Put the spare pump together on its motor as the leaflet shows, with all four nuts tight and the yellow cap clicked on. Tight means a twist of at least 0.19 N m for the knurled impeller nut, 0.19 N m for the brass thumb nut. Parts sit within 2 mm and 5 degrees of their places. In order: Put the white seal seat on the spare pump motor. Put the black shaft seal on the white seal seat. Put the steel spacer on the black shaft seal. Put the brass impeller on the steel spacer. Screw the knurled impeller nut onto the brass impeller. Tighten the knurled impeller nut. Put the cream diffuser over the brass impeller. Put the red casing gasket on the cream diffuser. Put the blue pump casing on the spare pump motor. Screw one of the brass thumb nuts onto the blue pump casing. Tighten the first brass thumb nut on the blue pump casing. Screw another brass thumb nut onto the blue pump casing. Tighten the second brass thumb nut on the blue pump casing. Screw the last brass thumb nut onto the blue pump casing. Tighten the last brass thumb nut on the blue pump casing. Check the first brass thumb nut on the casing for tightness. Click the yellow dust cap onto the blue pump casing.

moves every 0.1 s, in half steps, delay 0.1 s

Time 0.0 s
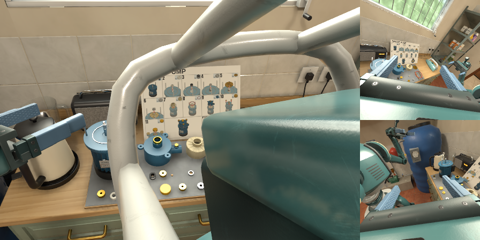C540 R567591337403524497496498600110e620642300 L453563327553517583584476451110e405626278

hold
B501497497
B503491488
B506483477
B508476468
B510471463
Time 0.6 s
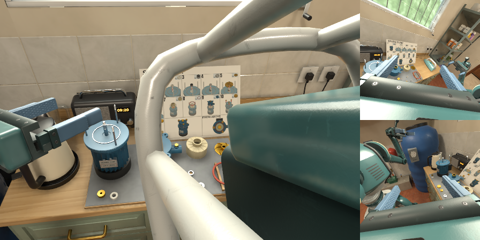C540 R575591338403524501501498600110e625642298 L461563333557517580581476447110e409626284

B510470461
B509472464
B507478471
B505486481
hold
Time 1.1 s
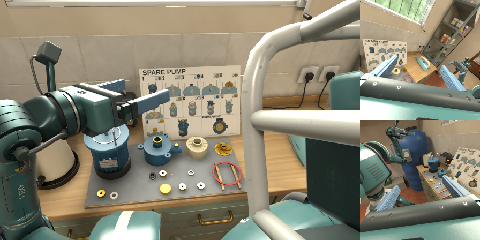C540 R600591337404523514514498599110e645642291 L487563347567517572574476437110e428626305

hold
hold
hold
hold
hold
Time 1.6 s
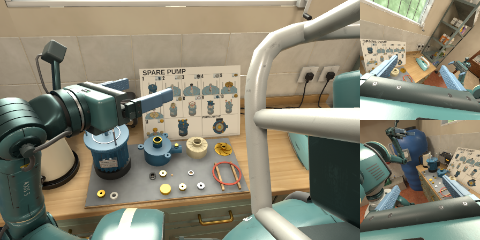C540 R600591337404523514514498599110e646642290 L487563347567517572574476437110e430626307

hold
hold
L502502502498500500500
L502506506494498500500
L505512512490498499500
L507520518484496499500e500496506
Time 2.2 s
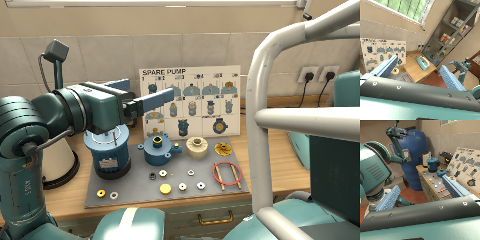C540 R600591337404524514514498599110e646642290 L487564348567519572574475438110e430626307

L509528524478494499500e501492510
L512534527472492500500e497488510
L512542529468490500500e494484508
L512550533464486500500e492484508
L510558536462482502500e492482508
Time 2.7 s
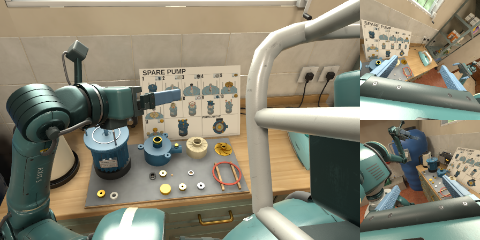C540 R600591337404524514514498599110e646642290 L490572355563534570577461450110e429623309

L508566536460478504500e492480508
L504574534458472506500
L500580532458468506500
L492584529458464508500e492478506
L483588525461460512500e488474505
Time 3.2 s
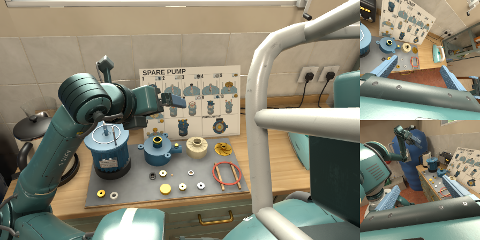C540 R600591337404524514514498599110e646642290 L492591364545562564586452486110e428618312

L475590519463458514500e490476505
L469590516467454516500e490478505
L462586510473452518500e494478504
L456582504477452519500e492480502
L450576499481452521500e492480500
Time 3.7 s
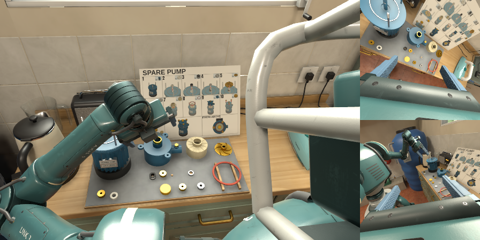C540 R600591337404524514514498599110e646642290 L485615369511585551587467537110e425612313

L446570495485454523500e492480500
L446562493489458523500e494482500
L447554489493460522500e494486500
L447544487495464522500e492486498
L451536487499468520500e494488498
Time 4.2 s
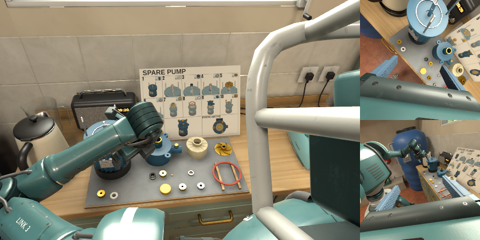C540 R600591337404524514514498599110e646642290 L470634368473589537567490573110e423607313

L457530488501474518500e496490498
L463524490501478516500e496492498
L471518490501484512500e498494498
L480512493500488508500e498496498
L488506495500494504500
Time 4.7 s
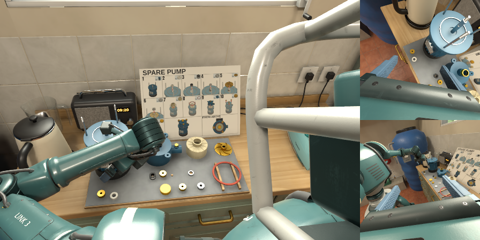C540 R600591337404524514514498599110e646642290 L459641365452583528549499587110e421605312

L496502498500498502500
hold
hold
hold
L488528503500506498460e489488487
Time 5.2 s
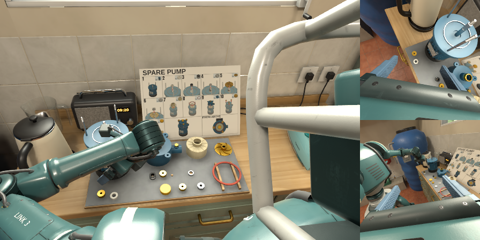C540 R600591337404523514514498599110e646642290 L458642364449582527546500589110e421605312

L478558507498510496460e481486475
L470578508498510496460
L472586506500510498460
L476588505502508502460
L482584505502504502460
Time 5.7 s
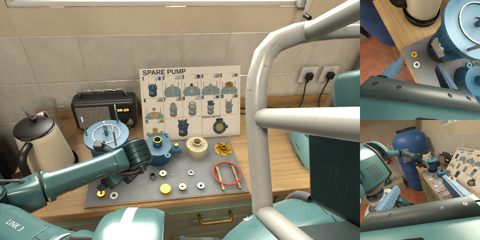C540 R600591337404524514514498599110e646642290 L451660366453583530553500585078e418604306

L490568503502502502500
L496548500
L500526500
hold
hold
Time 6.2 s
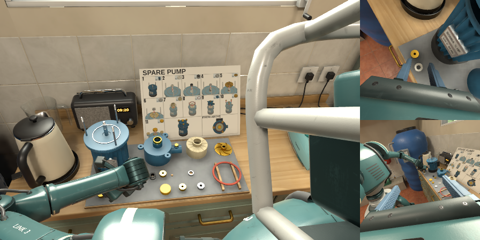C540 R600591337404524514514498599110e646642290 L449674367452582531554500584042e419609305

hold
L502522500
L502542502
L502544502
L502534500
L502520498
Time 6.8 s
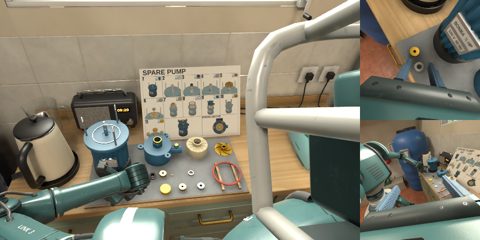C540 R600591337404524514514498599110e646642290 L449680367452582531554500584042e421612305

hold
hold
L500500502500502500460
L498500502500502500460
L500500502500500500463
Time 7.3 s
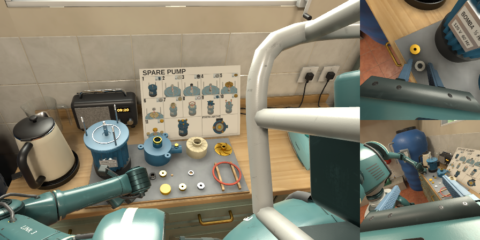C540 R600591337404524514514498599110e646642290 L450683367452582532555500583033e421613305

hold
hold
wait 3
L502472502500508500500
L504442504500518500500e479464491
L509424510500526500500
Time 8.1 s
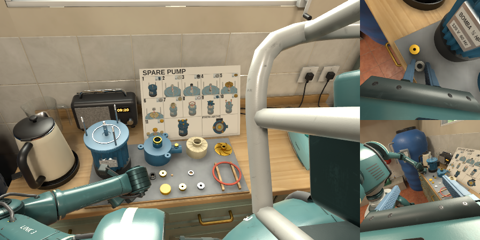C540 R600591337404524514514498599110e646642290 L450680367453582533557500582025e420612305

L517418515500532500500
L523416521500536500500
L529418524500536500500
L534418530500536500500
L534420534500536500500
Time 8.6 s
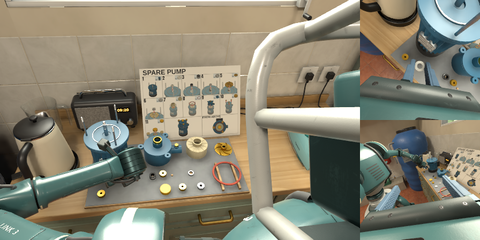C540 R600591337404523514514498599110e646642290 L455659371464582545578500562025e415602303

L534422536500536500500
L532424536500536500500
L528428539500538500500
L522434539502538498500e500470508
L514438539502536498500
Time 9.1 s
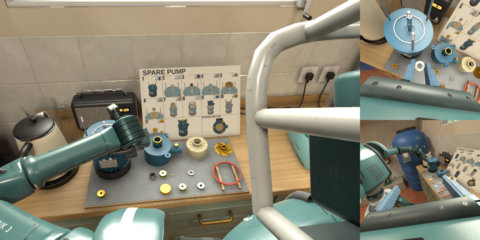C540 R600591337404523514514498599110e646642290 L464637381481582554595501532025e415596305

L504442540500536500500
L490450539500536500500
L474458539500536500500
L452470537500536500500
L436480536500538500500
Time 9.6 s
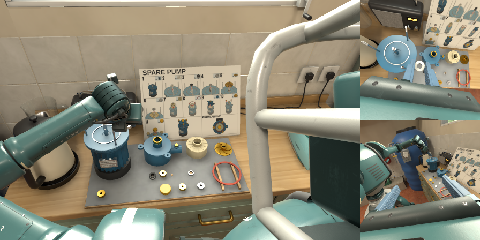C540 R601591337404524514514498599110e646642291 L463623392501582557600500498025e414590305

L424492530500538500500
L423504524502534500500
L443512515502530500500
L468514508500522500500
L486514503500512502500
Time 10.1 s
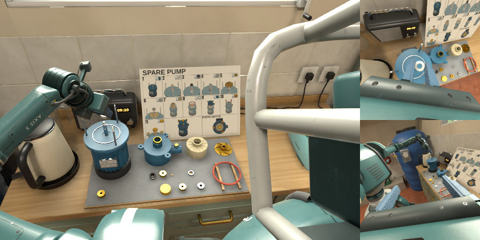C540 R600591337404524514514498599110e646642291 L445622399520582554594499466025e412589299

L496514500
L500510500
L502506500
L502504500
hold
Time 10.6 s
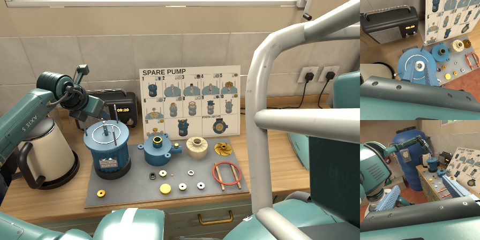C540 R600591337404524514514498599110e646642291 L444624400522582553592500461025e412590299

hold
hold
L500504500
L500508502
L500510502
L502510500
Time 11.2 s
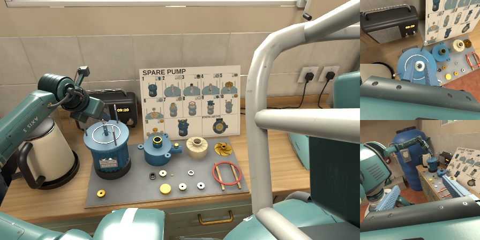C540 R600591337404524514514498599110e646642291 L444626400522582553592500461025e412590299

L502512500
L500512500
L500512500
L500512500
L500512500
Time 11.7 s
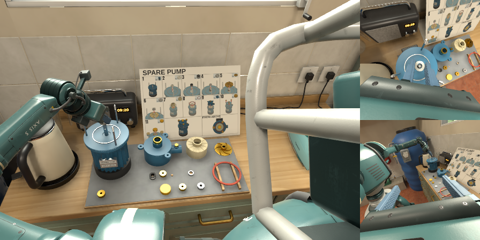C540 R600591337404524514514498599110e646642291 L444629400522582553592500461025e412591299

L500510500
L500510500
L500512500
L500512500
L500512500
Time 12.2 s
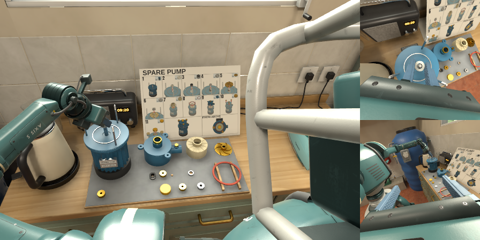C540 R600591337404524514514498599110e646642291 L444632400522582553592500461025e412592299

L500510500
L500510500
L500510500
L500512500
L500512500
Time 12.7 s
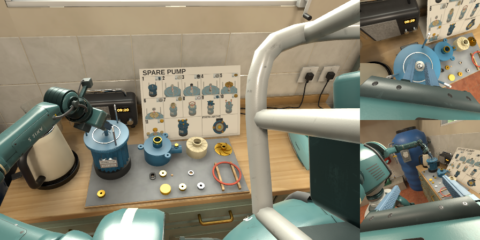C540 R600591337404524514514498599110e646642291 L444635400522582553592500461025e412592299

L500512500
L500510500
L500510500
L500512500
L500512500
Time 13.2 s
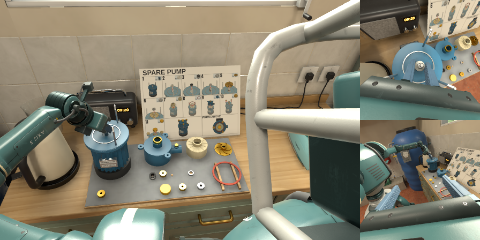C540 R600591337404524514514498599110e646642291 L444638400522582553592500461025e412593299

L500512500
L500512500
L500510500
L500510500
hold
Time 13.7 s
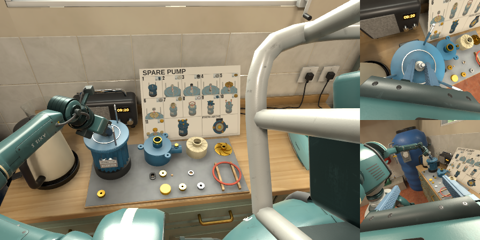C540 R600591337404524514514498599110e646642291 L444641400522582553592500461025e412594299

hold
hold
L500502500500500500512
hold
L500500500
L498500500
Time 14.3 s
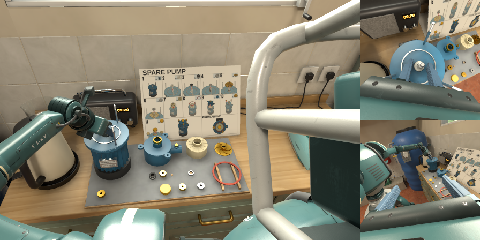C540 R601591337404523514514498599110e646642290 L444641400522582553592500461036e412594299

hold
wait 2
L500468500500500498504
L500434502
L506412504502500500500
L516410505
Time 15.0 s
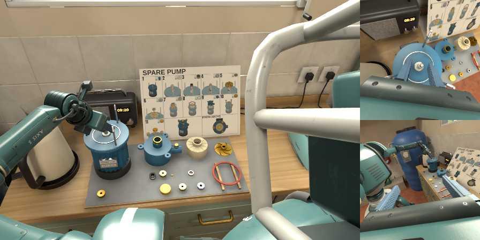C540 R600591337404524514514498599110e646642291 L444634400523582553592499461040e412592299

L542432502502500500500e505482518
L568464496504500498500
L581500486504500498500
L585528473504502498500
L582546467
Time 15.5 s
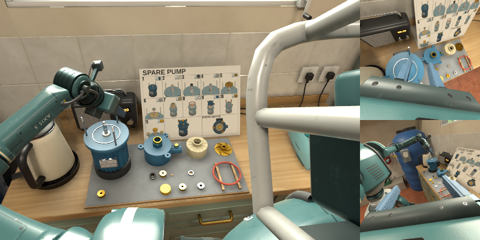C540 R601591337404523514514498599110e646642290 L457621399523580555592500461040e413590302

L574556464502504498500
L566566466504508498500
L556576471504510498500
L543586478502512498500
L529592484502514498500
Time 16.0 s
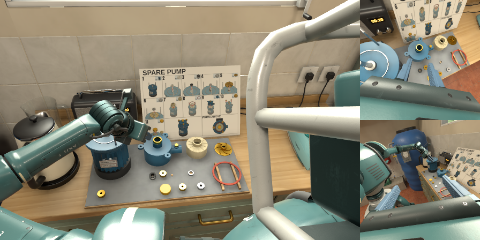C540 R600591337404524514514498599110e646642290 L477637390527578556590500456040e414595302

L517596489504518498500
L510598493504520498500e506522502
L506594496502524498500
L504586498502526498500
L502570498502522498500
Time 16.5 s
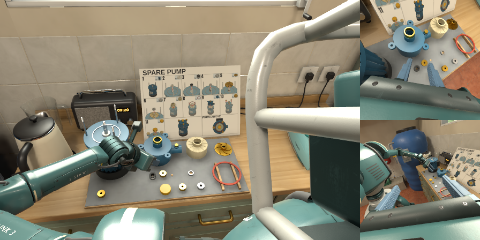C540 R600591337404524514514498599110e646642290 L481663388538576552581500441040e415602302

L500548498502516500500
L500522498
L500508498500502500500
hold
hold
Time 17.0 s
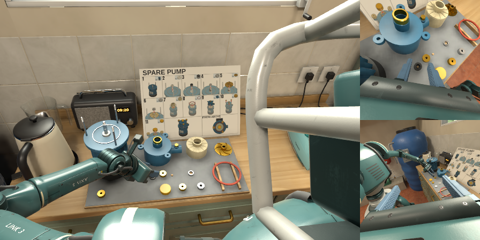C540 R600591337404524514514498599110e646642290 L482674387545575548573500432040e417606303

L502516504
L504534506
L502540504
L500532502
L500518500
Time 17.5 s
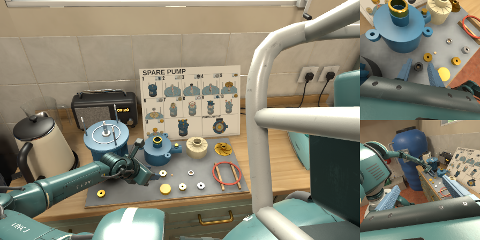C540 R600591337404524514514498599110e646642290 L482680388545575548573500432040e419609305

hold
hold
L500498500500500500460
hold
hold
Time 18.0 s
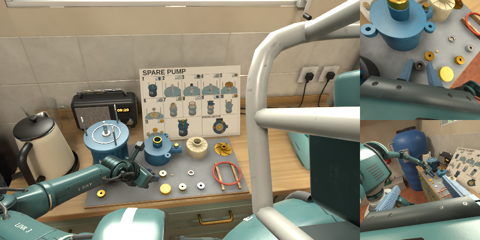C540 R600591337404524514514498599110e646642290 L482682388545575548573500431031e419610305

L500500500
hold
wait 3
L500476500500492500500
L500450500500484500500
L500426500502478500500
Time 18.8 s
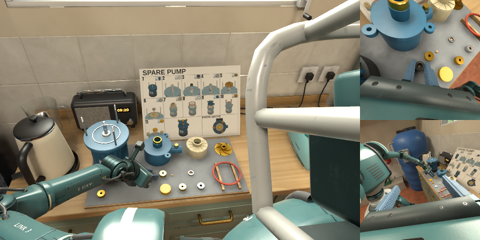C540 R600591337404524514514498599110e646642290 L482680388544575549574500433023e419609305

L500414496502474498500
L498406496500476500500
L496404498498478500500
L490404505498482500500e490464499
L483406511498486500500
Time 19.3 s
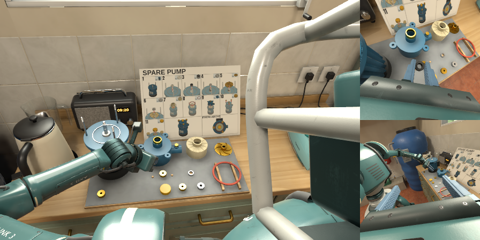C540 R600591337404523514514498599110e646642290 L482657387533575558587500451023e415603300

L471412518498488500500
L461416524498488502500
L450422531498490502500
L442432533500492500500
L430442530500492500500
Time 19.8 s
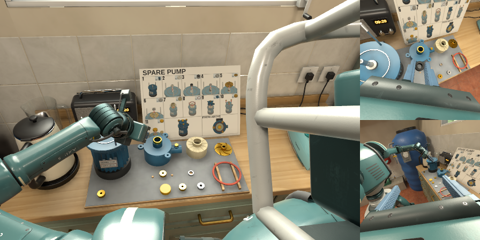C540 R600591337404523514514498599110e646642290 L473633392525576560592500462023e413594301

L419452526500492500500
L413464523500494500500
L413480519500494500500
L427494512502494500500
L446508505
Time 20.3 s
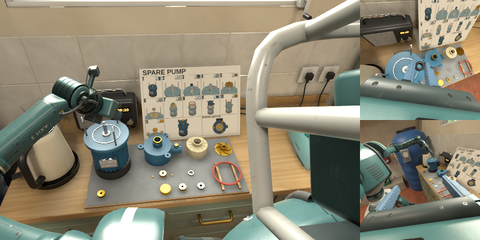C540 R600591337404523514514498599110e646642290 L451621399522576561595499468023e411590297

L472514502
L492514500500498500500
L500510502
L502506500
L500504500
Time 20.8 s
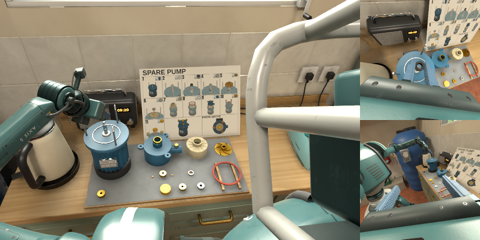C540 R600591337404524514514498599110e646642290 L444624400520576562595500470023e410590295

L500502500
hold
hold
L500502500
L498506500
L498510500
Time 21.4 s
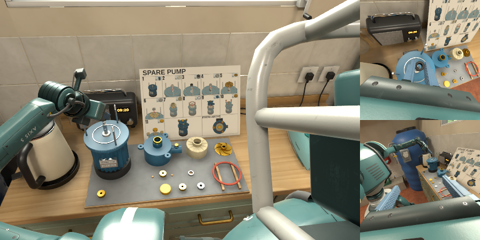C540 R600591337404524514514498599110e646642290 L444624400520576562595500469023e410590295

L500510500
L500510500
L500512500
L500512500
L500512500
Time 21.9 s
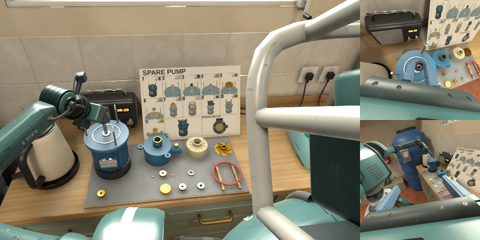C540 R600591337404524514514498599110e646642290 L444627400520576562595500469023e410591295

L500510500
L500510500
L500512500
L500512500
L500514500
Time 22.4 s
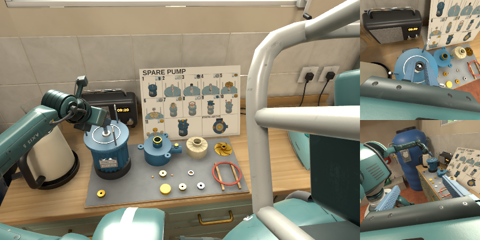C540 R600591337404524514514498599110e646642290 L444630400520576562595500469023e410592294

L500518500
L498524500
L498502500498500500500
hold
hold
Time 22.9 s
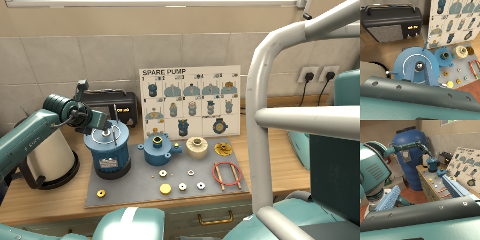C540 R600591337404524514514498599110e646642290 L444632400521576562595499469023e410592294

hold
hold
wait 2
L498498502500500502500
hold
L498504502
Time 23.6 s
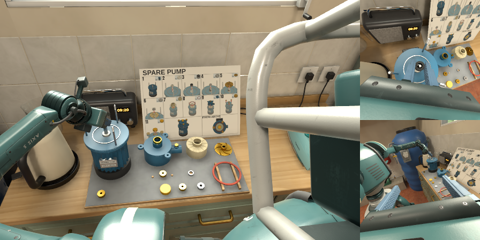C540 R601591337404524514514498599110e646642290 L444631400520576562595500469023e410592294

L498508502
L498512502
L498516502
L498518500
L498518502
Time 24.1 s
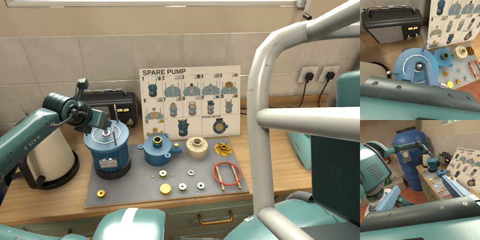C540 R601591337404523514514498599110e646642290 L444632400520575563595500469023e411592294

L498516502
L498516502
L498516502
L498518502
L500500502
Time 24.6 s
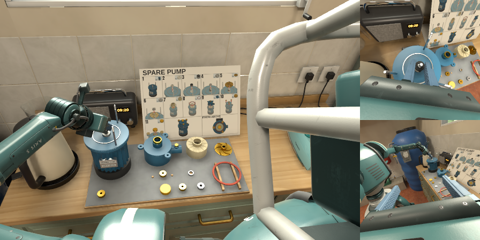C540 R601591337404523514514498599110e646642290 L444636400520576562595500469023e411593294

L498496502
hold
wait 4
L496496500
L494496500500498498500
L494498500
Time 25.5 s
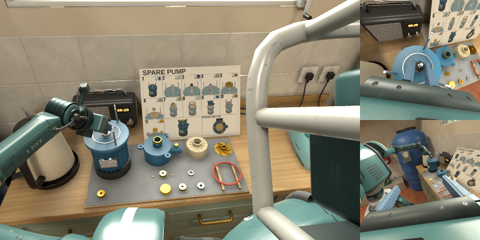C540 R601591337404524514514498599110e646642290 L444636400520576562595500469023e411593294

L494504500
L494508500
L494512500
L494516500500500502500
L494518500
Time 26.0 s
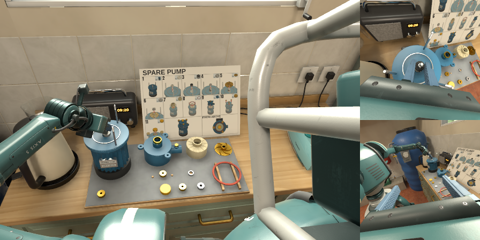C540 R601591337404523514514498599110e646642290 L444636400521575562595499470023e411593294

L494516500
L494516500
hold
hold
hold
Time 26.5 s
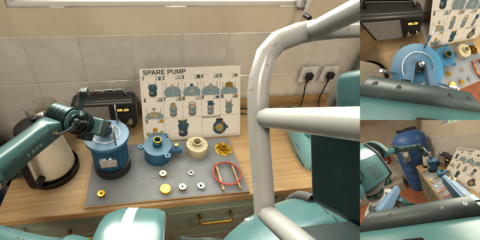C540 R601591337404523514514498599110e646642290 L444639400521575563595499469023e411594294

L494500500498498500511
L494496500
hold
hold
hold
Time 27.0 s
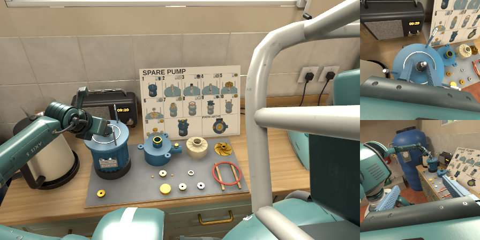C540 R600591337404524514514498599110e646642290 L443639400520576562595499470034e411593294

L500498500
hold
hold
hold
L502464500500502502504
L508428502
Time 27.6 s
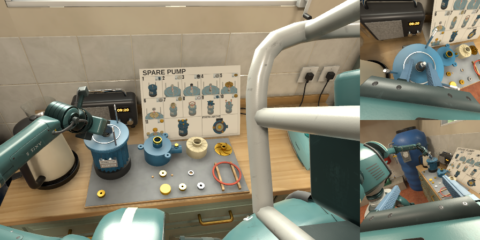C540 R600591337404524514514498599110e646642290 L443638400520576562595499470034e411593294

L530418502498502500500
L558432501496502500500
L582468497
L596508491498502502500
L597536485
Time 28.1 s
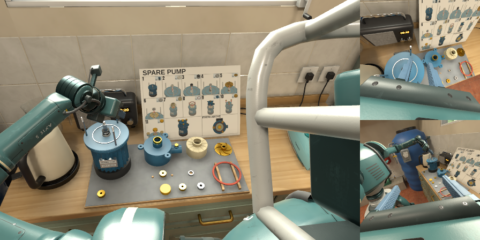C540 R600591337404524514514498599110e646642290 L457622400520577561595500468038e412592299

L593550483
L589556481498502500500
L589558481e524526537
L587560485498502500500
L585562487
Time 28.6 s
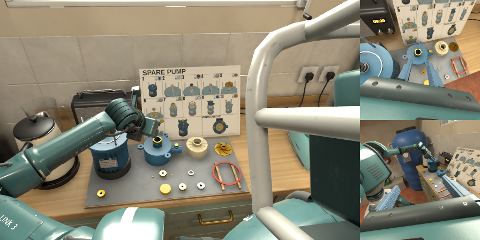C540 R600591337404524514514498599110e646642290 L482636395520578559594500467038e418599308

L585566487500504500500
L584566489500504500500
L582568494500504500500
L578572496500504500500
L570576496500506500500
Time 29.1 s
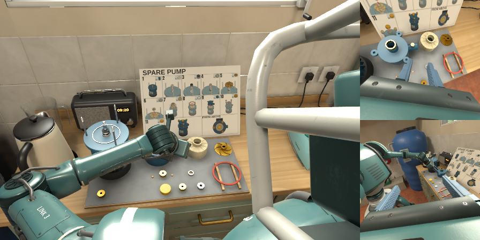C540 R600591337404524514514498599110e646642290 L505655392522578558593500464038e429611319

L560578497500506500500e545540518
L538570498500504500500e531530508
L518554499
L504530498500502500500
hold
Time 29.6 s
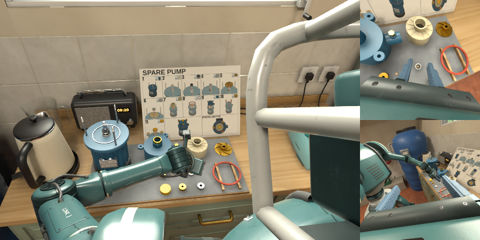C540 R600591337404524514514498599110e646642290 L516673392524579557592500461038e439621322

L498500500
hold
L500504502
L500520504498498500500
L502540508
L502542506
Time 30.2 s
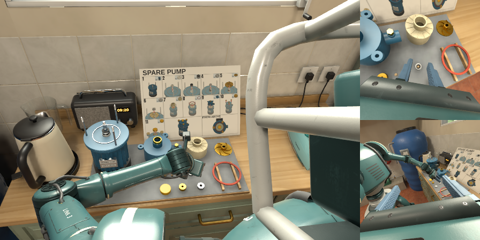C540 R600591337404524514514498599110e646642290 L516675392524579557592500461038e440622322

L500532502
L498518500
hold
L500500500
L500500500500500500463
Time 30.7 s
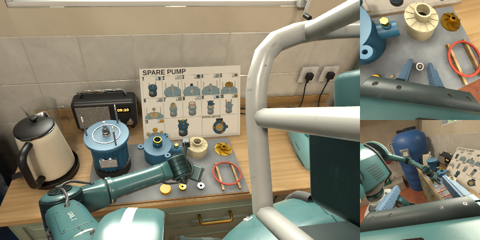C540 R600591337404524514514498599110e646642290 L516682393524579556592500461038e442625321

hold
hold
hold
hold
hold
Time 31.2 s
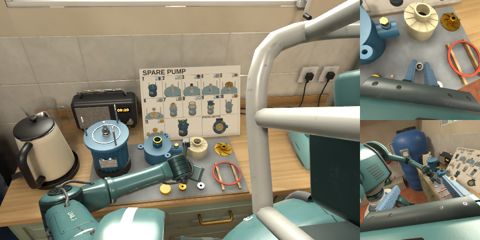C540 R600591337404524514514498599110e646642290 L516682393524579556592500461020e442625321

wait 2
L492466500500498500500
L480432501500496500500
L460416502500496500500e460454498
L440418503500494500500e449446489
L428418504500494500500
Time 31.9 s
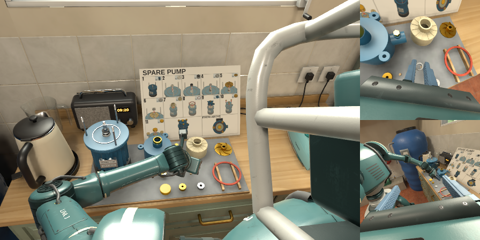C540 R601591337404523514514498599110e646642290 L512670393523579557593500463020e437620321

L426420504498494500500
L424424506498494500500
L424424508500496500500
L422424508500496500500
L420426506500494500500
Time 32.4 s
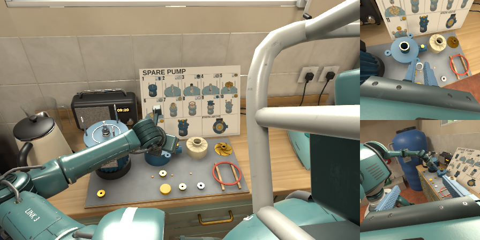C540 R600591337404523514514498599110e646642290 L491648395520579558595500468020e423606314

L416430509500494500500
L414434511500494500500
L410440511500494500500
L406446511500494500500
L403454513500494500500
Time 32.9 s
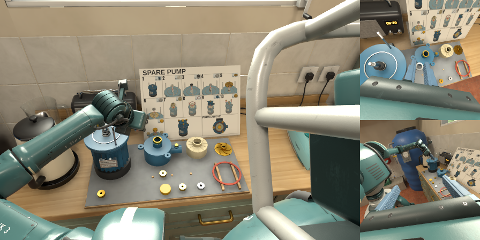C540 R600591337404523514514498599110e646642290 L469630397517579559596500473020e415595305

L403464513
L417482513502496500500
L436498510502496500500
L464508504
L488510501500498502500
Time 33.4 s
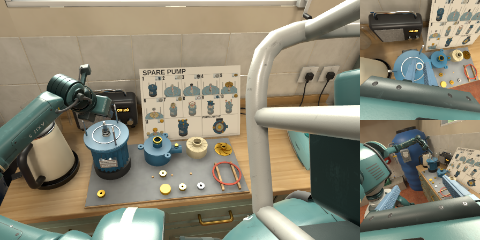C540 R600591337404524514514498599110e646642290 L445622400515579560597499477020e412591298

L500512500
L502508500
hold
hold
L500502500
L500504500
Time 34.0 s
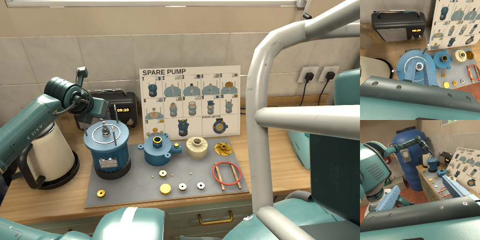C540 R600591337404524514514498599110e646642290 L444624400514579560597500478020e411592297

L500508500
L500510500
L500510500
L500510500
L500512500
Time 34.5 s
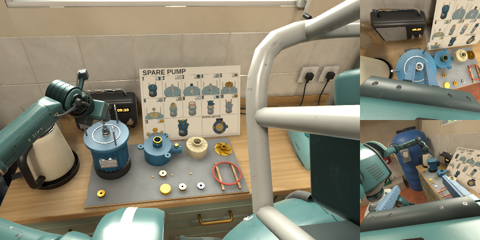C540 R600591337404524514514498599110e646642290 L444626400514579560598500478020e411592297

L500512500
L500512500
L502512500
L502512500
L500512500
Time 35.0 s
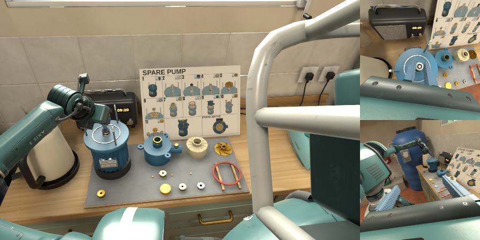C540 R600591337404524514514498599110e646642290 L444630400513579560598500478020e411593297

L500512500
L500512500
L500512500
L500512500
L500510500
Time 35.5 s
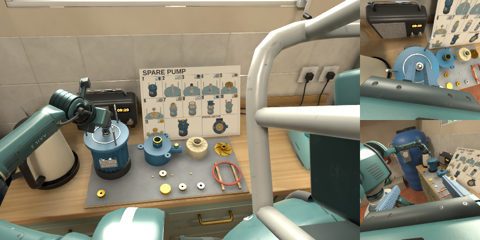C540 R600591337404524514514498599110e646642290 L444633400514579560597500478020e411593297

L500510500e500496502
L500510500500500498500e500496502
L500510500e500500500
L500512500e500502500
hold
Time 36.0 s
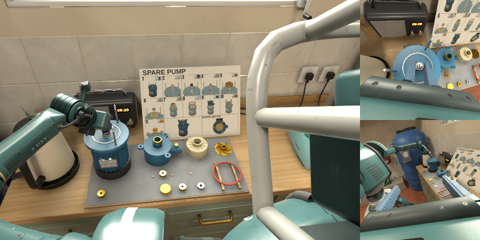C540 R600591337404523514514498599110e646642290 L444635400514579560598499478020e411593296

L500508500
hold
hold
L500504500498500500511
L500500500
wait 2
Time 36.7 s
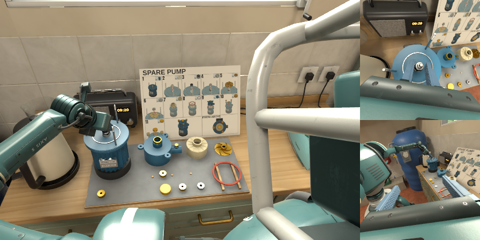C540 R600591337404524514514498599110e646642290 L444636400514579560598499478031e411593296

hold
hold
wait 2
L502464502502500500505
L508432504
L539434512502502500500
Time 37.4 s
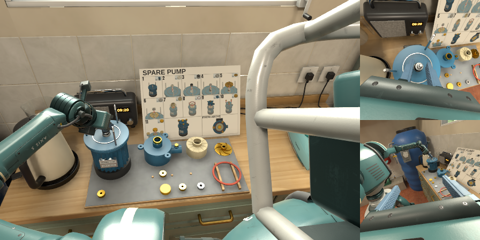C540 R600591337404524514514498599110e646642290 L444633400514578561597499478031e411593296

L571458524502504500500
L590492529502506500500
L598518527502506500500
L601532522500506500500
L601538520500506500500
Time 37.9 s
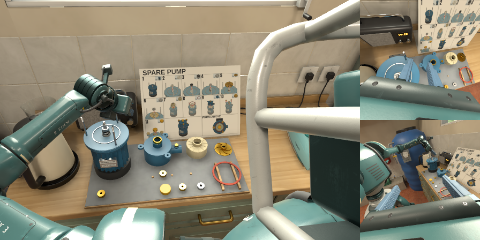C540 R600591337404524514514498599110e646642290 L463625406517577561597500474036e417595308

L601538520502506500500e541522554
L601540518502506500500
L599538519502506500500
L599542519500506500500
L597542519500506500500
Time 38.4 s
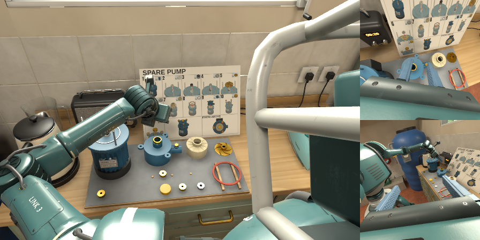C540 R600591337404524514514498599110e646642290 L490635411520577561595500469036e429602323

L597544519502506500500
L597544519502506500500
L597544519502508500500
L597544519502508500500
L597546517500506500500e578518532
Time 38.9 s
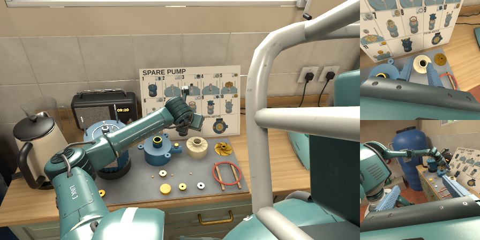C540 R600591337404524514514498599110e646642290 L517647417524576560593500463036e447610335

L595548519500506498500e582516528
L593550519502508498500e581518520
L587558517502508500500
L579560518502508500500
L555556511502508500500
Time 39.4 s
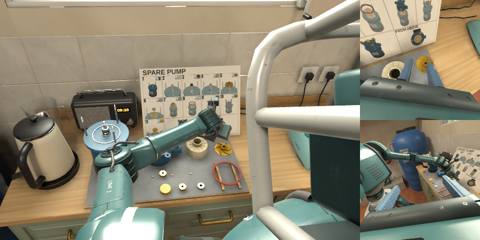C540 R600591337404524514514498599110e646642290 L543661422528576559590500457036e470615341

L528546506502506500500
L510528503
hold
hold
hold
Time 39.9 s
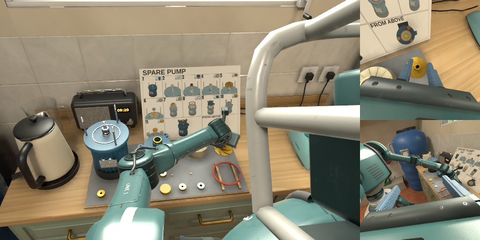C540 R600591337404524514514498599110e646642290 L551671423530576558588501453036e480618341

hold
hold
L498496502500490498500
L498492504500478498500
L498488504500472498500
L496490504500470500500
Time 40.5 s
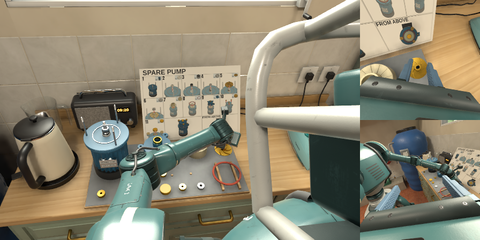C540 R600591337404524514514498599110e646642290 L551670424525575561593500462036e481619341

L498502504500476500500
L498516502500484500500
L498514500
hold
hold
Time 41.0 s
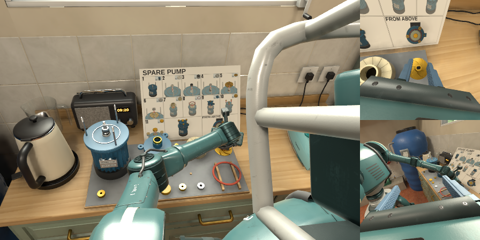C540 R600591337404524514514498599110e646642290 L550672424515575564597500477036e485620341

L500520500
L502540500
L502544498e514504499
L502532498e510494503
L498516500
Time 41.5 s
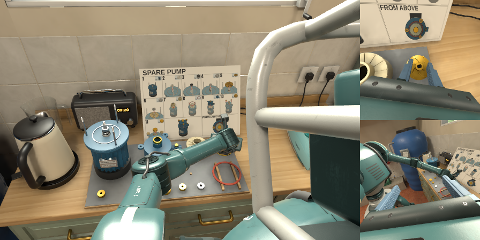C540 R600591337404524514514498599110e646642290 L550679424515575564597500477036e487621340

L500506500
hold
L500500500500500500464
hold
hold
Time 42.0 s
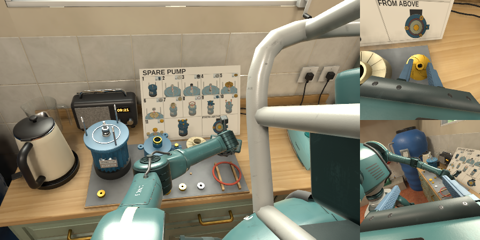C540 R600591337404524514514498599110e646642290 L550680424515575564597500477031e488620340

hold
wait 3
L500498500
L500494500
hold
hold
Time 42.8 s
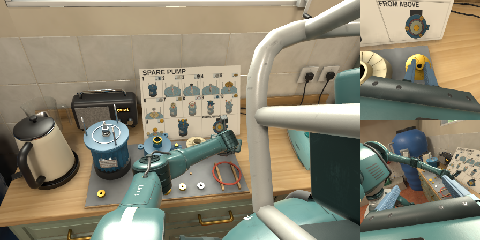C540 R600591337404524514514498599110e646642290 L550680424515575564597500477021e488620340

hold
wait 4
L494464498
L486428495
L463412490
L441418485
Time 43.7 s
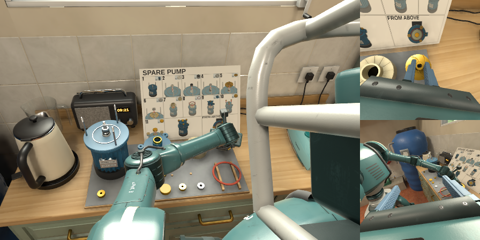C540 R601591337404523514514498599110e646642290 L548670423515575564597500477021e483618342

L425424482
L417430479
L413434477500500502500
L411440477
L409442477
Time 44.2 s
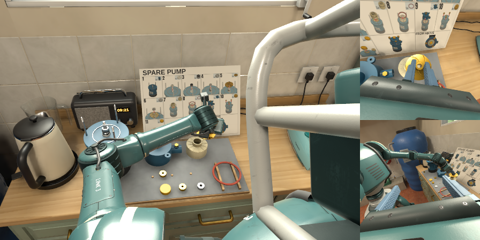C540 R600591337404523514514498599110e646642290 L527650418515575564597500477021e460611340

L409444477e416464469
L409442477
L407442477
L406446475
L404446475
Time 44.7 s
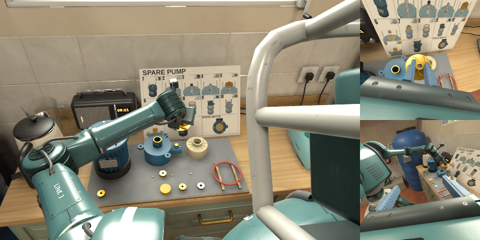C540 R600591337404523514514498599110e646642290 L502635412515575564597500477021e438602331

L405448477
L405450477
L403452477
L401456477
L401462479
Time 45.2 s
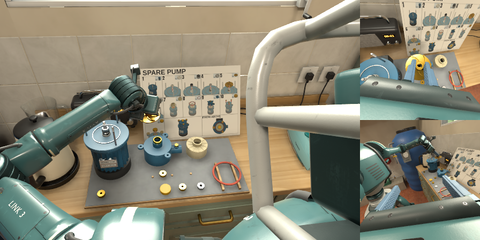C540 R600591337404523514514498599110e646642290 L476621405515575564597500477021e421595316

L399470482
L395482482
L397496484
L419514488500498500500
L448528493498498500500
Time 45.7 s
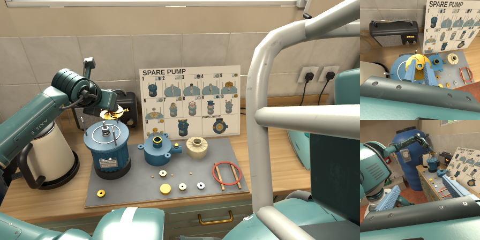C540 R600591337404523514514498599110e646642290 L449616400515575564597500477021e412589299

L476526497
L492518498
L500510500
L500506500
hold
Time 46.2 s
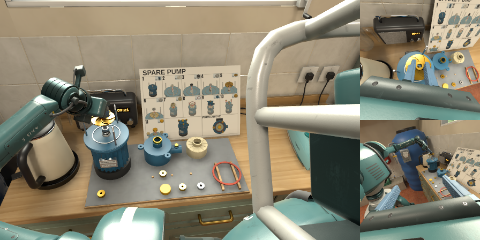C540 R600591337404524514514498599110e646642290 L444622400514576564598500478021e410590295

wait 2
L500502500
L500504500500496500500
L500508500
L500510498
L500510500
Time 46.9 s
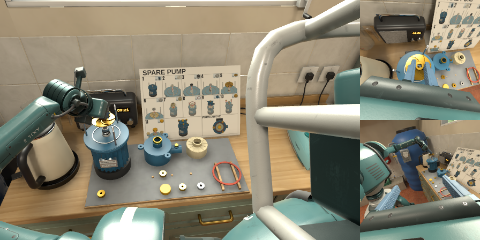C540 R600591337404524514514498599110e646642290 L444623400513576564598500480021e410590295

L500510500
L500510500
L500510500
L498508500
L500510500
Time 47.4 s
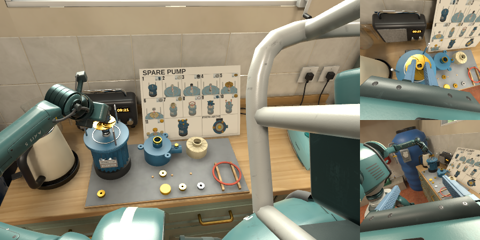C540 R600591337404524514514498599110e646642290 L444626400513576564598500480021e410590295

L500510498
L500510498
L500510500
L500510500
L500510500
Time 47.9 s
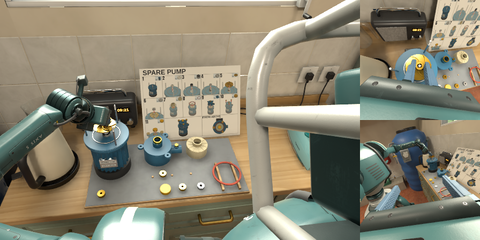C540 R600591337404524514514498599110e646642290 L444629400513576564598500479021e410591294

L500510500
L500510500
L500510500
L500508500
hold
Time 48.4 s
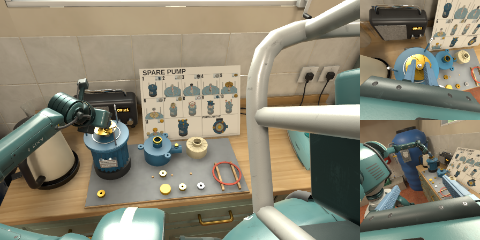C540 R600591337404523514514498599110e646642290 L444631400513575564598500480021e410591294

hold
L500504500498500500510
L500500500
L500496502
hold
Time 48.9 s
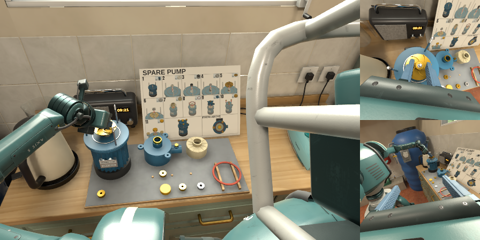C540 R600591337404524514514498599110e646642290 L444632400513576564598500480031e410592294

hold
hold
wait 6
L508470498494500502511e500488508
L522444495486498503500
L556454491480498505500
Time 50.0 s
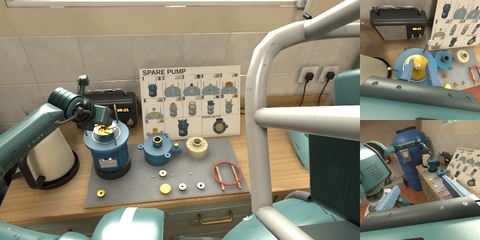C540 R600591337404524514514498599110e646642290 L445627399513578562598500480035e411590295

L587486485474500505500
L599514481474500505500
L599534477476498505500
L595548475478498505500
L593554473480498503500
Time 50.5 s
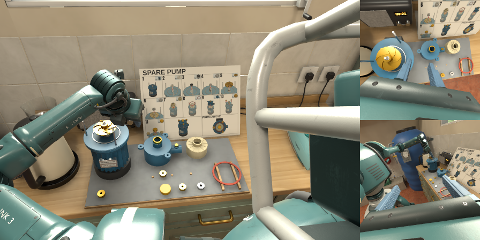C540 R600591337404524514514498599110e646642290 L469628394508590543598500481042e418592311

L589558473482498503500
L589560473482498503500
L587560473482498503500e549522549
L585560471482498503500e553522547
L585562471482498503500e557526545
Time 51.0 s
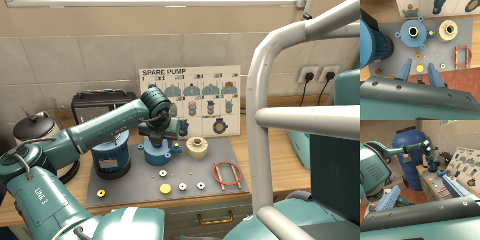C540 R600591337404524514514498599110e646642290 L493644387504596527599500483042e430598325

L585562471484498503500
L583562473484498503500
L581564474482498501500
L577570474482498501500
L567572476482498503500
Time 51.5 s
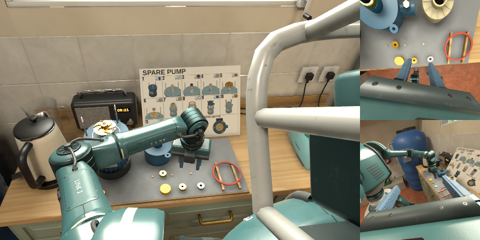C540 R600591337404524514514498599110e646642290 L515662379501599511599500485042e447606336

L543566484484500503500
L522552491488500501500
L506528496
L502508498
hold
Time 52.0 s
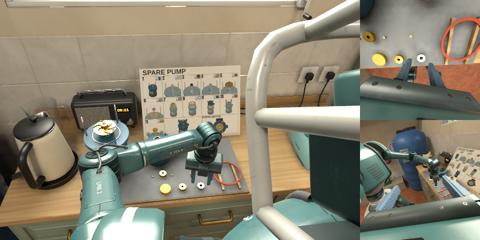C540 R600591337404524514514498599110e646642290 L523675376500600500599500486042e459614339

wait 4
L498500502
hold
hold
hold
L504518504498498500500
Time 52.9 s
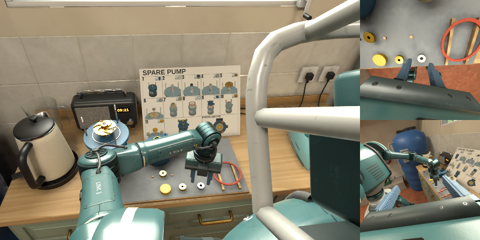C540 R600591337404524514514498599110e646642290 L523675376500600501599500486042e459614339

L506538506
L504542504
L502532500
L500518500
L500506500
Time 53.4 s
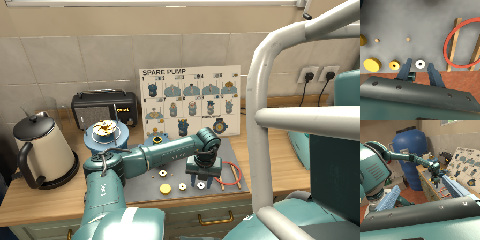C540 R600591337404524514514498599110e646642290 L524683377500600499599500487042e461617338

hold
L500500500500500500460
L500500500500500500460
L500500500500500500463
hold
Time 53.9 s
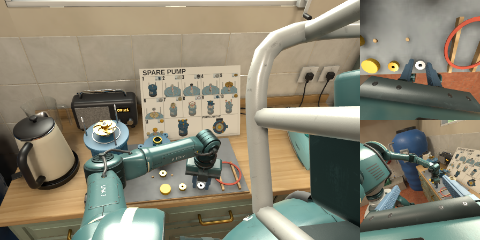C540 R600591337404524514514498599110e646642290 L524683377500600500599500486028e461617338

hold
hold
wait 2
L492468502500492500500
L482434507500482500500
L461418514500476500500
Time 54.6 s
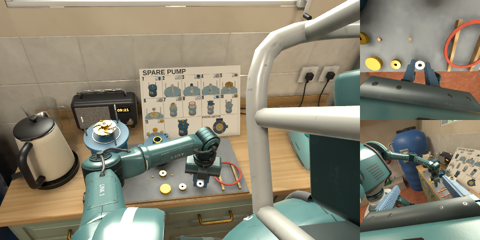C540 R601591337404523514514498599110e646642290 L523679378500600500600500491024e461616338

L441422519500472500500
L427428526500472500500
L421432528498474500500
L419434528498474500500
L420436530500474500500
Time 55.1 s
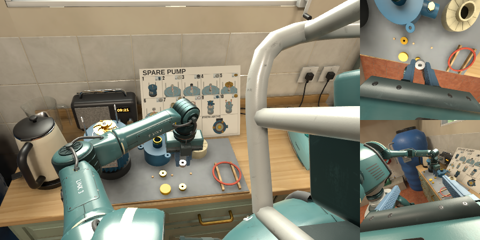C540 R600591337404523514514498599110e646642290 L505658384500600500599500516024e449607337

L418436531500476502500
L417436529500476502500
L419436526500474500500
L417438527500474500500
L413440525500474500500
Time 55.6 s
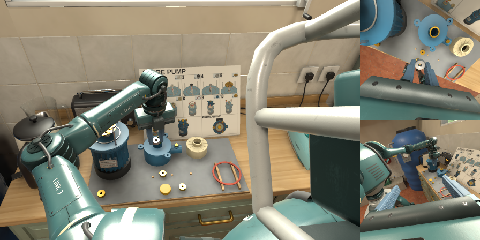C540 R600591337404523514514498599110e646642290 L483641392500600500592500539024e439598333

L411442525500474502500
L411446521500476502500
L407450517500476500500
L403458513500474500500
L404466511500472502500
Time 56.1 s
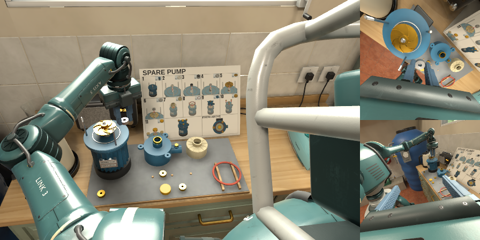C540 R601591337404523514514498599110e646642290 L458626397501600500580500560024e433590330

L424484506500474502500
L450500503502480500500
L474510501502488500500
L492510500500496502500
L500510500
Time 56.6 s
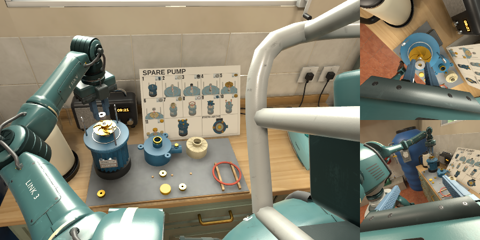C540 R600591337404524514514498599110e646642290 L443624398500600500568499573024e429587327

L502508500
hold
hold
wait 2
L502504500
L504508500
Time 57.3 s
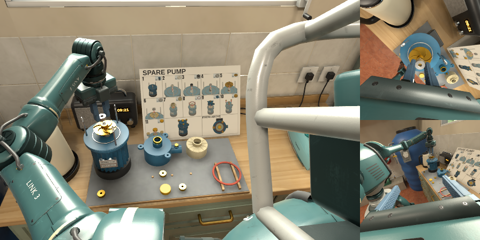C540 R600591337404524514514498599110e646642290 L443625398500600500568500573024e429588327

L504510500
L502508500
L500508500
L500510500
L500510500
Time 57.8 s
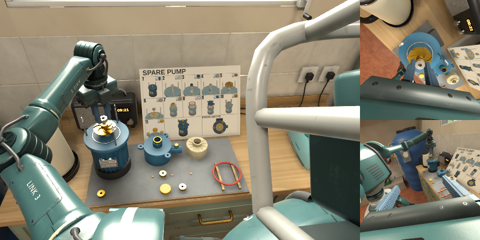C540 R600591337404524514514498599110e646642290 L444628398500600500568500573024e429589327

L500510500
L500510500
L500508500
L500500500
hold
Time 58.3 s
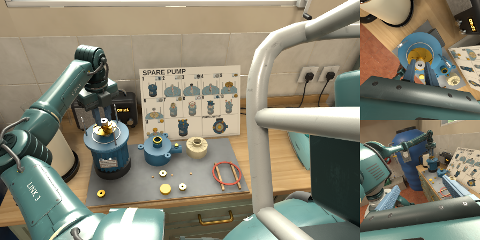C540 R600591337404524514514498599110e646642290 L444630398500600500568500573024e429590327

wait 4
L500500500500544500500
L500502500500588500500
L500502500500604500500
L500502500500604500500
L500502500500606498500
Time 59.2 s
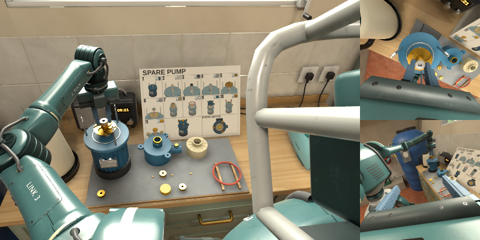C540 R600591337404524514514498599110e646642290 L444630398500600500595500530024e429589326

L500502500500606500500
L500502500500604500500
L500502502500604500500
L500502502500606500500
L500502502500606500500
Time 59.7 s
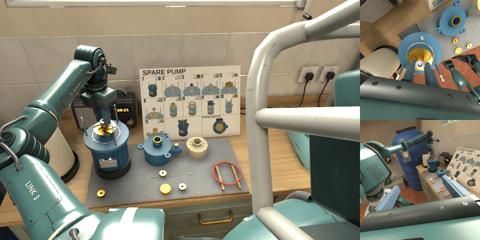C540 R600591337404524514514498599110e646642290 L444630398500600500578500437024e429588326

L500502502500606500500
L500502502500606500500
L500502502500604500500
L500502502500604500500
L500502502500604500500
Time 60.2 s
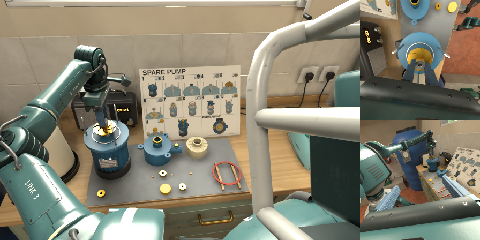C540 R600591337404523514514498599110e646642290 L444630398500600500490500401024e429588326

L500502502500606500500
L500502502500606500500
L500502502500606500500
L502502500500604500500
L502502500500598500510
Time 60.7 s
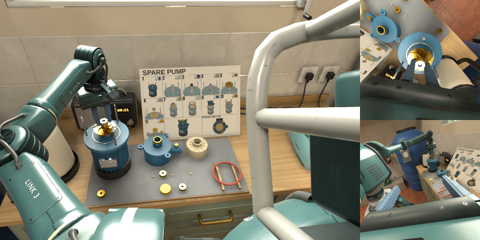C540 R600591337404523514514498599110e646642290 L444630398500600500411500454024e429587326

L500502500500562500509
L500500500500522500500
hold
L500500500500492500500
L500500500500454502500
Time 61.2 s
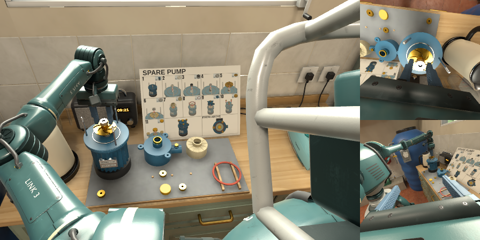C540 R600591337404524514514498599110e646642290 L444630398500600500400500499033e429587326

L500500500500414502500
L500500500500394500500
L500500500500390500500
L500500500500390500500
L500500500500390500500
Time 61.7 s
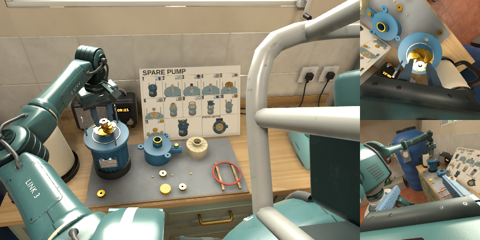C540 R600591337404524514514498599110e646642290 L444630398500600500427500432033e429587326

L500500500500392500500
L500500500500392500500
L500500500500390500500
L500500500500390500500
L500500500500390500500
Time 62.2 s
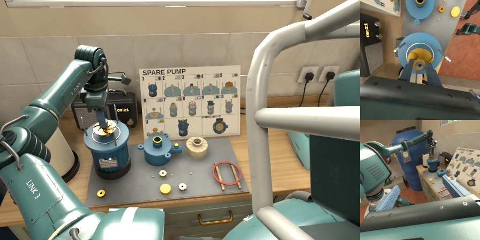C540 R600591337404524514514498599110e646642290 L444630398500600500521500402033e429588327

L500500500500390500500
L500500500500390500500
L500500500500390502500
L500500500500392502500
L500500500500392500500
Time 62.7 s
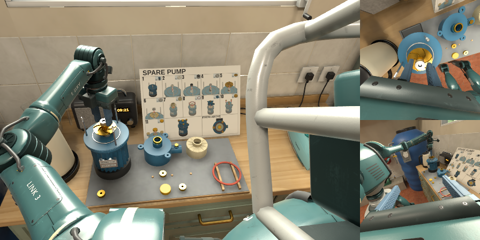C540 R600591337404524514514498599110e646642290 L444630398500600500595500468033e429590327

L500500500500390500500
L500500500500390500500e498498496
L500500500500390500500
L500500500500390500500
L500500500500392500500
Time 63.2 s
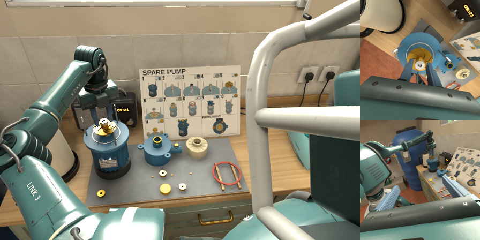C540 R600591337404524514514498599110e646642290 L444630398500600500577500564033e429590326

L500500500500392500500
L500500500500390500500
L500502500500390500500
L500500500498390500500
L500500500498390500500
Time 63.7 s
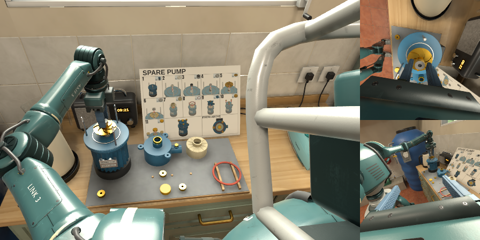C540 R600591337404524514514498599110e646642290 L444630398500600501485500599033e429591326

L500500500500390500500
L500500500500398500500
L500500500500436500500
hold
hold
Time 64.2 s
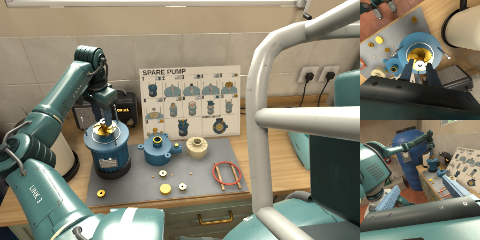C540 R600591337404524514514498599110e646642290 L444630399500600500414500550033e430593327

L500500500500500500467
hold
hold
hold
hold
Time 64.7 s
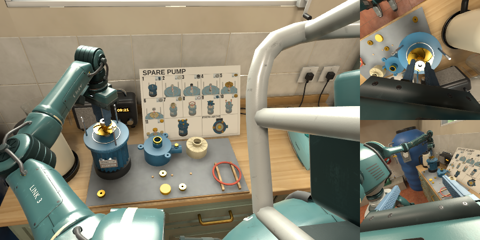C540 R600591337404524514514498599110e646642290 L444630399500600500413500549025e430593327

hold
L500500500500546500500
L500500500500592500500
L500500500500608500500
L500500500500608500500
L500500500500610500500
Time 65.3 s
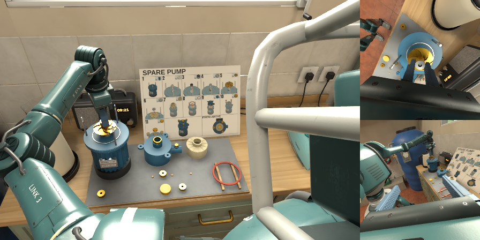C540 R600591337404524514514498599110e646642290 L444630398500600500460500591025e430592327

L500500500500610500500
L500500500500610500500
L500500500500610500500
L500500500500610500500
L500500502500608500500
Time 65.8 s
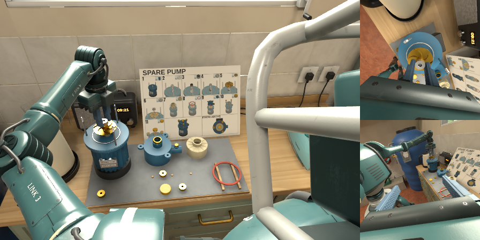C540 R600591337404524514514498599110e646642290 L444630398500600500558500582025e429591327

L500500502500610500500
L500500502500610500500
L500500502500610500500
L500500502500610500500
L500500502500610500500
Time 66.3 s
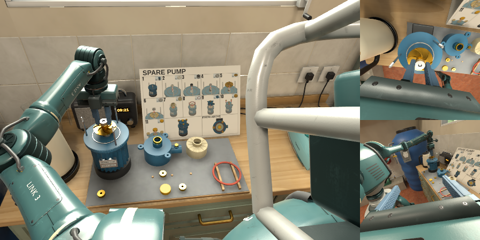C540 R600591337404524514514498599110e646642290 L444631398500600500600500493025e429589326

L500500502500608498500
L500500502500608498500
L502500502500610500500
L502500502500610500500
L502500502500610498500
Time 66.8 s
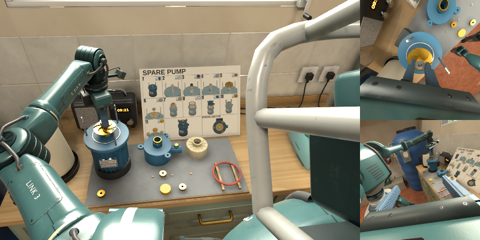C540 R600591337404524514514498599110e646642290 L444631398499600500546500411025e429588326

L502500500500610498500
L502500500500610498500
L502500500500610500500
L502500500500610500500
L502500500500610500500
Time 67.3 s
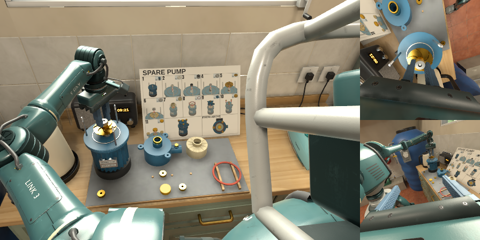C540 R600591337404524514514498599110e646642290 L444631398500600500447500415025e429588326

L502500500500610498500
L502500500498610500500
L502500500500602500510
L500500500500564500509
hold
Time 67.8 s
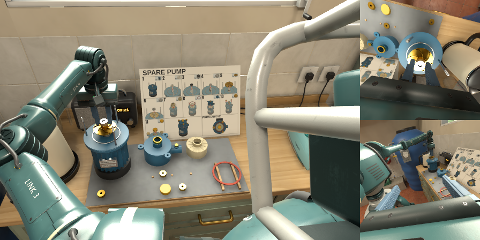C540 R600591337404524514514498599110e646642290 L444631399500600500400500495032e428587326

hold
L500500500500492500500
L500500500500454500500
L500500498500414500500
L500500498500394500500
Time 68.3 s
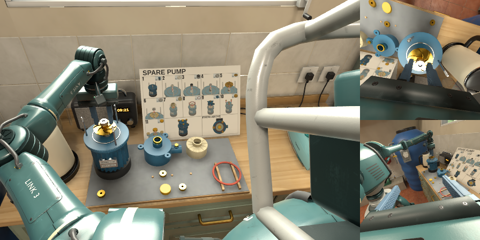C540 R600591337404524514514498599110e646642290 L444631399500600500403500476034e429587326

L500500500500390500500
L500500502500390500500
L500500500500392500500
L500500500500392500500
L500500500500390500500
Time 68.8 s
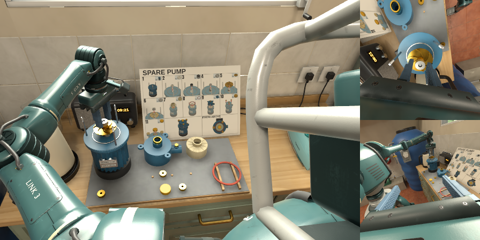C540 R600591337404524514514498599110e646642290 L444631398500600500470500405034e429588326

L500500500500390500500
L500500500500390500500
L500500500500390500500
L500500500500392500500
L500500500500392500500e498494498
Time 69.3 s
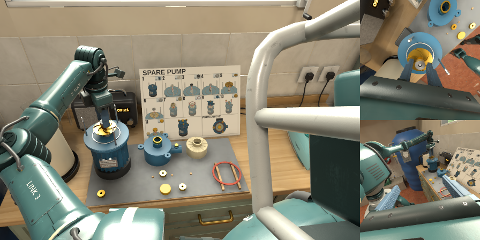C540 R600591337404524514514498599110e646642290 L444631398500600500566500425034e429589326

L500500500500390500500
L500500500500390500500
L500500500500390500500
L500500500500390502500
L502500500500392502500
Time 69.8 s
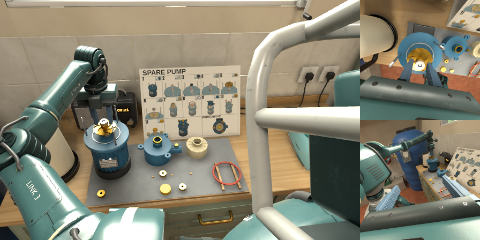C540 R600591337404524514514498599110e646642290 L444631399500600500598500518034e429589326

L502500500500392500500
L500500500500390500500
L498500500500390500500
L500500500500390500500
L500500500500390500500
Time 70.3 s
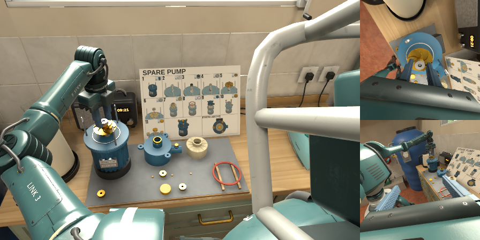C540 R600591337404524514514498599110e646642290 L444631398500600500535500594034e429590326

L500500500500390500500
L500500500500392500500
L500502500500392500500
L500500500500390500500
L500500500500398500500
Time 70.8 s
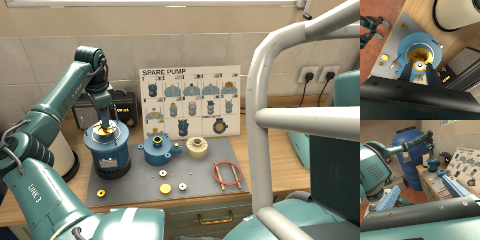C540 R600591337404524514514498599110e646642290 L444631398500600500438500579034e430592327

L500500500500436500500
L500500500500476500500
hold
L500500500500502500467
hold
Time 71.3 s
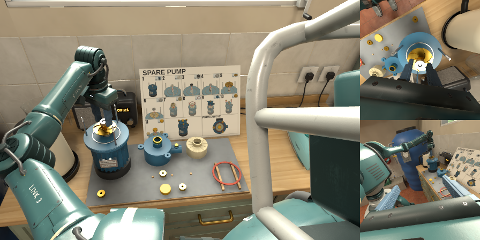C540 R600591337404524514514498599110e646642290 L444631398500600500413500549034e430592327

hold
hold
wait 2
L500500500500544500500
L500500500500590500500
L500500500500608500500
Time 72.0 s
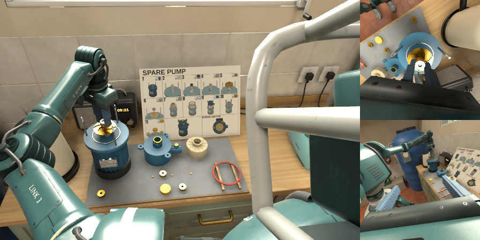C540 R600591337404524514514498599110e646642290 L444631398500600500420500560025e430592327

L500500500500610500500
L500500500500610500500
L500500500500610500500
L500500500500610500500
L500500500500610500500
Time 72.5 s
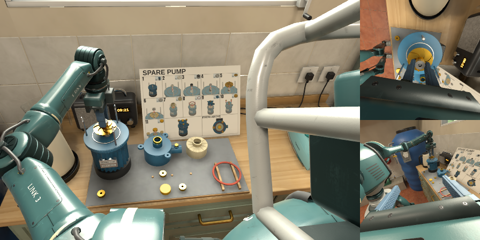C540 R600591337404524514514498599110e646642290 L444631398500600500510500600025e429591326

L500500500500610500500
L500500502500610500500
L500500502500608500500
L500500502500610500500
L500500502500610500500
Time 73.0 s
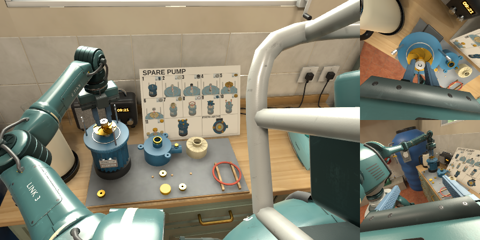C540 R600591337404523514514498599110e646642290 L444631398500600500590500543025e429590326

L500500502500608500500
L500500502502610500500
L500500502502610500500
L500500502500610500500
L500500502500610500500
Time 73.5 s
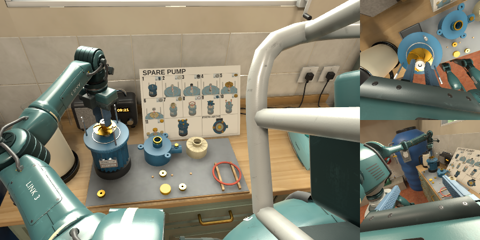C540 R600591337404524514514498599110e646642290 L444631398500600500584500445025e429589326

L502500502500610500500
L502500500500610500500
L502500500500610498500
L502500500500610498500
L502500500500610500500
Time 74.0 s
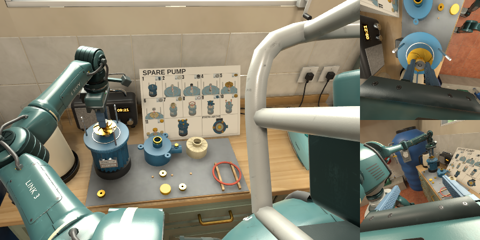C540 R600591337404524514514498599110e646642290 L444631398500600500496500400025e429588326

L502500500500610500500
L502500500500610500500
L502500500500608500500
L502500500500608500500
L500500500498602500510
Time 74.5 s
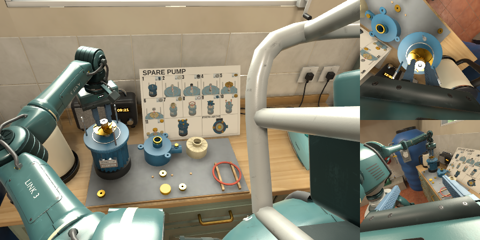C540 R600591337404524514514498599110e646642290 L444631399500600500412500452025e428587326

L500500500498564500509
L500500500500524500500
hold
L500500498500492500500
L500500500500454500500
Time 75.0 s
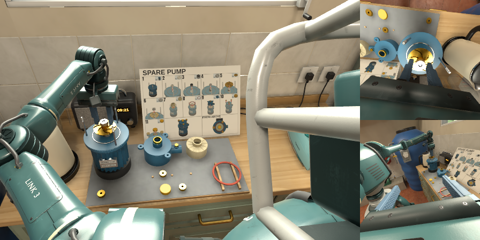C540 R600591337404524514514498599110e646642290 L444631399500600500400500500034e429587326

L500500500500412500500
L500500500500394500500
L500500500500390500500
L500500500500390500500
L500500500500390500500
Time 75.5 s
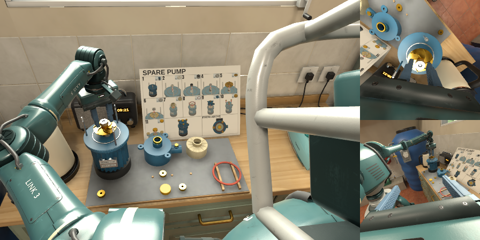C540 R600591337404524514514498599110e646642290 L444631398500600500427500432034e429588326

L500502500500390500500
L500502500500390500500
L500500500500390500500
L500498500500392500500
L500500500500392500500
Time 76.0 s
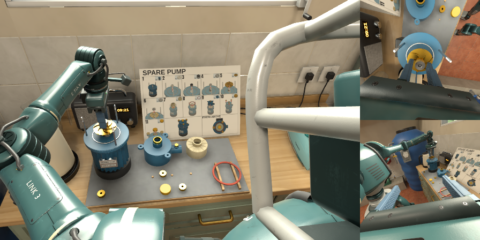C540 R600591337404524514514498599110e646642290 L444631398500600500521500402034e429589326

L500500500500390500500
L500500500500390500500
L500500500500392500500
L500500500500392502500e498496496
L500500500500390502500
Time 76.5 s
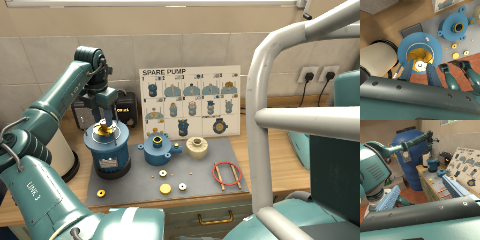C540 R600591337404524514514498599110e646642290 L444631398501600500594499467034e429590326

L500500500500390500500
L500500500500390500500
L500500500500390500500
L500500500500390500500
L500500500500390500500
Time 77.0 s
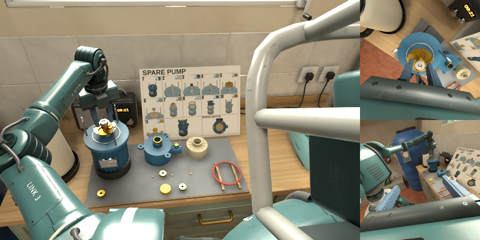C540 R600591337404524514514498599110e646642290 L444631398500600500577500564034e429590326

L500500500500392500500
L502500500500392500500
L502500500500390500500
L500500500500390500500
L498500500500390500500
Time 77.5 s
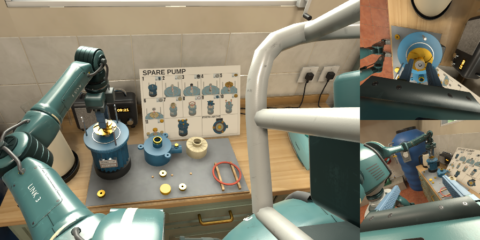C540 R600591337404524514514498599110e646642290 L444631398500600500485500599034e429591326

L500500500500390500500
L500500500498398500500
L500500500500438500500
L500500500500478500500
L500500500500496500500
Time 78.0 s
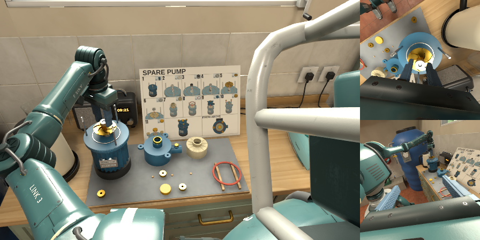C540 R600591337404524514514498599110e646642290 L444631399500600500414500551034e430593327

L500500500500500500467
hold
hold
hold
hold
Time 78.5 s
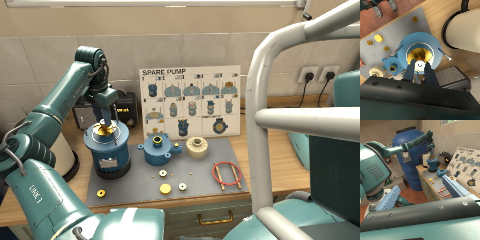C540 R600591337404524514514498599110e646642290 L444631399500600500413500549024e430593327

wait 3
L500502498
hold
hold
L500502498500544500500
L500502498500588500500
L500502498498604500500
L500502498498606500500
L500502498500606500500
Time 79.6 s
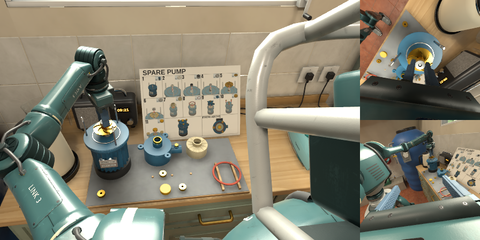C540 R600591337404524514514498599110e646642290 L444631398500600500448500586024e430592327

L500502498500604500500
L500502498500604500500
L500502498500606500500
L500502500500606500500
L500502500500604500500
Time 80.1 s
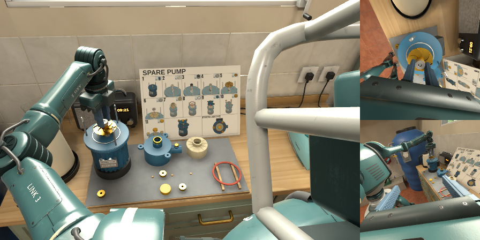C540 R600591337404523514514498599110e646642290 L444631398500600500543500590024e429591326

L500502500500604500500
L500502500500606500500
L500502500500606500500
L500502500500604500500
L500502500500604500500
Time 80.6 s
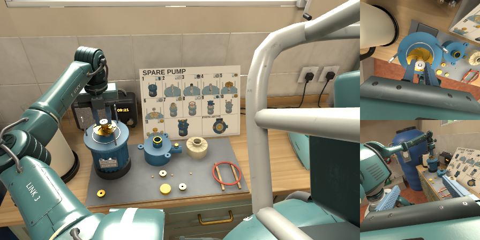C540 R600591337404524514514498599110e646642290 L444631398500600500599500514024e429590326

L500502500500604500500
L502502500500606500500
L502502500500606500500
L502502500500604500500
L502502500500606500500
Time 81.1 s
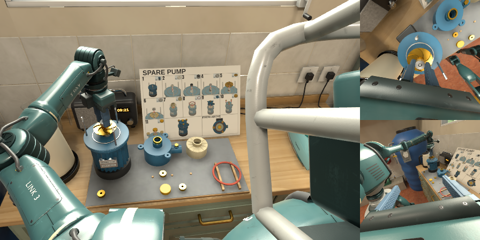C540 R600591337404524514514498599110e646642290 L444631398500600500567500425024e429589326

L502502500500606500500
L502502500500606500500
L502502498500606500500
L500502498500606500500
L500502498498606500500
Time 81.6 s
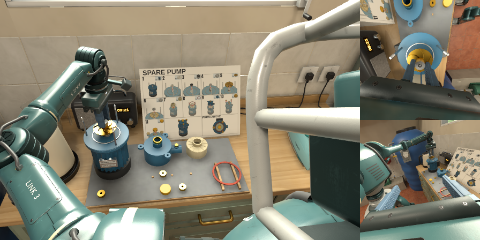C540 R601591337404523514514498599110e646642290 L444631398500600500475500403025e428588326

L500502500498598500500
L500500500500564500500
L500500500500524500500
hold
hold
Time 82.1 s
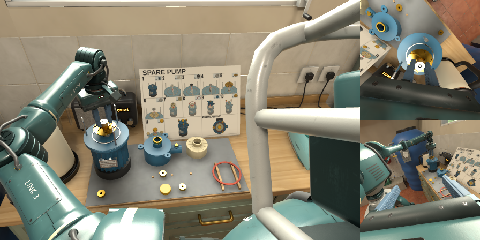C540 R600591337404524514514498599110e646642290 L444631398500600500420500440024e428588326

L500500500500490500500
L500500500500480500500
L500500500500500500500
hold
hold
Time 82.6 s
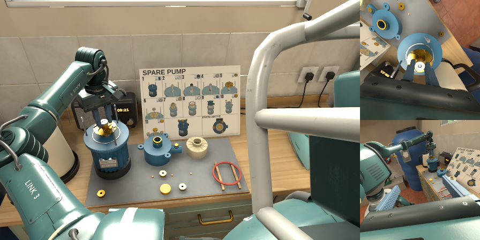C540 R600591337404524514514498599110e646642290 L444631398500600500423500437025e428588326

hold
hold
L500500500500506500500
L500500500500532500500
L500500500500560500500
L500500500500570500500
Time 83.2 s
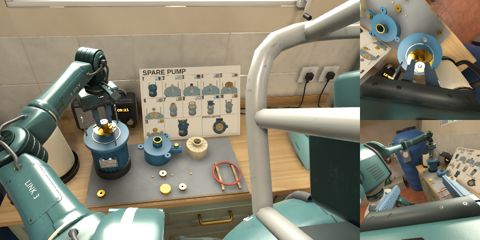C540 R600591337404524514514498599110e646642290 L444631398500600500416500446025e428588326

L500500500500566500500
L500500500500552500500
L500500500500534500511
L502498500500516500500
hold
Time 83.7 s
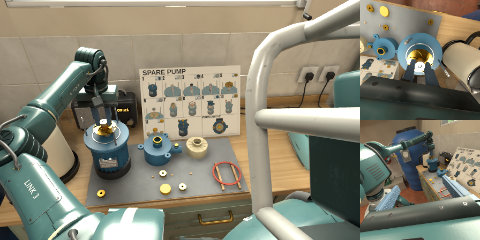C540 R600591337404524514514498599110e646642290 L444631398500600500400500494028e428587326

hold
hold
hold
L500478500498488500518
L504460500494476500500
L516460503492460498500
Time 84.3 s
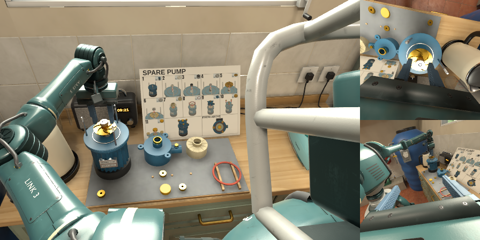C540 R600591337404524514514498599110e646642290 L444628398500600499400500490045e429587326

L530474506490448497500
L544488508488442495500
L557496511486440495500
L565502512488442493500
L573508514489442491500
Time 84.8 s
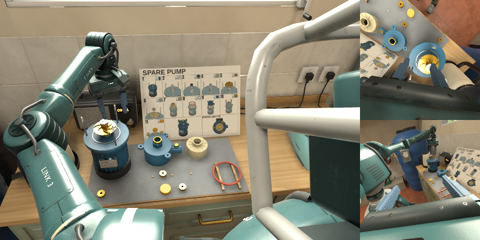C540 R600591337404524514514498599110e646642290 L455623400507599489418500443054e436584333

L575518516489442489500
L579524520489442487500
L581528520491442484500
L581532522493440484500
L581534522495440484500
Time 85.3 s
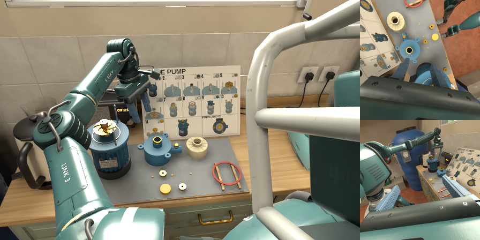C540 R601591337404524514514498599110e646642290 L477629405526596489459500409054e445588339

L583538521495442482500
L583540523499442482500
L582542526501442482500
L580542526503442482500
L578544526503442482500
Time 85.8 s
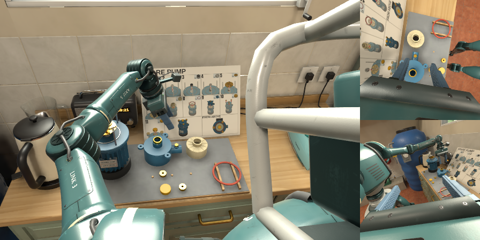C540 R600591337404524514514498599110e646642290 L499640411543590506513500401054e448598339

L574546526505442484500
L572546526507440486500
L563546525511440485500
L553546523511442487500
L539548520511442489500
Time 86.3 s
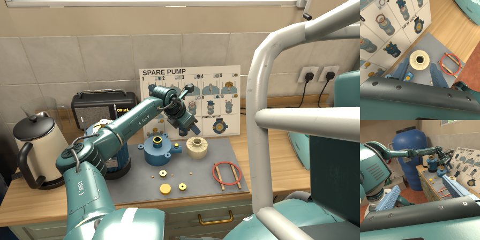C540 R601591337404524514514498599110e646642290 L518652418544582536564500423054e450608337

L527544515513446489500
L515538509512458491500
L504530506508472496500
L500518502504486498500
hold
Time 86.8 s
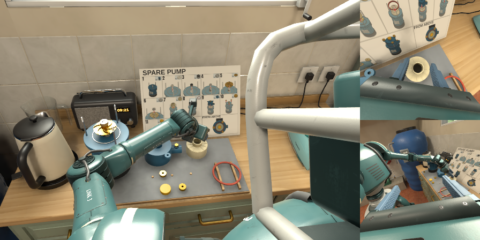C540 R600591337404524514514498599110e646642290 L523662421532576557588500452054e454616336

hold
hold
L498520502
L498538502500498502500
L500542500
L500532500
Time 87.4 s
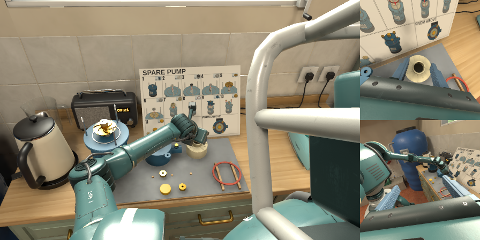C540 R600591337404524514514498599110e646642290 L523667421531576558588500453054e455619335

L500520498
hold
hold
L500498500500500500460
L500498500500500500460
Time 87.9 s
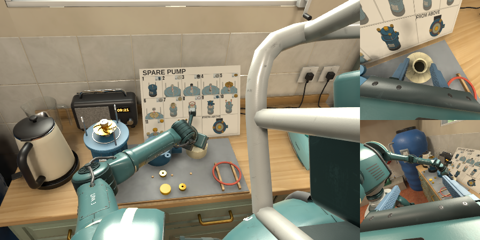C540 R600591337404524514514498599110e646642290 L523671421530576558588501453054e456621334

L500500500500500500460
L500500500500500500460
hold
hold
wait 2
L500468502502498498500
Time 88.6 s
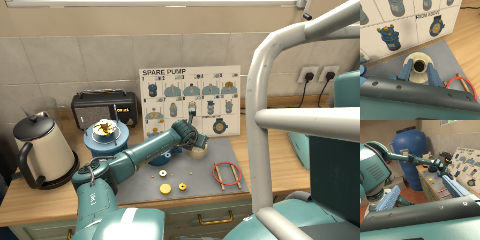C540 R600591337404524514514498599110e646642290 L523671421530576558588501453037e456621334

L498434500504496498500
L492410498506492498500
L484404495506490496500
L473404491504486498500
L463408486502484500500
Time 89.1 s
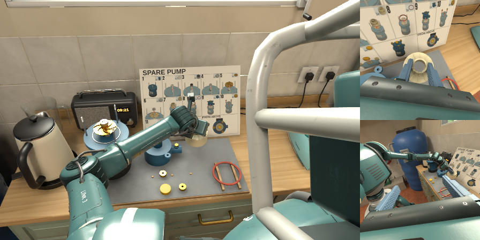C540 R600591337404523514514498599110e646642290 L520651420528572563591500459037e451616334

L451416481500482500500
L441422477498480500500
L431430476496480500500
L424436474496480500500
L420444474496480500500e451462475
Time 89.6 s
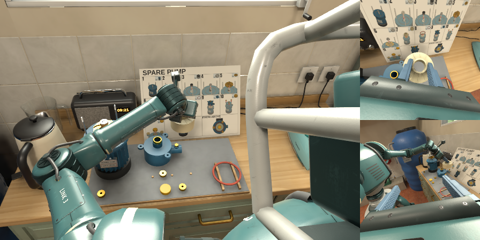C540 R600591337404523514514498599110e646642290 L505630415517573567597500476037e441608332

L416448475498482500500e452464471
L414452475496482500500
L412454475496482500500
L410456475498482502500
L409460477498482500500
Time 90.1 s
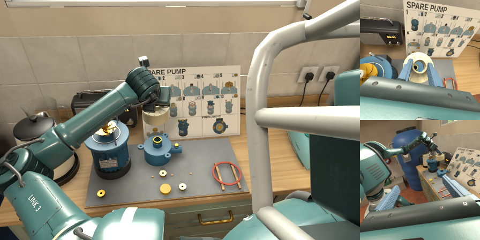C540 R600591337404523514514498599110e646642290 L482616407505574567600499493037e428599323

L407464477498482500500
L405466479498484500500
L405472481500482500500
L405480483500480500500
L413494487498480500500
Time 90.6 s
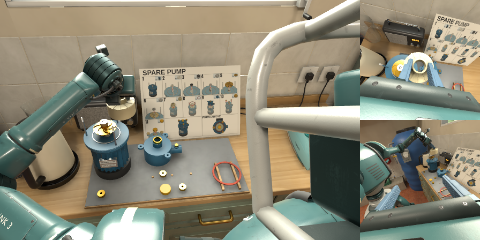C540 R600591337404523514514498599110e646642290 L456607402494575566599499510037e418594311

L427510490498482500500
L458530494
L486546499500496502500
L500546500
L502538500
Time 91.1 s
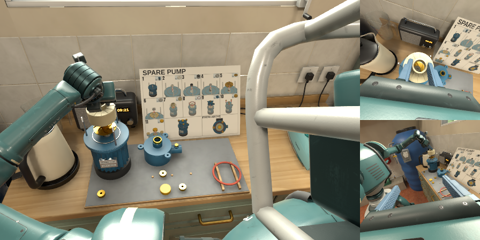C540 R600591337404524514514498599110e646642290 L443614400486576564598500521037e414593303

L500524500
L500514500
hold
hold
L500500500
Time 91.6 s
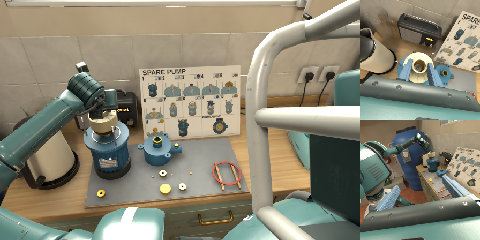C540 R600591337404524514514498599110e646642290 L443618400486576564598500521037e414595302

hold
L500502500
L500510500
L500522498
L500528498
L500530500500500498500
L500528500
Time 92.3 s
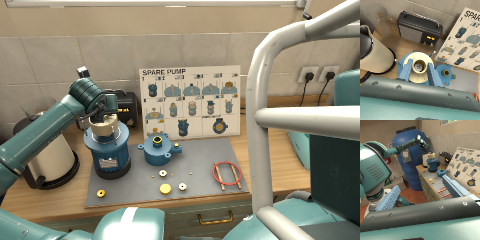C540 R600591337404524514514498599110e646642290 L443622400486576564598500521037e413595301

L500522500
L500514500
L500506500
hold
hold
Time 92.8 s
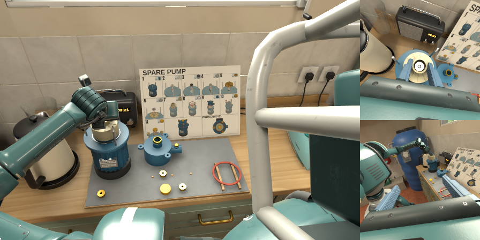C540 R600591337404524514514498599110e646642290 L443627400487576564598499521037e413597300

L500500500
L500502500500500502500
L500504500
L500508500
L500510500
L500510500
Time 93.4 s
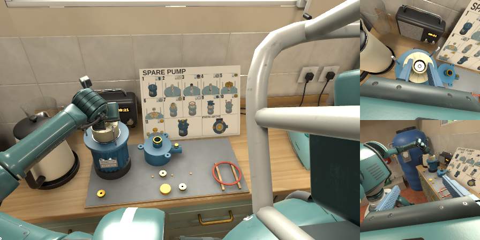C540 R600591337404524514514498599110e646642290 L443629400486576564598500521037e413597300

L500510500
hold
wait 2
L500502500500500500511
L500500500
L500498500
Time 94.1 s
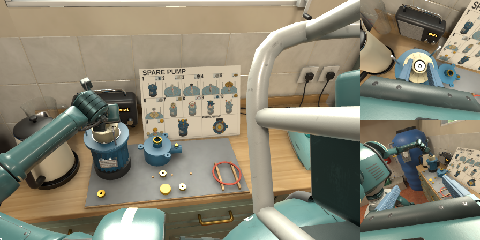C540 R601591337404523514514498599110e646642290 L443630400486575564598501521037e413597300

hold
hold
hold
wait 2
L506480500500506500476
L518464501500514500500
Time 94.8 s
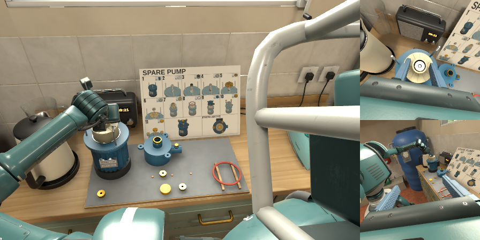C540 R600591337404524514514498599110e646642290 L443629400486575564598501521048e413597300

L546470501500526500500e500488508
L574486504500534498500
L594502505500534498500
L605514506500534500500
L606526504500536500500
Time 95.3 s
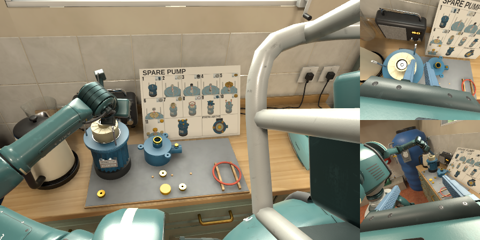C540 R600591337404524514514498599110e646642290 L458624401502575566600500497024e415597304

L604532504500534500500
L602538504500534500500
L600542504500534500500
L598544505500532498500
L596546505500532498500e538524538
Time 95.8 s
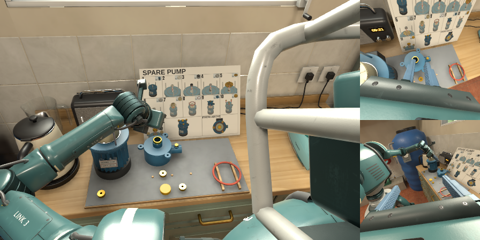C540 R600591337404524514514498599110e646642290 L487633402523575562594500465024e423604315

L596548503500532500500
L596550503500532500500
L596552503500532500500
L594550503500532500500
L594550501500532500500
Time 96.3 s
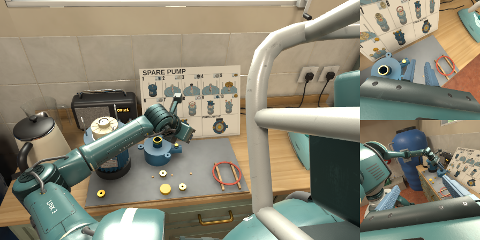C540 R600591337404524514514498599110e646642290 L513647403540576552579500439024e435612325

L592550501500534500500
L590552501500534498500
L582554499500534498500
L568554498500534500500
L550550499502534500500
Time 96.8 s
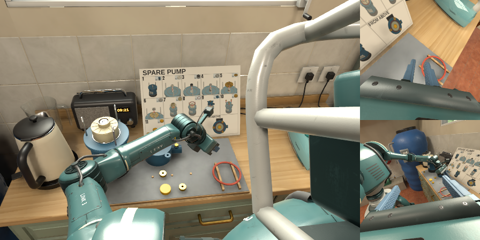C540 R600591337404524514514498599110e646642290 L538661403555576536556499417024e452618333

L530542498502526500500
L512534497500516500500
L502520498500508500500
hold
hold
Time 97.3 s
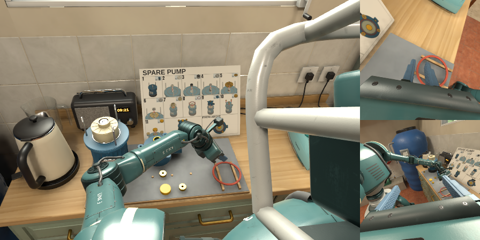C540 R600591337404524514514498599110e646642290 L545672403561576524538500407024e461622335

hold
hold
hold
L500498502
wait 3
L498520500
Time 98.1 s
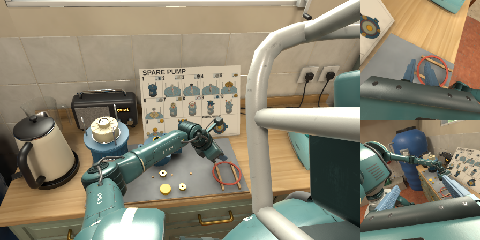C540 R600591337404524514514498599110e646642290 L545671403561576524538500407024e461622335

L498540500
L500544500
L500534500
L500518500
hold
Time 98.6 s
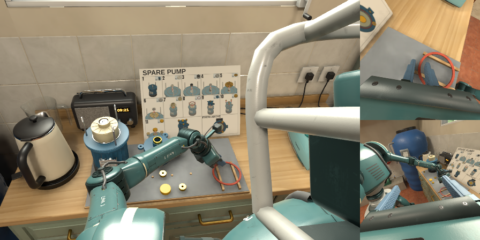C540 R600591337404524514514498599110e646642290 L545679403561576524537500407024e463625334

hold
L500500500500500500476
hold
hold
hold
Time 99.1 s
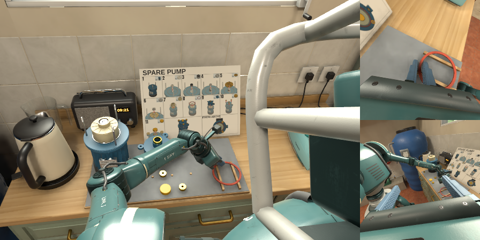C540 R600591337404524514514498599110e646642290 L545680403561576524537500407010e463625334

hold
hold
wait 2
L496474502500492500500
L492448502500482500500
L478436501500472500500
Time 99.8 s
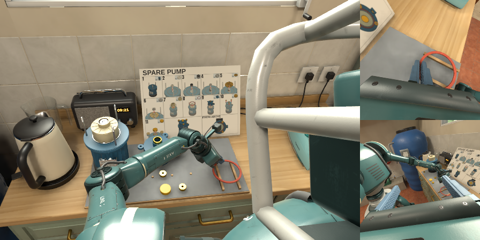C540 R601591337404524514514498599110e646642290 L545676403560576527542500409006e462624334

L464438502500466500500
L448440501500464500500
L436438500500462500500
L426438498500462500500
L418438499498462500500
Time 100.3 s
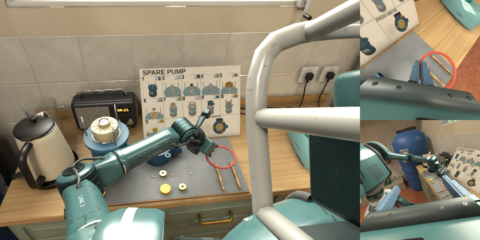C540 R600591337404523514514498599110e646642290 L532659403548575545569500427006e449619332

L414440499498462500500
L410440497498462502500
L406440495496462504500
L404440495496462506500e457462480
L404442495496464506500e461460480
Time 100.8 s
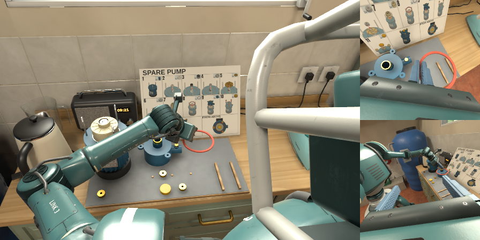C540 R600591337404523514514498599110e646642290 L507642402528577558590501456006e435612325

L403442493496464506500e465464480
L401444493498462506500e469466480
L401446493498462508500
L399448492496462508500
L397450490498462508500
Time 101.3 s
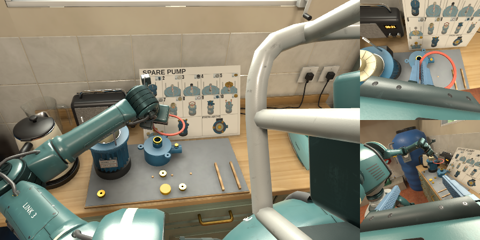C540 R600591337404523514514498599110e646642291 L480627400502579562599506489006e425602319

L395456488498464508500
L393462488500464508500
L391468488500462508500
L391474486501462510500
L399484486501464512500
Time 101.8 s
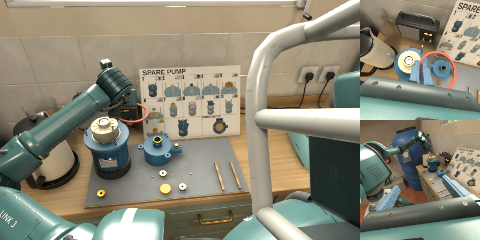C540 R600591337404523514514498599110e646642291 L451616397475578557596513524006e419596312

L411494485501464512500
L435502490501468512500
L460510492501474512500
L480524497500484508500
L494534498500494502500
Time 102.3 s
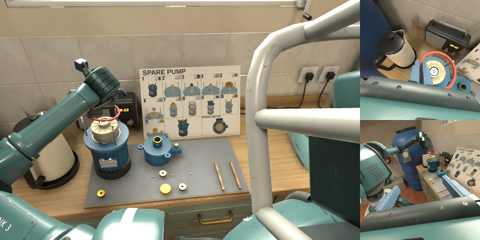C540 R600591337404524514514498599110e646642290 L433616394452574547583522550006e417594309

L502534500
L502526500
L502518500
L500512500
hold
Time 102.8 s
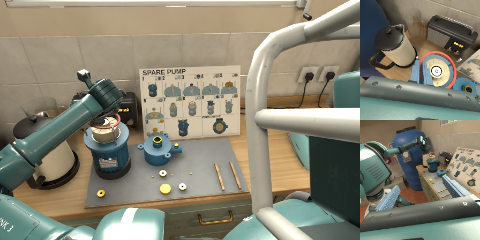C540 R600591337404524514514498599110e646642291 L433623394451573547583522551006e417597308

hold
hold
L502506498
L502514496
L502520498
L500522500
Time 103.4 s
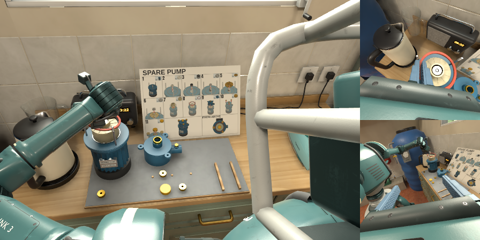C540 R600591337404524514514498599110e646642291 L433625393451573547583523551006e417597308

L500520500
L500514500
L500506500
hold
hold
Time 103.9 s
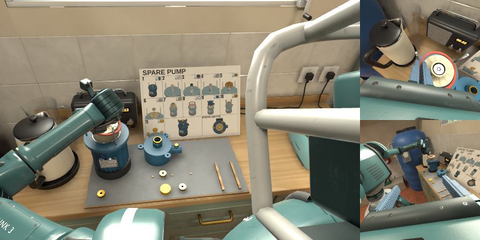C540 R600591337404524514514498599110e646642291 L433629393451573547583523551006e417598307

L500500500500500500510
hold
hold
hold
hold
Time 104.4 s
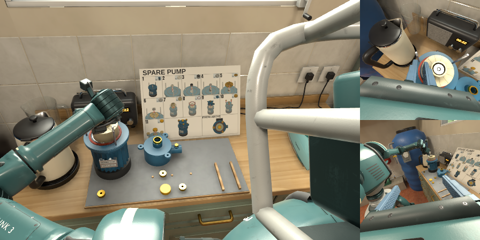C540 R600591337404524514514498599110e646642291 L433629393451573547583523551016e417598307

hold
L487500491507500490500
L475500483513500479500
L467500478515500473500
L471506480515500475500
L483528487509500485500
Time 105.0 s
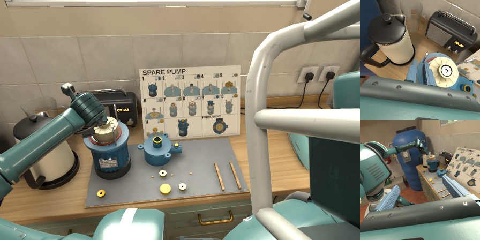C540 R600591337404524514514498599110e646642291 L427629390462575554585505553016e412595298

L494548494504500494500
L498554500
L500544500
L506526502
L508508506e503500510
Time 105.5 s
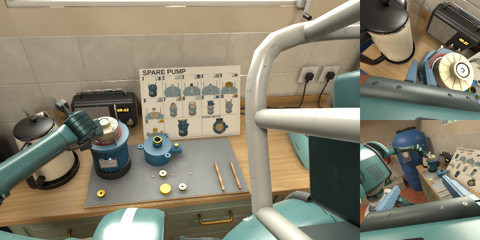C540 R600591337404524514514498599110e646642291 L426641389465575556585500553016e410595292

L510500507
L508500506
L506502504
L504500502
hold
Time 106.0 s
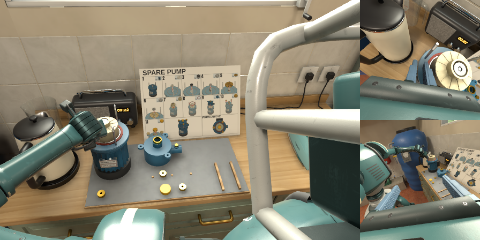C540 R600591337404524514514498599110e646642291 L428641390465575556585500553016e411596294

hold
L496496498
L492494494
L494494494
hold
hold
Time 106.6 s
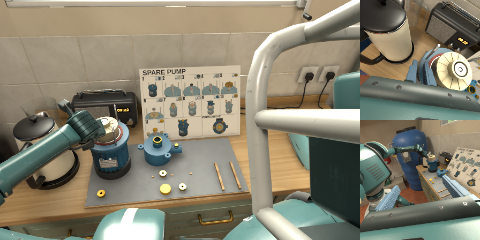C540 R601591337404524514514498599110e647642291 L427640389466575556585500553016e411595293

L498466500500500500536
L502430500498500500500
L520414501490504495500
L542422506479510487500
L569446516473514485500
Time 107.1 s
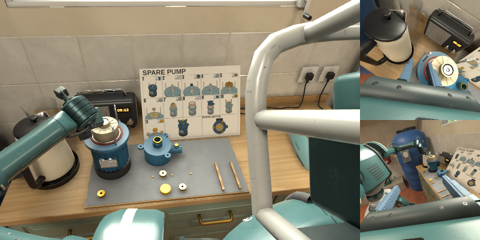C540 R600591337404524514514498599110e646642291 L429628389467578554586500552038e411593295

L591476523471514486500
L602500532473512487500
L602516536475512489500
L598530541477512491500
L592538543479512491500
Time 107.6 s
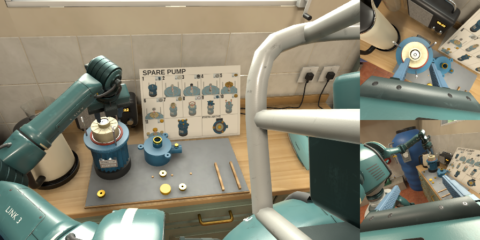C540 R600591337404524514514498599110e646642291 L453622396484592535591500541052e423596317

L584550541479512491500
L578560542479510491500
L570570538480510493500
L562578535480512493500
L552586529480514493500
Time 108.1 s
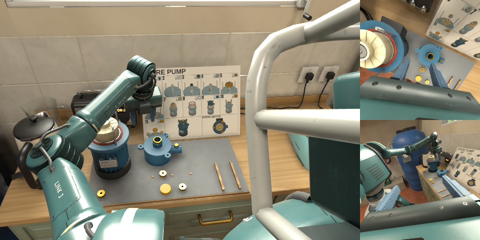C540 R600591337404524514514498599110e647642291 L475637407494598517595500531052e442600335

L539588522482512495500
L523576513486510497500
L508558506490506497500
L502532502
hold
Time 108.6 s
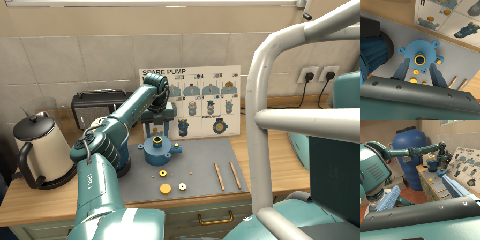C540 R601591337404524514514498599110e647642291 L484658412500600500598500521052e458605342

hold
L498500500
L498504500
L500518500500502500500
L500534500
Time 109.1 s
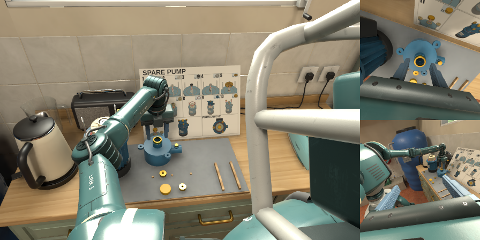C540 R600591337404524514514498599110e646642291 L484659412500600500598500521052e458606342

L500538500
L498532502
L500518500
L500506500
hold
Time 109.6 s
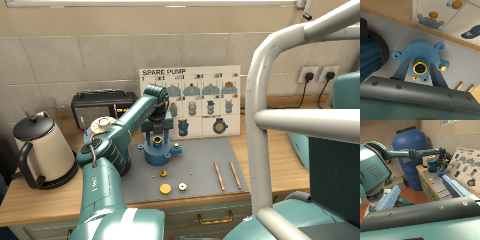C540 R600591337404524514514498599110e646642291 L484667412500600500598500521052e460609341

L500500500500500500460
L500500500500500500460
L500500500500500500460
L500500500500500500460
hold
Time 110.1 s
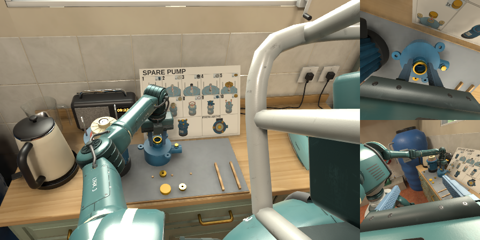C540 R600591337404524514514498599110e646642291 L484667412500600500598500520036e460609341

hold
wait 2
L500464500500502500500
L498428500
L496398502502504500500
L492388500504504502500
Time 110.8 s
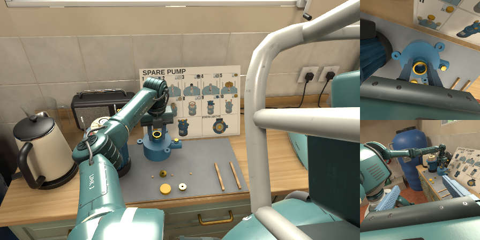C540 R600591337404524514514498599110e646642291 L484658412500600500598500519036e458606342

L490386503506504502500
L484388501506504500500
L482390499506504500500
L476392499510504501500
L472394498512504501500
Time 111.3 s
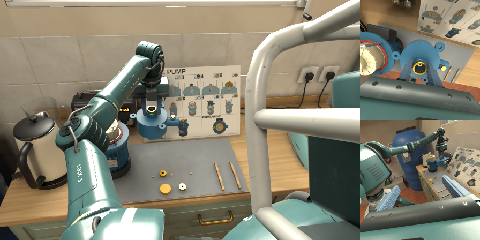C540 R600591337404524514514498599110e647642291 L480628412499600506599500515036e453593343

L464398494514504501500
L449406489518504503500e451458475
L435418482520502503500e440462465
L422436474518498501500e433478454
L412456467512498501500
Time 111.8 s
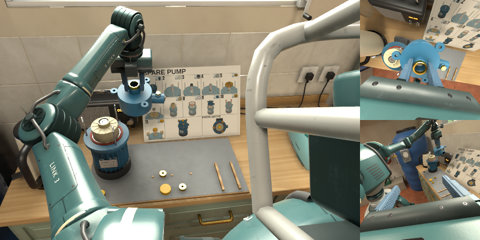C540 R600591337404523514514498599110e646642291 L466604409497598521599500512036e442582337

L406476463502496500500
L410490461490492499500
L434502466478490497500e485478485
L463506474470490496500e504466500
L485504485472492496500e517468511
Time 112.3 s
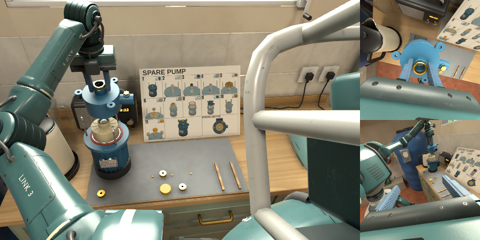C540 R600591337404524514514498599110e647642291 L445601400497599513598500519036e430579327

L498502492480496495500e519478515
L500506496490498497500e508488506
L500508498
L500506498
L500504498e496494494
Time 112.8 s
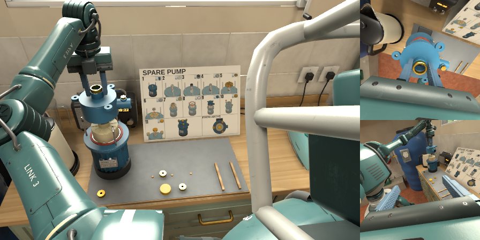C540 R600591337404524514514498599110e646642290 L444603398500600500598500522036e432574329

hold
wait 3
L502496500
hold
hold
L502496498
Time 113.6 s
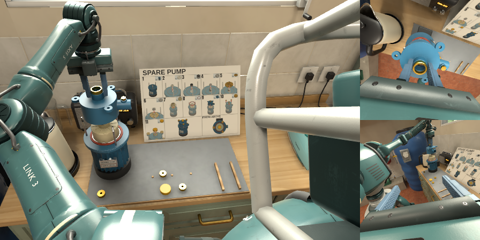C540 R600591337404524514514498599110e646642290 L444604398500600500598500522036e432574329

hold
hold
L502506500
L502516500500500498500
L500526498
L500530498
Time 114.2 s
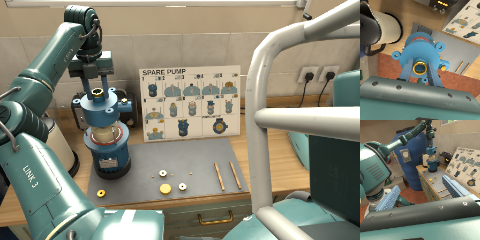C540 R600591337404524514514498599110e646642290 L444607398501600500598499522036e431575328

L502532500
L502532500
L500528500
L500520498
L500512498
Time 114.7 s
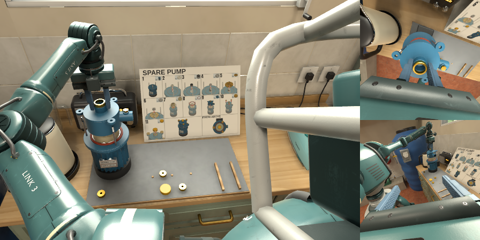C540 R600591337404524514514498599110e646642290 L444616398501600500598499522036e430579327

L502506500
hold
hold
L500496498
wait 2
L500500500
L500504502502500500500
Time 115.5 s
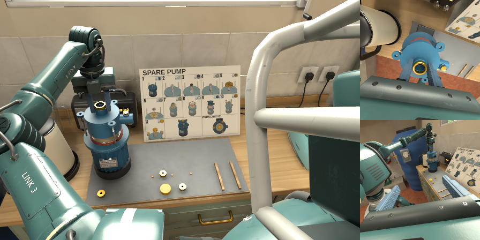C540 R600591337404524514514498599110e646642290 L444618398501600500598499522036e429580327

L500506502
L500506500
L500506498
L500506498
L500506498
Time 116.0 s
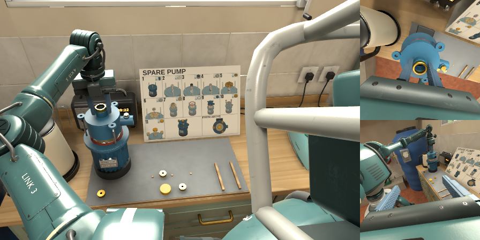C540 R600591337404524514514498599110e646642290 L444620399501600501598499522036e429581326

L500506500
L500506500
L502506500
L502506498
L500506498
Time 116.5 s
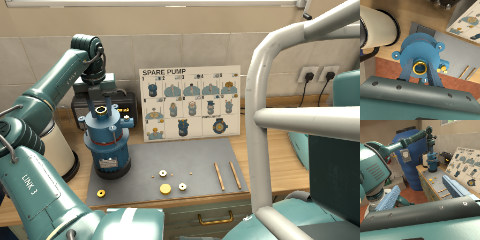C540 R600591337404524514514498599110e646642290 L444623399501600501598499522036e428582326

L500506500
L500506500
hold
hold
hold
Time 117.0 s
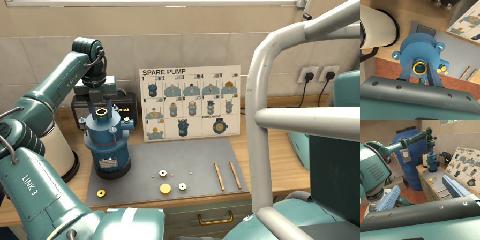C540 R600591337404524514514498599110e646642290 L444625399500600501598500522036e428583326

L500502498500500498510
L500498498
hold
hold
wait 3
L501472488500500500496
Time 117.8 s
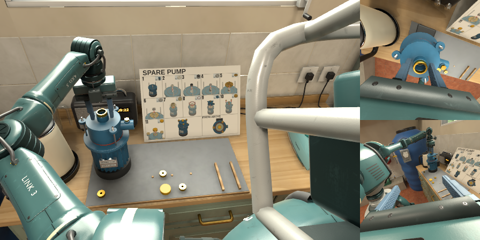C540 R600591337404524514514498599110e646642290 L444625398501600501598499522046e428583326

L500452470500498502500
L497466438500494502500
L493500412500492500500
L487534409500490500500
L486558419500490500500
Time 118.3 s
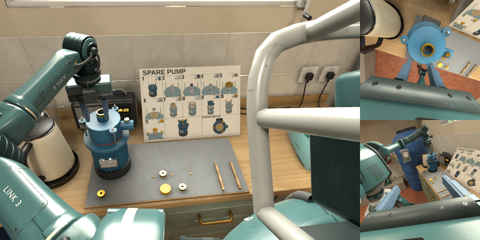C540 R601591337404523514514498599110e646642290 L443619386500600501597499525042e420582316

L488576433500490500500
L491586444502490500500
L492594460502488502500
L495600474502488502500
L499602486502486500500
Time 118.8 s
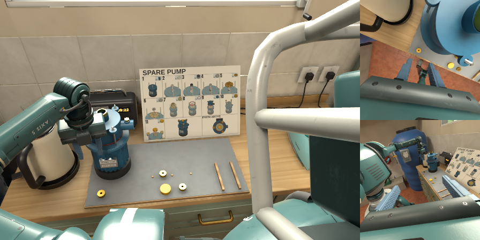C540 R600591337404523514514498599110e646642290 L440639369499600503594500535042e411587299

L502602494500486500500e502516502
L502600498498484498500e507518514
L504596502496482498500
L502578500496484498500
L502556500496490498500
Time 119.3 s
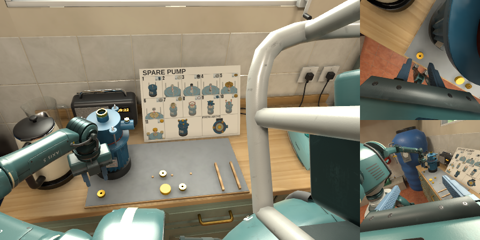C540 R600591337404524514514498599110e646642290 L440667367499600502588500548042e413593300

L500528500498494498500
hold
hold
hold
L500520500
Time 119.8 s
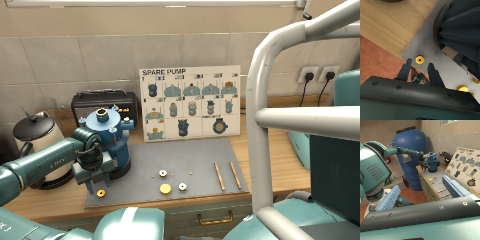C540 R600591337404524514514498599110e646642290 L440674367500600500585500553042e414596302

L502538500502500498500
L502542498
L500532500500500500500
L500520500
L500506500
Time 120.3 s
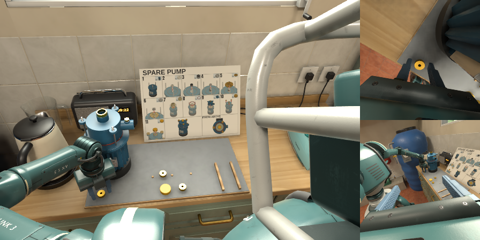C540 R600591337404524514514498599110e646642290 L440683367500600500585500553042e415599303

hold
L500498500500500500460
L500500500500500500460
L500500500500500500461
hold
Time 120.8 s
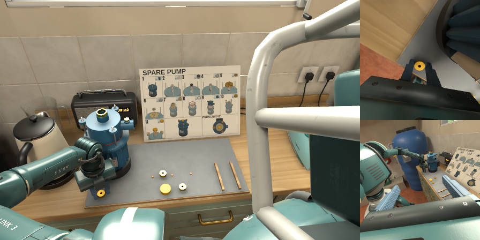C540 R600591337404524514514498599110e646642290 L440683367500600500585500553026e415599303

hold
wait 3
L500466500504500502500
L500430498506498504500
L502408494506498506500
L505402490506498504500
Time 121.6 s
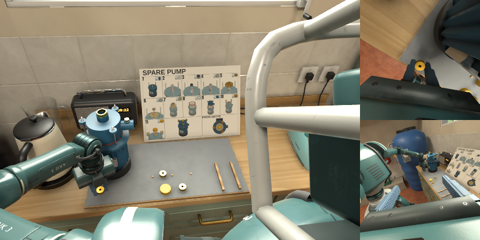C540 R600591337404524514514498599110e646642290 L440676367499600503585499553025e413596301

L507400490504496502500
L510398493500496502500
L512398499498496500500
L513398509498494498500
L513402523496492498500e508476532
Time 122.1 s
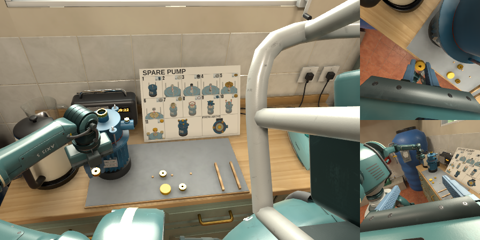C540 R600591337404523514514498599110e646642290 L443648365496600506583500556025e411589296

L512406537496492498500e517476549
L513412551496492498500
L513420563496492498500
L512430573498490498500
L510440582498490498500
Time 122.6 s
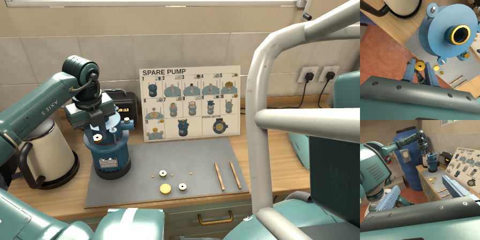C540 R600591337404524514514498599110e646642291 L446623376498600502578500562025e416584309

L511454590498490500500
L511468596500490500500
L509488600500490500500
L507508598502490500500
L506524578502490502500
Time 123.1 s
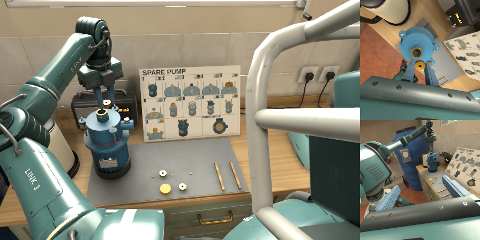C540 R600591337404524514514498599110e646642290 L449612401500600499572500569025e433578331

L503530554502492502500
L500526528
L497520510
L498514500
L500508500
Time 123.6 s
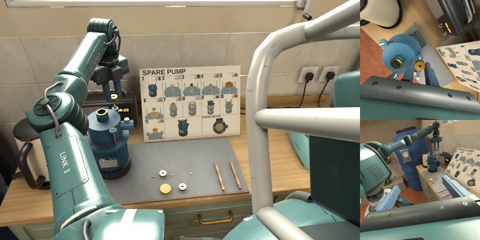C540 R600591337404524514514498599110e646642290 L450618413500600500568500573025e446578340

hold
hold
hold
L498502500
L498506500
L498508500
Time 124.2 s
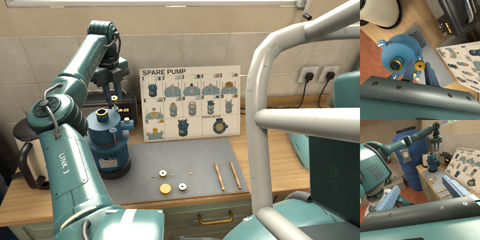C540 R600591337404524514514498599110e646642291 L450619413500600500568500573025e446578339

L500510500
L500510498
L500510498
L500510500
L502510500
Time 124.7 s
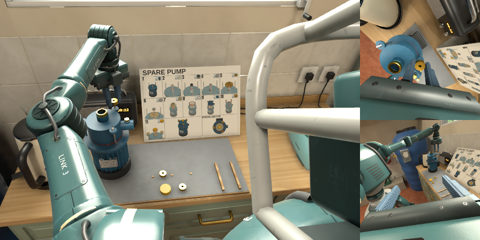C540 R600591337404524514514498599110e646642291 L450622413500600500568500573025e445580339

L502508500
L500510502
L500510502
L500510500
hold
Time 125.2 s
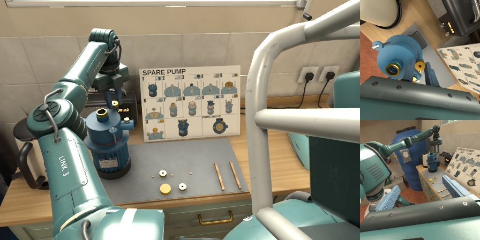C540 R600591337404524514514498599110e646642291 L450625413500600500568500573025e445581339

L500500500500500500500
hold
hold
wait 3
L500500502500542500500
L500502502500584500500
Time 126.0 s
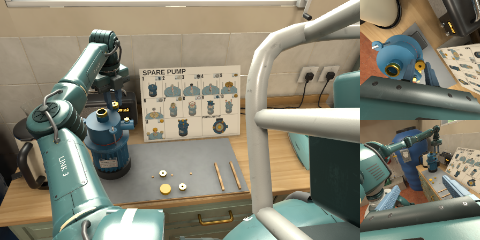C540 R600591337404524514514498599110e646642291 L450625413500600500571500571025e444581339

L500502502500600500500
L500502502500602500500
L500502502500602500500
L500502502500602500500
L500502502500602500500
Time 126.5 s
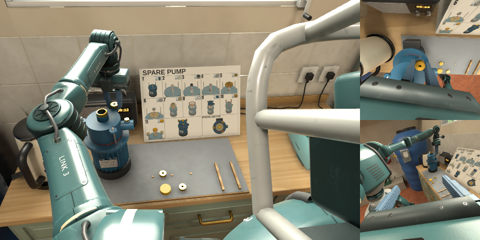C540 R600591337404524514514498599110e646642290 L450625413500600500599500485025e445581339

L500502502500602500500
L500502502500602500500
L500502502500602498500
L502502502500602498500
L502502502500602500500
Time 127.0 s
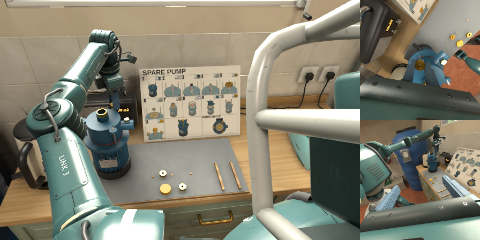C540 R601591337404523514514498599110e646642290 L450625413500600500544500410025e445580339

L502502502500602500500
L502502502500602500500
L502502502500602500500
L502502502500604500500
L502502502500602500500
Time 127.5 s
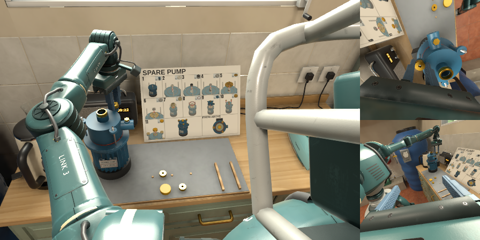C540 R600591337404524514514498599110e646642291 L450625413500600500452500412025e444580339

L502502502500600500500
L502502502500596500500
L502502502500586500500
L502502502500558500500
L502502502500530500510
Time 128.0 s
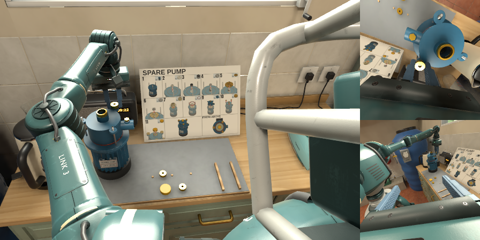C540 R600591337404524514514498599110e646642291 L450625413500600500402500478025e444580339

L500502502500512500509
hold
hold
hold
hold
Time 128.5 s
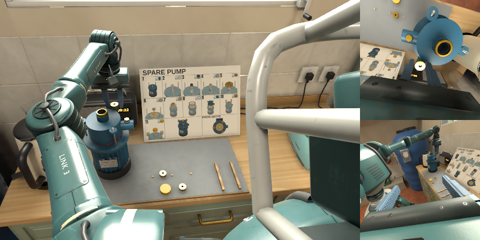C540 R600591337404524514514498599110e646642290 L450625413500600500401500487034e444580339

L500500500500492500500
L500500500500454500500
L500500500500414500500
L500500500500398500500
L500500500500394500500
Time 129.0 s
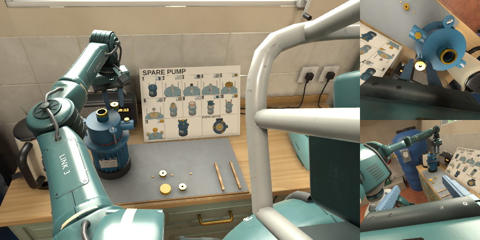C540 R600591337404524514514498599110e646642291 L450625413500600500415500447034e445580339

L500500500500392500500
L500500500500392500500
L500500500500394500500
L500500500500394500500
L500500500500392500500
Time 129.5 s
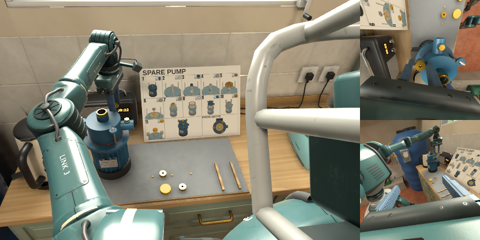C540 R600591337404524514514498599110e646642291 L450625413500600500499500400034e445580339

L500500500500392500500
L500500500500392500500
L500500500500394500500
L500500500500394500500
L500500500500394502500
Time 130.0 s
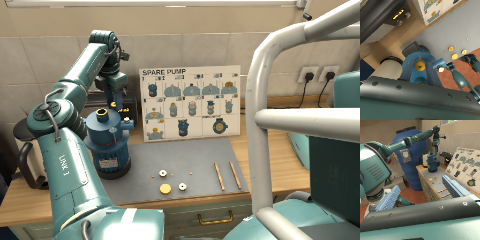C540 R600591337404524514514498599110e646642291 L450625413501600500584499446034e445581339

L500500500500392502500
L500500500500392500500
L500500500500392500500
L500500500500392500500
L500500500500394500500
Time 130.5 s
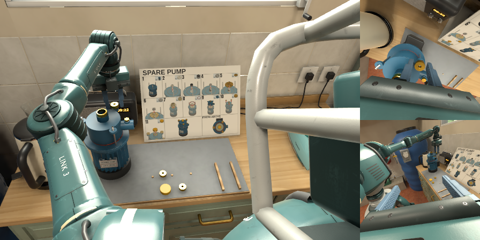C540 R600591337404524514514498599110e646642291 L450625413500600500590500543034e445581339

L500500500500394500500
L500500500500394500500
L500500500500392500500
L500500500500392500500
L500500500500394500500
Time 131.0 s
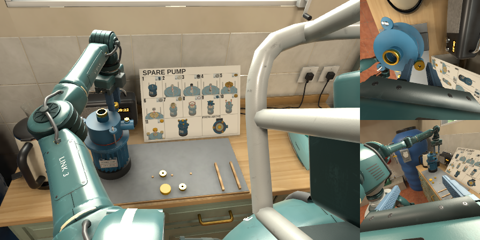C540 R600591337404524514514498599110e646642291 L450625413500600500512500599034e445582339

L502500500500394500500
L502500500500400500500
L500500500500438500500
L500500500500478500500
hold
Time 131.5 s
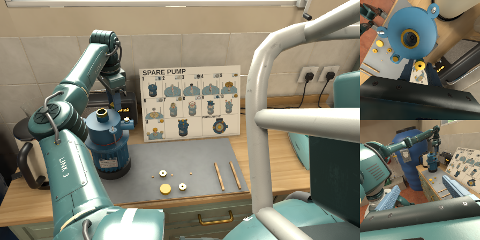C540 R600591337404524514514498599110e646642291 L450625413500600500439500579034e445582339

L500500500500500500467
hold
hold
hold
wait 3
L498500500500544500500
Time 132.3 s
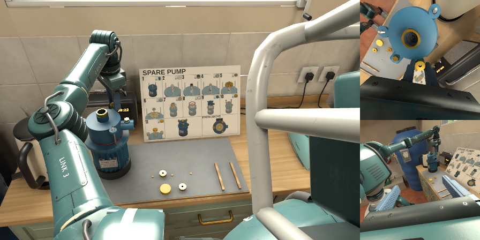C540 R600591337404524514514498599110e646642290 L450625413500600500439500579025e445582339

L498500500500590500500
L498500500500606500500
L498500502500608500500
L498500502500608500500
L498500502500608502500
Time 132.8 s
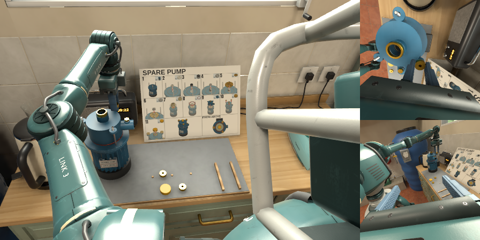C540 R601591337404523514514498599110e646642290 L451625413500600500507500600025e445582339

L498500502500608502500
L498500502500608500500
L498500502500608500500
L500500504500606500500
L500500504502608500500
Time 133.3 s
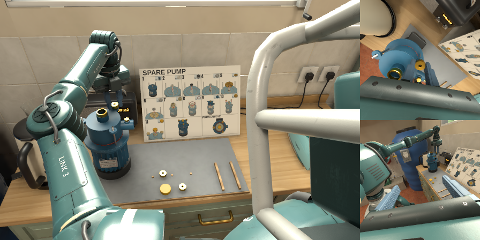C540 R601591337404523514514498599110e646642291 L450625413500600500588500548025e444581339

L500500504502608500500
L500500504502608500500
L500500504500608500500
L502500504500608500500
L502500504500608498500
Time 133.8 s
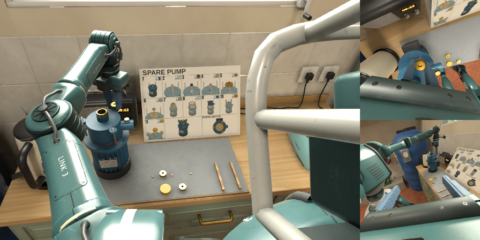C540 R600591337404524514514498599110e646642291 L450625413500600500588500452025e444581339

L502500504500608498500
L502500502500608498500
L502500502500610498500
L502500502500608500500
L504500502500608500500
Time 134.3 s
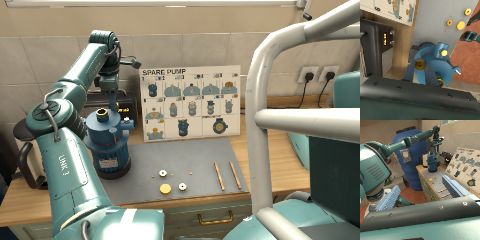C540 R600591337404524514514498599110e646642291 L450626413500600500505500400025e444580339

L504500502500608500500
L502500502500608498500
L502500500500606498500
L502500500500602500500
L502500500500592500500
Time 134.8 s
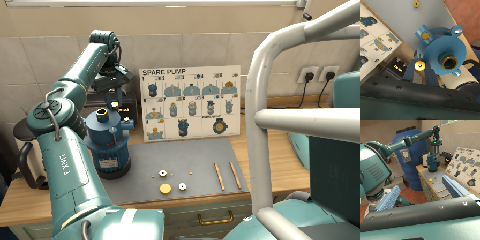C540 R600591337404524514514498599110e646642290 L450626413500600500419500442025e445580339

L502500500500560500500
L502500500500530500510
L502500500500510500509
L502500500500502500500
hold
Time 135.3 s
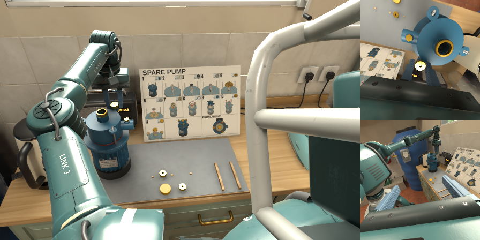C540 R600591337404524514514498599110e646642290 L450626413500600500401500487033e445580339

L498500500500492500500
L498500500500456500500
L500500500500416500500
L500500500500396500500
L500500500500392500500
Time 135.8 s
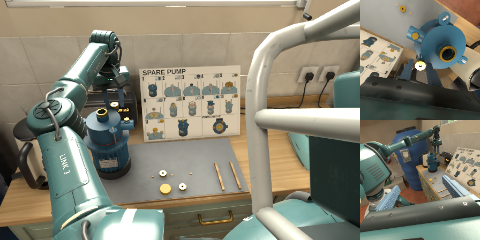C540 R600591337404524514514498599110e646642290 L450626413500600500410500456034e445580339

L500500500500392500500
L500502500500394500500
L500500500500394500500
L500500500500392500500
L500500500500392500500
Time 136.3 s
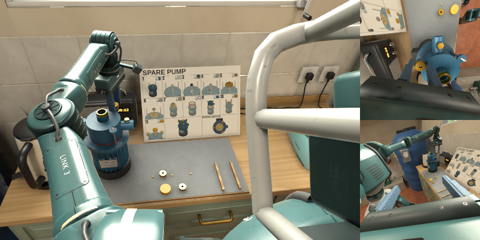C540 R600591337404524514514498599110e646642290 L450626413500600500489500401034e445580339

L500500500500394500500
L500500500500392500500
L500500500500392500500
L500500500500394500500
L500500500500394502500
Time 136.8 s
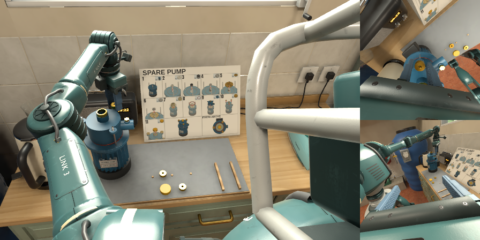C540 R600591337404524514514498599110e646642291 L450626413501600500579500438034e445581339

L500500500500392502500
L500500500500392500500
L498500500500394500500
L498500500500394500500
L502500500500392500500
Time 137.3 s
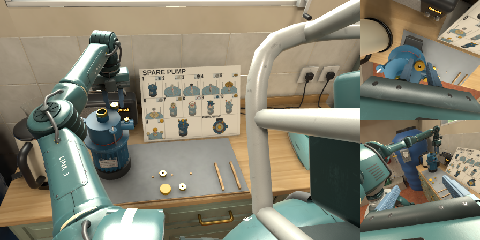C540 R600591337404524514514498599110e646642291 L450626413500600500594500533034e445581339

L502500500500392500500
L500500500500394500500
L500500498500394500500
L500500498500392500500
L500500500500392500500
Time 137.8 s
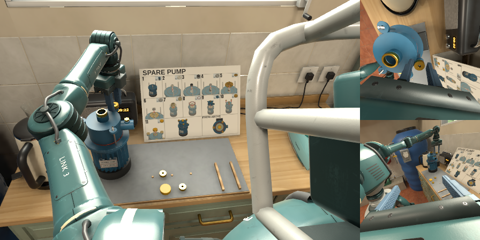C540 R600591337404524514514498599110e646642291 L450626413500600500523500597034e445582339

L500500500500392500500
L500500500500400500500
L500500500500438500500
hold
hold
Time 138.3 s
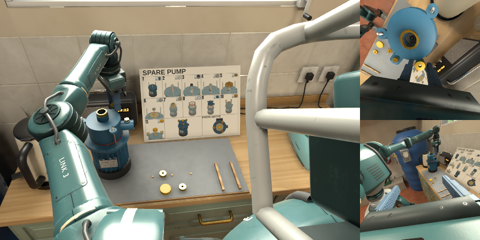C540 R600591337404524514514498599110e646642291 L450626413500600500440500580034e445582339

L500500500500500500467
hold
hold
hold
hold
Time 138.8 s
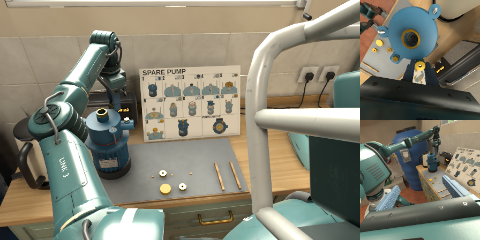C540 R600591337404524514514498599110e646642291 L450626413500600500439500579025e445582339

hold
L500500500500546500500
L500500500500590500500
L500500500500606500500
L498500502500606500500
L498500502500606500500
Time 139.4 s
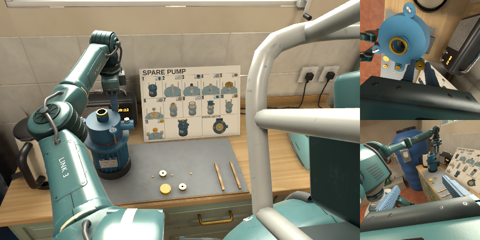C540 R600591337404524514514498599110e646642290 L450626413500600500487500599025e444582339

L498500502500608500500
L500500502500608500500
L500500502500606500500
L500500502500606500500
L500500502500608500500
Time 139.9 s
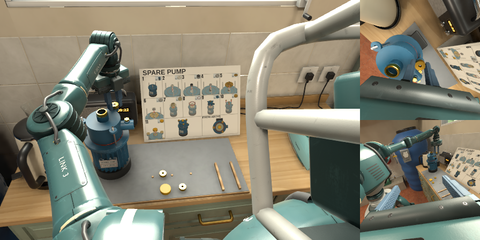C540 R600591337404524514514498599110e646642291 L450626413500600500576500564025e444582339

L500500504502608500500
L500500504502608500500
L500500504500608500500
L500500504500606500500
L502500504502606500500
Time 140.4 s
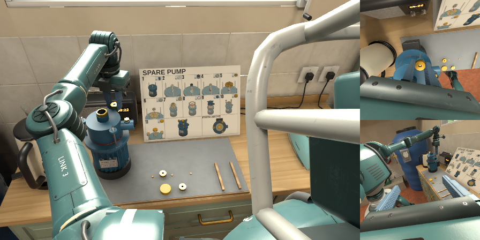C540 R600591337404524514514498599110e646642291 L450626413500600500595500469025e444581339

L502500504502608498500
L502500502500608498500
L502500502500608500500
L502500502500608500500
L502500502500608500500
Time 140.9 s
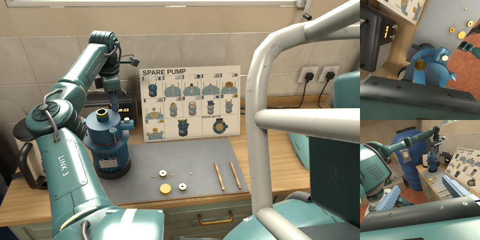C540 R600591337404524514514498599110e646642291 L450626413500600500525500403025e444581339

L502500502500608500500
L502500502500608500500
L502500500500608500500
L502500500500606500500
L502500500498602500500
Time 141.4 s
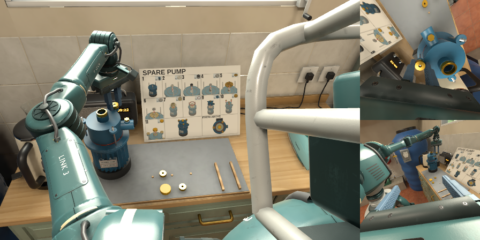C540 R600591337404524514514498599110e646642291 L450626413500600500432500427025e444580339

L502500500498590500500
L502500500500560500500
L502500500500530500510
L502500500500512500509
L500500500
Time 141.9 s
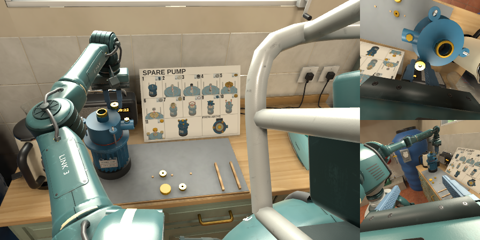C540 R600591337404524514514498599110e646642291 L450626413500600500401500485028e445580339

hold
L498500500500492500500
L500500500500454500500
L500500500500414500500
L500500500500396500500
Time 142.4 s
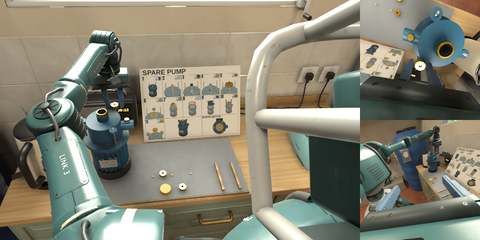C540 R600591337404524514514498599110e646642291 L450626413500600500404500473034e445580339

L500500500500394500500
L500500500500394500500
L500500500500392500500
L500500500500392500500
L500500500500392500500
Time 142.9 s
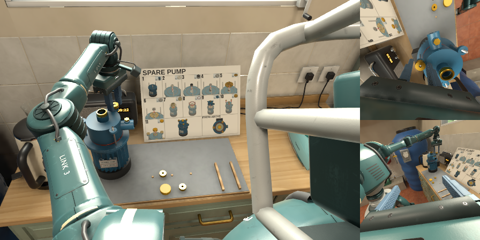C540 R600591337404524514514498599110e646642291 L450626413500600500470500405034e445580339

L500500500500394500500
L500500500500394500500
L500500500500394500500
L500500500500392500500
L500500500500392500500
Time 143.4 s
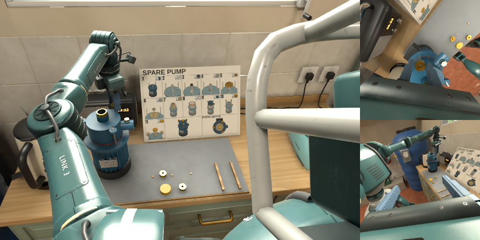C540 R600591337404524514514498599110e646642291 L450626413501600500564500423034e445581339

L500500500500392502500
L500500500500394502500
L500500500500394500500
L500500500500392500500
L500500500500392500500
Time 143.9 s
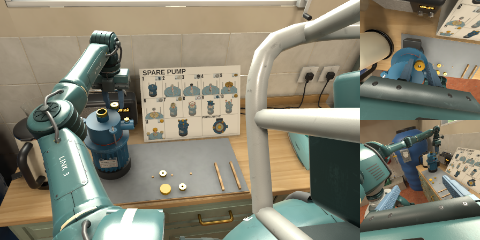C540 R600591337404524514514498599110e646642291 L450626413500600500599500513034e445581339

L500500500500392500500
L500500500500394500500
L500502500500394500500
L500502500500392500500
L500500500500392500500
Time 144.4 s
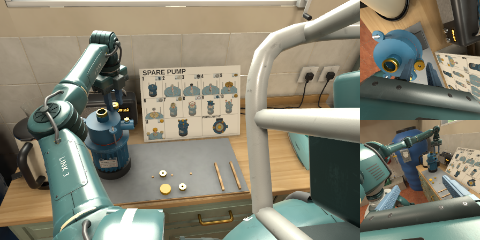C540 R600591337404524514514498599110e646642291 L450626413500600500542500591034e445582339

L500498500500392500500
L500500500500394500500
L500500500500402500500
L500500500500438500500
L500500500500476500500
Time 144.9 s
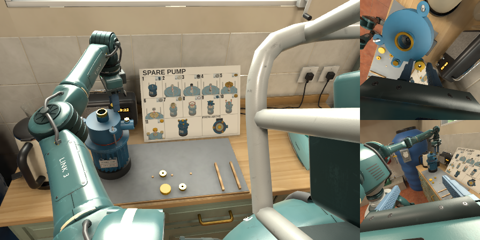C540 R600591337404524514514498599110e646642290 L450626413500600500447500585034e445582339

hold
L500500500500500500467
hold
hold
hold
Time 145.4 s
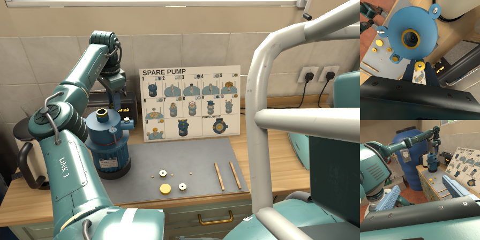C540 R600591337404524514514498599110e646642291 L450626413500600500438500579025e445583339

hold
hold
L500500500500546500500
L500500500500592500500
L500500500500608500500
L500500502500608500500
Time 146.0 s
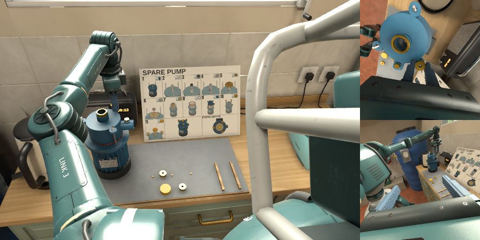C540 R600591337404524514514498599110e646642291 L450626413500600500478500597025e445582339

L500500502500608500500
L500500502500608500500
L500500502500608500500
L500500502500610500500
L500500502500610500500
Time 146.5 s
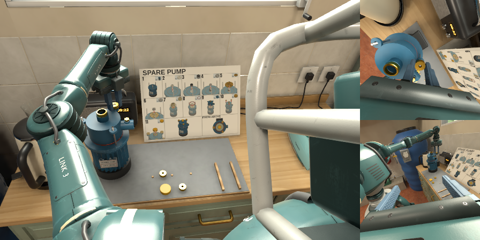C540 R600591337404524514514498599110e646642291 L450626413500600500571500571025e444582339

L500500502500610500500
L500500502500608500500
L500500502502608500500
L500500502502610500500
L500500502500610500500
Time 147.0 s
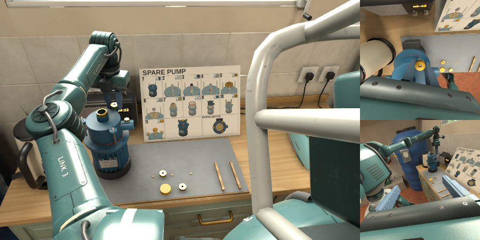C540 R600591337404524514514498599110e646642291 L450626413500600500597500476025e444581339

L502500502500608500500
L502500502500608500500
L502500502500610500500
L502500502500608500500
L502500502500608500500
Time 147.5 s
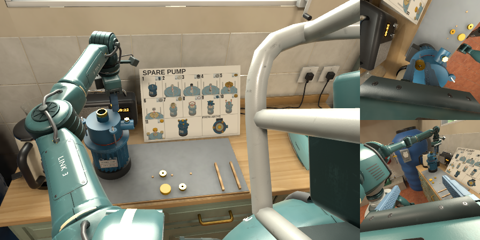C540 R600591337404524514514498599110e646642291 L450626413500600500530500405025e444581339

L502500502500610500500
L502500502500610500500
L502500502498608500500
L502500500498608500500
L502500500500602500500
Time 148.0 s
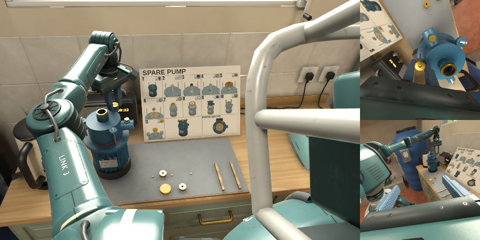C540 R600591337404524514514498599110e646642291 L450626413500600500435500424025e444580339

L502500500500564500500
L502500500500524500500
hold
hold
L502500500500500500512
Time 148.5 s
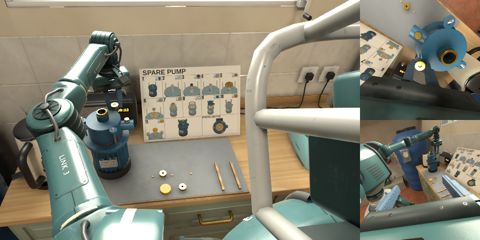C540 R600591337404524514514498599110e646642291 L450626413500600500411500455025e444580339

L502498500
L500498500
hold
hold
hold
hold
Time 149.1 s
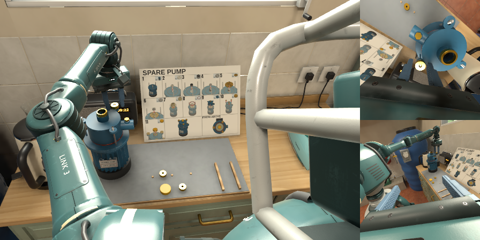C540 R600591337404524514514498599110e646642290 L450626413500600500411500455037e445580339

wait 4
L502478500500490500506
L510456501502476502500
L534458500502460502500
L556476495502448502500
L569498488500442500500
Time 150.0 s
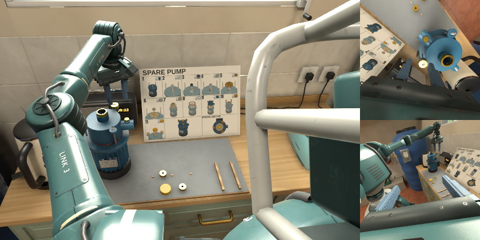C540 R600591337404524514514498599110e646642291 L455619413499600501423500436043e445577339

L575512480500440498500
L574526470498440498500
L572534460498438498500
L569544452500438498500
L565552446500440498500
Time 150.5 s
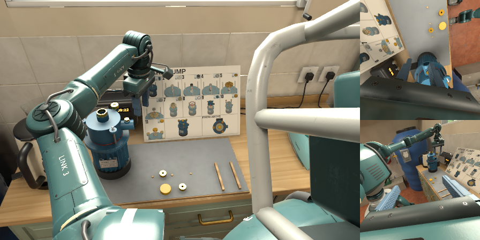C540 R600591337404524514514498599110e646642291 L475624405499600500470500405043e444581339

L561558445500440498500
L559562443500440498500
L557564443500442498500
L555566445498442498500
L553570447498442500500
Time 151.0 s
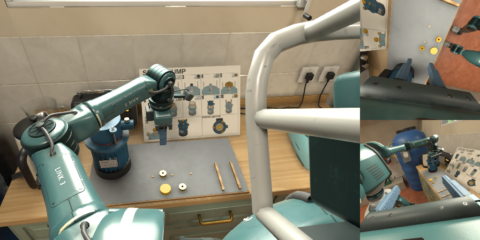C540 R600591337404524514514498599110e646642291 L492641390500600500524500403043e440590336

L551574451500442500500
L550578455500442500500
L544580460500440498500
L534582468500440500500
L525578479500446500500
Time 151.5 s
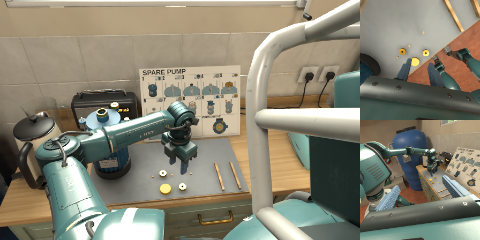C540 R600591337404524514514498599110e646642291 L504662378500600500572500430043e442601335

L515562489500458500500
L506546494500472500500
L500526498500486500500
hold
hold
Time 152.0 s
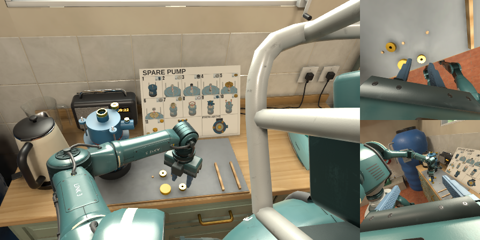C540 R600591337404524514514498599110e646642291 L507675375500600500588500453043e445609334

hold
L504518502
L508536504500500498500
L506542502
L502532502
L500518500
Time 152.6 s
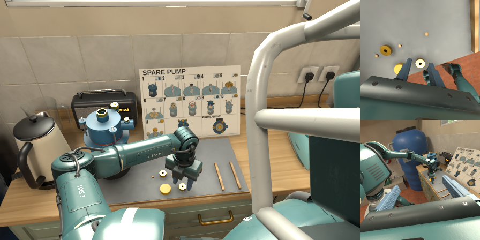C540 R600591337404524514514498599110e646642290 L508681376501600500588499453043e447612334

hold
hold
L500500500500500500460
L500500500500500500460
L500500500500500500460
hold
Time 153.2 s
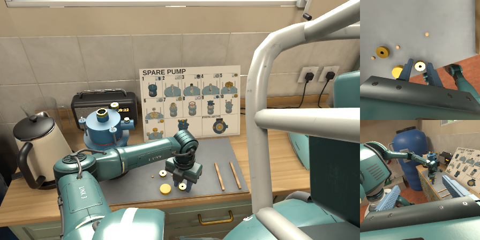C540 R600591337404524514514498599110e646642291 L508683376501600500588499453032e448613334

hold
hold
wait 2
L498468500500494500500e492480504
L494434500500486500500
L482414505500476500500
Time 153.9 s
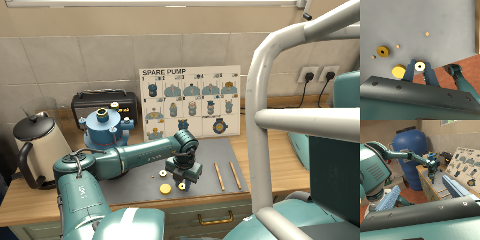C540 R600591337404524514514498599110e646642290 L508681376501600500589499454025e447611334

L470408508500470500500
L461406512500468500500
L453412515500470502500
L447418517500470502500
L441420517500472500500
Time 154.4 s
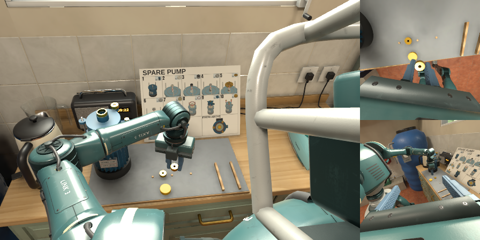C540 R600591337404523514514498599110e646642290 L500656378501600501598500479025e439601333

L437422517500472500500
L433424518500472500500
L431428520500472502500
L429432520502470502500
L427434520502470502500
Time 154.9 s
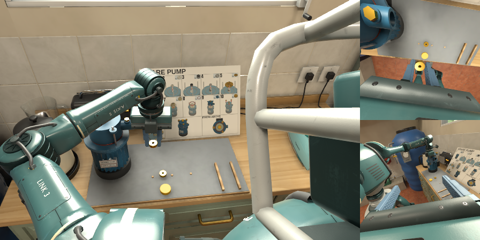C540 R600591337404523514514498599110e646642290 L482635383500600501600500506025e431592328

L423436520502470502500
L421440520504470500500
L417446521504470502500
L413454523502468502500
L409462523500468502500
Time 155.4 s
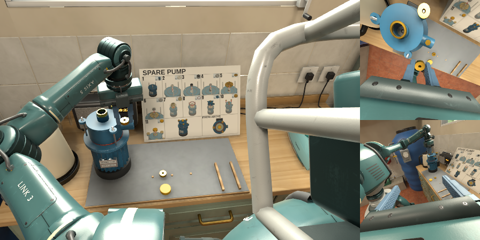C540 R600591337404523514514498599110e646642290 L461618389499600504594500534025e426585324

L405476523500468502500
L405490525500468500500
L409506523498466498500
L421518520496468498500
L447522515496474498500
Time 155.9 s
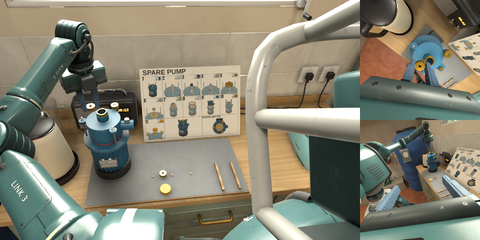C540 R600591337404524514514498599110e646642290 L436613395499600502579500561025e426581323

L472522508498480498500
L490518503500488500500
L498514500
L502510500
L500506500
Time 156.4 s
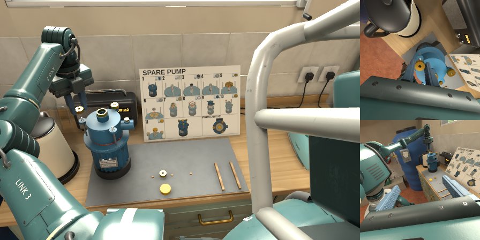C540 R600591337404524514514498599110e646642290 L428618397500600500568500573025e427582324

hold
L500502500
hold
hold
hold
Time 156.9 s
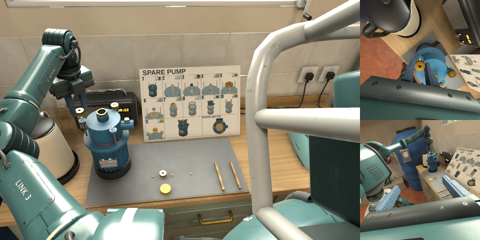C540 R600591337404524514514498599110e646642290 L428619397500600500568500573025e426583324

L500502500
L500506498
L500510498
L500512500
L502512500
L502510500
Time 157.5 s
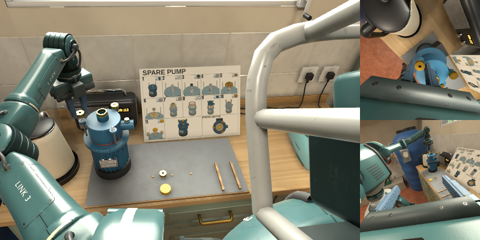C540 R600591337404524514514498599110e646642290 L428622397500600500568500573025e426584324

L500510500
L500512500
L500512500
L500510500
hold
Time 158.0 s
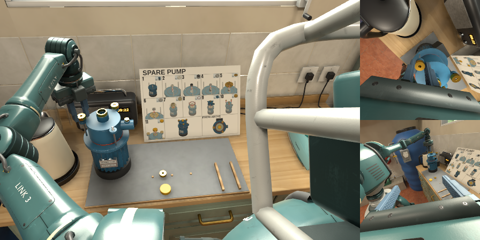C540 R600591337404524514514498599110e646642290 L428625396500600500568500573025e426585323

L500500500
hold
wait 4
L500500500500542500500
L500502502500584500500
L500502502500600500500
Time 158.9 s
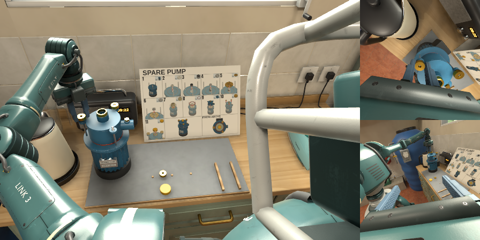C540 R600591337404524514514498599110e646642290 L428625397500600500582500557025e426585323

L500502502500600500500
L500502502500600500500
L500502502500600500500
L500502500500600500500
L500502500500600500500
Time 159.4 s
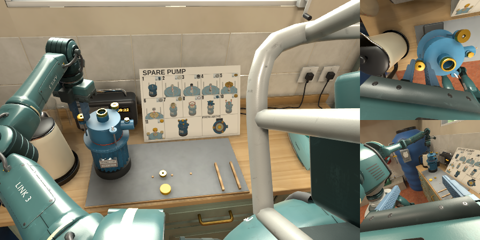C540 R601591337404523514514498599110e646642290 L428625397500600500594500467025e426584323

L500502500500600500500
L500502500500600500500
L500502500500602500500
L500502500500602500500
L500502500500600500500
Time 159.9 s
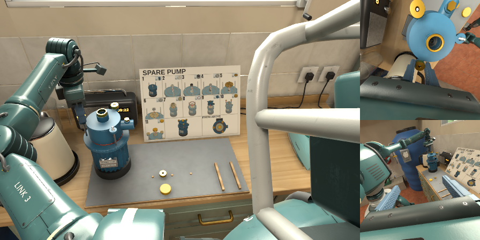C540 R601591337404523514514498599110e646642290 L429625396500600500528500404025e425584323

L500502500500600500500
L500502500500600500500
L500502500500600500500
L500502500500602500500
L500502500500602500500
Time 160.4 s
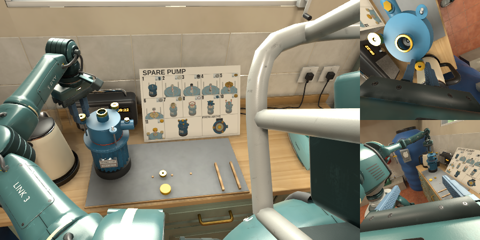C540 R600591337404523514514498599110e646642290 L429625396500600500439500421025e425584322

L500502500500600500500
L500502500500594500510
L498502502500558500508
L498500504500514500500
L498498502500458500500
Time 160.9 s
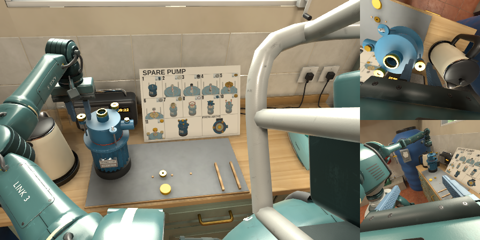C540 R600591337404524514514498599110e646642290 L428625396500600500402500481033e425583322

L500500500500412500500
L500502500500394500500
L500500500500390500500
L500498500500390500500
L500500500500390500500
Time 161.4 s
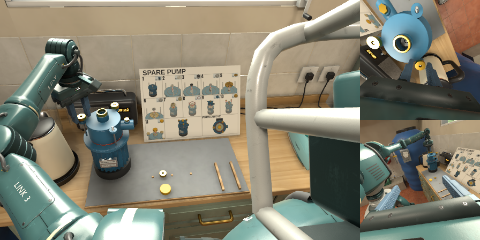C540 R600591337404524514514498599110e646642290 L428625396500600500448500414033e425584323

L500500500500390500500
L500500500500390500500e498494500
L500500500500392500500
L498500500500392500500
L500500500500390500500
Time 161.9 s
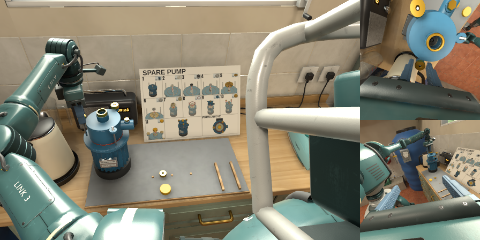C540 R600591337404524514514498599110e646642290 L428625396500600500546500411033e425584323

L500500500500390500500
L500500500500390500500
L500500500500390500500
L500500500500390500500
L500502500500392500500
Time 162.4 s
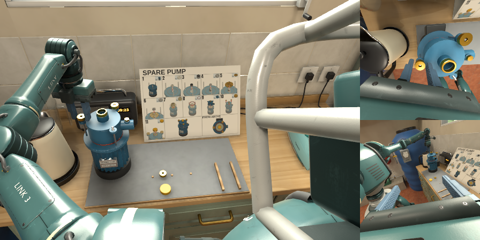C540 R600591337404524514514498599110e646642290 L428625396500600500600500494033e425584323

L500502500500392502500
L500500500500390502500
L500498500500390500500
L500500500500392498500
L500500500500390500500
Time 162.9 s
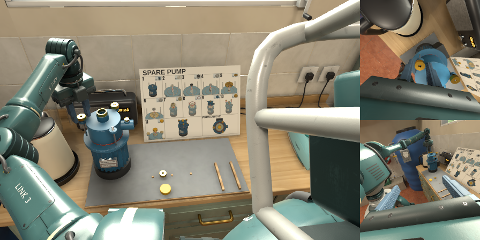C540 R600591337404524514514498599110e646642290 L428625396500600500557500582033e426585323

L502500500500390500500
L502500500500392500500
L500500500500392500500
L500500500500390500500
L500500500500390500500
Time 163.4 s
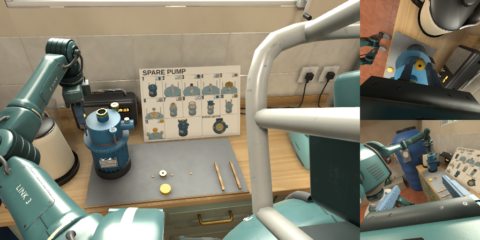C540 R600591337404524514514498599110e646642290 L428625396500600500459500591033e426587323

L500500500500390500500
L500500500500398500500
L500500500500436500500
hold
hold
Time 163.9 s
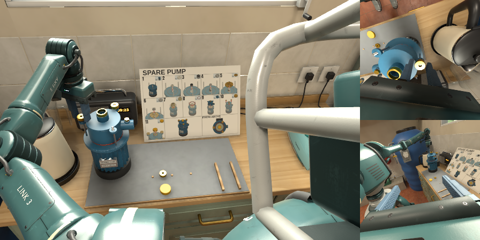C540 R600591337404524514514498599110e646642290 L428625396500600500406500534033e426588324

L500500500500500500467
hold
hold
hold
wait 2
L500500500500546500500
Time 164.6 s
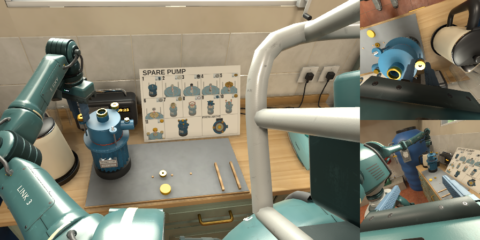C540 R600591337404524514514498599110e646642290 L428625396500600500406500534025e426588324

L500500500500592500500
L500500500500608500500
L500500500500608500500
L500500500498610500500
L500500500498610500500
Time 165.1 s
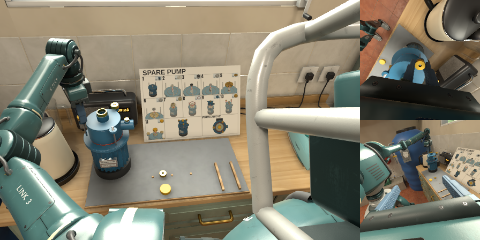C540 R600591337404524514514498599110e646642290 L428625396500600500453500588025e426587323

L498500500500610500500
L498500500500610500500
L498500502500610500500
L498500502500610500500
L500500502500608500500
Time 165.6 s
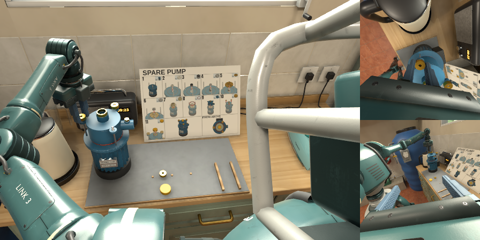C540 R601591337404523514514498599110e646642290 L428625396500600500552500585025e426586323

L500500502500608500500
L500500502500610500500
L500500502500610500500
L500500502500610500500
L500500502500610500500
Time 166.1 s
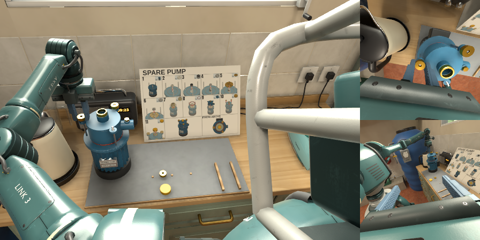C540 R600591337404524514514498599110e646642290 L428625396500600500600500500025e426585323

L500500502500610500500
L500500502500610500500
L500500502500610500500
L500500502500610500500
L502500502500610500500
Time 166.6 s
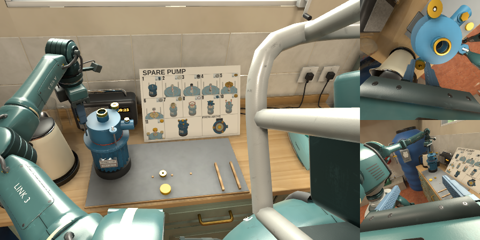C540 R600591337404524514514498599110e646642290 L428625396500600500551500414025e425585323

L502500502500610500500
L502500502500610500500
L502500500500610500500
L502500500500610500500
L502500500500610500500
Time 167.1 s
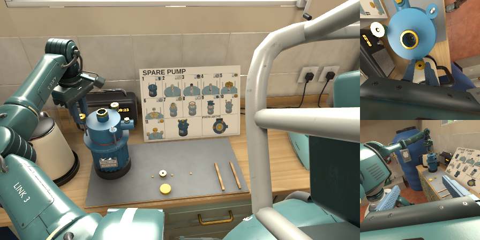C540 R600591337404524514514498599110e646642290 L428625396500600500453500412025e425584323

L500500500500608500500
L500500500498602500510
L500500500500564500509
L500500500500524500500
hold
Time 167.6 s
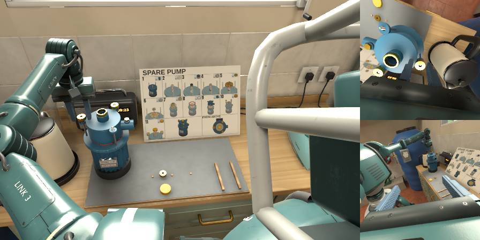C540 R601591337404523514514498599110e646642290 L428625396500600500402500481034e425584323

L500500500500492500500
L500500500500452500500e498494500
L500500500500412500500
L500500500500394500500
L500502500500392500500
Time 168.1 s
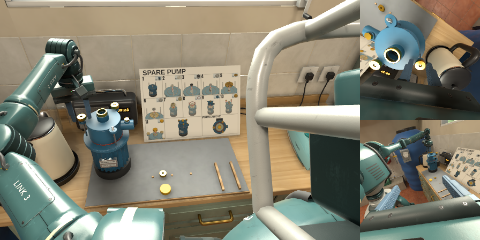C540 R600591337404523514514498599110e646642290 L428625396500600500413500451034e425583323

L500500500500390500500
L500500500500390500500
L500500500500390500500
L500500500500390500500
L500500500500390500500
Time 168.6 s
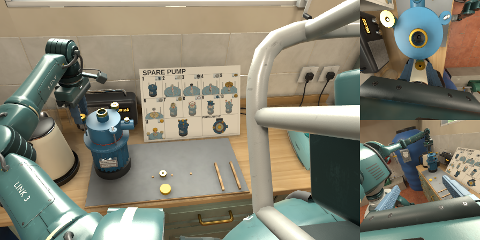C540 R600591337404523514514498599110e646642290 L428625396500600500497500400034e425584323

L500500500500392500500
L500500500500392500500
L500500500500390500500
L500500500500390500500
L500500500500390500500
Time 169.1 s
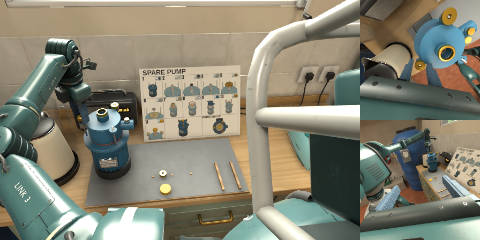C540 R600591337404524514514498599110e646642290 L428625396500600500584500446034e425585323

L500500500500392500500
L500500500500392500500
L500500500500390500500
L500500500500390500500
L500500500500392500500e498494500
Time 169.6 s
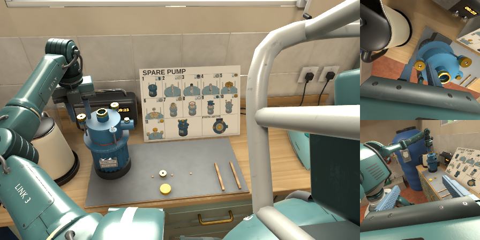C540 R600591337404524514514498599110e646642290 L428625396500600500590500544034e426586323

L500500500498390500500
L500500500498390500500
L500500500500392500500
L500500500500390502500
L500500500500390500500
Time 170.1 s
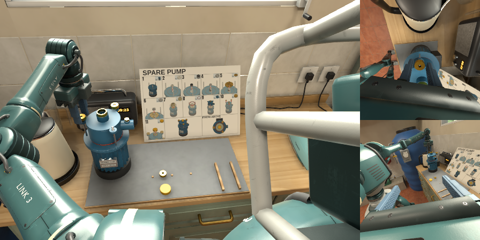C540 R600591337404524514514498599110e647642291 L428625396500600500509500600034e426586323

L502500500500392500500
L500500500500390500500
L500500500500390500500
L500500500500398500500
L500500500500436500500
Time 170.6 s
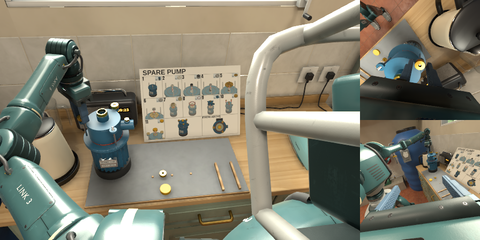C540 R600591337404524514514498599110e647642291 L428625396500600500419500559034e426587323

hold
hold
L500500500500500500467
hold
hold
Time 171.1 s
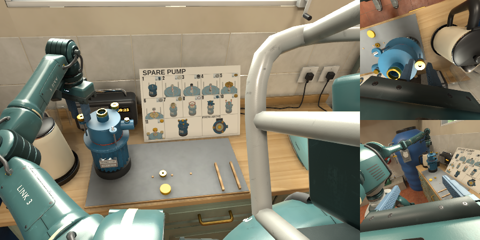C540 R600591337404524514514498599110e647642291 L428625396500600500406500534030e426587323

hold
hold
hold
L500500500500546500500
L500500500500592500500
L500500500500608500500
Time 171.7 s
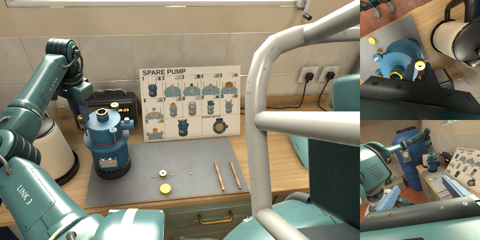C540 R600591337404524514514498599110e647642291 L428625396500600500416500555025e426587323

L500500500500608500500
L500500500500610500500
L500500500500610500500
L500500500500610500500
L500500500500610500500
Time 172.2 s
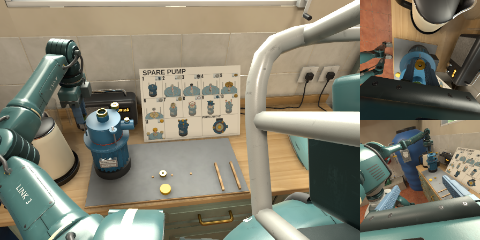C540 R600591337404524514514498599110e647642291 L428625396500600500503500600025e426586323

L500500500500610500500
L500500502500610500500
L500500502500610500500
L500500502500608500500
L500500502500608500500
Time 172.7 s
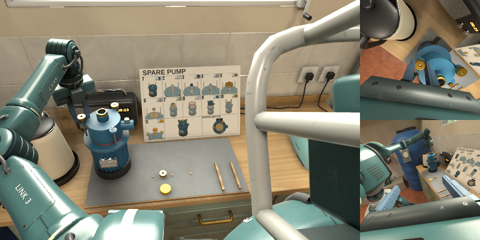C540 R600591337404524514514498599110e647642291 L428625396500600500587500549025e426586323

L500500502500610500500
L500500502500610500500
L500500502500610500500
L500500502500610500500
L500500502500610500500
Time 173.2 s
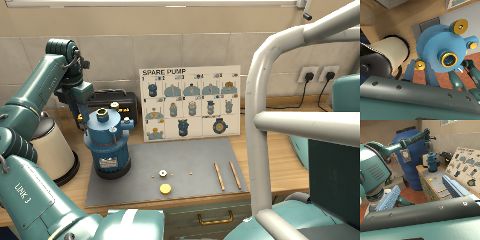C540 R600591337404524514514498599110e647642291 L428625396500600500587500451025e425585323

L500500502500610500500
L500500502500608500500
L500500502500610500500
L502500502500610500500
L502500502500610500500
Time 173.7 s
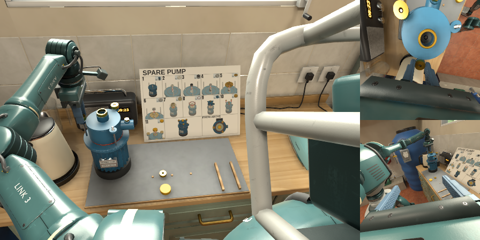C540 R600591337404524514514498599110e647642291 L428625396500600500502500400025e425585323

L500500500500610498500
L500500500500610500500
L500500500500608500500
L500500500500608500500
L500500500500602500510
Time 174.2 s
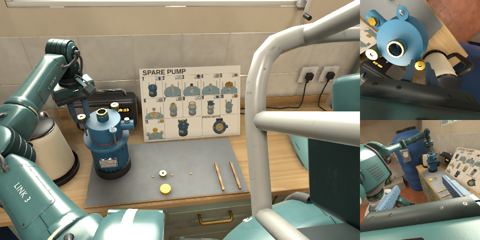C540 R600591337404524514514498599110e647642291 L428625396500600500416500446025e425584323

L500500500500564500508
L500500500500522500500
hold
L500500500498492500500
L500500500498454500500e500494500
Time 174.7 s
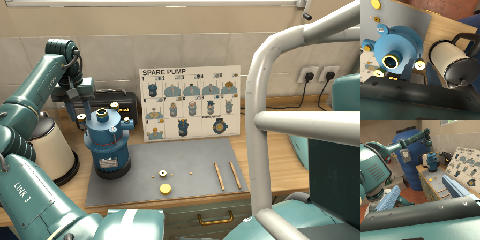C540 R600591337404524514514498599110e647642291 L428625396500600500402500481033e425584323

L500500500500414500500
L500500500500394500500
L500502500500390500500
L500502500500390500500
L500500500500392500500
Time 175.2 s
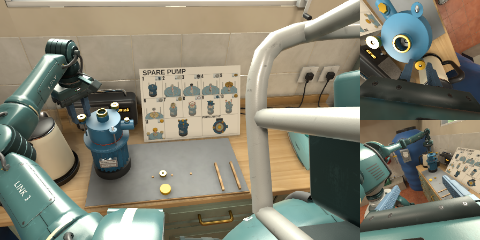C540 R600591337404523514514498599110e646642290 L428626396500600500448500414033e425584323

L500498500500390500500
L500500500500390500500
L500500500500390502500
L500500500500392502500
L502500500500392500500
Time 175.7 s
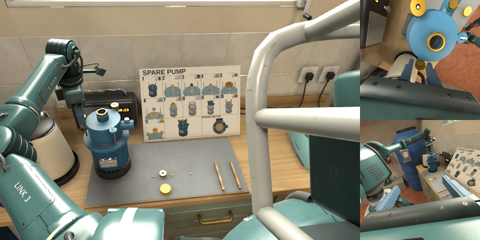C540 R600591337404524514514498599110e646642290 L428625396500600500547500412033e425584323

L500500500500390500500
L500500500500390500500
L500500500500390500500
L500500500500390500500
L500500500500392500500
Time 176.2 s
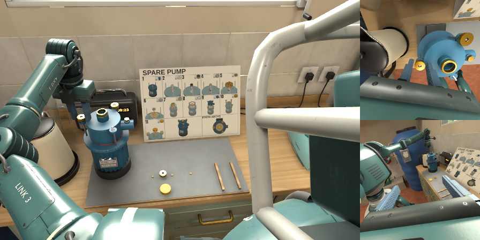C540 R600591337404524514514498599110e646642290 L428625396500600500600500494033e426585323

L500500500500392500500
L500500500500390502500
L500500500500390502500e500498502
L500500500500390500500
L500500500500390500500
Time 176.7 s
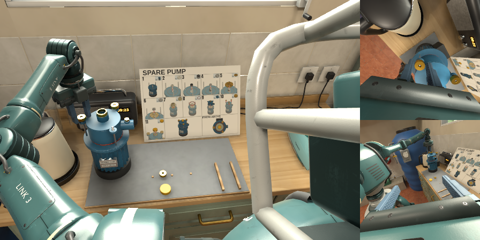C540 R600591337404524514514498599110e646642290 L428625396499600500557500582033e426586323

L500502500500390500500
L500500500500392500500
L500500500500392500500
L500500500500390500500
L500500500500390500500
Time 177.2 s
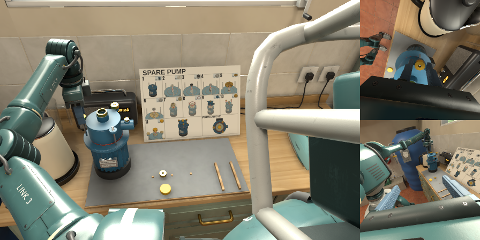C540 R600591337404524514514498599110e646642291 L428626396500600500459500591033e426587323

L500500500500390500500
L502500500500398500500
L500500500500438500500
L500500500500478500500
hold
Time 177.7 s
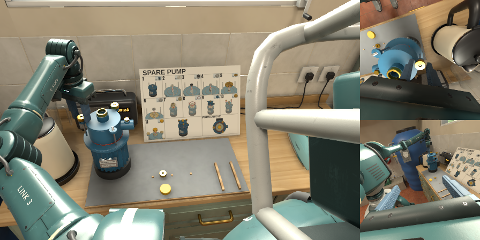C540 R600591337404524514514498599110e646642291 L428625396500600500406500534033e426588324

L500500500500500500467
hold
hold
hold
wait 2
L500500500500546500500
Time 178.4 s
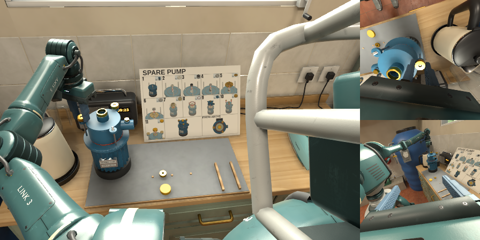C540 R600591337404524514514498599110e646642291 L428625396500600500406500533025e426588324

L500500500500592500500
L500500500500606500500
L500500500500608500500
L500500500500608500500
L500500500500608500500
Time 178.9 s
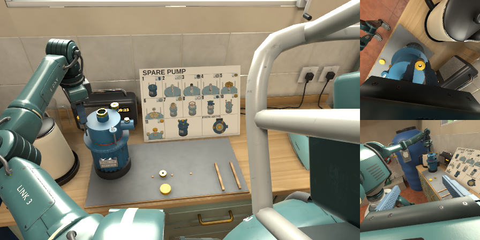C540 R600591337404523514514498599110e646642291 L428625396500600500453500588025e426587323

L498500500500608500500
L498500500500608500500
L498500500500608500500
L498500502500608500500
L500500502500610500500
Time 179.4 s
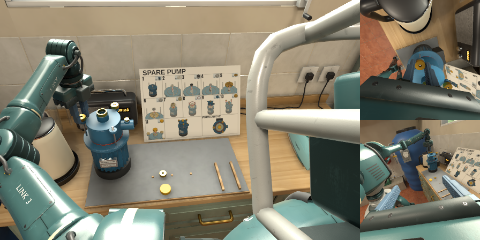C540 R601591337404523514514498599110e646642291 L428626396500600500550500587025e426586323

L500500502500610500500
L500500502500608500500
L500500502500608500500
L500500502502610500500
L500500502502610500500e496490498
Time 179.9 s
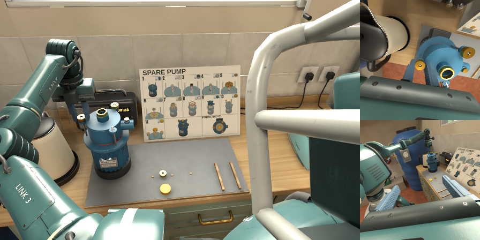C540 R600591337404524514514498599110e646642291 L428626396500600500600500503025e426586323

L500500502500608500500
L500500502500608500500
L500500502500608500500
L500500500500610500500
L500500500500610500500
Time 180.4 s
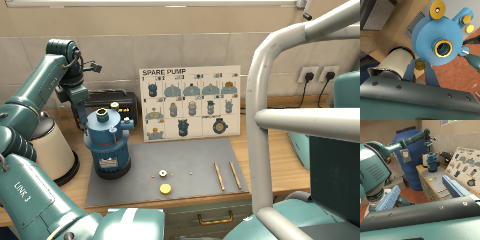C540 R601591337404524514514498599110e646642291 L428626396500600500555500416025e425584323

L500500500500610500500
L500500500500608500500
L500500500500608500500
L500500500500610500500
L500500500500604500500
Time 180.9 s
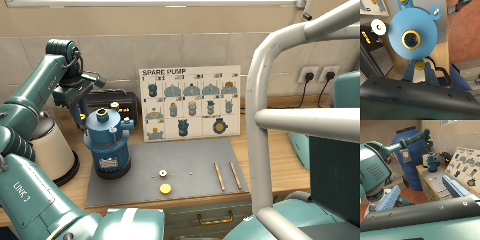C540 R600591337404524514514498599110e646642291 L428626396500600500459500409025e425584322

L500500500500566500500
hold
L500500500498506500500
hold
L500500500500502500500
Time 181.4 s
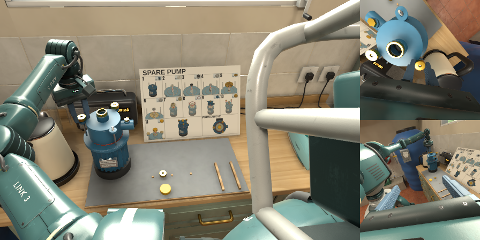C540 R600591337404524514514498599110e646642291 L428626396500600500421500439025e425584323

hold
L500500500500500500500
L500500500500492500500
L500500500500482500500
L500500500500476500500
L500500500500500500500
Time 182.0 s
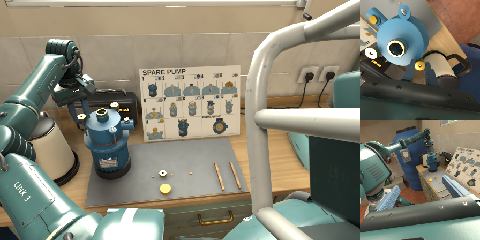C540 R600591337404524514514498599110e646642291 L428626396500600500425500433025e425584323

hold
hold
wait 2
L500500500500506500500
L500500500500532500500
L500500500500562500500
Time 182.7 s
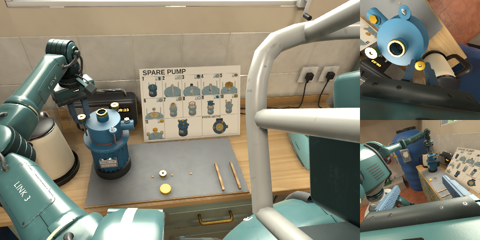C540 R600591337404524514514498599110e646642291 L428626396500600500424500435025e425584323

L500500500500572500500
L500500500500566500500
L500500500500550500500
L500500500500534500511
L500498500500518500500
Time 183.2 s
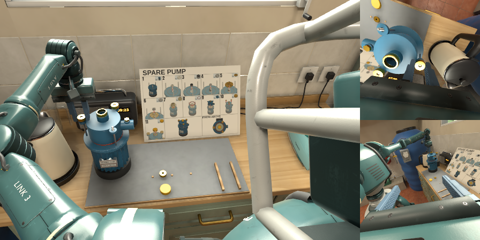C540 R600591337404524514514498599110e646642291 L428626396500600500401500484025e425583323

hold
hold
hold
hold
L502472500502488500506
L506444500502476500500
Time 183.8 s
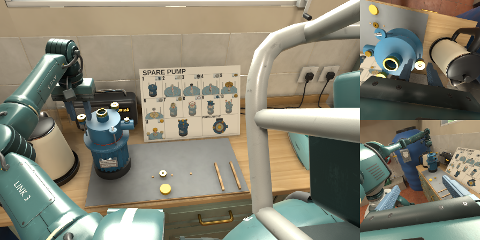C540 R600591337404524514514498599110e646642291 L428625396500600500400500491036e425583323

L520438497502460502500
L538450494502446502500
L562470493502440500500
L582490492500438500500
L594510491498442500500
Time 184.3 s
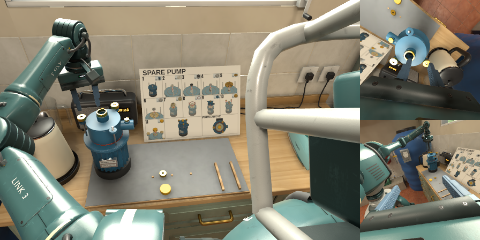C540 R600591337404524514514498599110e646642291 L439612395499600502414500449042e426579323

L600526493498446498500
L598536493498448498500
L598544493500448498500
L592552493500450498500
L586562493500450498500
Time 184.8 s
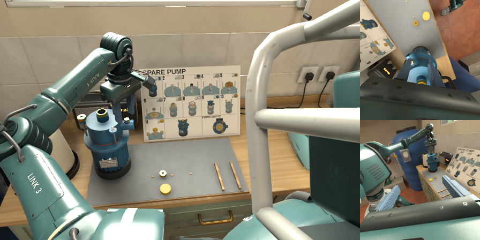C540 R600591337404524514514498599110e646642291 L465621393499600500450500414042e431584328

L576572494500450498500
L568580492500450498500
L558586491500450498500
L547592489500450498500
L538598490500450500500
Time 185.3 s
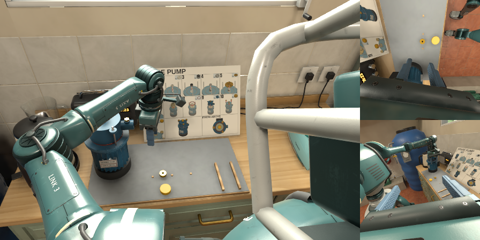C540 R600591337404524514514498599110e646642291 L484642391500600500494500400042e437593333

L530600492500450500500
L522600493502450500500
L514596493502454500500
L508580498500464500500
L502556500500476498500
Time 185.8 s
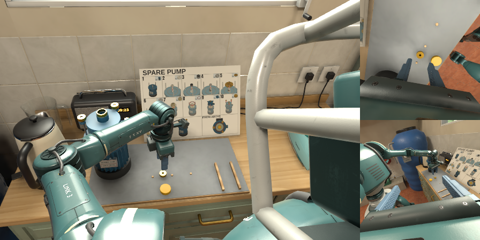C540 R600591337404524514514498599110e646642291 L490669389500600500538500408042e441606333

L500530500e500504498
Le498496500
hold
L500500500500500500500
L500504500
L500520500500498502500
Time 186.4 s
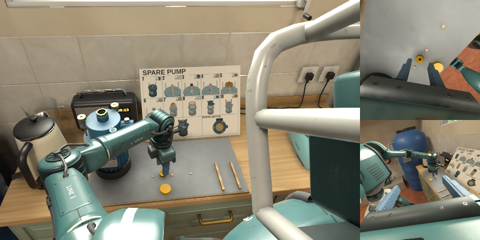C540 R600591337404524514514498599110e646642290 L490675389500600500545500411042e442608332

L500536500
L502540502
L500532502
L500518500
hold
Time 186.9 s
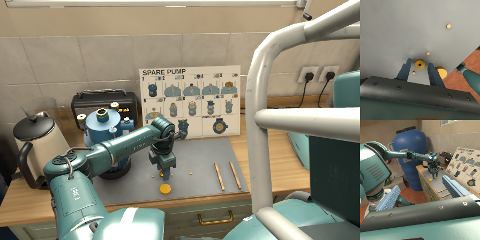C540 R600591337404524514514498599110e646642290 L490682389499600500546500411042e444611333

hold
L500500500500500500460
L500500500500500500460
L500500500500500500460
L500500500500500500467
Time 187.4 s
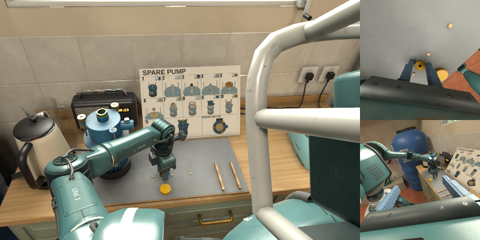C540 R600591337404524514514498599110e646642291 L490683389499600500546500411029e444612332

hold
hold
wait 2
L498468500500490500500
L496434498500478500500
L492412498500466500500
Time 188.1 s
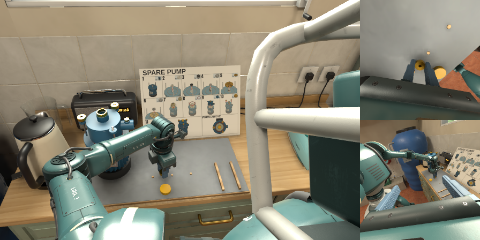C540 R600591337404524514514498599110e646642290 L490678389500600500550500414025e444611332

L486408495500456500500
L478404495500452500500
L474406493500452500500
L470408494500452498500
L464408496500452498500
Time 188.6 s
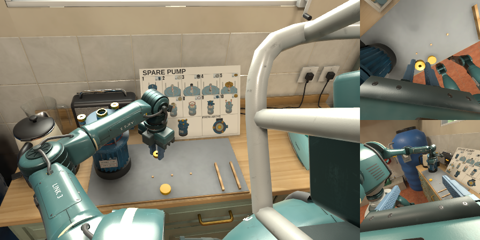C540 R600591337404523514514498599110e646642291 L485653387500600501581500442025e437602331

L458410498502452500500
L456412500502450500500
L452416501502450500500
L444420501504448500500
L434428500504446500500
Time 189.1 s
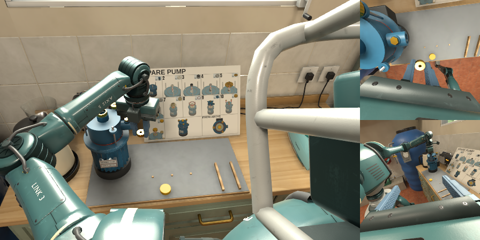C540 R600591337404523514514498599110e646642290 L473629387500600503599500485025e430592327

L428438498502446500500
L430456498500444500500e477464477
L438474495498446500500e481470479
L458490494494456500500e491486490
L480504497492468498500
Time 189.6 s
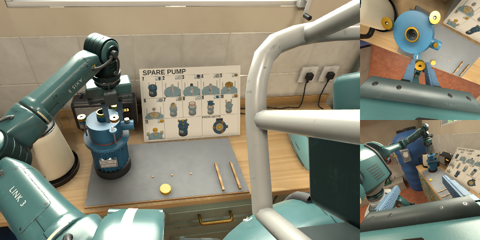C540 R600591337404524514514498599110e647642291 L455617386499600504594500535025e424584321

L492512500494482498500
L498512500
L500510500
L500506500
hold
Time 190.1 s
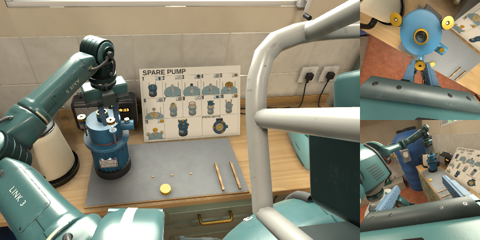C540 R600591337404524514514498599110e646642290 L454619386500600500589500545025e424585321

hold
L500500500
L502504502
L504508502
L502510502
L500510502
L500510500
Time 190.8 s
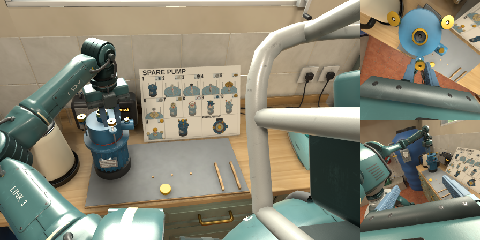C540 R600591337404524514514498599110e646642290 L454621386500600500589500545025e424585321

L502510500
L500508500
L500508500
L500510500
L500510500
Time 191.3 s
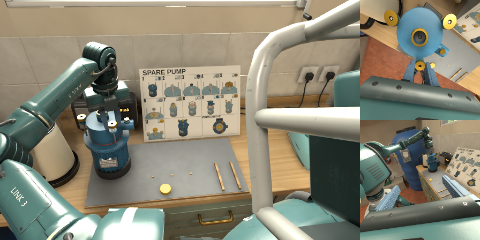C540 R600591337404524514514498599110e646642290 L454623387500600500589500545025e424586321

L500510500
L500508500
L500500500
hold
hold
hold
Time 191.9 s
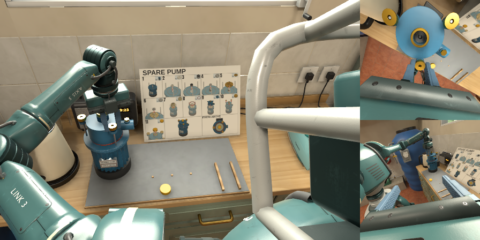C540 R600591337404524514514498599110e646642290 L454625386500600500589500545025e424587320

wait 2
L502500500500542500500
L500502500500586500500
L500502500500602500500
L500502500500602500500
L500502502500602498500
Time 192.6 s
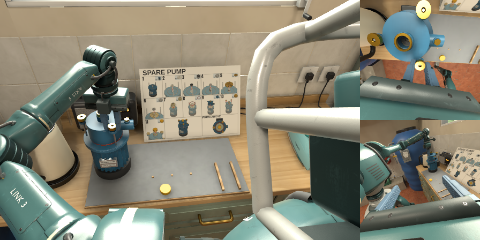C540 R600591337404524514514498599110e646642290 L454625386500600500599500487025e423587320

L500502502500602498500
L500502502500602500500
L500502502500600500500
L500502502500602500500
L502502502500602500500
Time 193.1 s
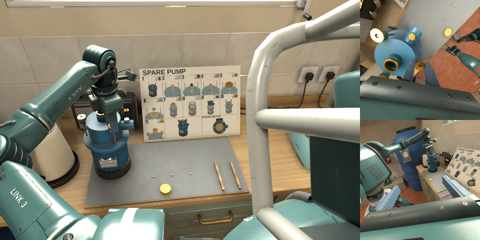C540 R600591337404523514514498599110e646642290 L454625386500600500547500412025e424587320

L502502502500602500500
L502502502500602498500
L502502502500602498500
L502502502500602500500
L502502502500602500500
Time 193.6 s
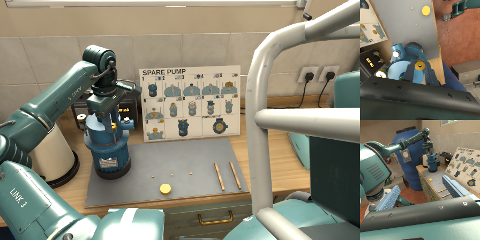C540 R600591337404524514514498599110e646642290 L454625386500600500455500411025e423587320

L502502502500602500500e500490502
L502502502500604500500
L502502502500604500500
L502502502500602500500
L502502500500594500510
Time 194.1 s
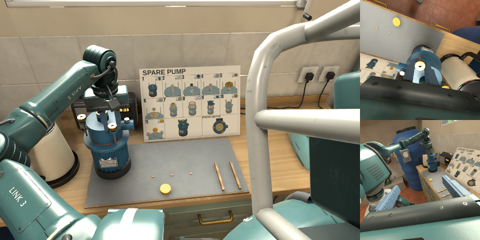C540 R600591337404524514514498599110e646642291 L454625387500600500401500486025e423585320

L502502500500560500509
hold
hold
L500498500500492500500
L500500500500454500500
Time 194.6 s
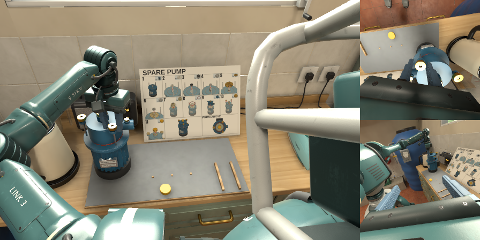C540 R600591337404524514514498599110e646642291 L454625387500600500402500521034e423586320

L500500500500412500500
L500500500500394500500
L498500500500392500500
L498500500500390500500
L500500500500390500500
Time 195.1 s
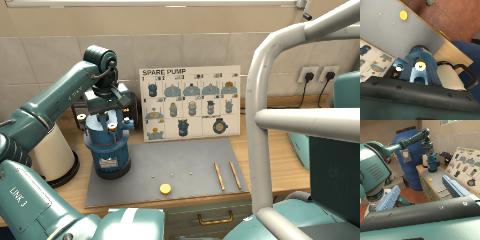C540 R600591337404524514514498599110e646642291 L454625387500600500419500442034e423586320

L500500500500390500500
L500500500500390500500
L500500500500390500500e498498496
L500500500500392500500
L500500500500392500500
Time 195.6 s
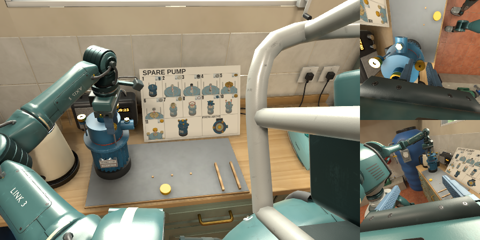C540 R600591337404523514514498599110e646642290 L454625387500600500508500400034e423587320

L500500500500390500500
L500500500500390500500
L500500500500390500500
L500500500500392502500
L500500500500390502500
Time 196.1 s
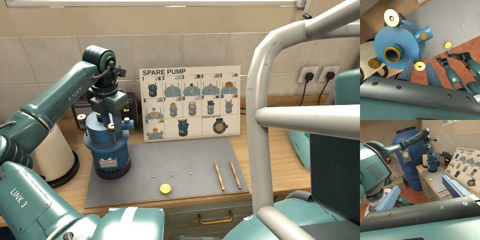C540 R600591337404523514514498599110e646642290 L454625387500600500590500456034e424587320

L502500500500390500500e498494498
L500500500500392500500
L498498500500390500500
L500500500500390500500
L500500500500390500500
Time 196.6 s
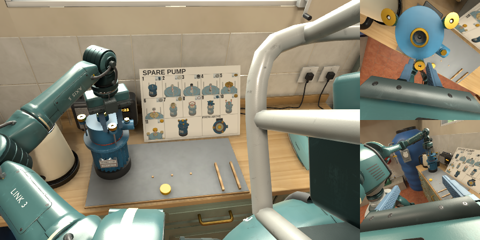C540 R600591337404524514514498599110e647642291 L454625387500600500584500554034e423587320

L500500500500392500500
L500502500500392502500
L500502500500390502500
L500500500500390500500
L500498500500390500500
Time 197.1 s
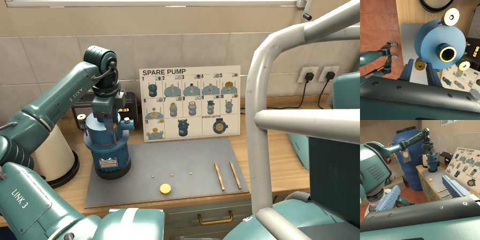C540 R600591337404524514514498599110e646642291 L454625387499600500497500600034e424588321

L500500500500390500500
L500500500500398500500
L500500500500436500500
hold
hold
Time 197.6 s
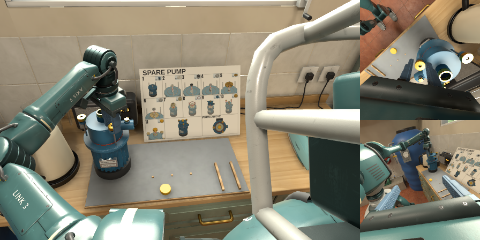C540 R600591337404524514514498599110e646642291 L454625387500600500426500568034e424589321

L502500500500500500467
hold
L500500500
hold
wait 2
L500500500500546500500
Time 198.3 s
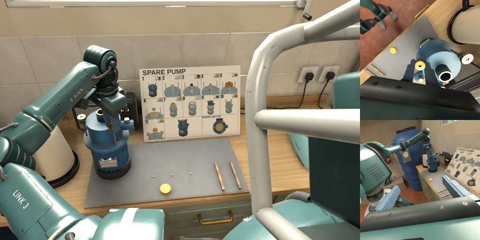C540 R600591337404524514514498599110e646642291 L454625387499600500426500567025e424589321

L500500500500592500500
L500500500500608500500
L500500500500610500500
L500500500500610500500
L500500500500610500500e498492498
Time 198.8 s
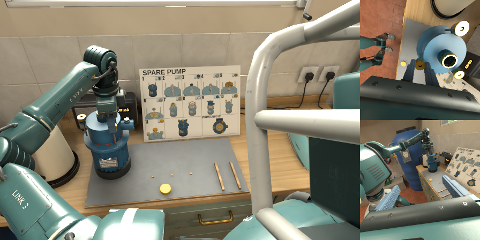C540 R600591337404524514514498599110e646642291 L454625387500600500492500600025e424589321

L500500500498608500500
L500500502498610500500
L500500502500610500500
L500500502500610500500
L500500502500610500500
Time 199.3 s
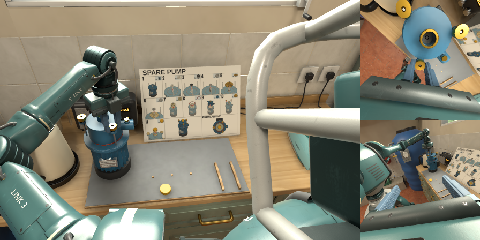C540 R600591337404524514514498599110e646642290 L454625386500600500581500558025e424588320

L500500502500610500500
L502500502500610500500
L502500502500608498500
L502500502500608498500
L502500502500610498500
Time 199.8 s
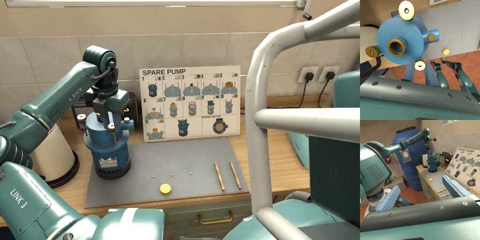C540 R600591337404524514514498599110e646642290 L454625386500600500592500461025e423587320

L502500502500610498500
L502500502500610498500e500490502
L502500502500610498500
L502500502500610498500
L504500502500610500500
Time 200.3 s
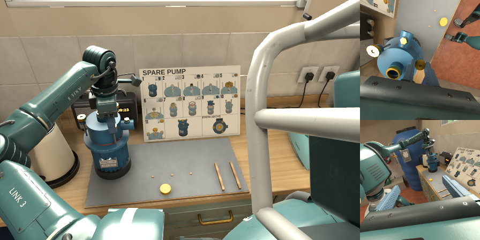C540 R600591337404524514514498599110e646642290 L454625386500600500514500401025e423586320

L504500500500610500500
L504500500500610500500
L502500500500610500500
L502500500500610500500
L502500500498610500500
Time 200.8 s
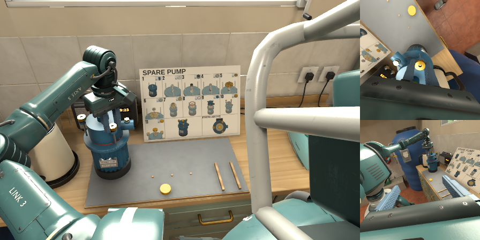C540 R600591337404524514514498599110e646642290 L454625387500600500422500437025e423586320

L502500500498610500500
L502500500500602500510
L502500500500564500509
hold
hold
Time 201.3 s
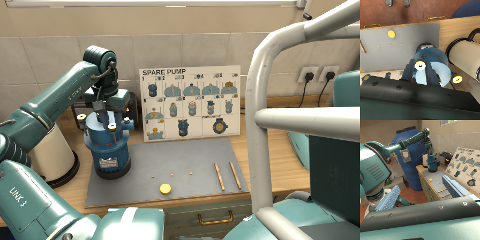C540 R600591337404524514514498599110e646642290 L454625387500600500402500521033e423586320

L498500500500492500500
L500500500500454500500
L500500500500414500500
L500500500500394500500
L500500500500390500500e498498496
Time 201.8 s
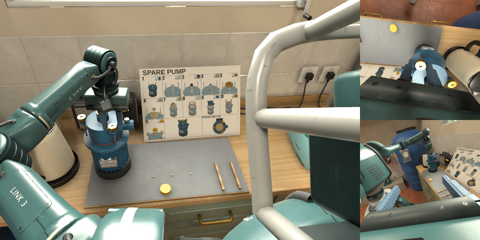C540 R600591337404524514514498599110e646642290 L454625387500600500401500489034e424586320

L500500500500390500500
L500500500500392500500
L500502500500392500500
L500500500500390500500
L500500500500390500500
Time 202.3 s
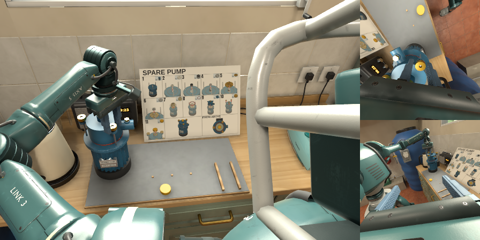C540 R600591337404523514514498599110e646642290 L454625387500600500458500409034e424586320

L500500500500390500500
L500500500500390500500
L500500500500390500500e498494498
L500500500500390500500
L500500500500392500500
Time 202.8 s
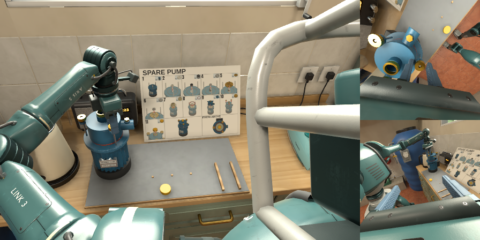C540 R600591337404524514514498599110e646642290 L454626387500600500556500417034e424587320

L500500500500392500500
L500500500500390502500
L500500500500390502500
L500500500500392500500
L500500500500390500500
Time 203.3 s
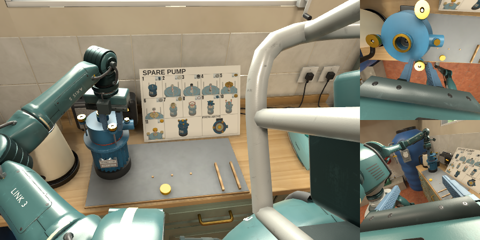C540 R600591337404524514514498599110e646642290 L454625387500600500600500505034e424587320

L500500500500390500500
L500500500500390500500
L500500500500392500500
L500500500500390500500
L500500500500390500500
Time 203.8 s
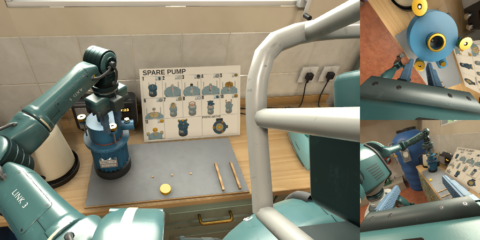C540 R600591337404524514514498599110e646642290 L454625387500600500547500588034e424588321

L500500500500390500500e500494502
L500500500500392500500
L500500498500392500500
L500500498500398500500
L498500500498434500500
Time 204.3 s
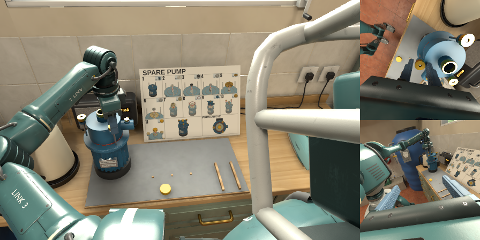C540 R600591337404524514514498599110e646642291 L454625387500600500449500586034e424588320

hold
hold
L502500500500500500467
hold
hold
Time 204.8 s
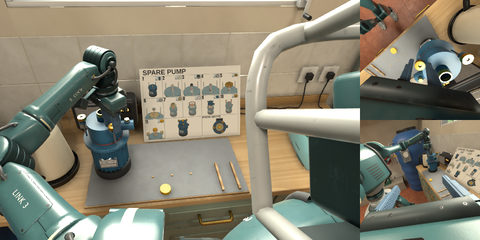C540 R600591337404524514514498599110e646642291 L454625387500600499426500567028e424588321

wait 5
L502500500
hold
hold
L502500500500546500500
L502500500500592500500
L502500500500610500500
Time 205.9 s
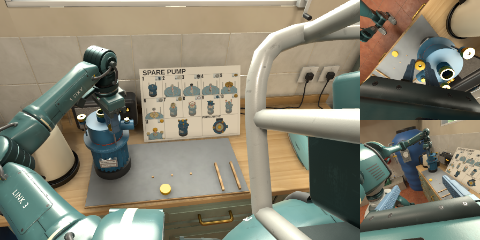C540 R600591337404524514514498599110e646642291 L454625387500600499443500582025e424588321

L502500500500610500500
L502500500500610500500
L502500500500610500500
L502500500500612498500
L502500502500612498500
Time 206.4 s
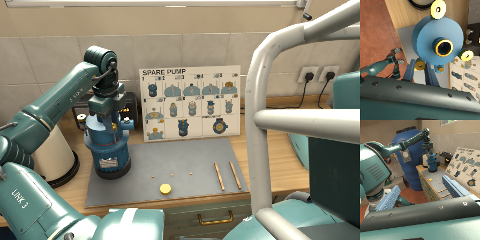C540 R600591337404524514514498599110e646642291 L454625386499600500541500591025e424588321

L502500502500610500500
L502500502500610500500
L502500502500610498500
L502500502500610498500
L502500502500610498500e498490498
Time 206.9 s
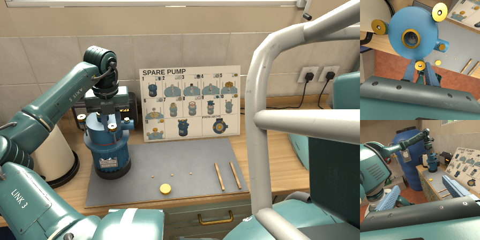C540 R600591337404524514514498599110e646642291 L454626386500600500599501512025e424588321

L502500502502610498500
L504500502502612498500
L504500502500612498500
L504500502500610498500
L504500502500610500500
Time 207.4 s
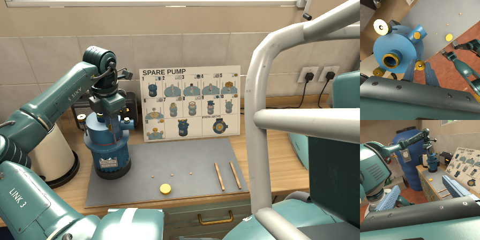C540 R600591337404524514514498599110e646642291 L454626386500600500561500421025e423587320

L504500502500612500500
L504500500500612498500
L504500500500610498500
L504500500500610498500
L504500500500612500500
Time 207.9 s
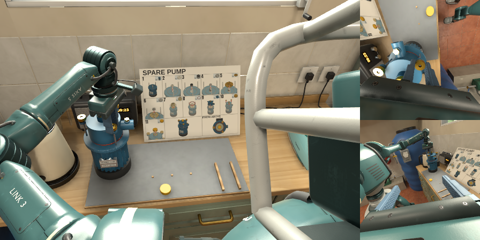C540 R600591337404524514514498599110e646642291 L454626387500600500464500407025e423587320

L504500500498612500500
L504500500498610500500
L504500500498610498500
L504500500500610498500
L504500500500604500510e498490498
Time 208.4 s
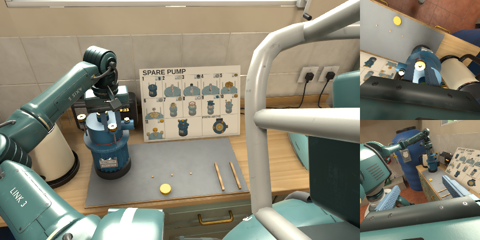C540 R600591337404524514514498599110e646642291 L454626387500600500402500483025e423586320

L502500500500566500509
hold
hold
L500500500500492498500
L500500500500454500500
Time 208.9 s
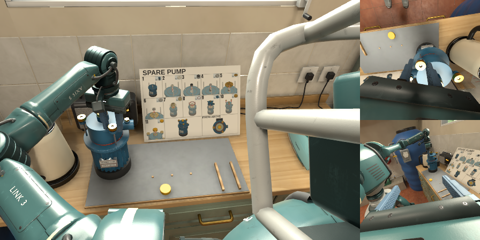C540 R600591337404524514514498599110e647642291 L454626387500600500402500521034e423585320

L500500500500414500500
L500500500500396500500
L500500500500390500500
L500500500500390500500
L500500500500390500500
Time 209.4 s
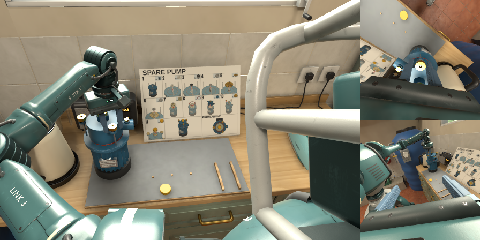C540 R600591337404524514514498599110e646642291 L454626387500600500419500441034e423586320

L500500500500390500500
L500500500500392500500
L500500500500392500500
L500500500500390500500
L500500500500390500500
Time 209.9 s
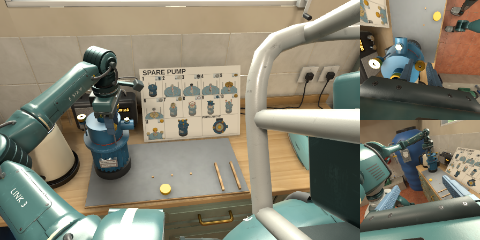C540 R600591337404524514514498599110e646642291 L454626387500600500508500400034e423587320

L500500500500392500500
L500500500500390500500
L500500500500390500500
L500500500500392500500e500498500
L500500500500390500500
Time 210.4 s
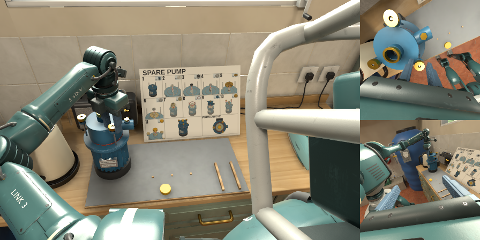C540 R600591337404524514514498599110e646642291 L454626387500600500590500456034e423588320

L500500500500390500500
L500502500500390500500
L500500500500392500500
L500500500500392500500
L500500500498390500500e500496500
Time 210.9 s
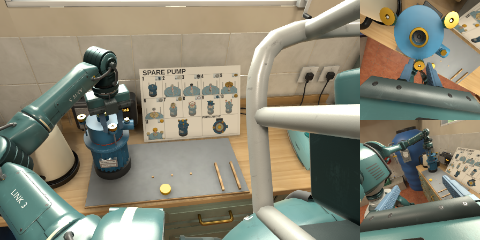C540 R600591337404523514514498599110e646642290 L454626387500600501584499554034e424588320

L500500500498390500500
L500500500500390500500
L500500500500390500500
L500500500500392500500
L500500500500392500500
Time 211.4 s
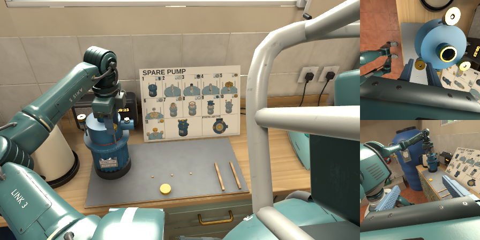C540 R600591337404524514514498599110e646642290 L454626387500600500497500600034e424588320

L500500500500390500500
L500500500498398500500
L500500500498436500500
hold
hold
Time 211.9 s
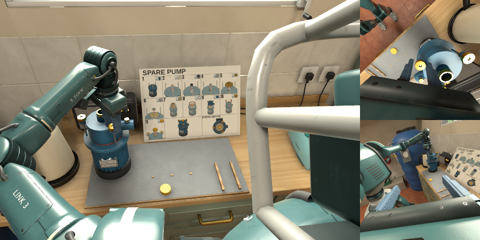C540 R600591337404524514514498599110e646642290 L454626387500600500426500568034e424589321

L500500500500500500467
hold
hold
hold
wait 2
L502500500500546500500
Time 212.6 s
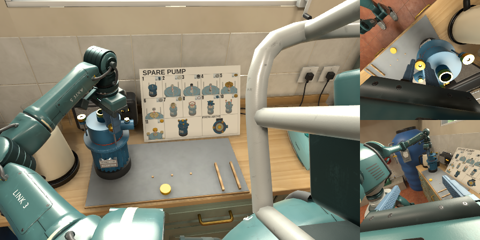C540 R600591337404524514514498599110e646642290 L454626387500600500426500567025e424589321

L502500500500590500500
L502500500500606500500
L500500500500608500500
L500500500500608500500
L500500500500606500500
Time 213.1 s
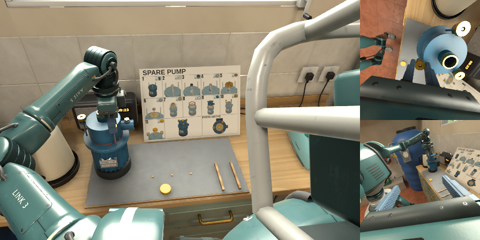C540 R600591337404524514514498599110e646642290 L454626387500600500490500600025e424589321

L500500500500606500500
L500500502500608500500e498492498
L500500502500608500500
L502500502500606498500
L502500502500608498500
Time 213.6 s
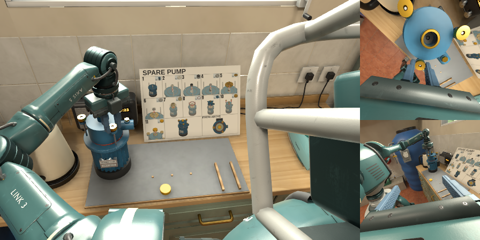C540 R600591337404524514514498599110e646642290 L454626386499600500579500561025e424588320

L502500502500608500500
L502500502500608500500
L502500502500608500500
L502500502500608498500
L504500502500608498500
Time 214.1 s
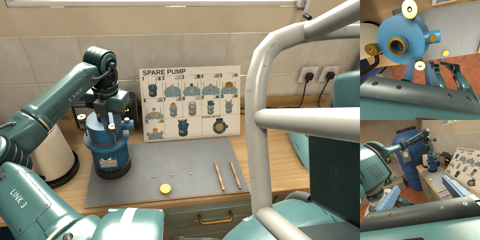C540 R600591337404524514514498599110e646642290 L454626386500600500594500466025e423587320

L504500502500606498500
L504500502500608498500
L504500502500608498500
L504500502500608498500
L504500500500608498500e498492498
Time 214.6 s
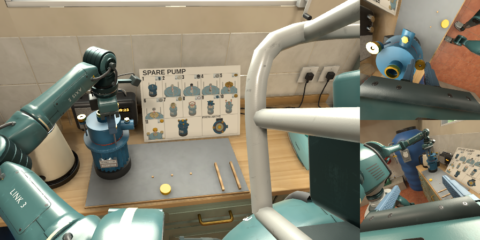C540 R600591337404524514514498599110e646642290 L454626386500600500522500402025e423587320

L504500500500608500500
L500500500500608500500
L500500502500608500500
L500500502500610500500
L502500502500602500500
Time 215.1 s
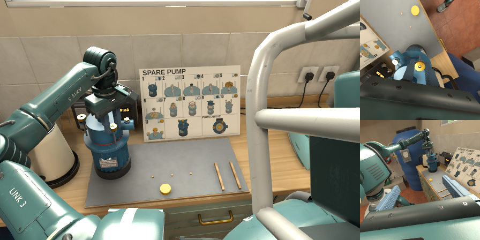C540 R600591337404524514514498599110e646642290 L454626386500600500429500429026e423586320

L502500502500564500500
hold
L502500502500506500500
hold
hold
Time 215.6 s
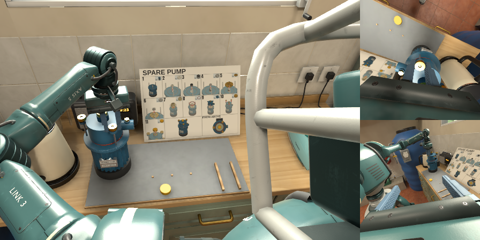C540 R600591337404524514514498599110e646642290 L454626386500600500404500471025e423586320

L502500502500490500500
L502500502502480500500
L502500500502476500500
L502500500500476500500
L502500500500482500500
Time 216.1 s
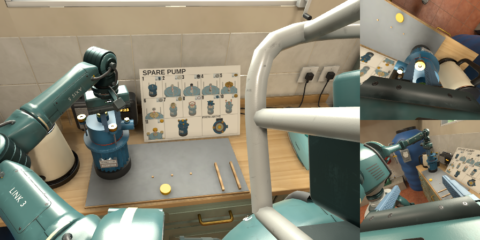C540 R600591337404524514514498599110e646642290 L454626387500600500408500461025e423586320

L502500502500488500500
L502500500500490498500
L502500500500490498500
L500500500500502500500
hold
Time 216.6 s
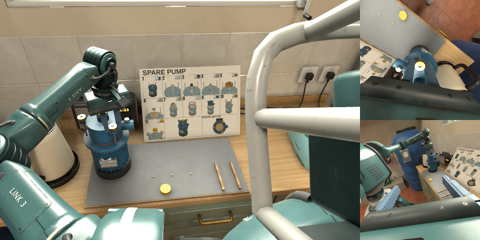C540 R600591337404524514514498599110e646642290 L454626386500600500413500451025e423586320

hold
hold
hold
L500500500500532500500
L500500500500562500500
L500500500500572500500
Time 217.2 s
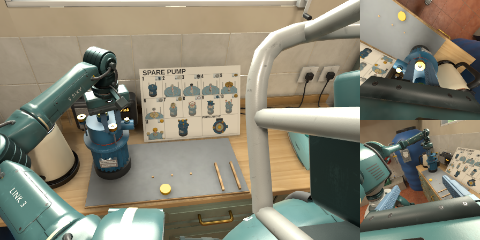C540 R600591337404524514514498599110e646642290 L454626387500600500408500461025e423586320

L500500500500568500500
L500500500500550500500
L500500500500532500511
L500498500500518500500
hold
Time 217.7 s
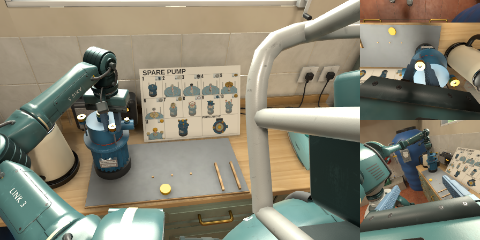C540 R600591337404524514514498599110e646642290 L454626387500600500401500511028e423586320

hold
hold
hold
L500482502500488500503
L500464504500474500500
L500466508500458502500
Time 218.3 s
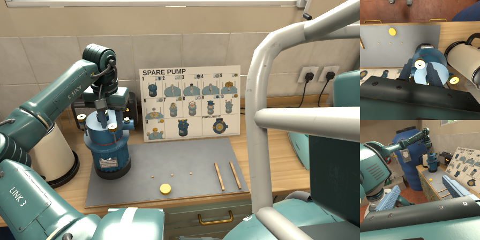C540 R600591337404524514514498599110e646642290 L454623387500600500400500508039e423586320

L499478516500444502500
L497486524500438500500
L498488528500438500500
L498488530500438500500
L498490532500438500500
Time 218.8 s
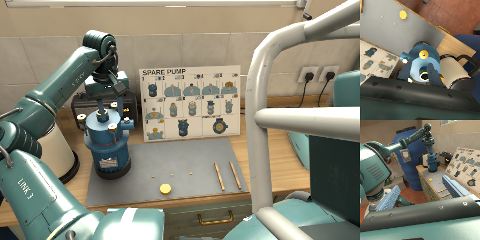C540 R600591337404524514514498599110e646642290 L454618392499600500410499456039e427583325

L496494534500438500500
L496496536500438500500
L496496536502438500500
L494496536502438502500
L494498534500438502500
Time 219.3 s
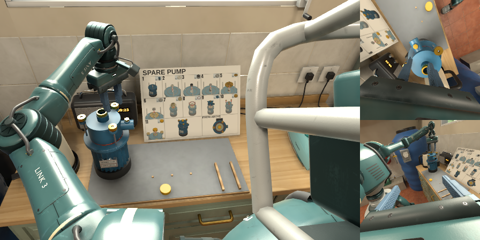C540 R600591337404524514514498599110e646642290 L453616402500600500450500413039e434582332

L496502534500438500500
L494504534502438500500
L494504532502438500500
L495508526500440500500
L497512520500442502500
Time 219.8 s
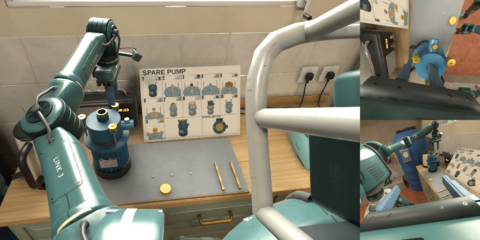C540 R600591337404524514514498599110e646642290 L451617411501600499507499400039e443580338

L499512512500452502500
L498510506500466500500
L498506502502482500500
hold
L500500500
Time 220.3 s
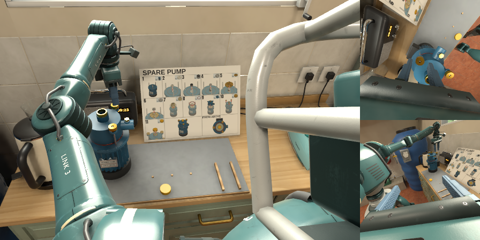C540 R600591337404524514514498599110e646642290 L451619413500600500539500408039e447580340

hold
L500502500
L500514500
L500526498
L500530498
L498526498
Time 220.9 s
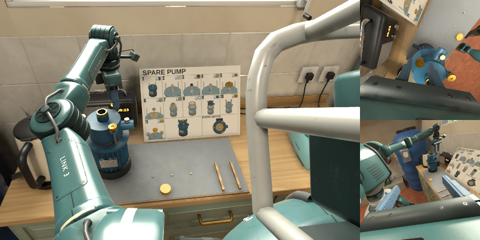C540 R600591337404524514514498599110e646642290 L451623413500600500539500408039e446581340

hold
L500504500
hold
L500500500500500500461
L500500500
hold
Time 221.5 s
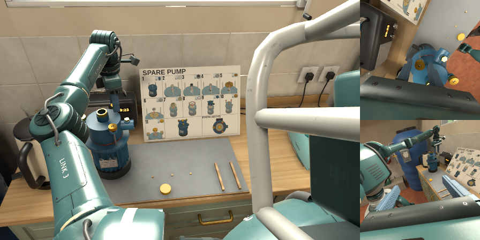C540 R600591337404524514514498599110e646642290 L450625413500600500539500408038e445583339

hold
hold
hold
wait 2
L500500500500546500500
L500500500500592500500
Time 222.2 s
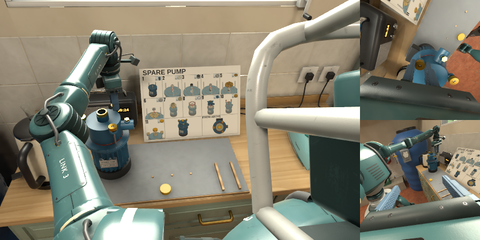C540 R600591337404524514514498599110e646642290 L450625413500600500535500406025e445583339

L500500500500608500500
L500500500500608500500
L500500500500610500500
L500500500500604500500
L500500502500564500500
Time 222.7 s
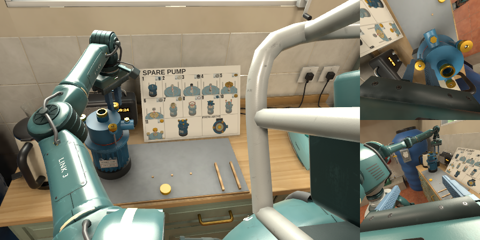C540 R600591337404524514514498599110e646642290 L450625413500600500441500419025e445582339

L500500502500524500500
hold
L502500500
hold
hold
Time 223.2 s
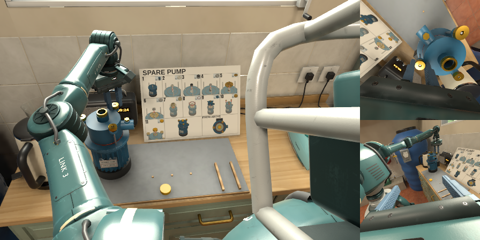C540 R600591337404524514514498599110e646642290 L450625413500600500427500432025e445582339

L502500500500492500500
L502500500498482500500
L502500500500476500500
L500500502500476500500
L500500502500482500500
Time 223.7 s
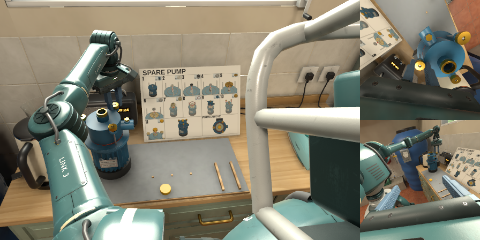C540 R600591337404524514514498599110e646642290 L450625413500600500436500423025e445582339

L500500500500490500500
L502500500500492500500
L502500500500492500500
L500500502500492500500
L500500500500500500500
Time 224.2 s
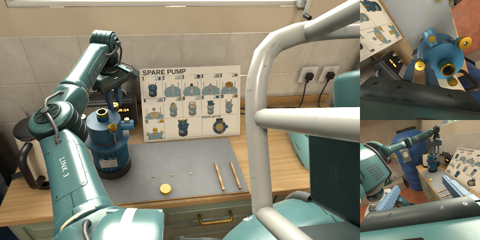C540 R600591337404524514514498599110e646642290 L450625413500600500443499418025e445582339

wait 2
L500500500500502500500
hold
L500500500500508500500
L500500500500534500500
L500500500500560500500
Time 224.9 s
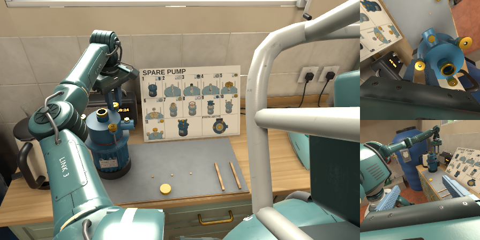C540 R600591337404524514514498599110e646642290 L450625413500600500442499418025e445582339

L500500500500570500500
L500500500500568500500
L500500500500552500500
L500500500500532500511
L500498500500518500500
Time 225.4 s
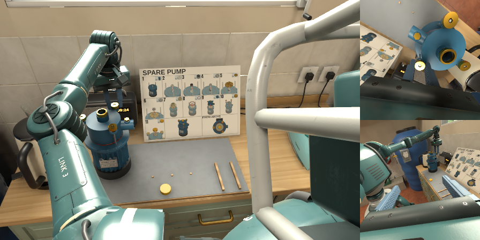C540 R600591337404524514514498599110e646642290 L450625413500600500408500460025e444582339

L500498500
hold
hold
hold
L502470500498488498518
L508442498496476498500
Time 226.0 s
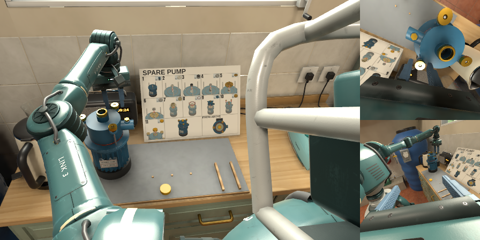C540 R600591337404524514514498599110e646642290 L450625413500600500406500467036e444582339

L522444491494462496500
L535468484490450495500
L545494478488444493500
L550514471487442489500
L552528461489442487500
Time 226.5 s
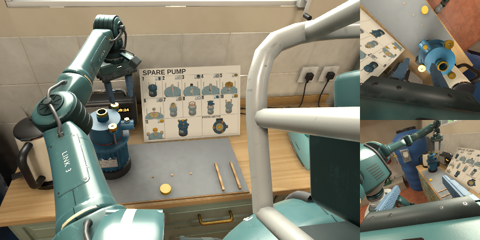C540 R601591337404523514514498599110e646642290 L459616409507600493428500431054e448577340

L556536455489444485500
L555542451491444484500
L555546449493442482500
L553548447495442480500
L551552447495442480500
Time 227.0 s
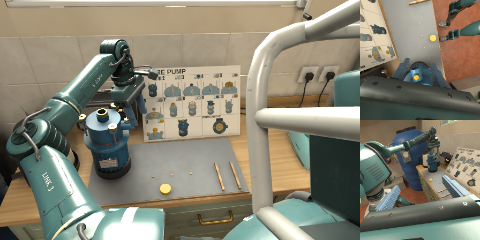C540 R601591337404523514514498599110e646642290 L474626396525597494474501404054e436589333

L547556447497444480500
L545558449499444480500
L542562454503442482500
L538566458505442482500
L534570462505442482500
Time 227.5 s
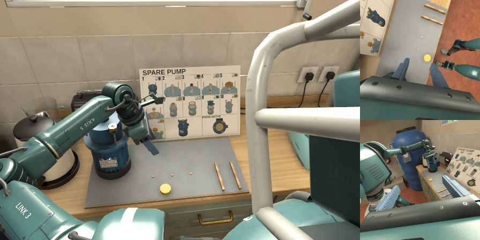C540 R600591337404523514514498599110e646642290 L486642383540591512527501404054e423599317

L530572466507442484500
L525574473509442485500
L519574477509444485500
L513572485509444487500
L508568492511448489500
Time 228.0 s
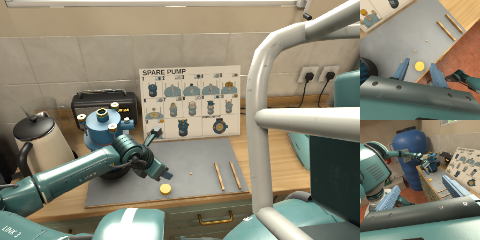C540 R600591337404524514514498599110e646642290 L492662375538583540572500431054e417606303

L504556498510460491500
L500542500506472496500
L498522502504486498500
hold
hold
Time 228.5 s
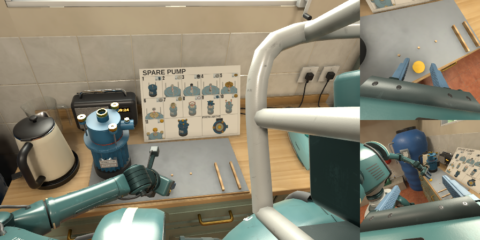C540 R600591337404524514514498599110e646642290 L493673375530578555588499453054e419615299

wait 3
L498500500
L498502502
hold
L500500500
hold
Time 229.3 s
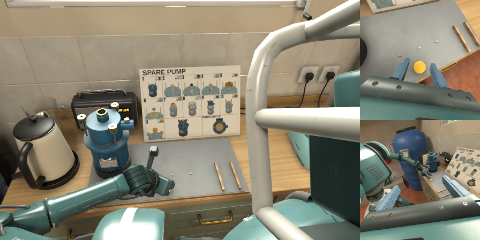C540 R600591337404524514514498599110e646642290 L493673375530578555588500453054e419615299

hold
L504520500500498502500
L508540502
L506542500
L502532500
L500518500
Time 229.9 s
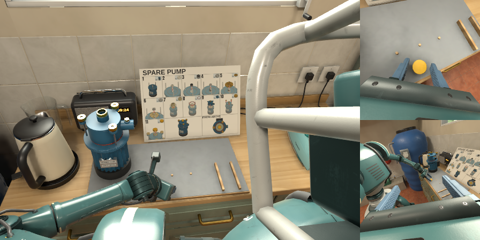C540 R600591337404524514514498599110e646642290 L494681375528579555589501454054e421619300

hold
hold
L500500500498500500460
L500500500498500500460
L502500500500500500460
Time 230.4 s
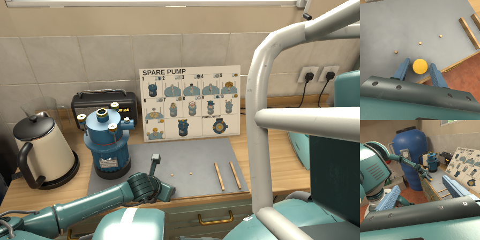C540 R600591337404524514514498599110e646642290 L494682375528579554589500454047e422620300

L500500500500500500460
L500500500500500500490
L500500500500500500490
L500500500500500500490
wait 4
L498464500500496500500
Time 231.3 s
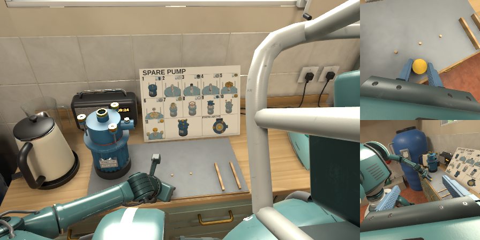C540 R600591337404524514514498599110e646642290 L494682375528579554589500454037e422620300

L494428502500490500500e486472505
L489406511500484500500e487464511
L483400517500480500500
L475398521500478500500
L467400526500480500500
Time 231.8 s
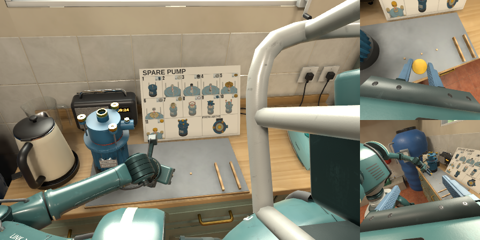C540 R600591337404523514514498599110e646642290 L491661377521579558594500466037e419613301

L462404530500480500500
L458406534500478500500
L454408537500478500500
L450410537500478502500
L442414537500478502500
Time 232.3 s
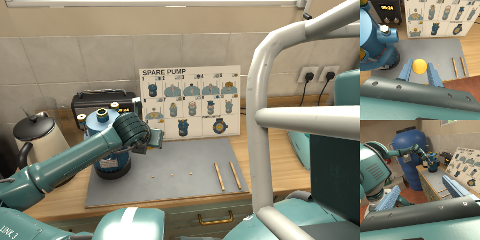C540 R600591337404523514514498599110e646642290 L480634386509579561599500485037e418605305

L436420538502476500500
L426428536502476500500e496468508
L418436535500476500500
L410450533500476500500
L407466529500478500500
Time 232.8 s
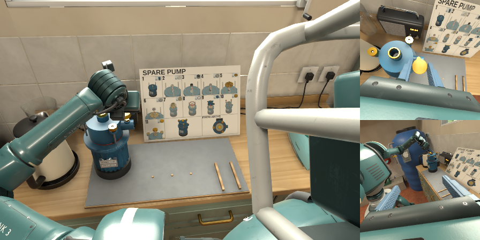C540 R600591337404524514514498599110e646642290 L460614396496579562600499507037e417597308

L417486523500482502500
L437504515500484502500
L466512508
L490512503
L500510500
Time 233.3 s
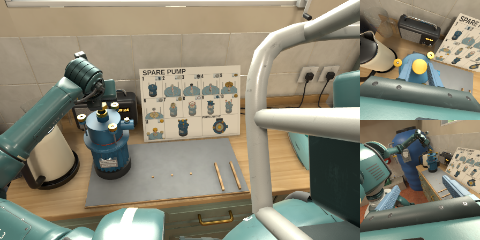C540 R600591337404524514514498599110e646642290 L443613400487579560598500520037e416595306

L502506500
L500504500
L500502500
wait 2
L500502500
L498506500
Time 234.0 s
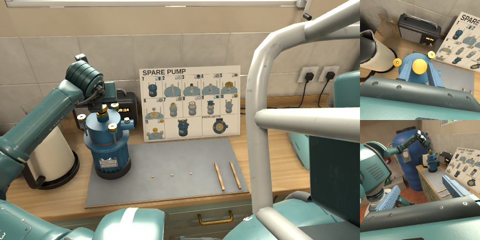C540 R600591337404524514514498599110e646642291 L444614400487579560598500520037e415596306

L498508498
L498510498
L500510500
L500510500
L500510500
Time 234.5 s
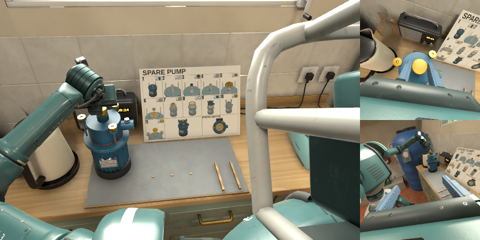C540 R600591337404524514514498599110e646642291 L443616400487579560598500520037e415596305

L500510500
L500510500
L500510500
L500510500
L500512500
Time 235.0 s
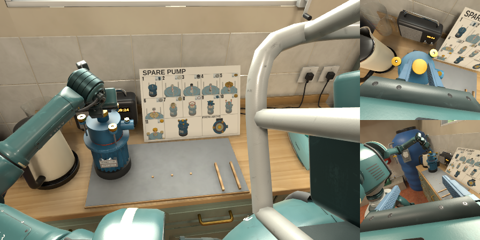C540 R600591337404524514514498599110e646642291 L443619400487579561598500520037e415597304

L500516500
L500520500
L500524500
L500526500
L500532500
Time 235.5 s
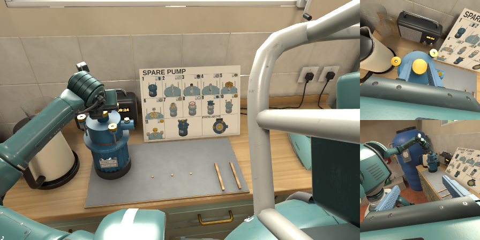C540 R601591337404523514514498599110e646642290 L443619400487577562598500520037e415597303

L500536500
L498502502498500500500
L498498502496500498500
hold
hold
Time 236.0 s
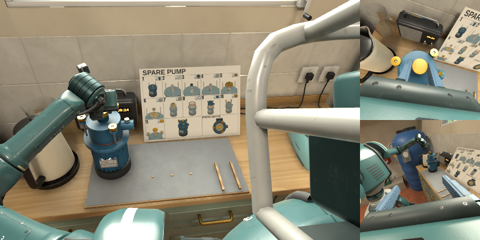C540 R600591337404524514514498599110e646642291 L443620400487578562598500520037e415597303

hold
hold
L500494500498498498500
L500492500496498498500
L500490500
hold
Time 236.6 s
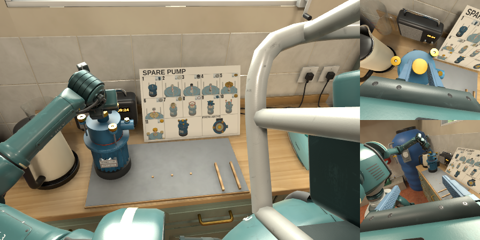C540 R600591337404524514514498599110e646642291 L443620400487579559598500520037e415597305

hold
L500492500502498500511
L500494500
hold
L500508498
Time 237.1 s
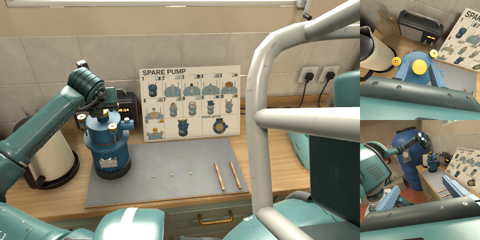C540 R601591337404523514514498599110e646642291 L443619400487579560598500521048e415597305

hold
hold
hold
hold
L500468500500500500540
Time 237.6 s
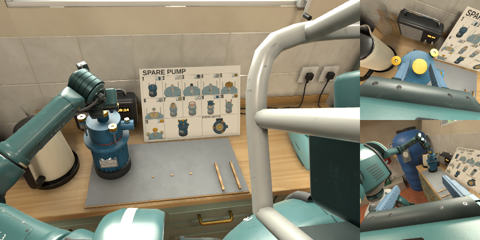C540 R600591337404523514514498599110e646642290 L443620400487579560598500521048e415597305

L502436494500500500540
L510424471500500500540
L519430445500502500540
L522444427500500500540
L524456421500500500533
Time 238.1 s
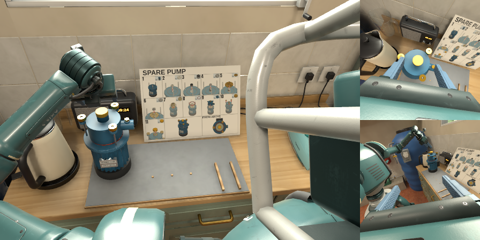C540 R600591337404523514514498599110e646642291 L446603392487579560598500521081e414593304

L522470433
L515478453498500500500
L507488476
L504498492
hold
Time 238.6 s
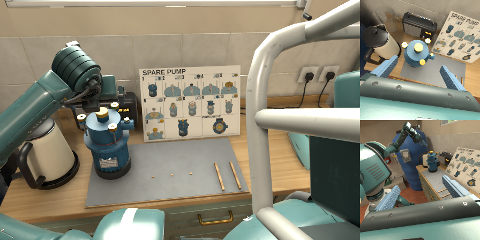C540 R600591337404523514514498599110e646642291 L450597379487579560598500521110e411589298

hold
hold
hold
hold
hold
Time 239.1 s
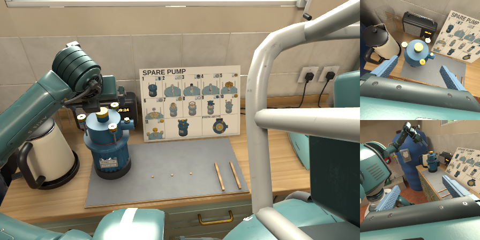C540 R600591337404524514514498599110e646642291 L450597379487579560598500521110e411589298

hold
hold
hold
hold
hold
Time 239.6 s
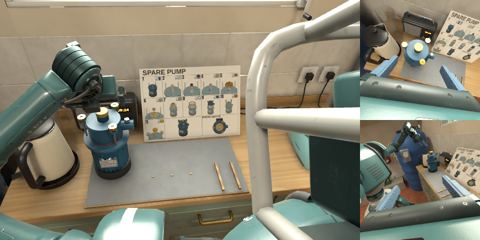C540 R600591337404524514514498599110e646642291 L450597379487579560598500521110e411589298

done
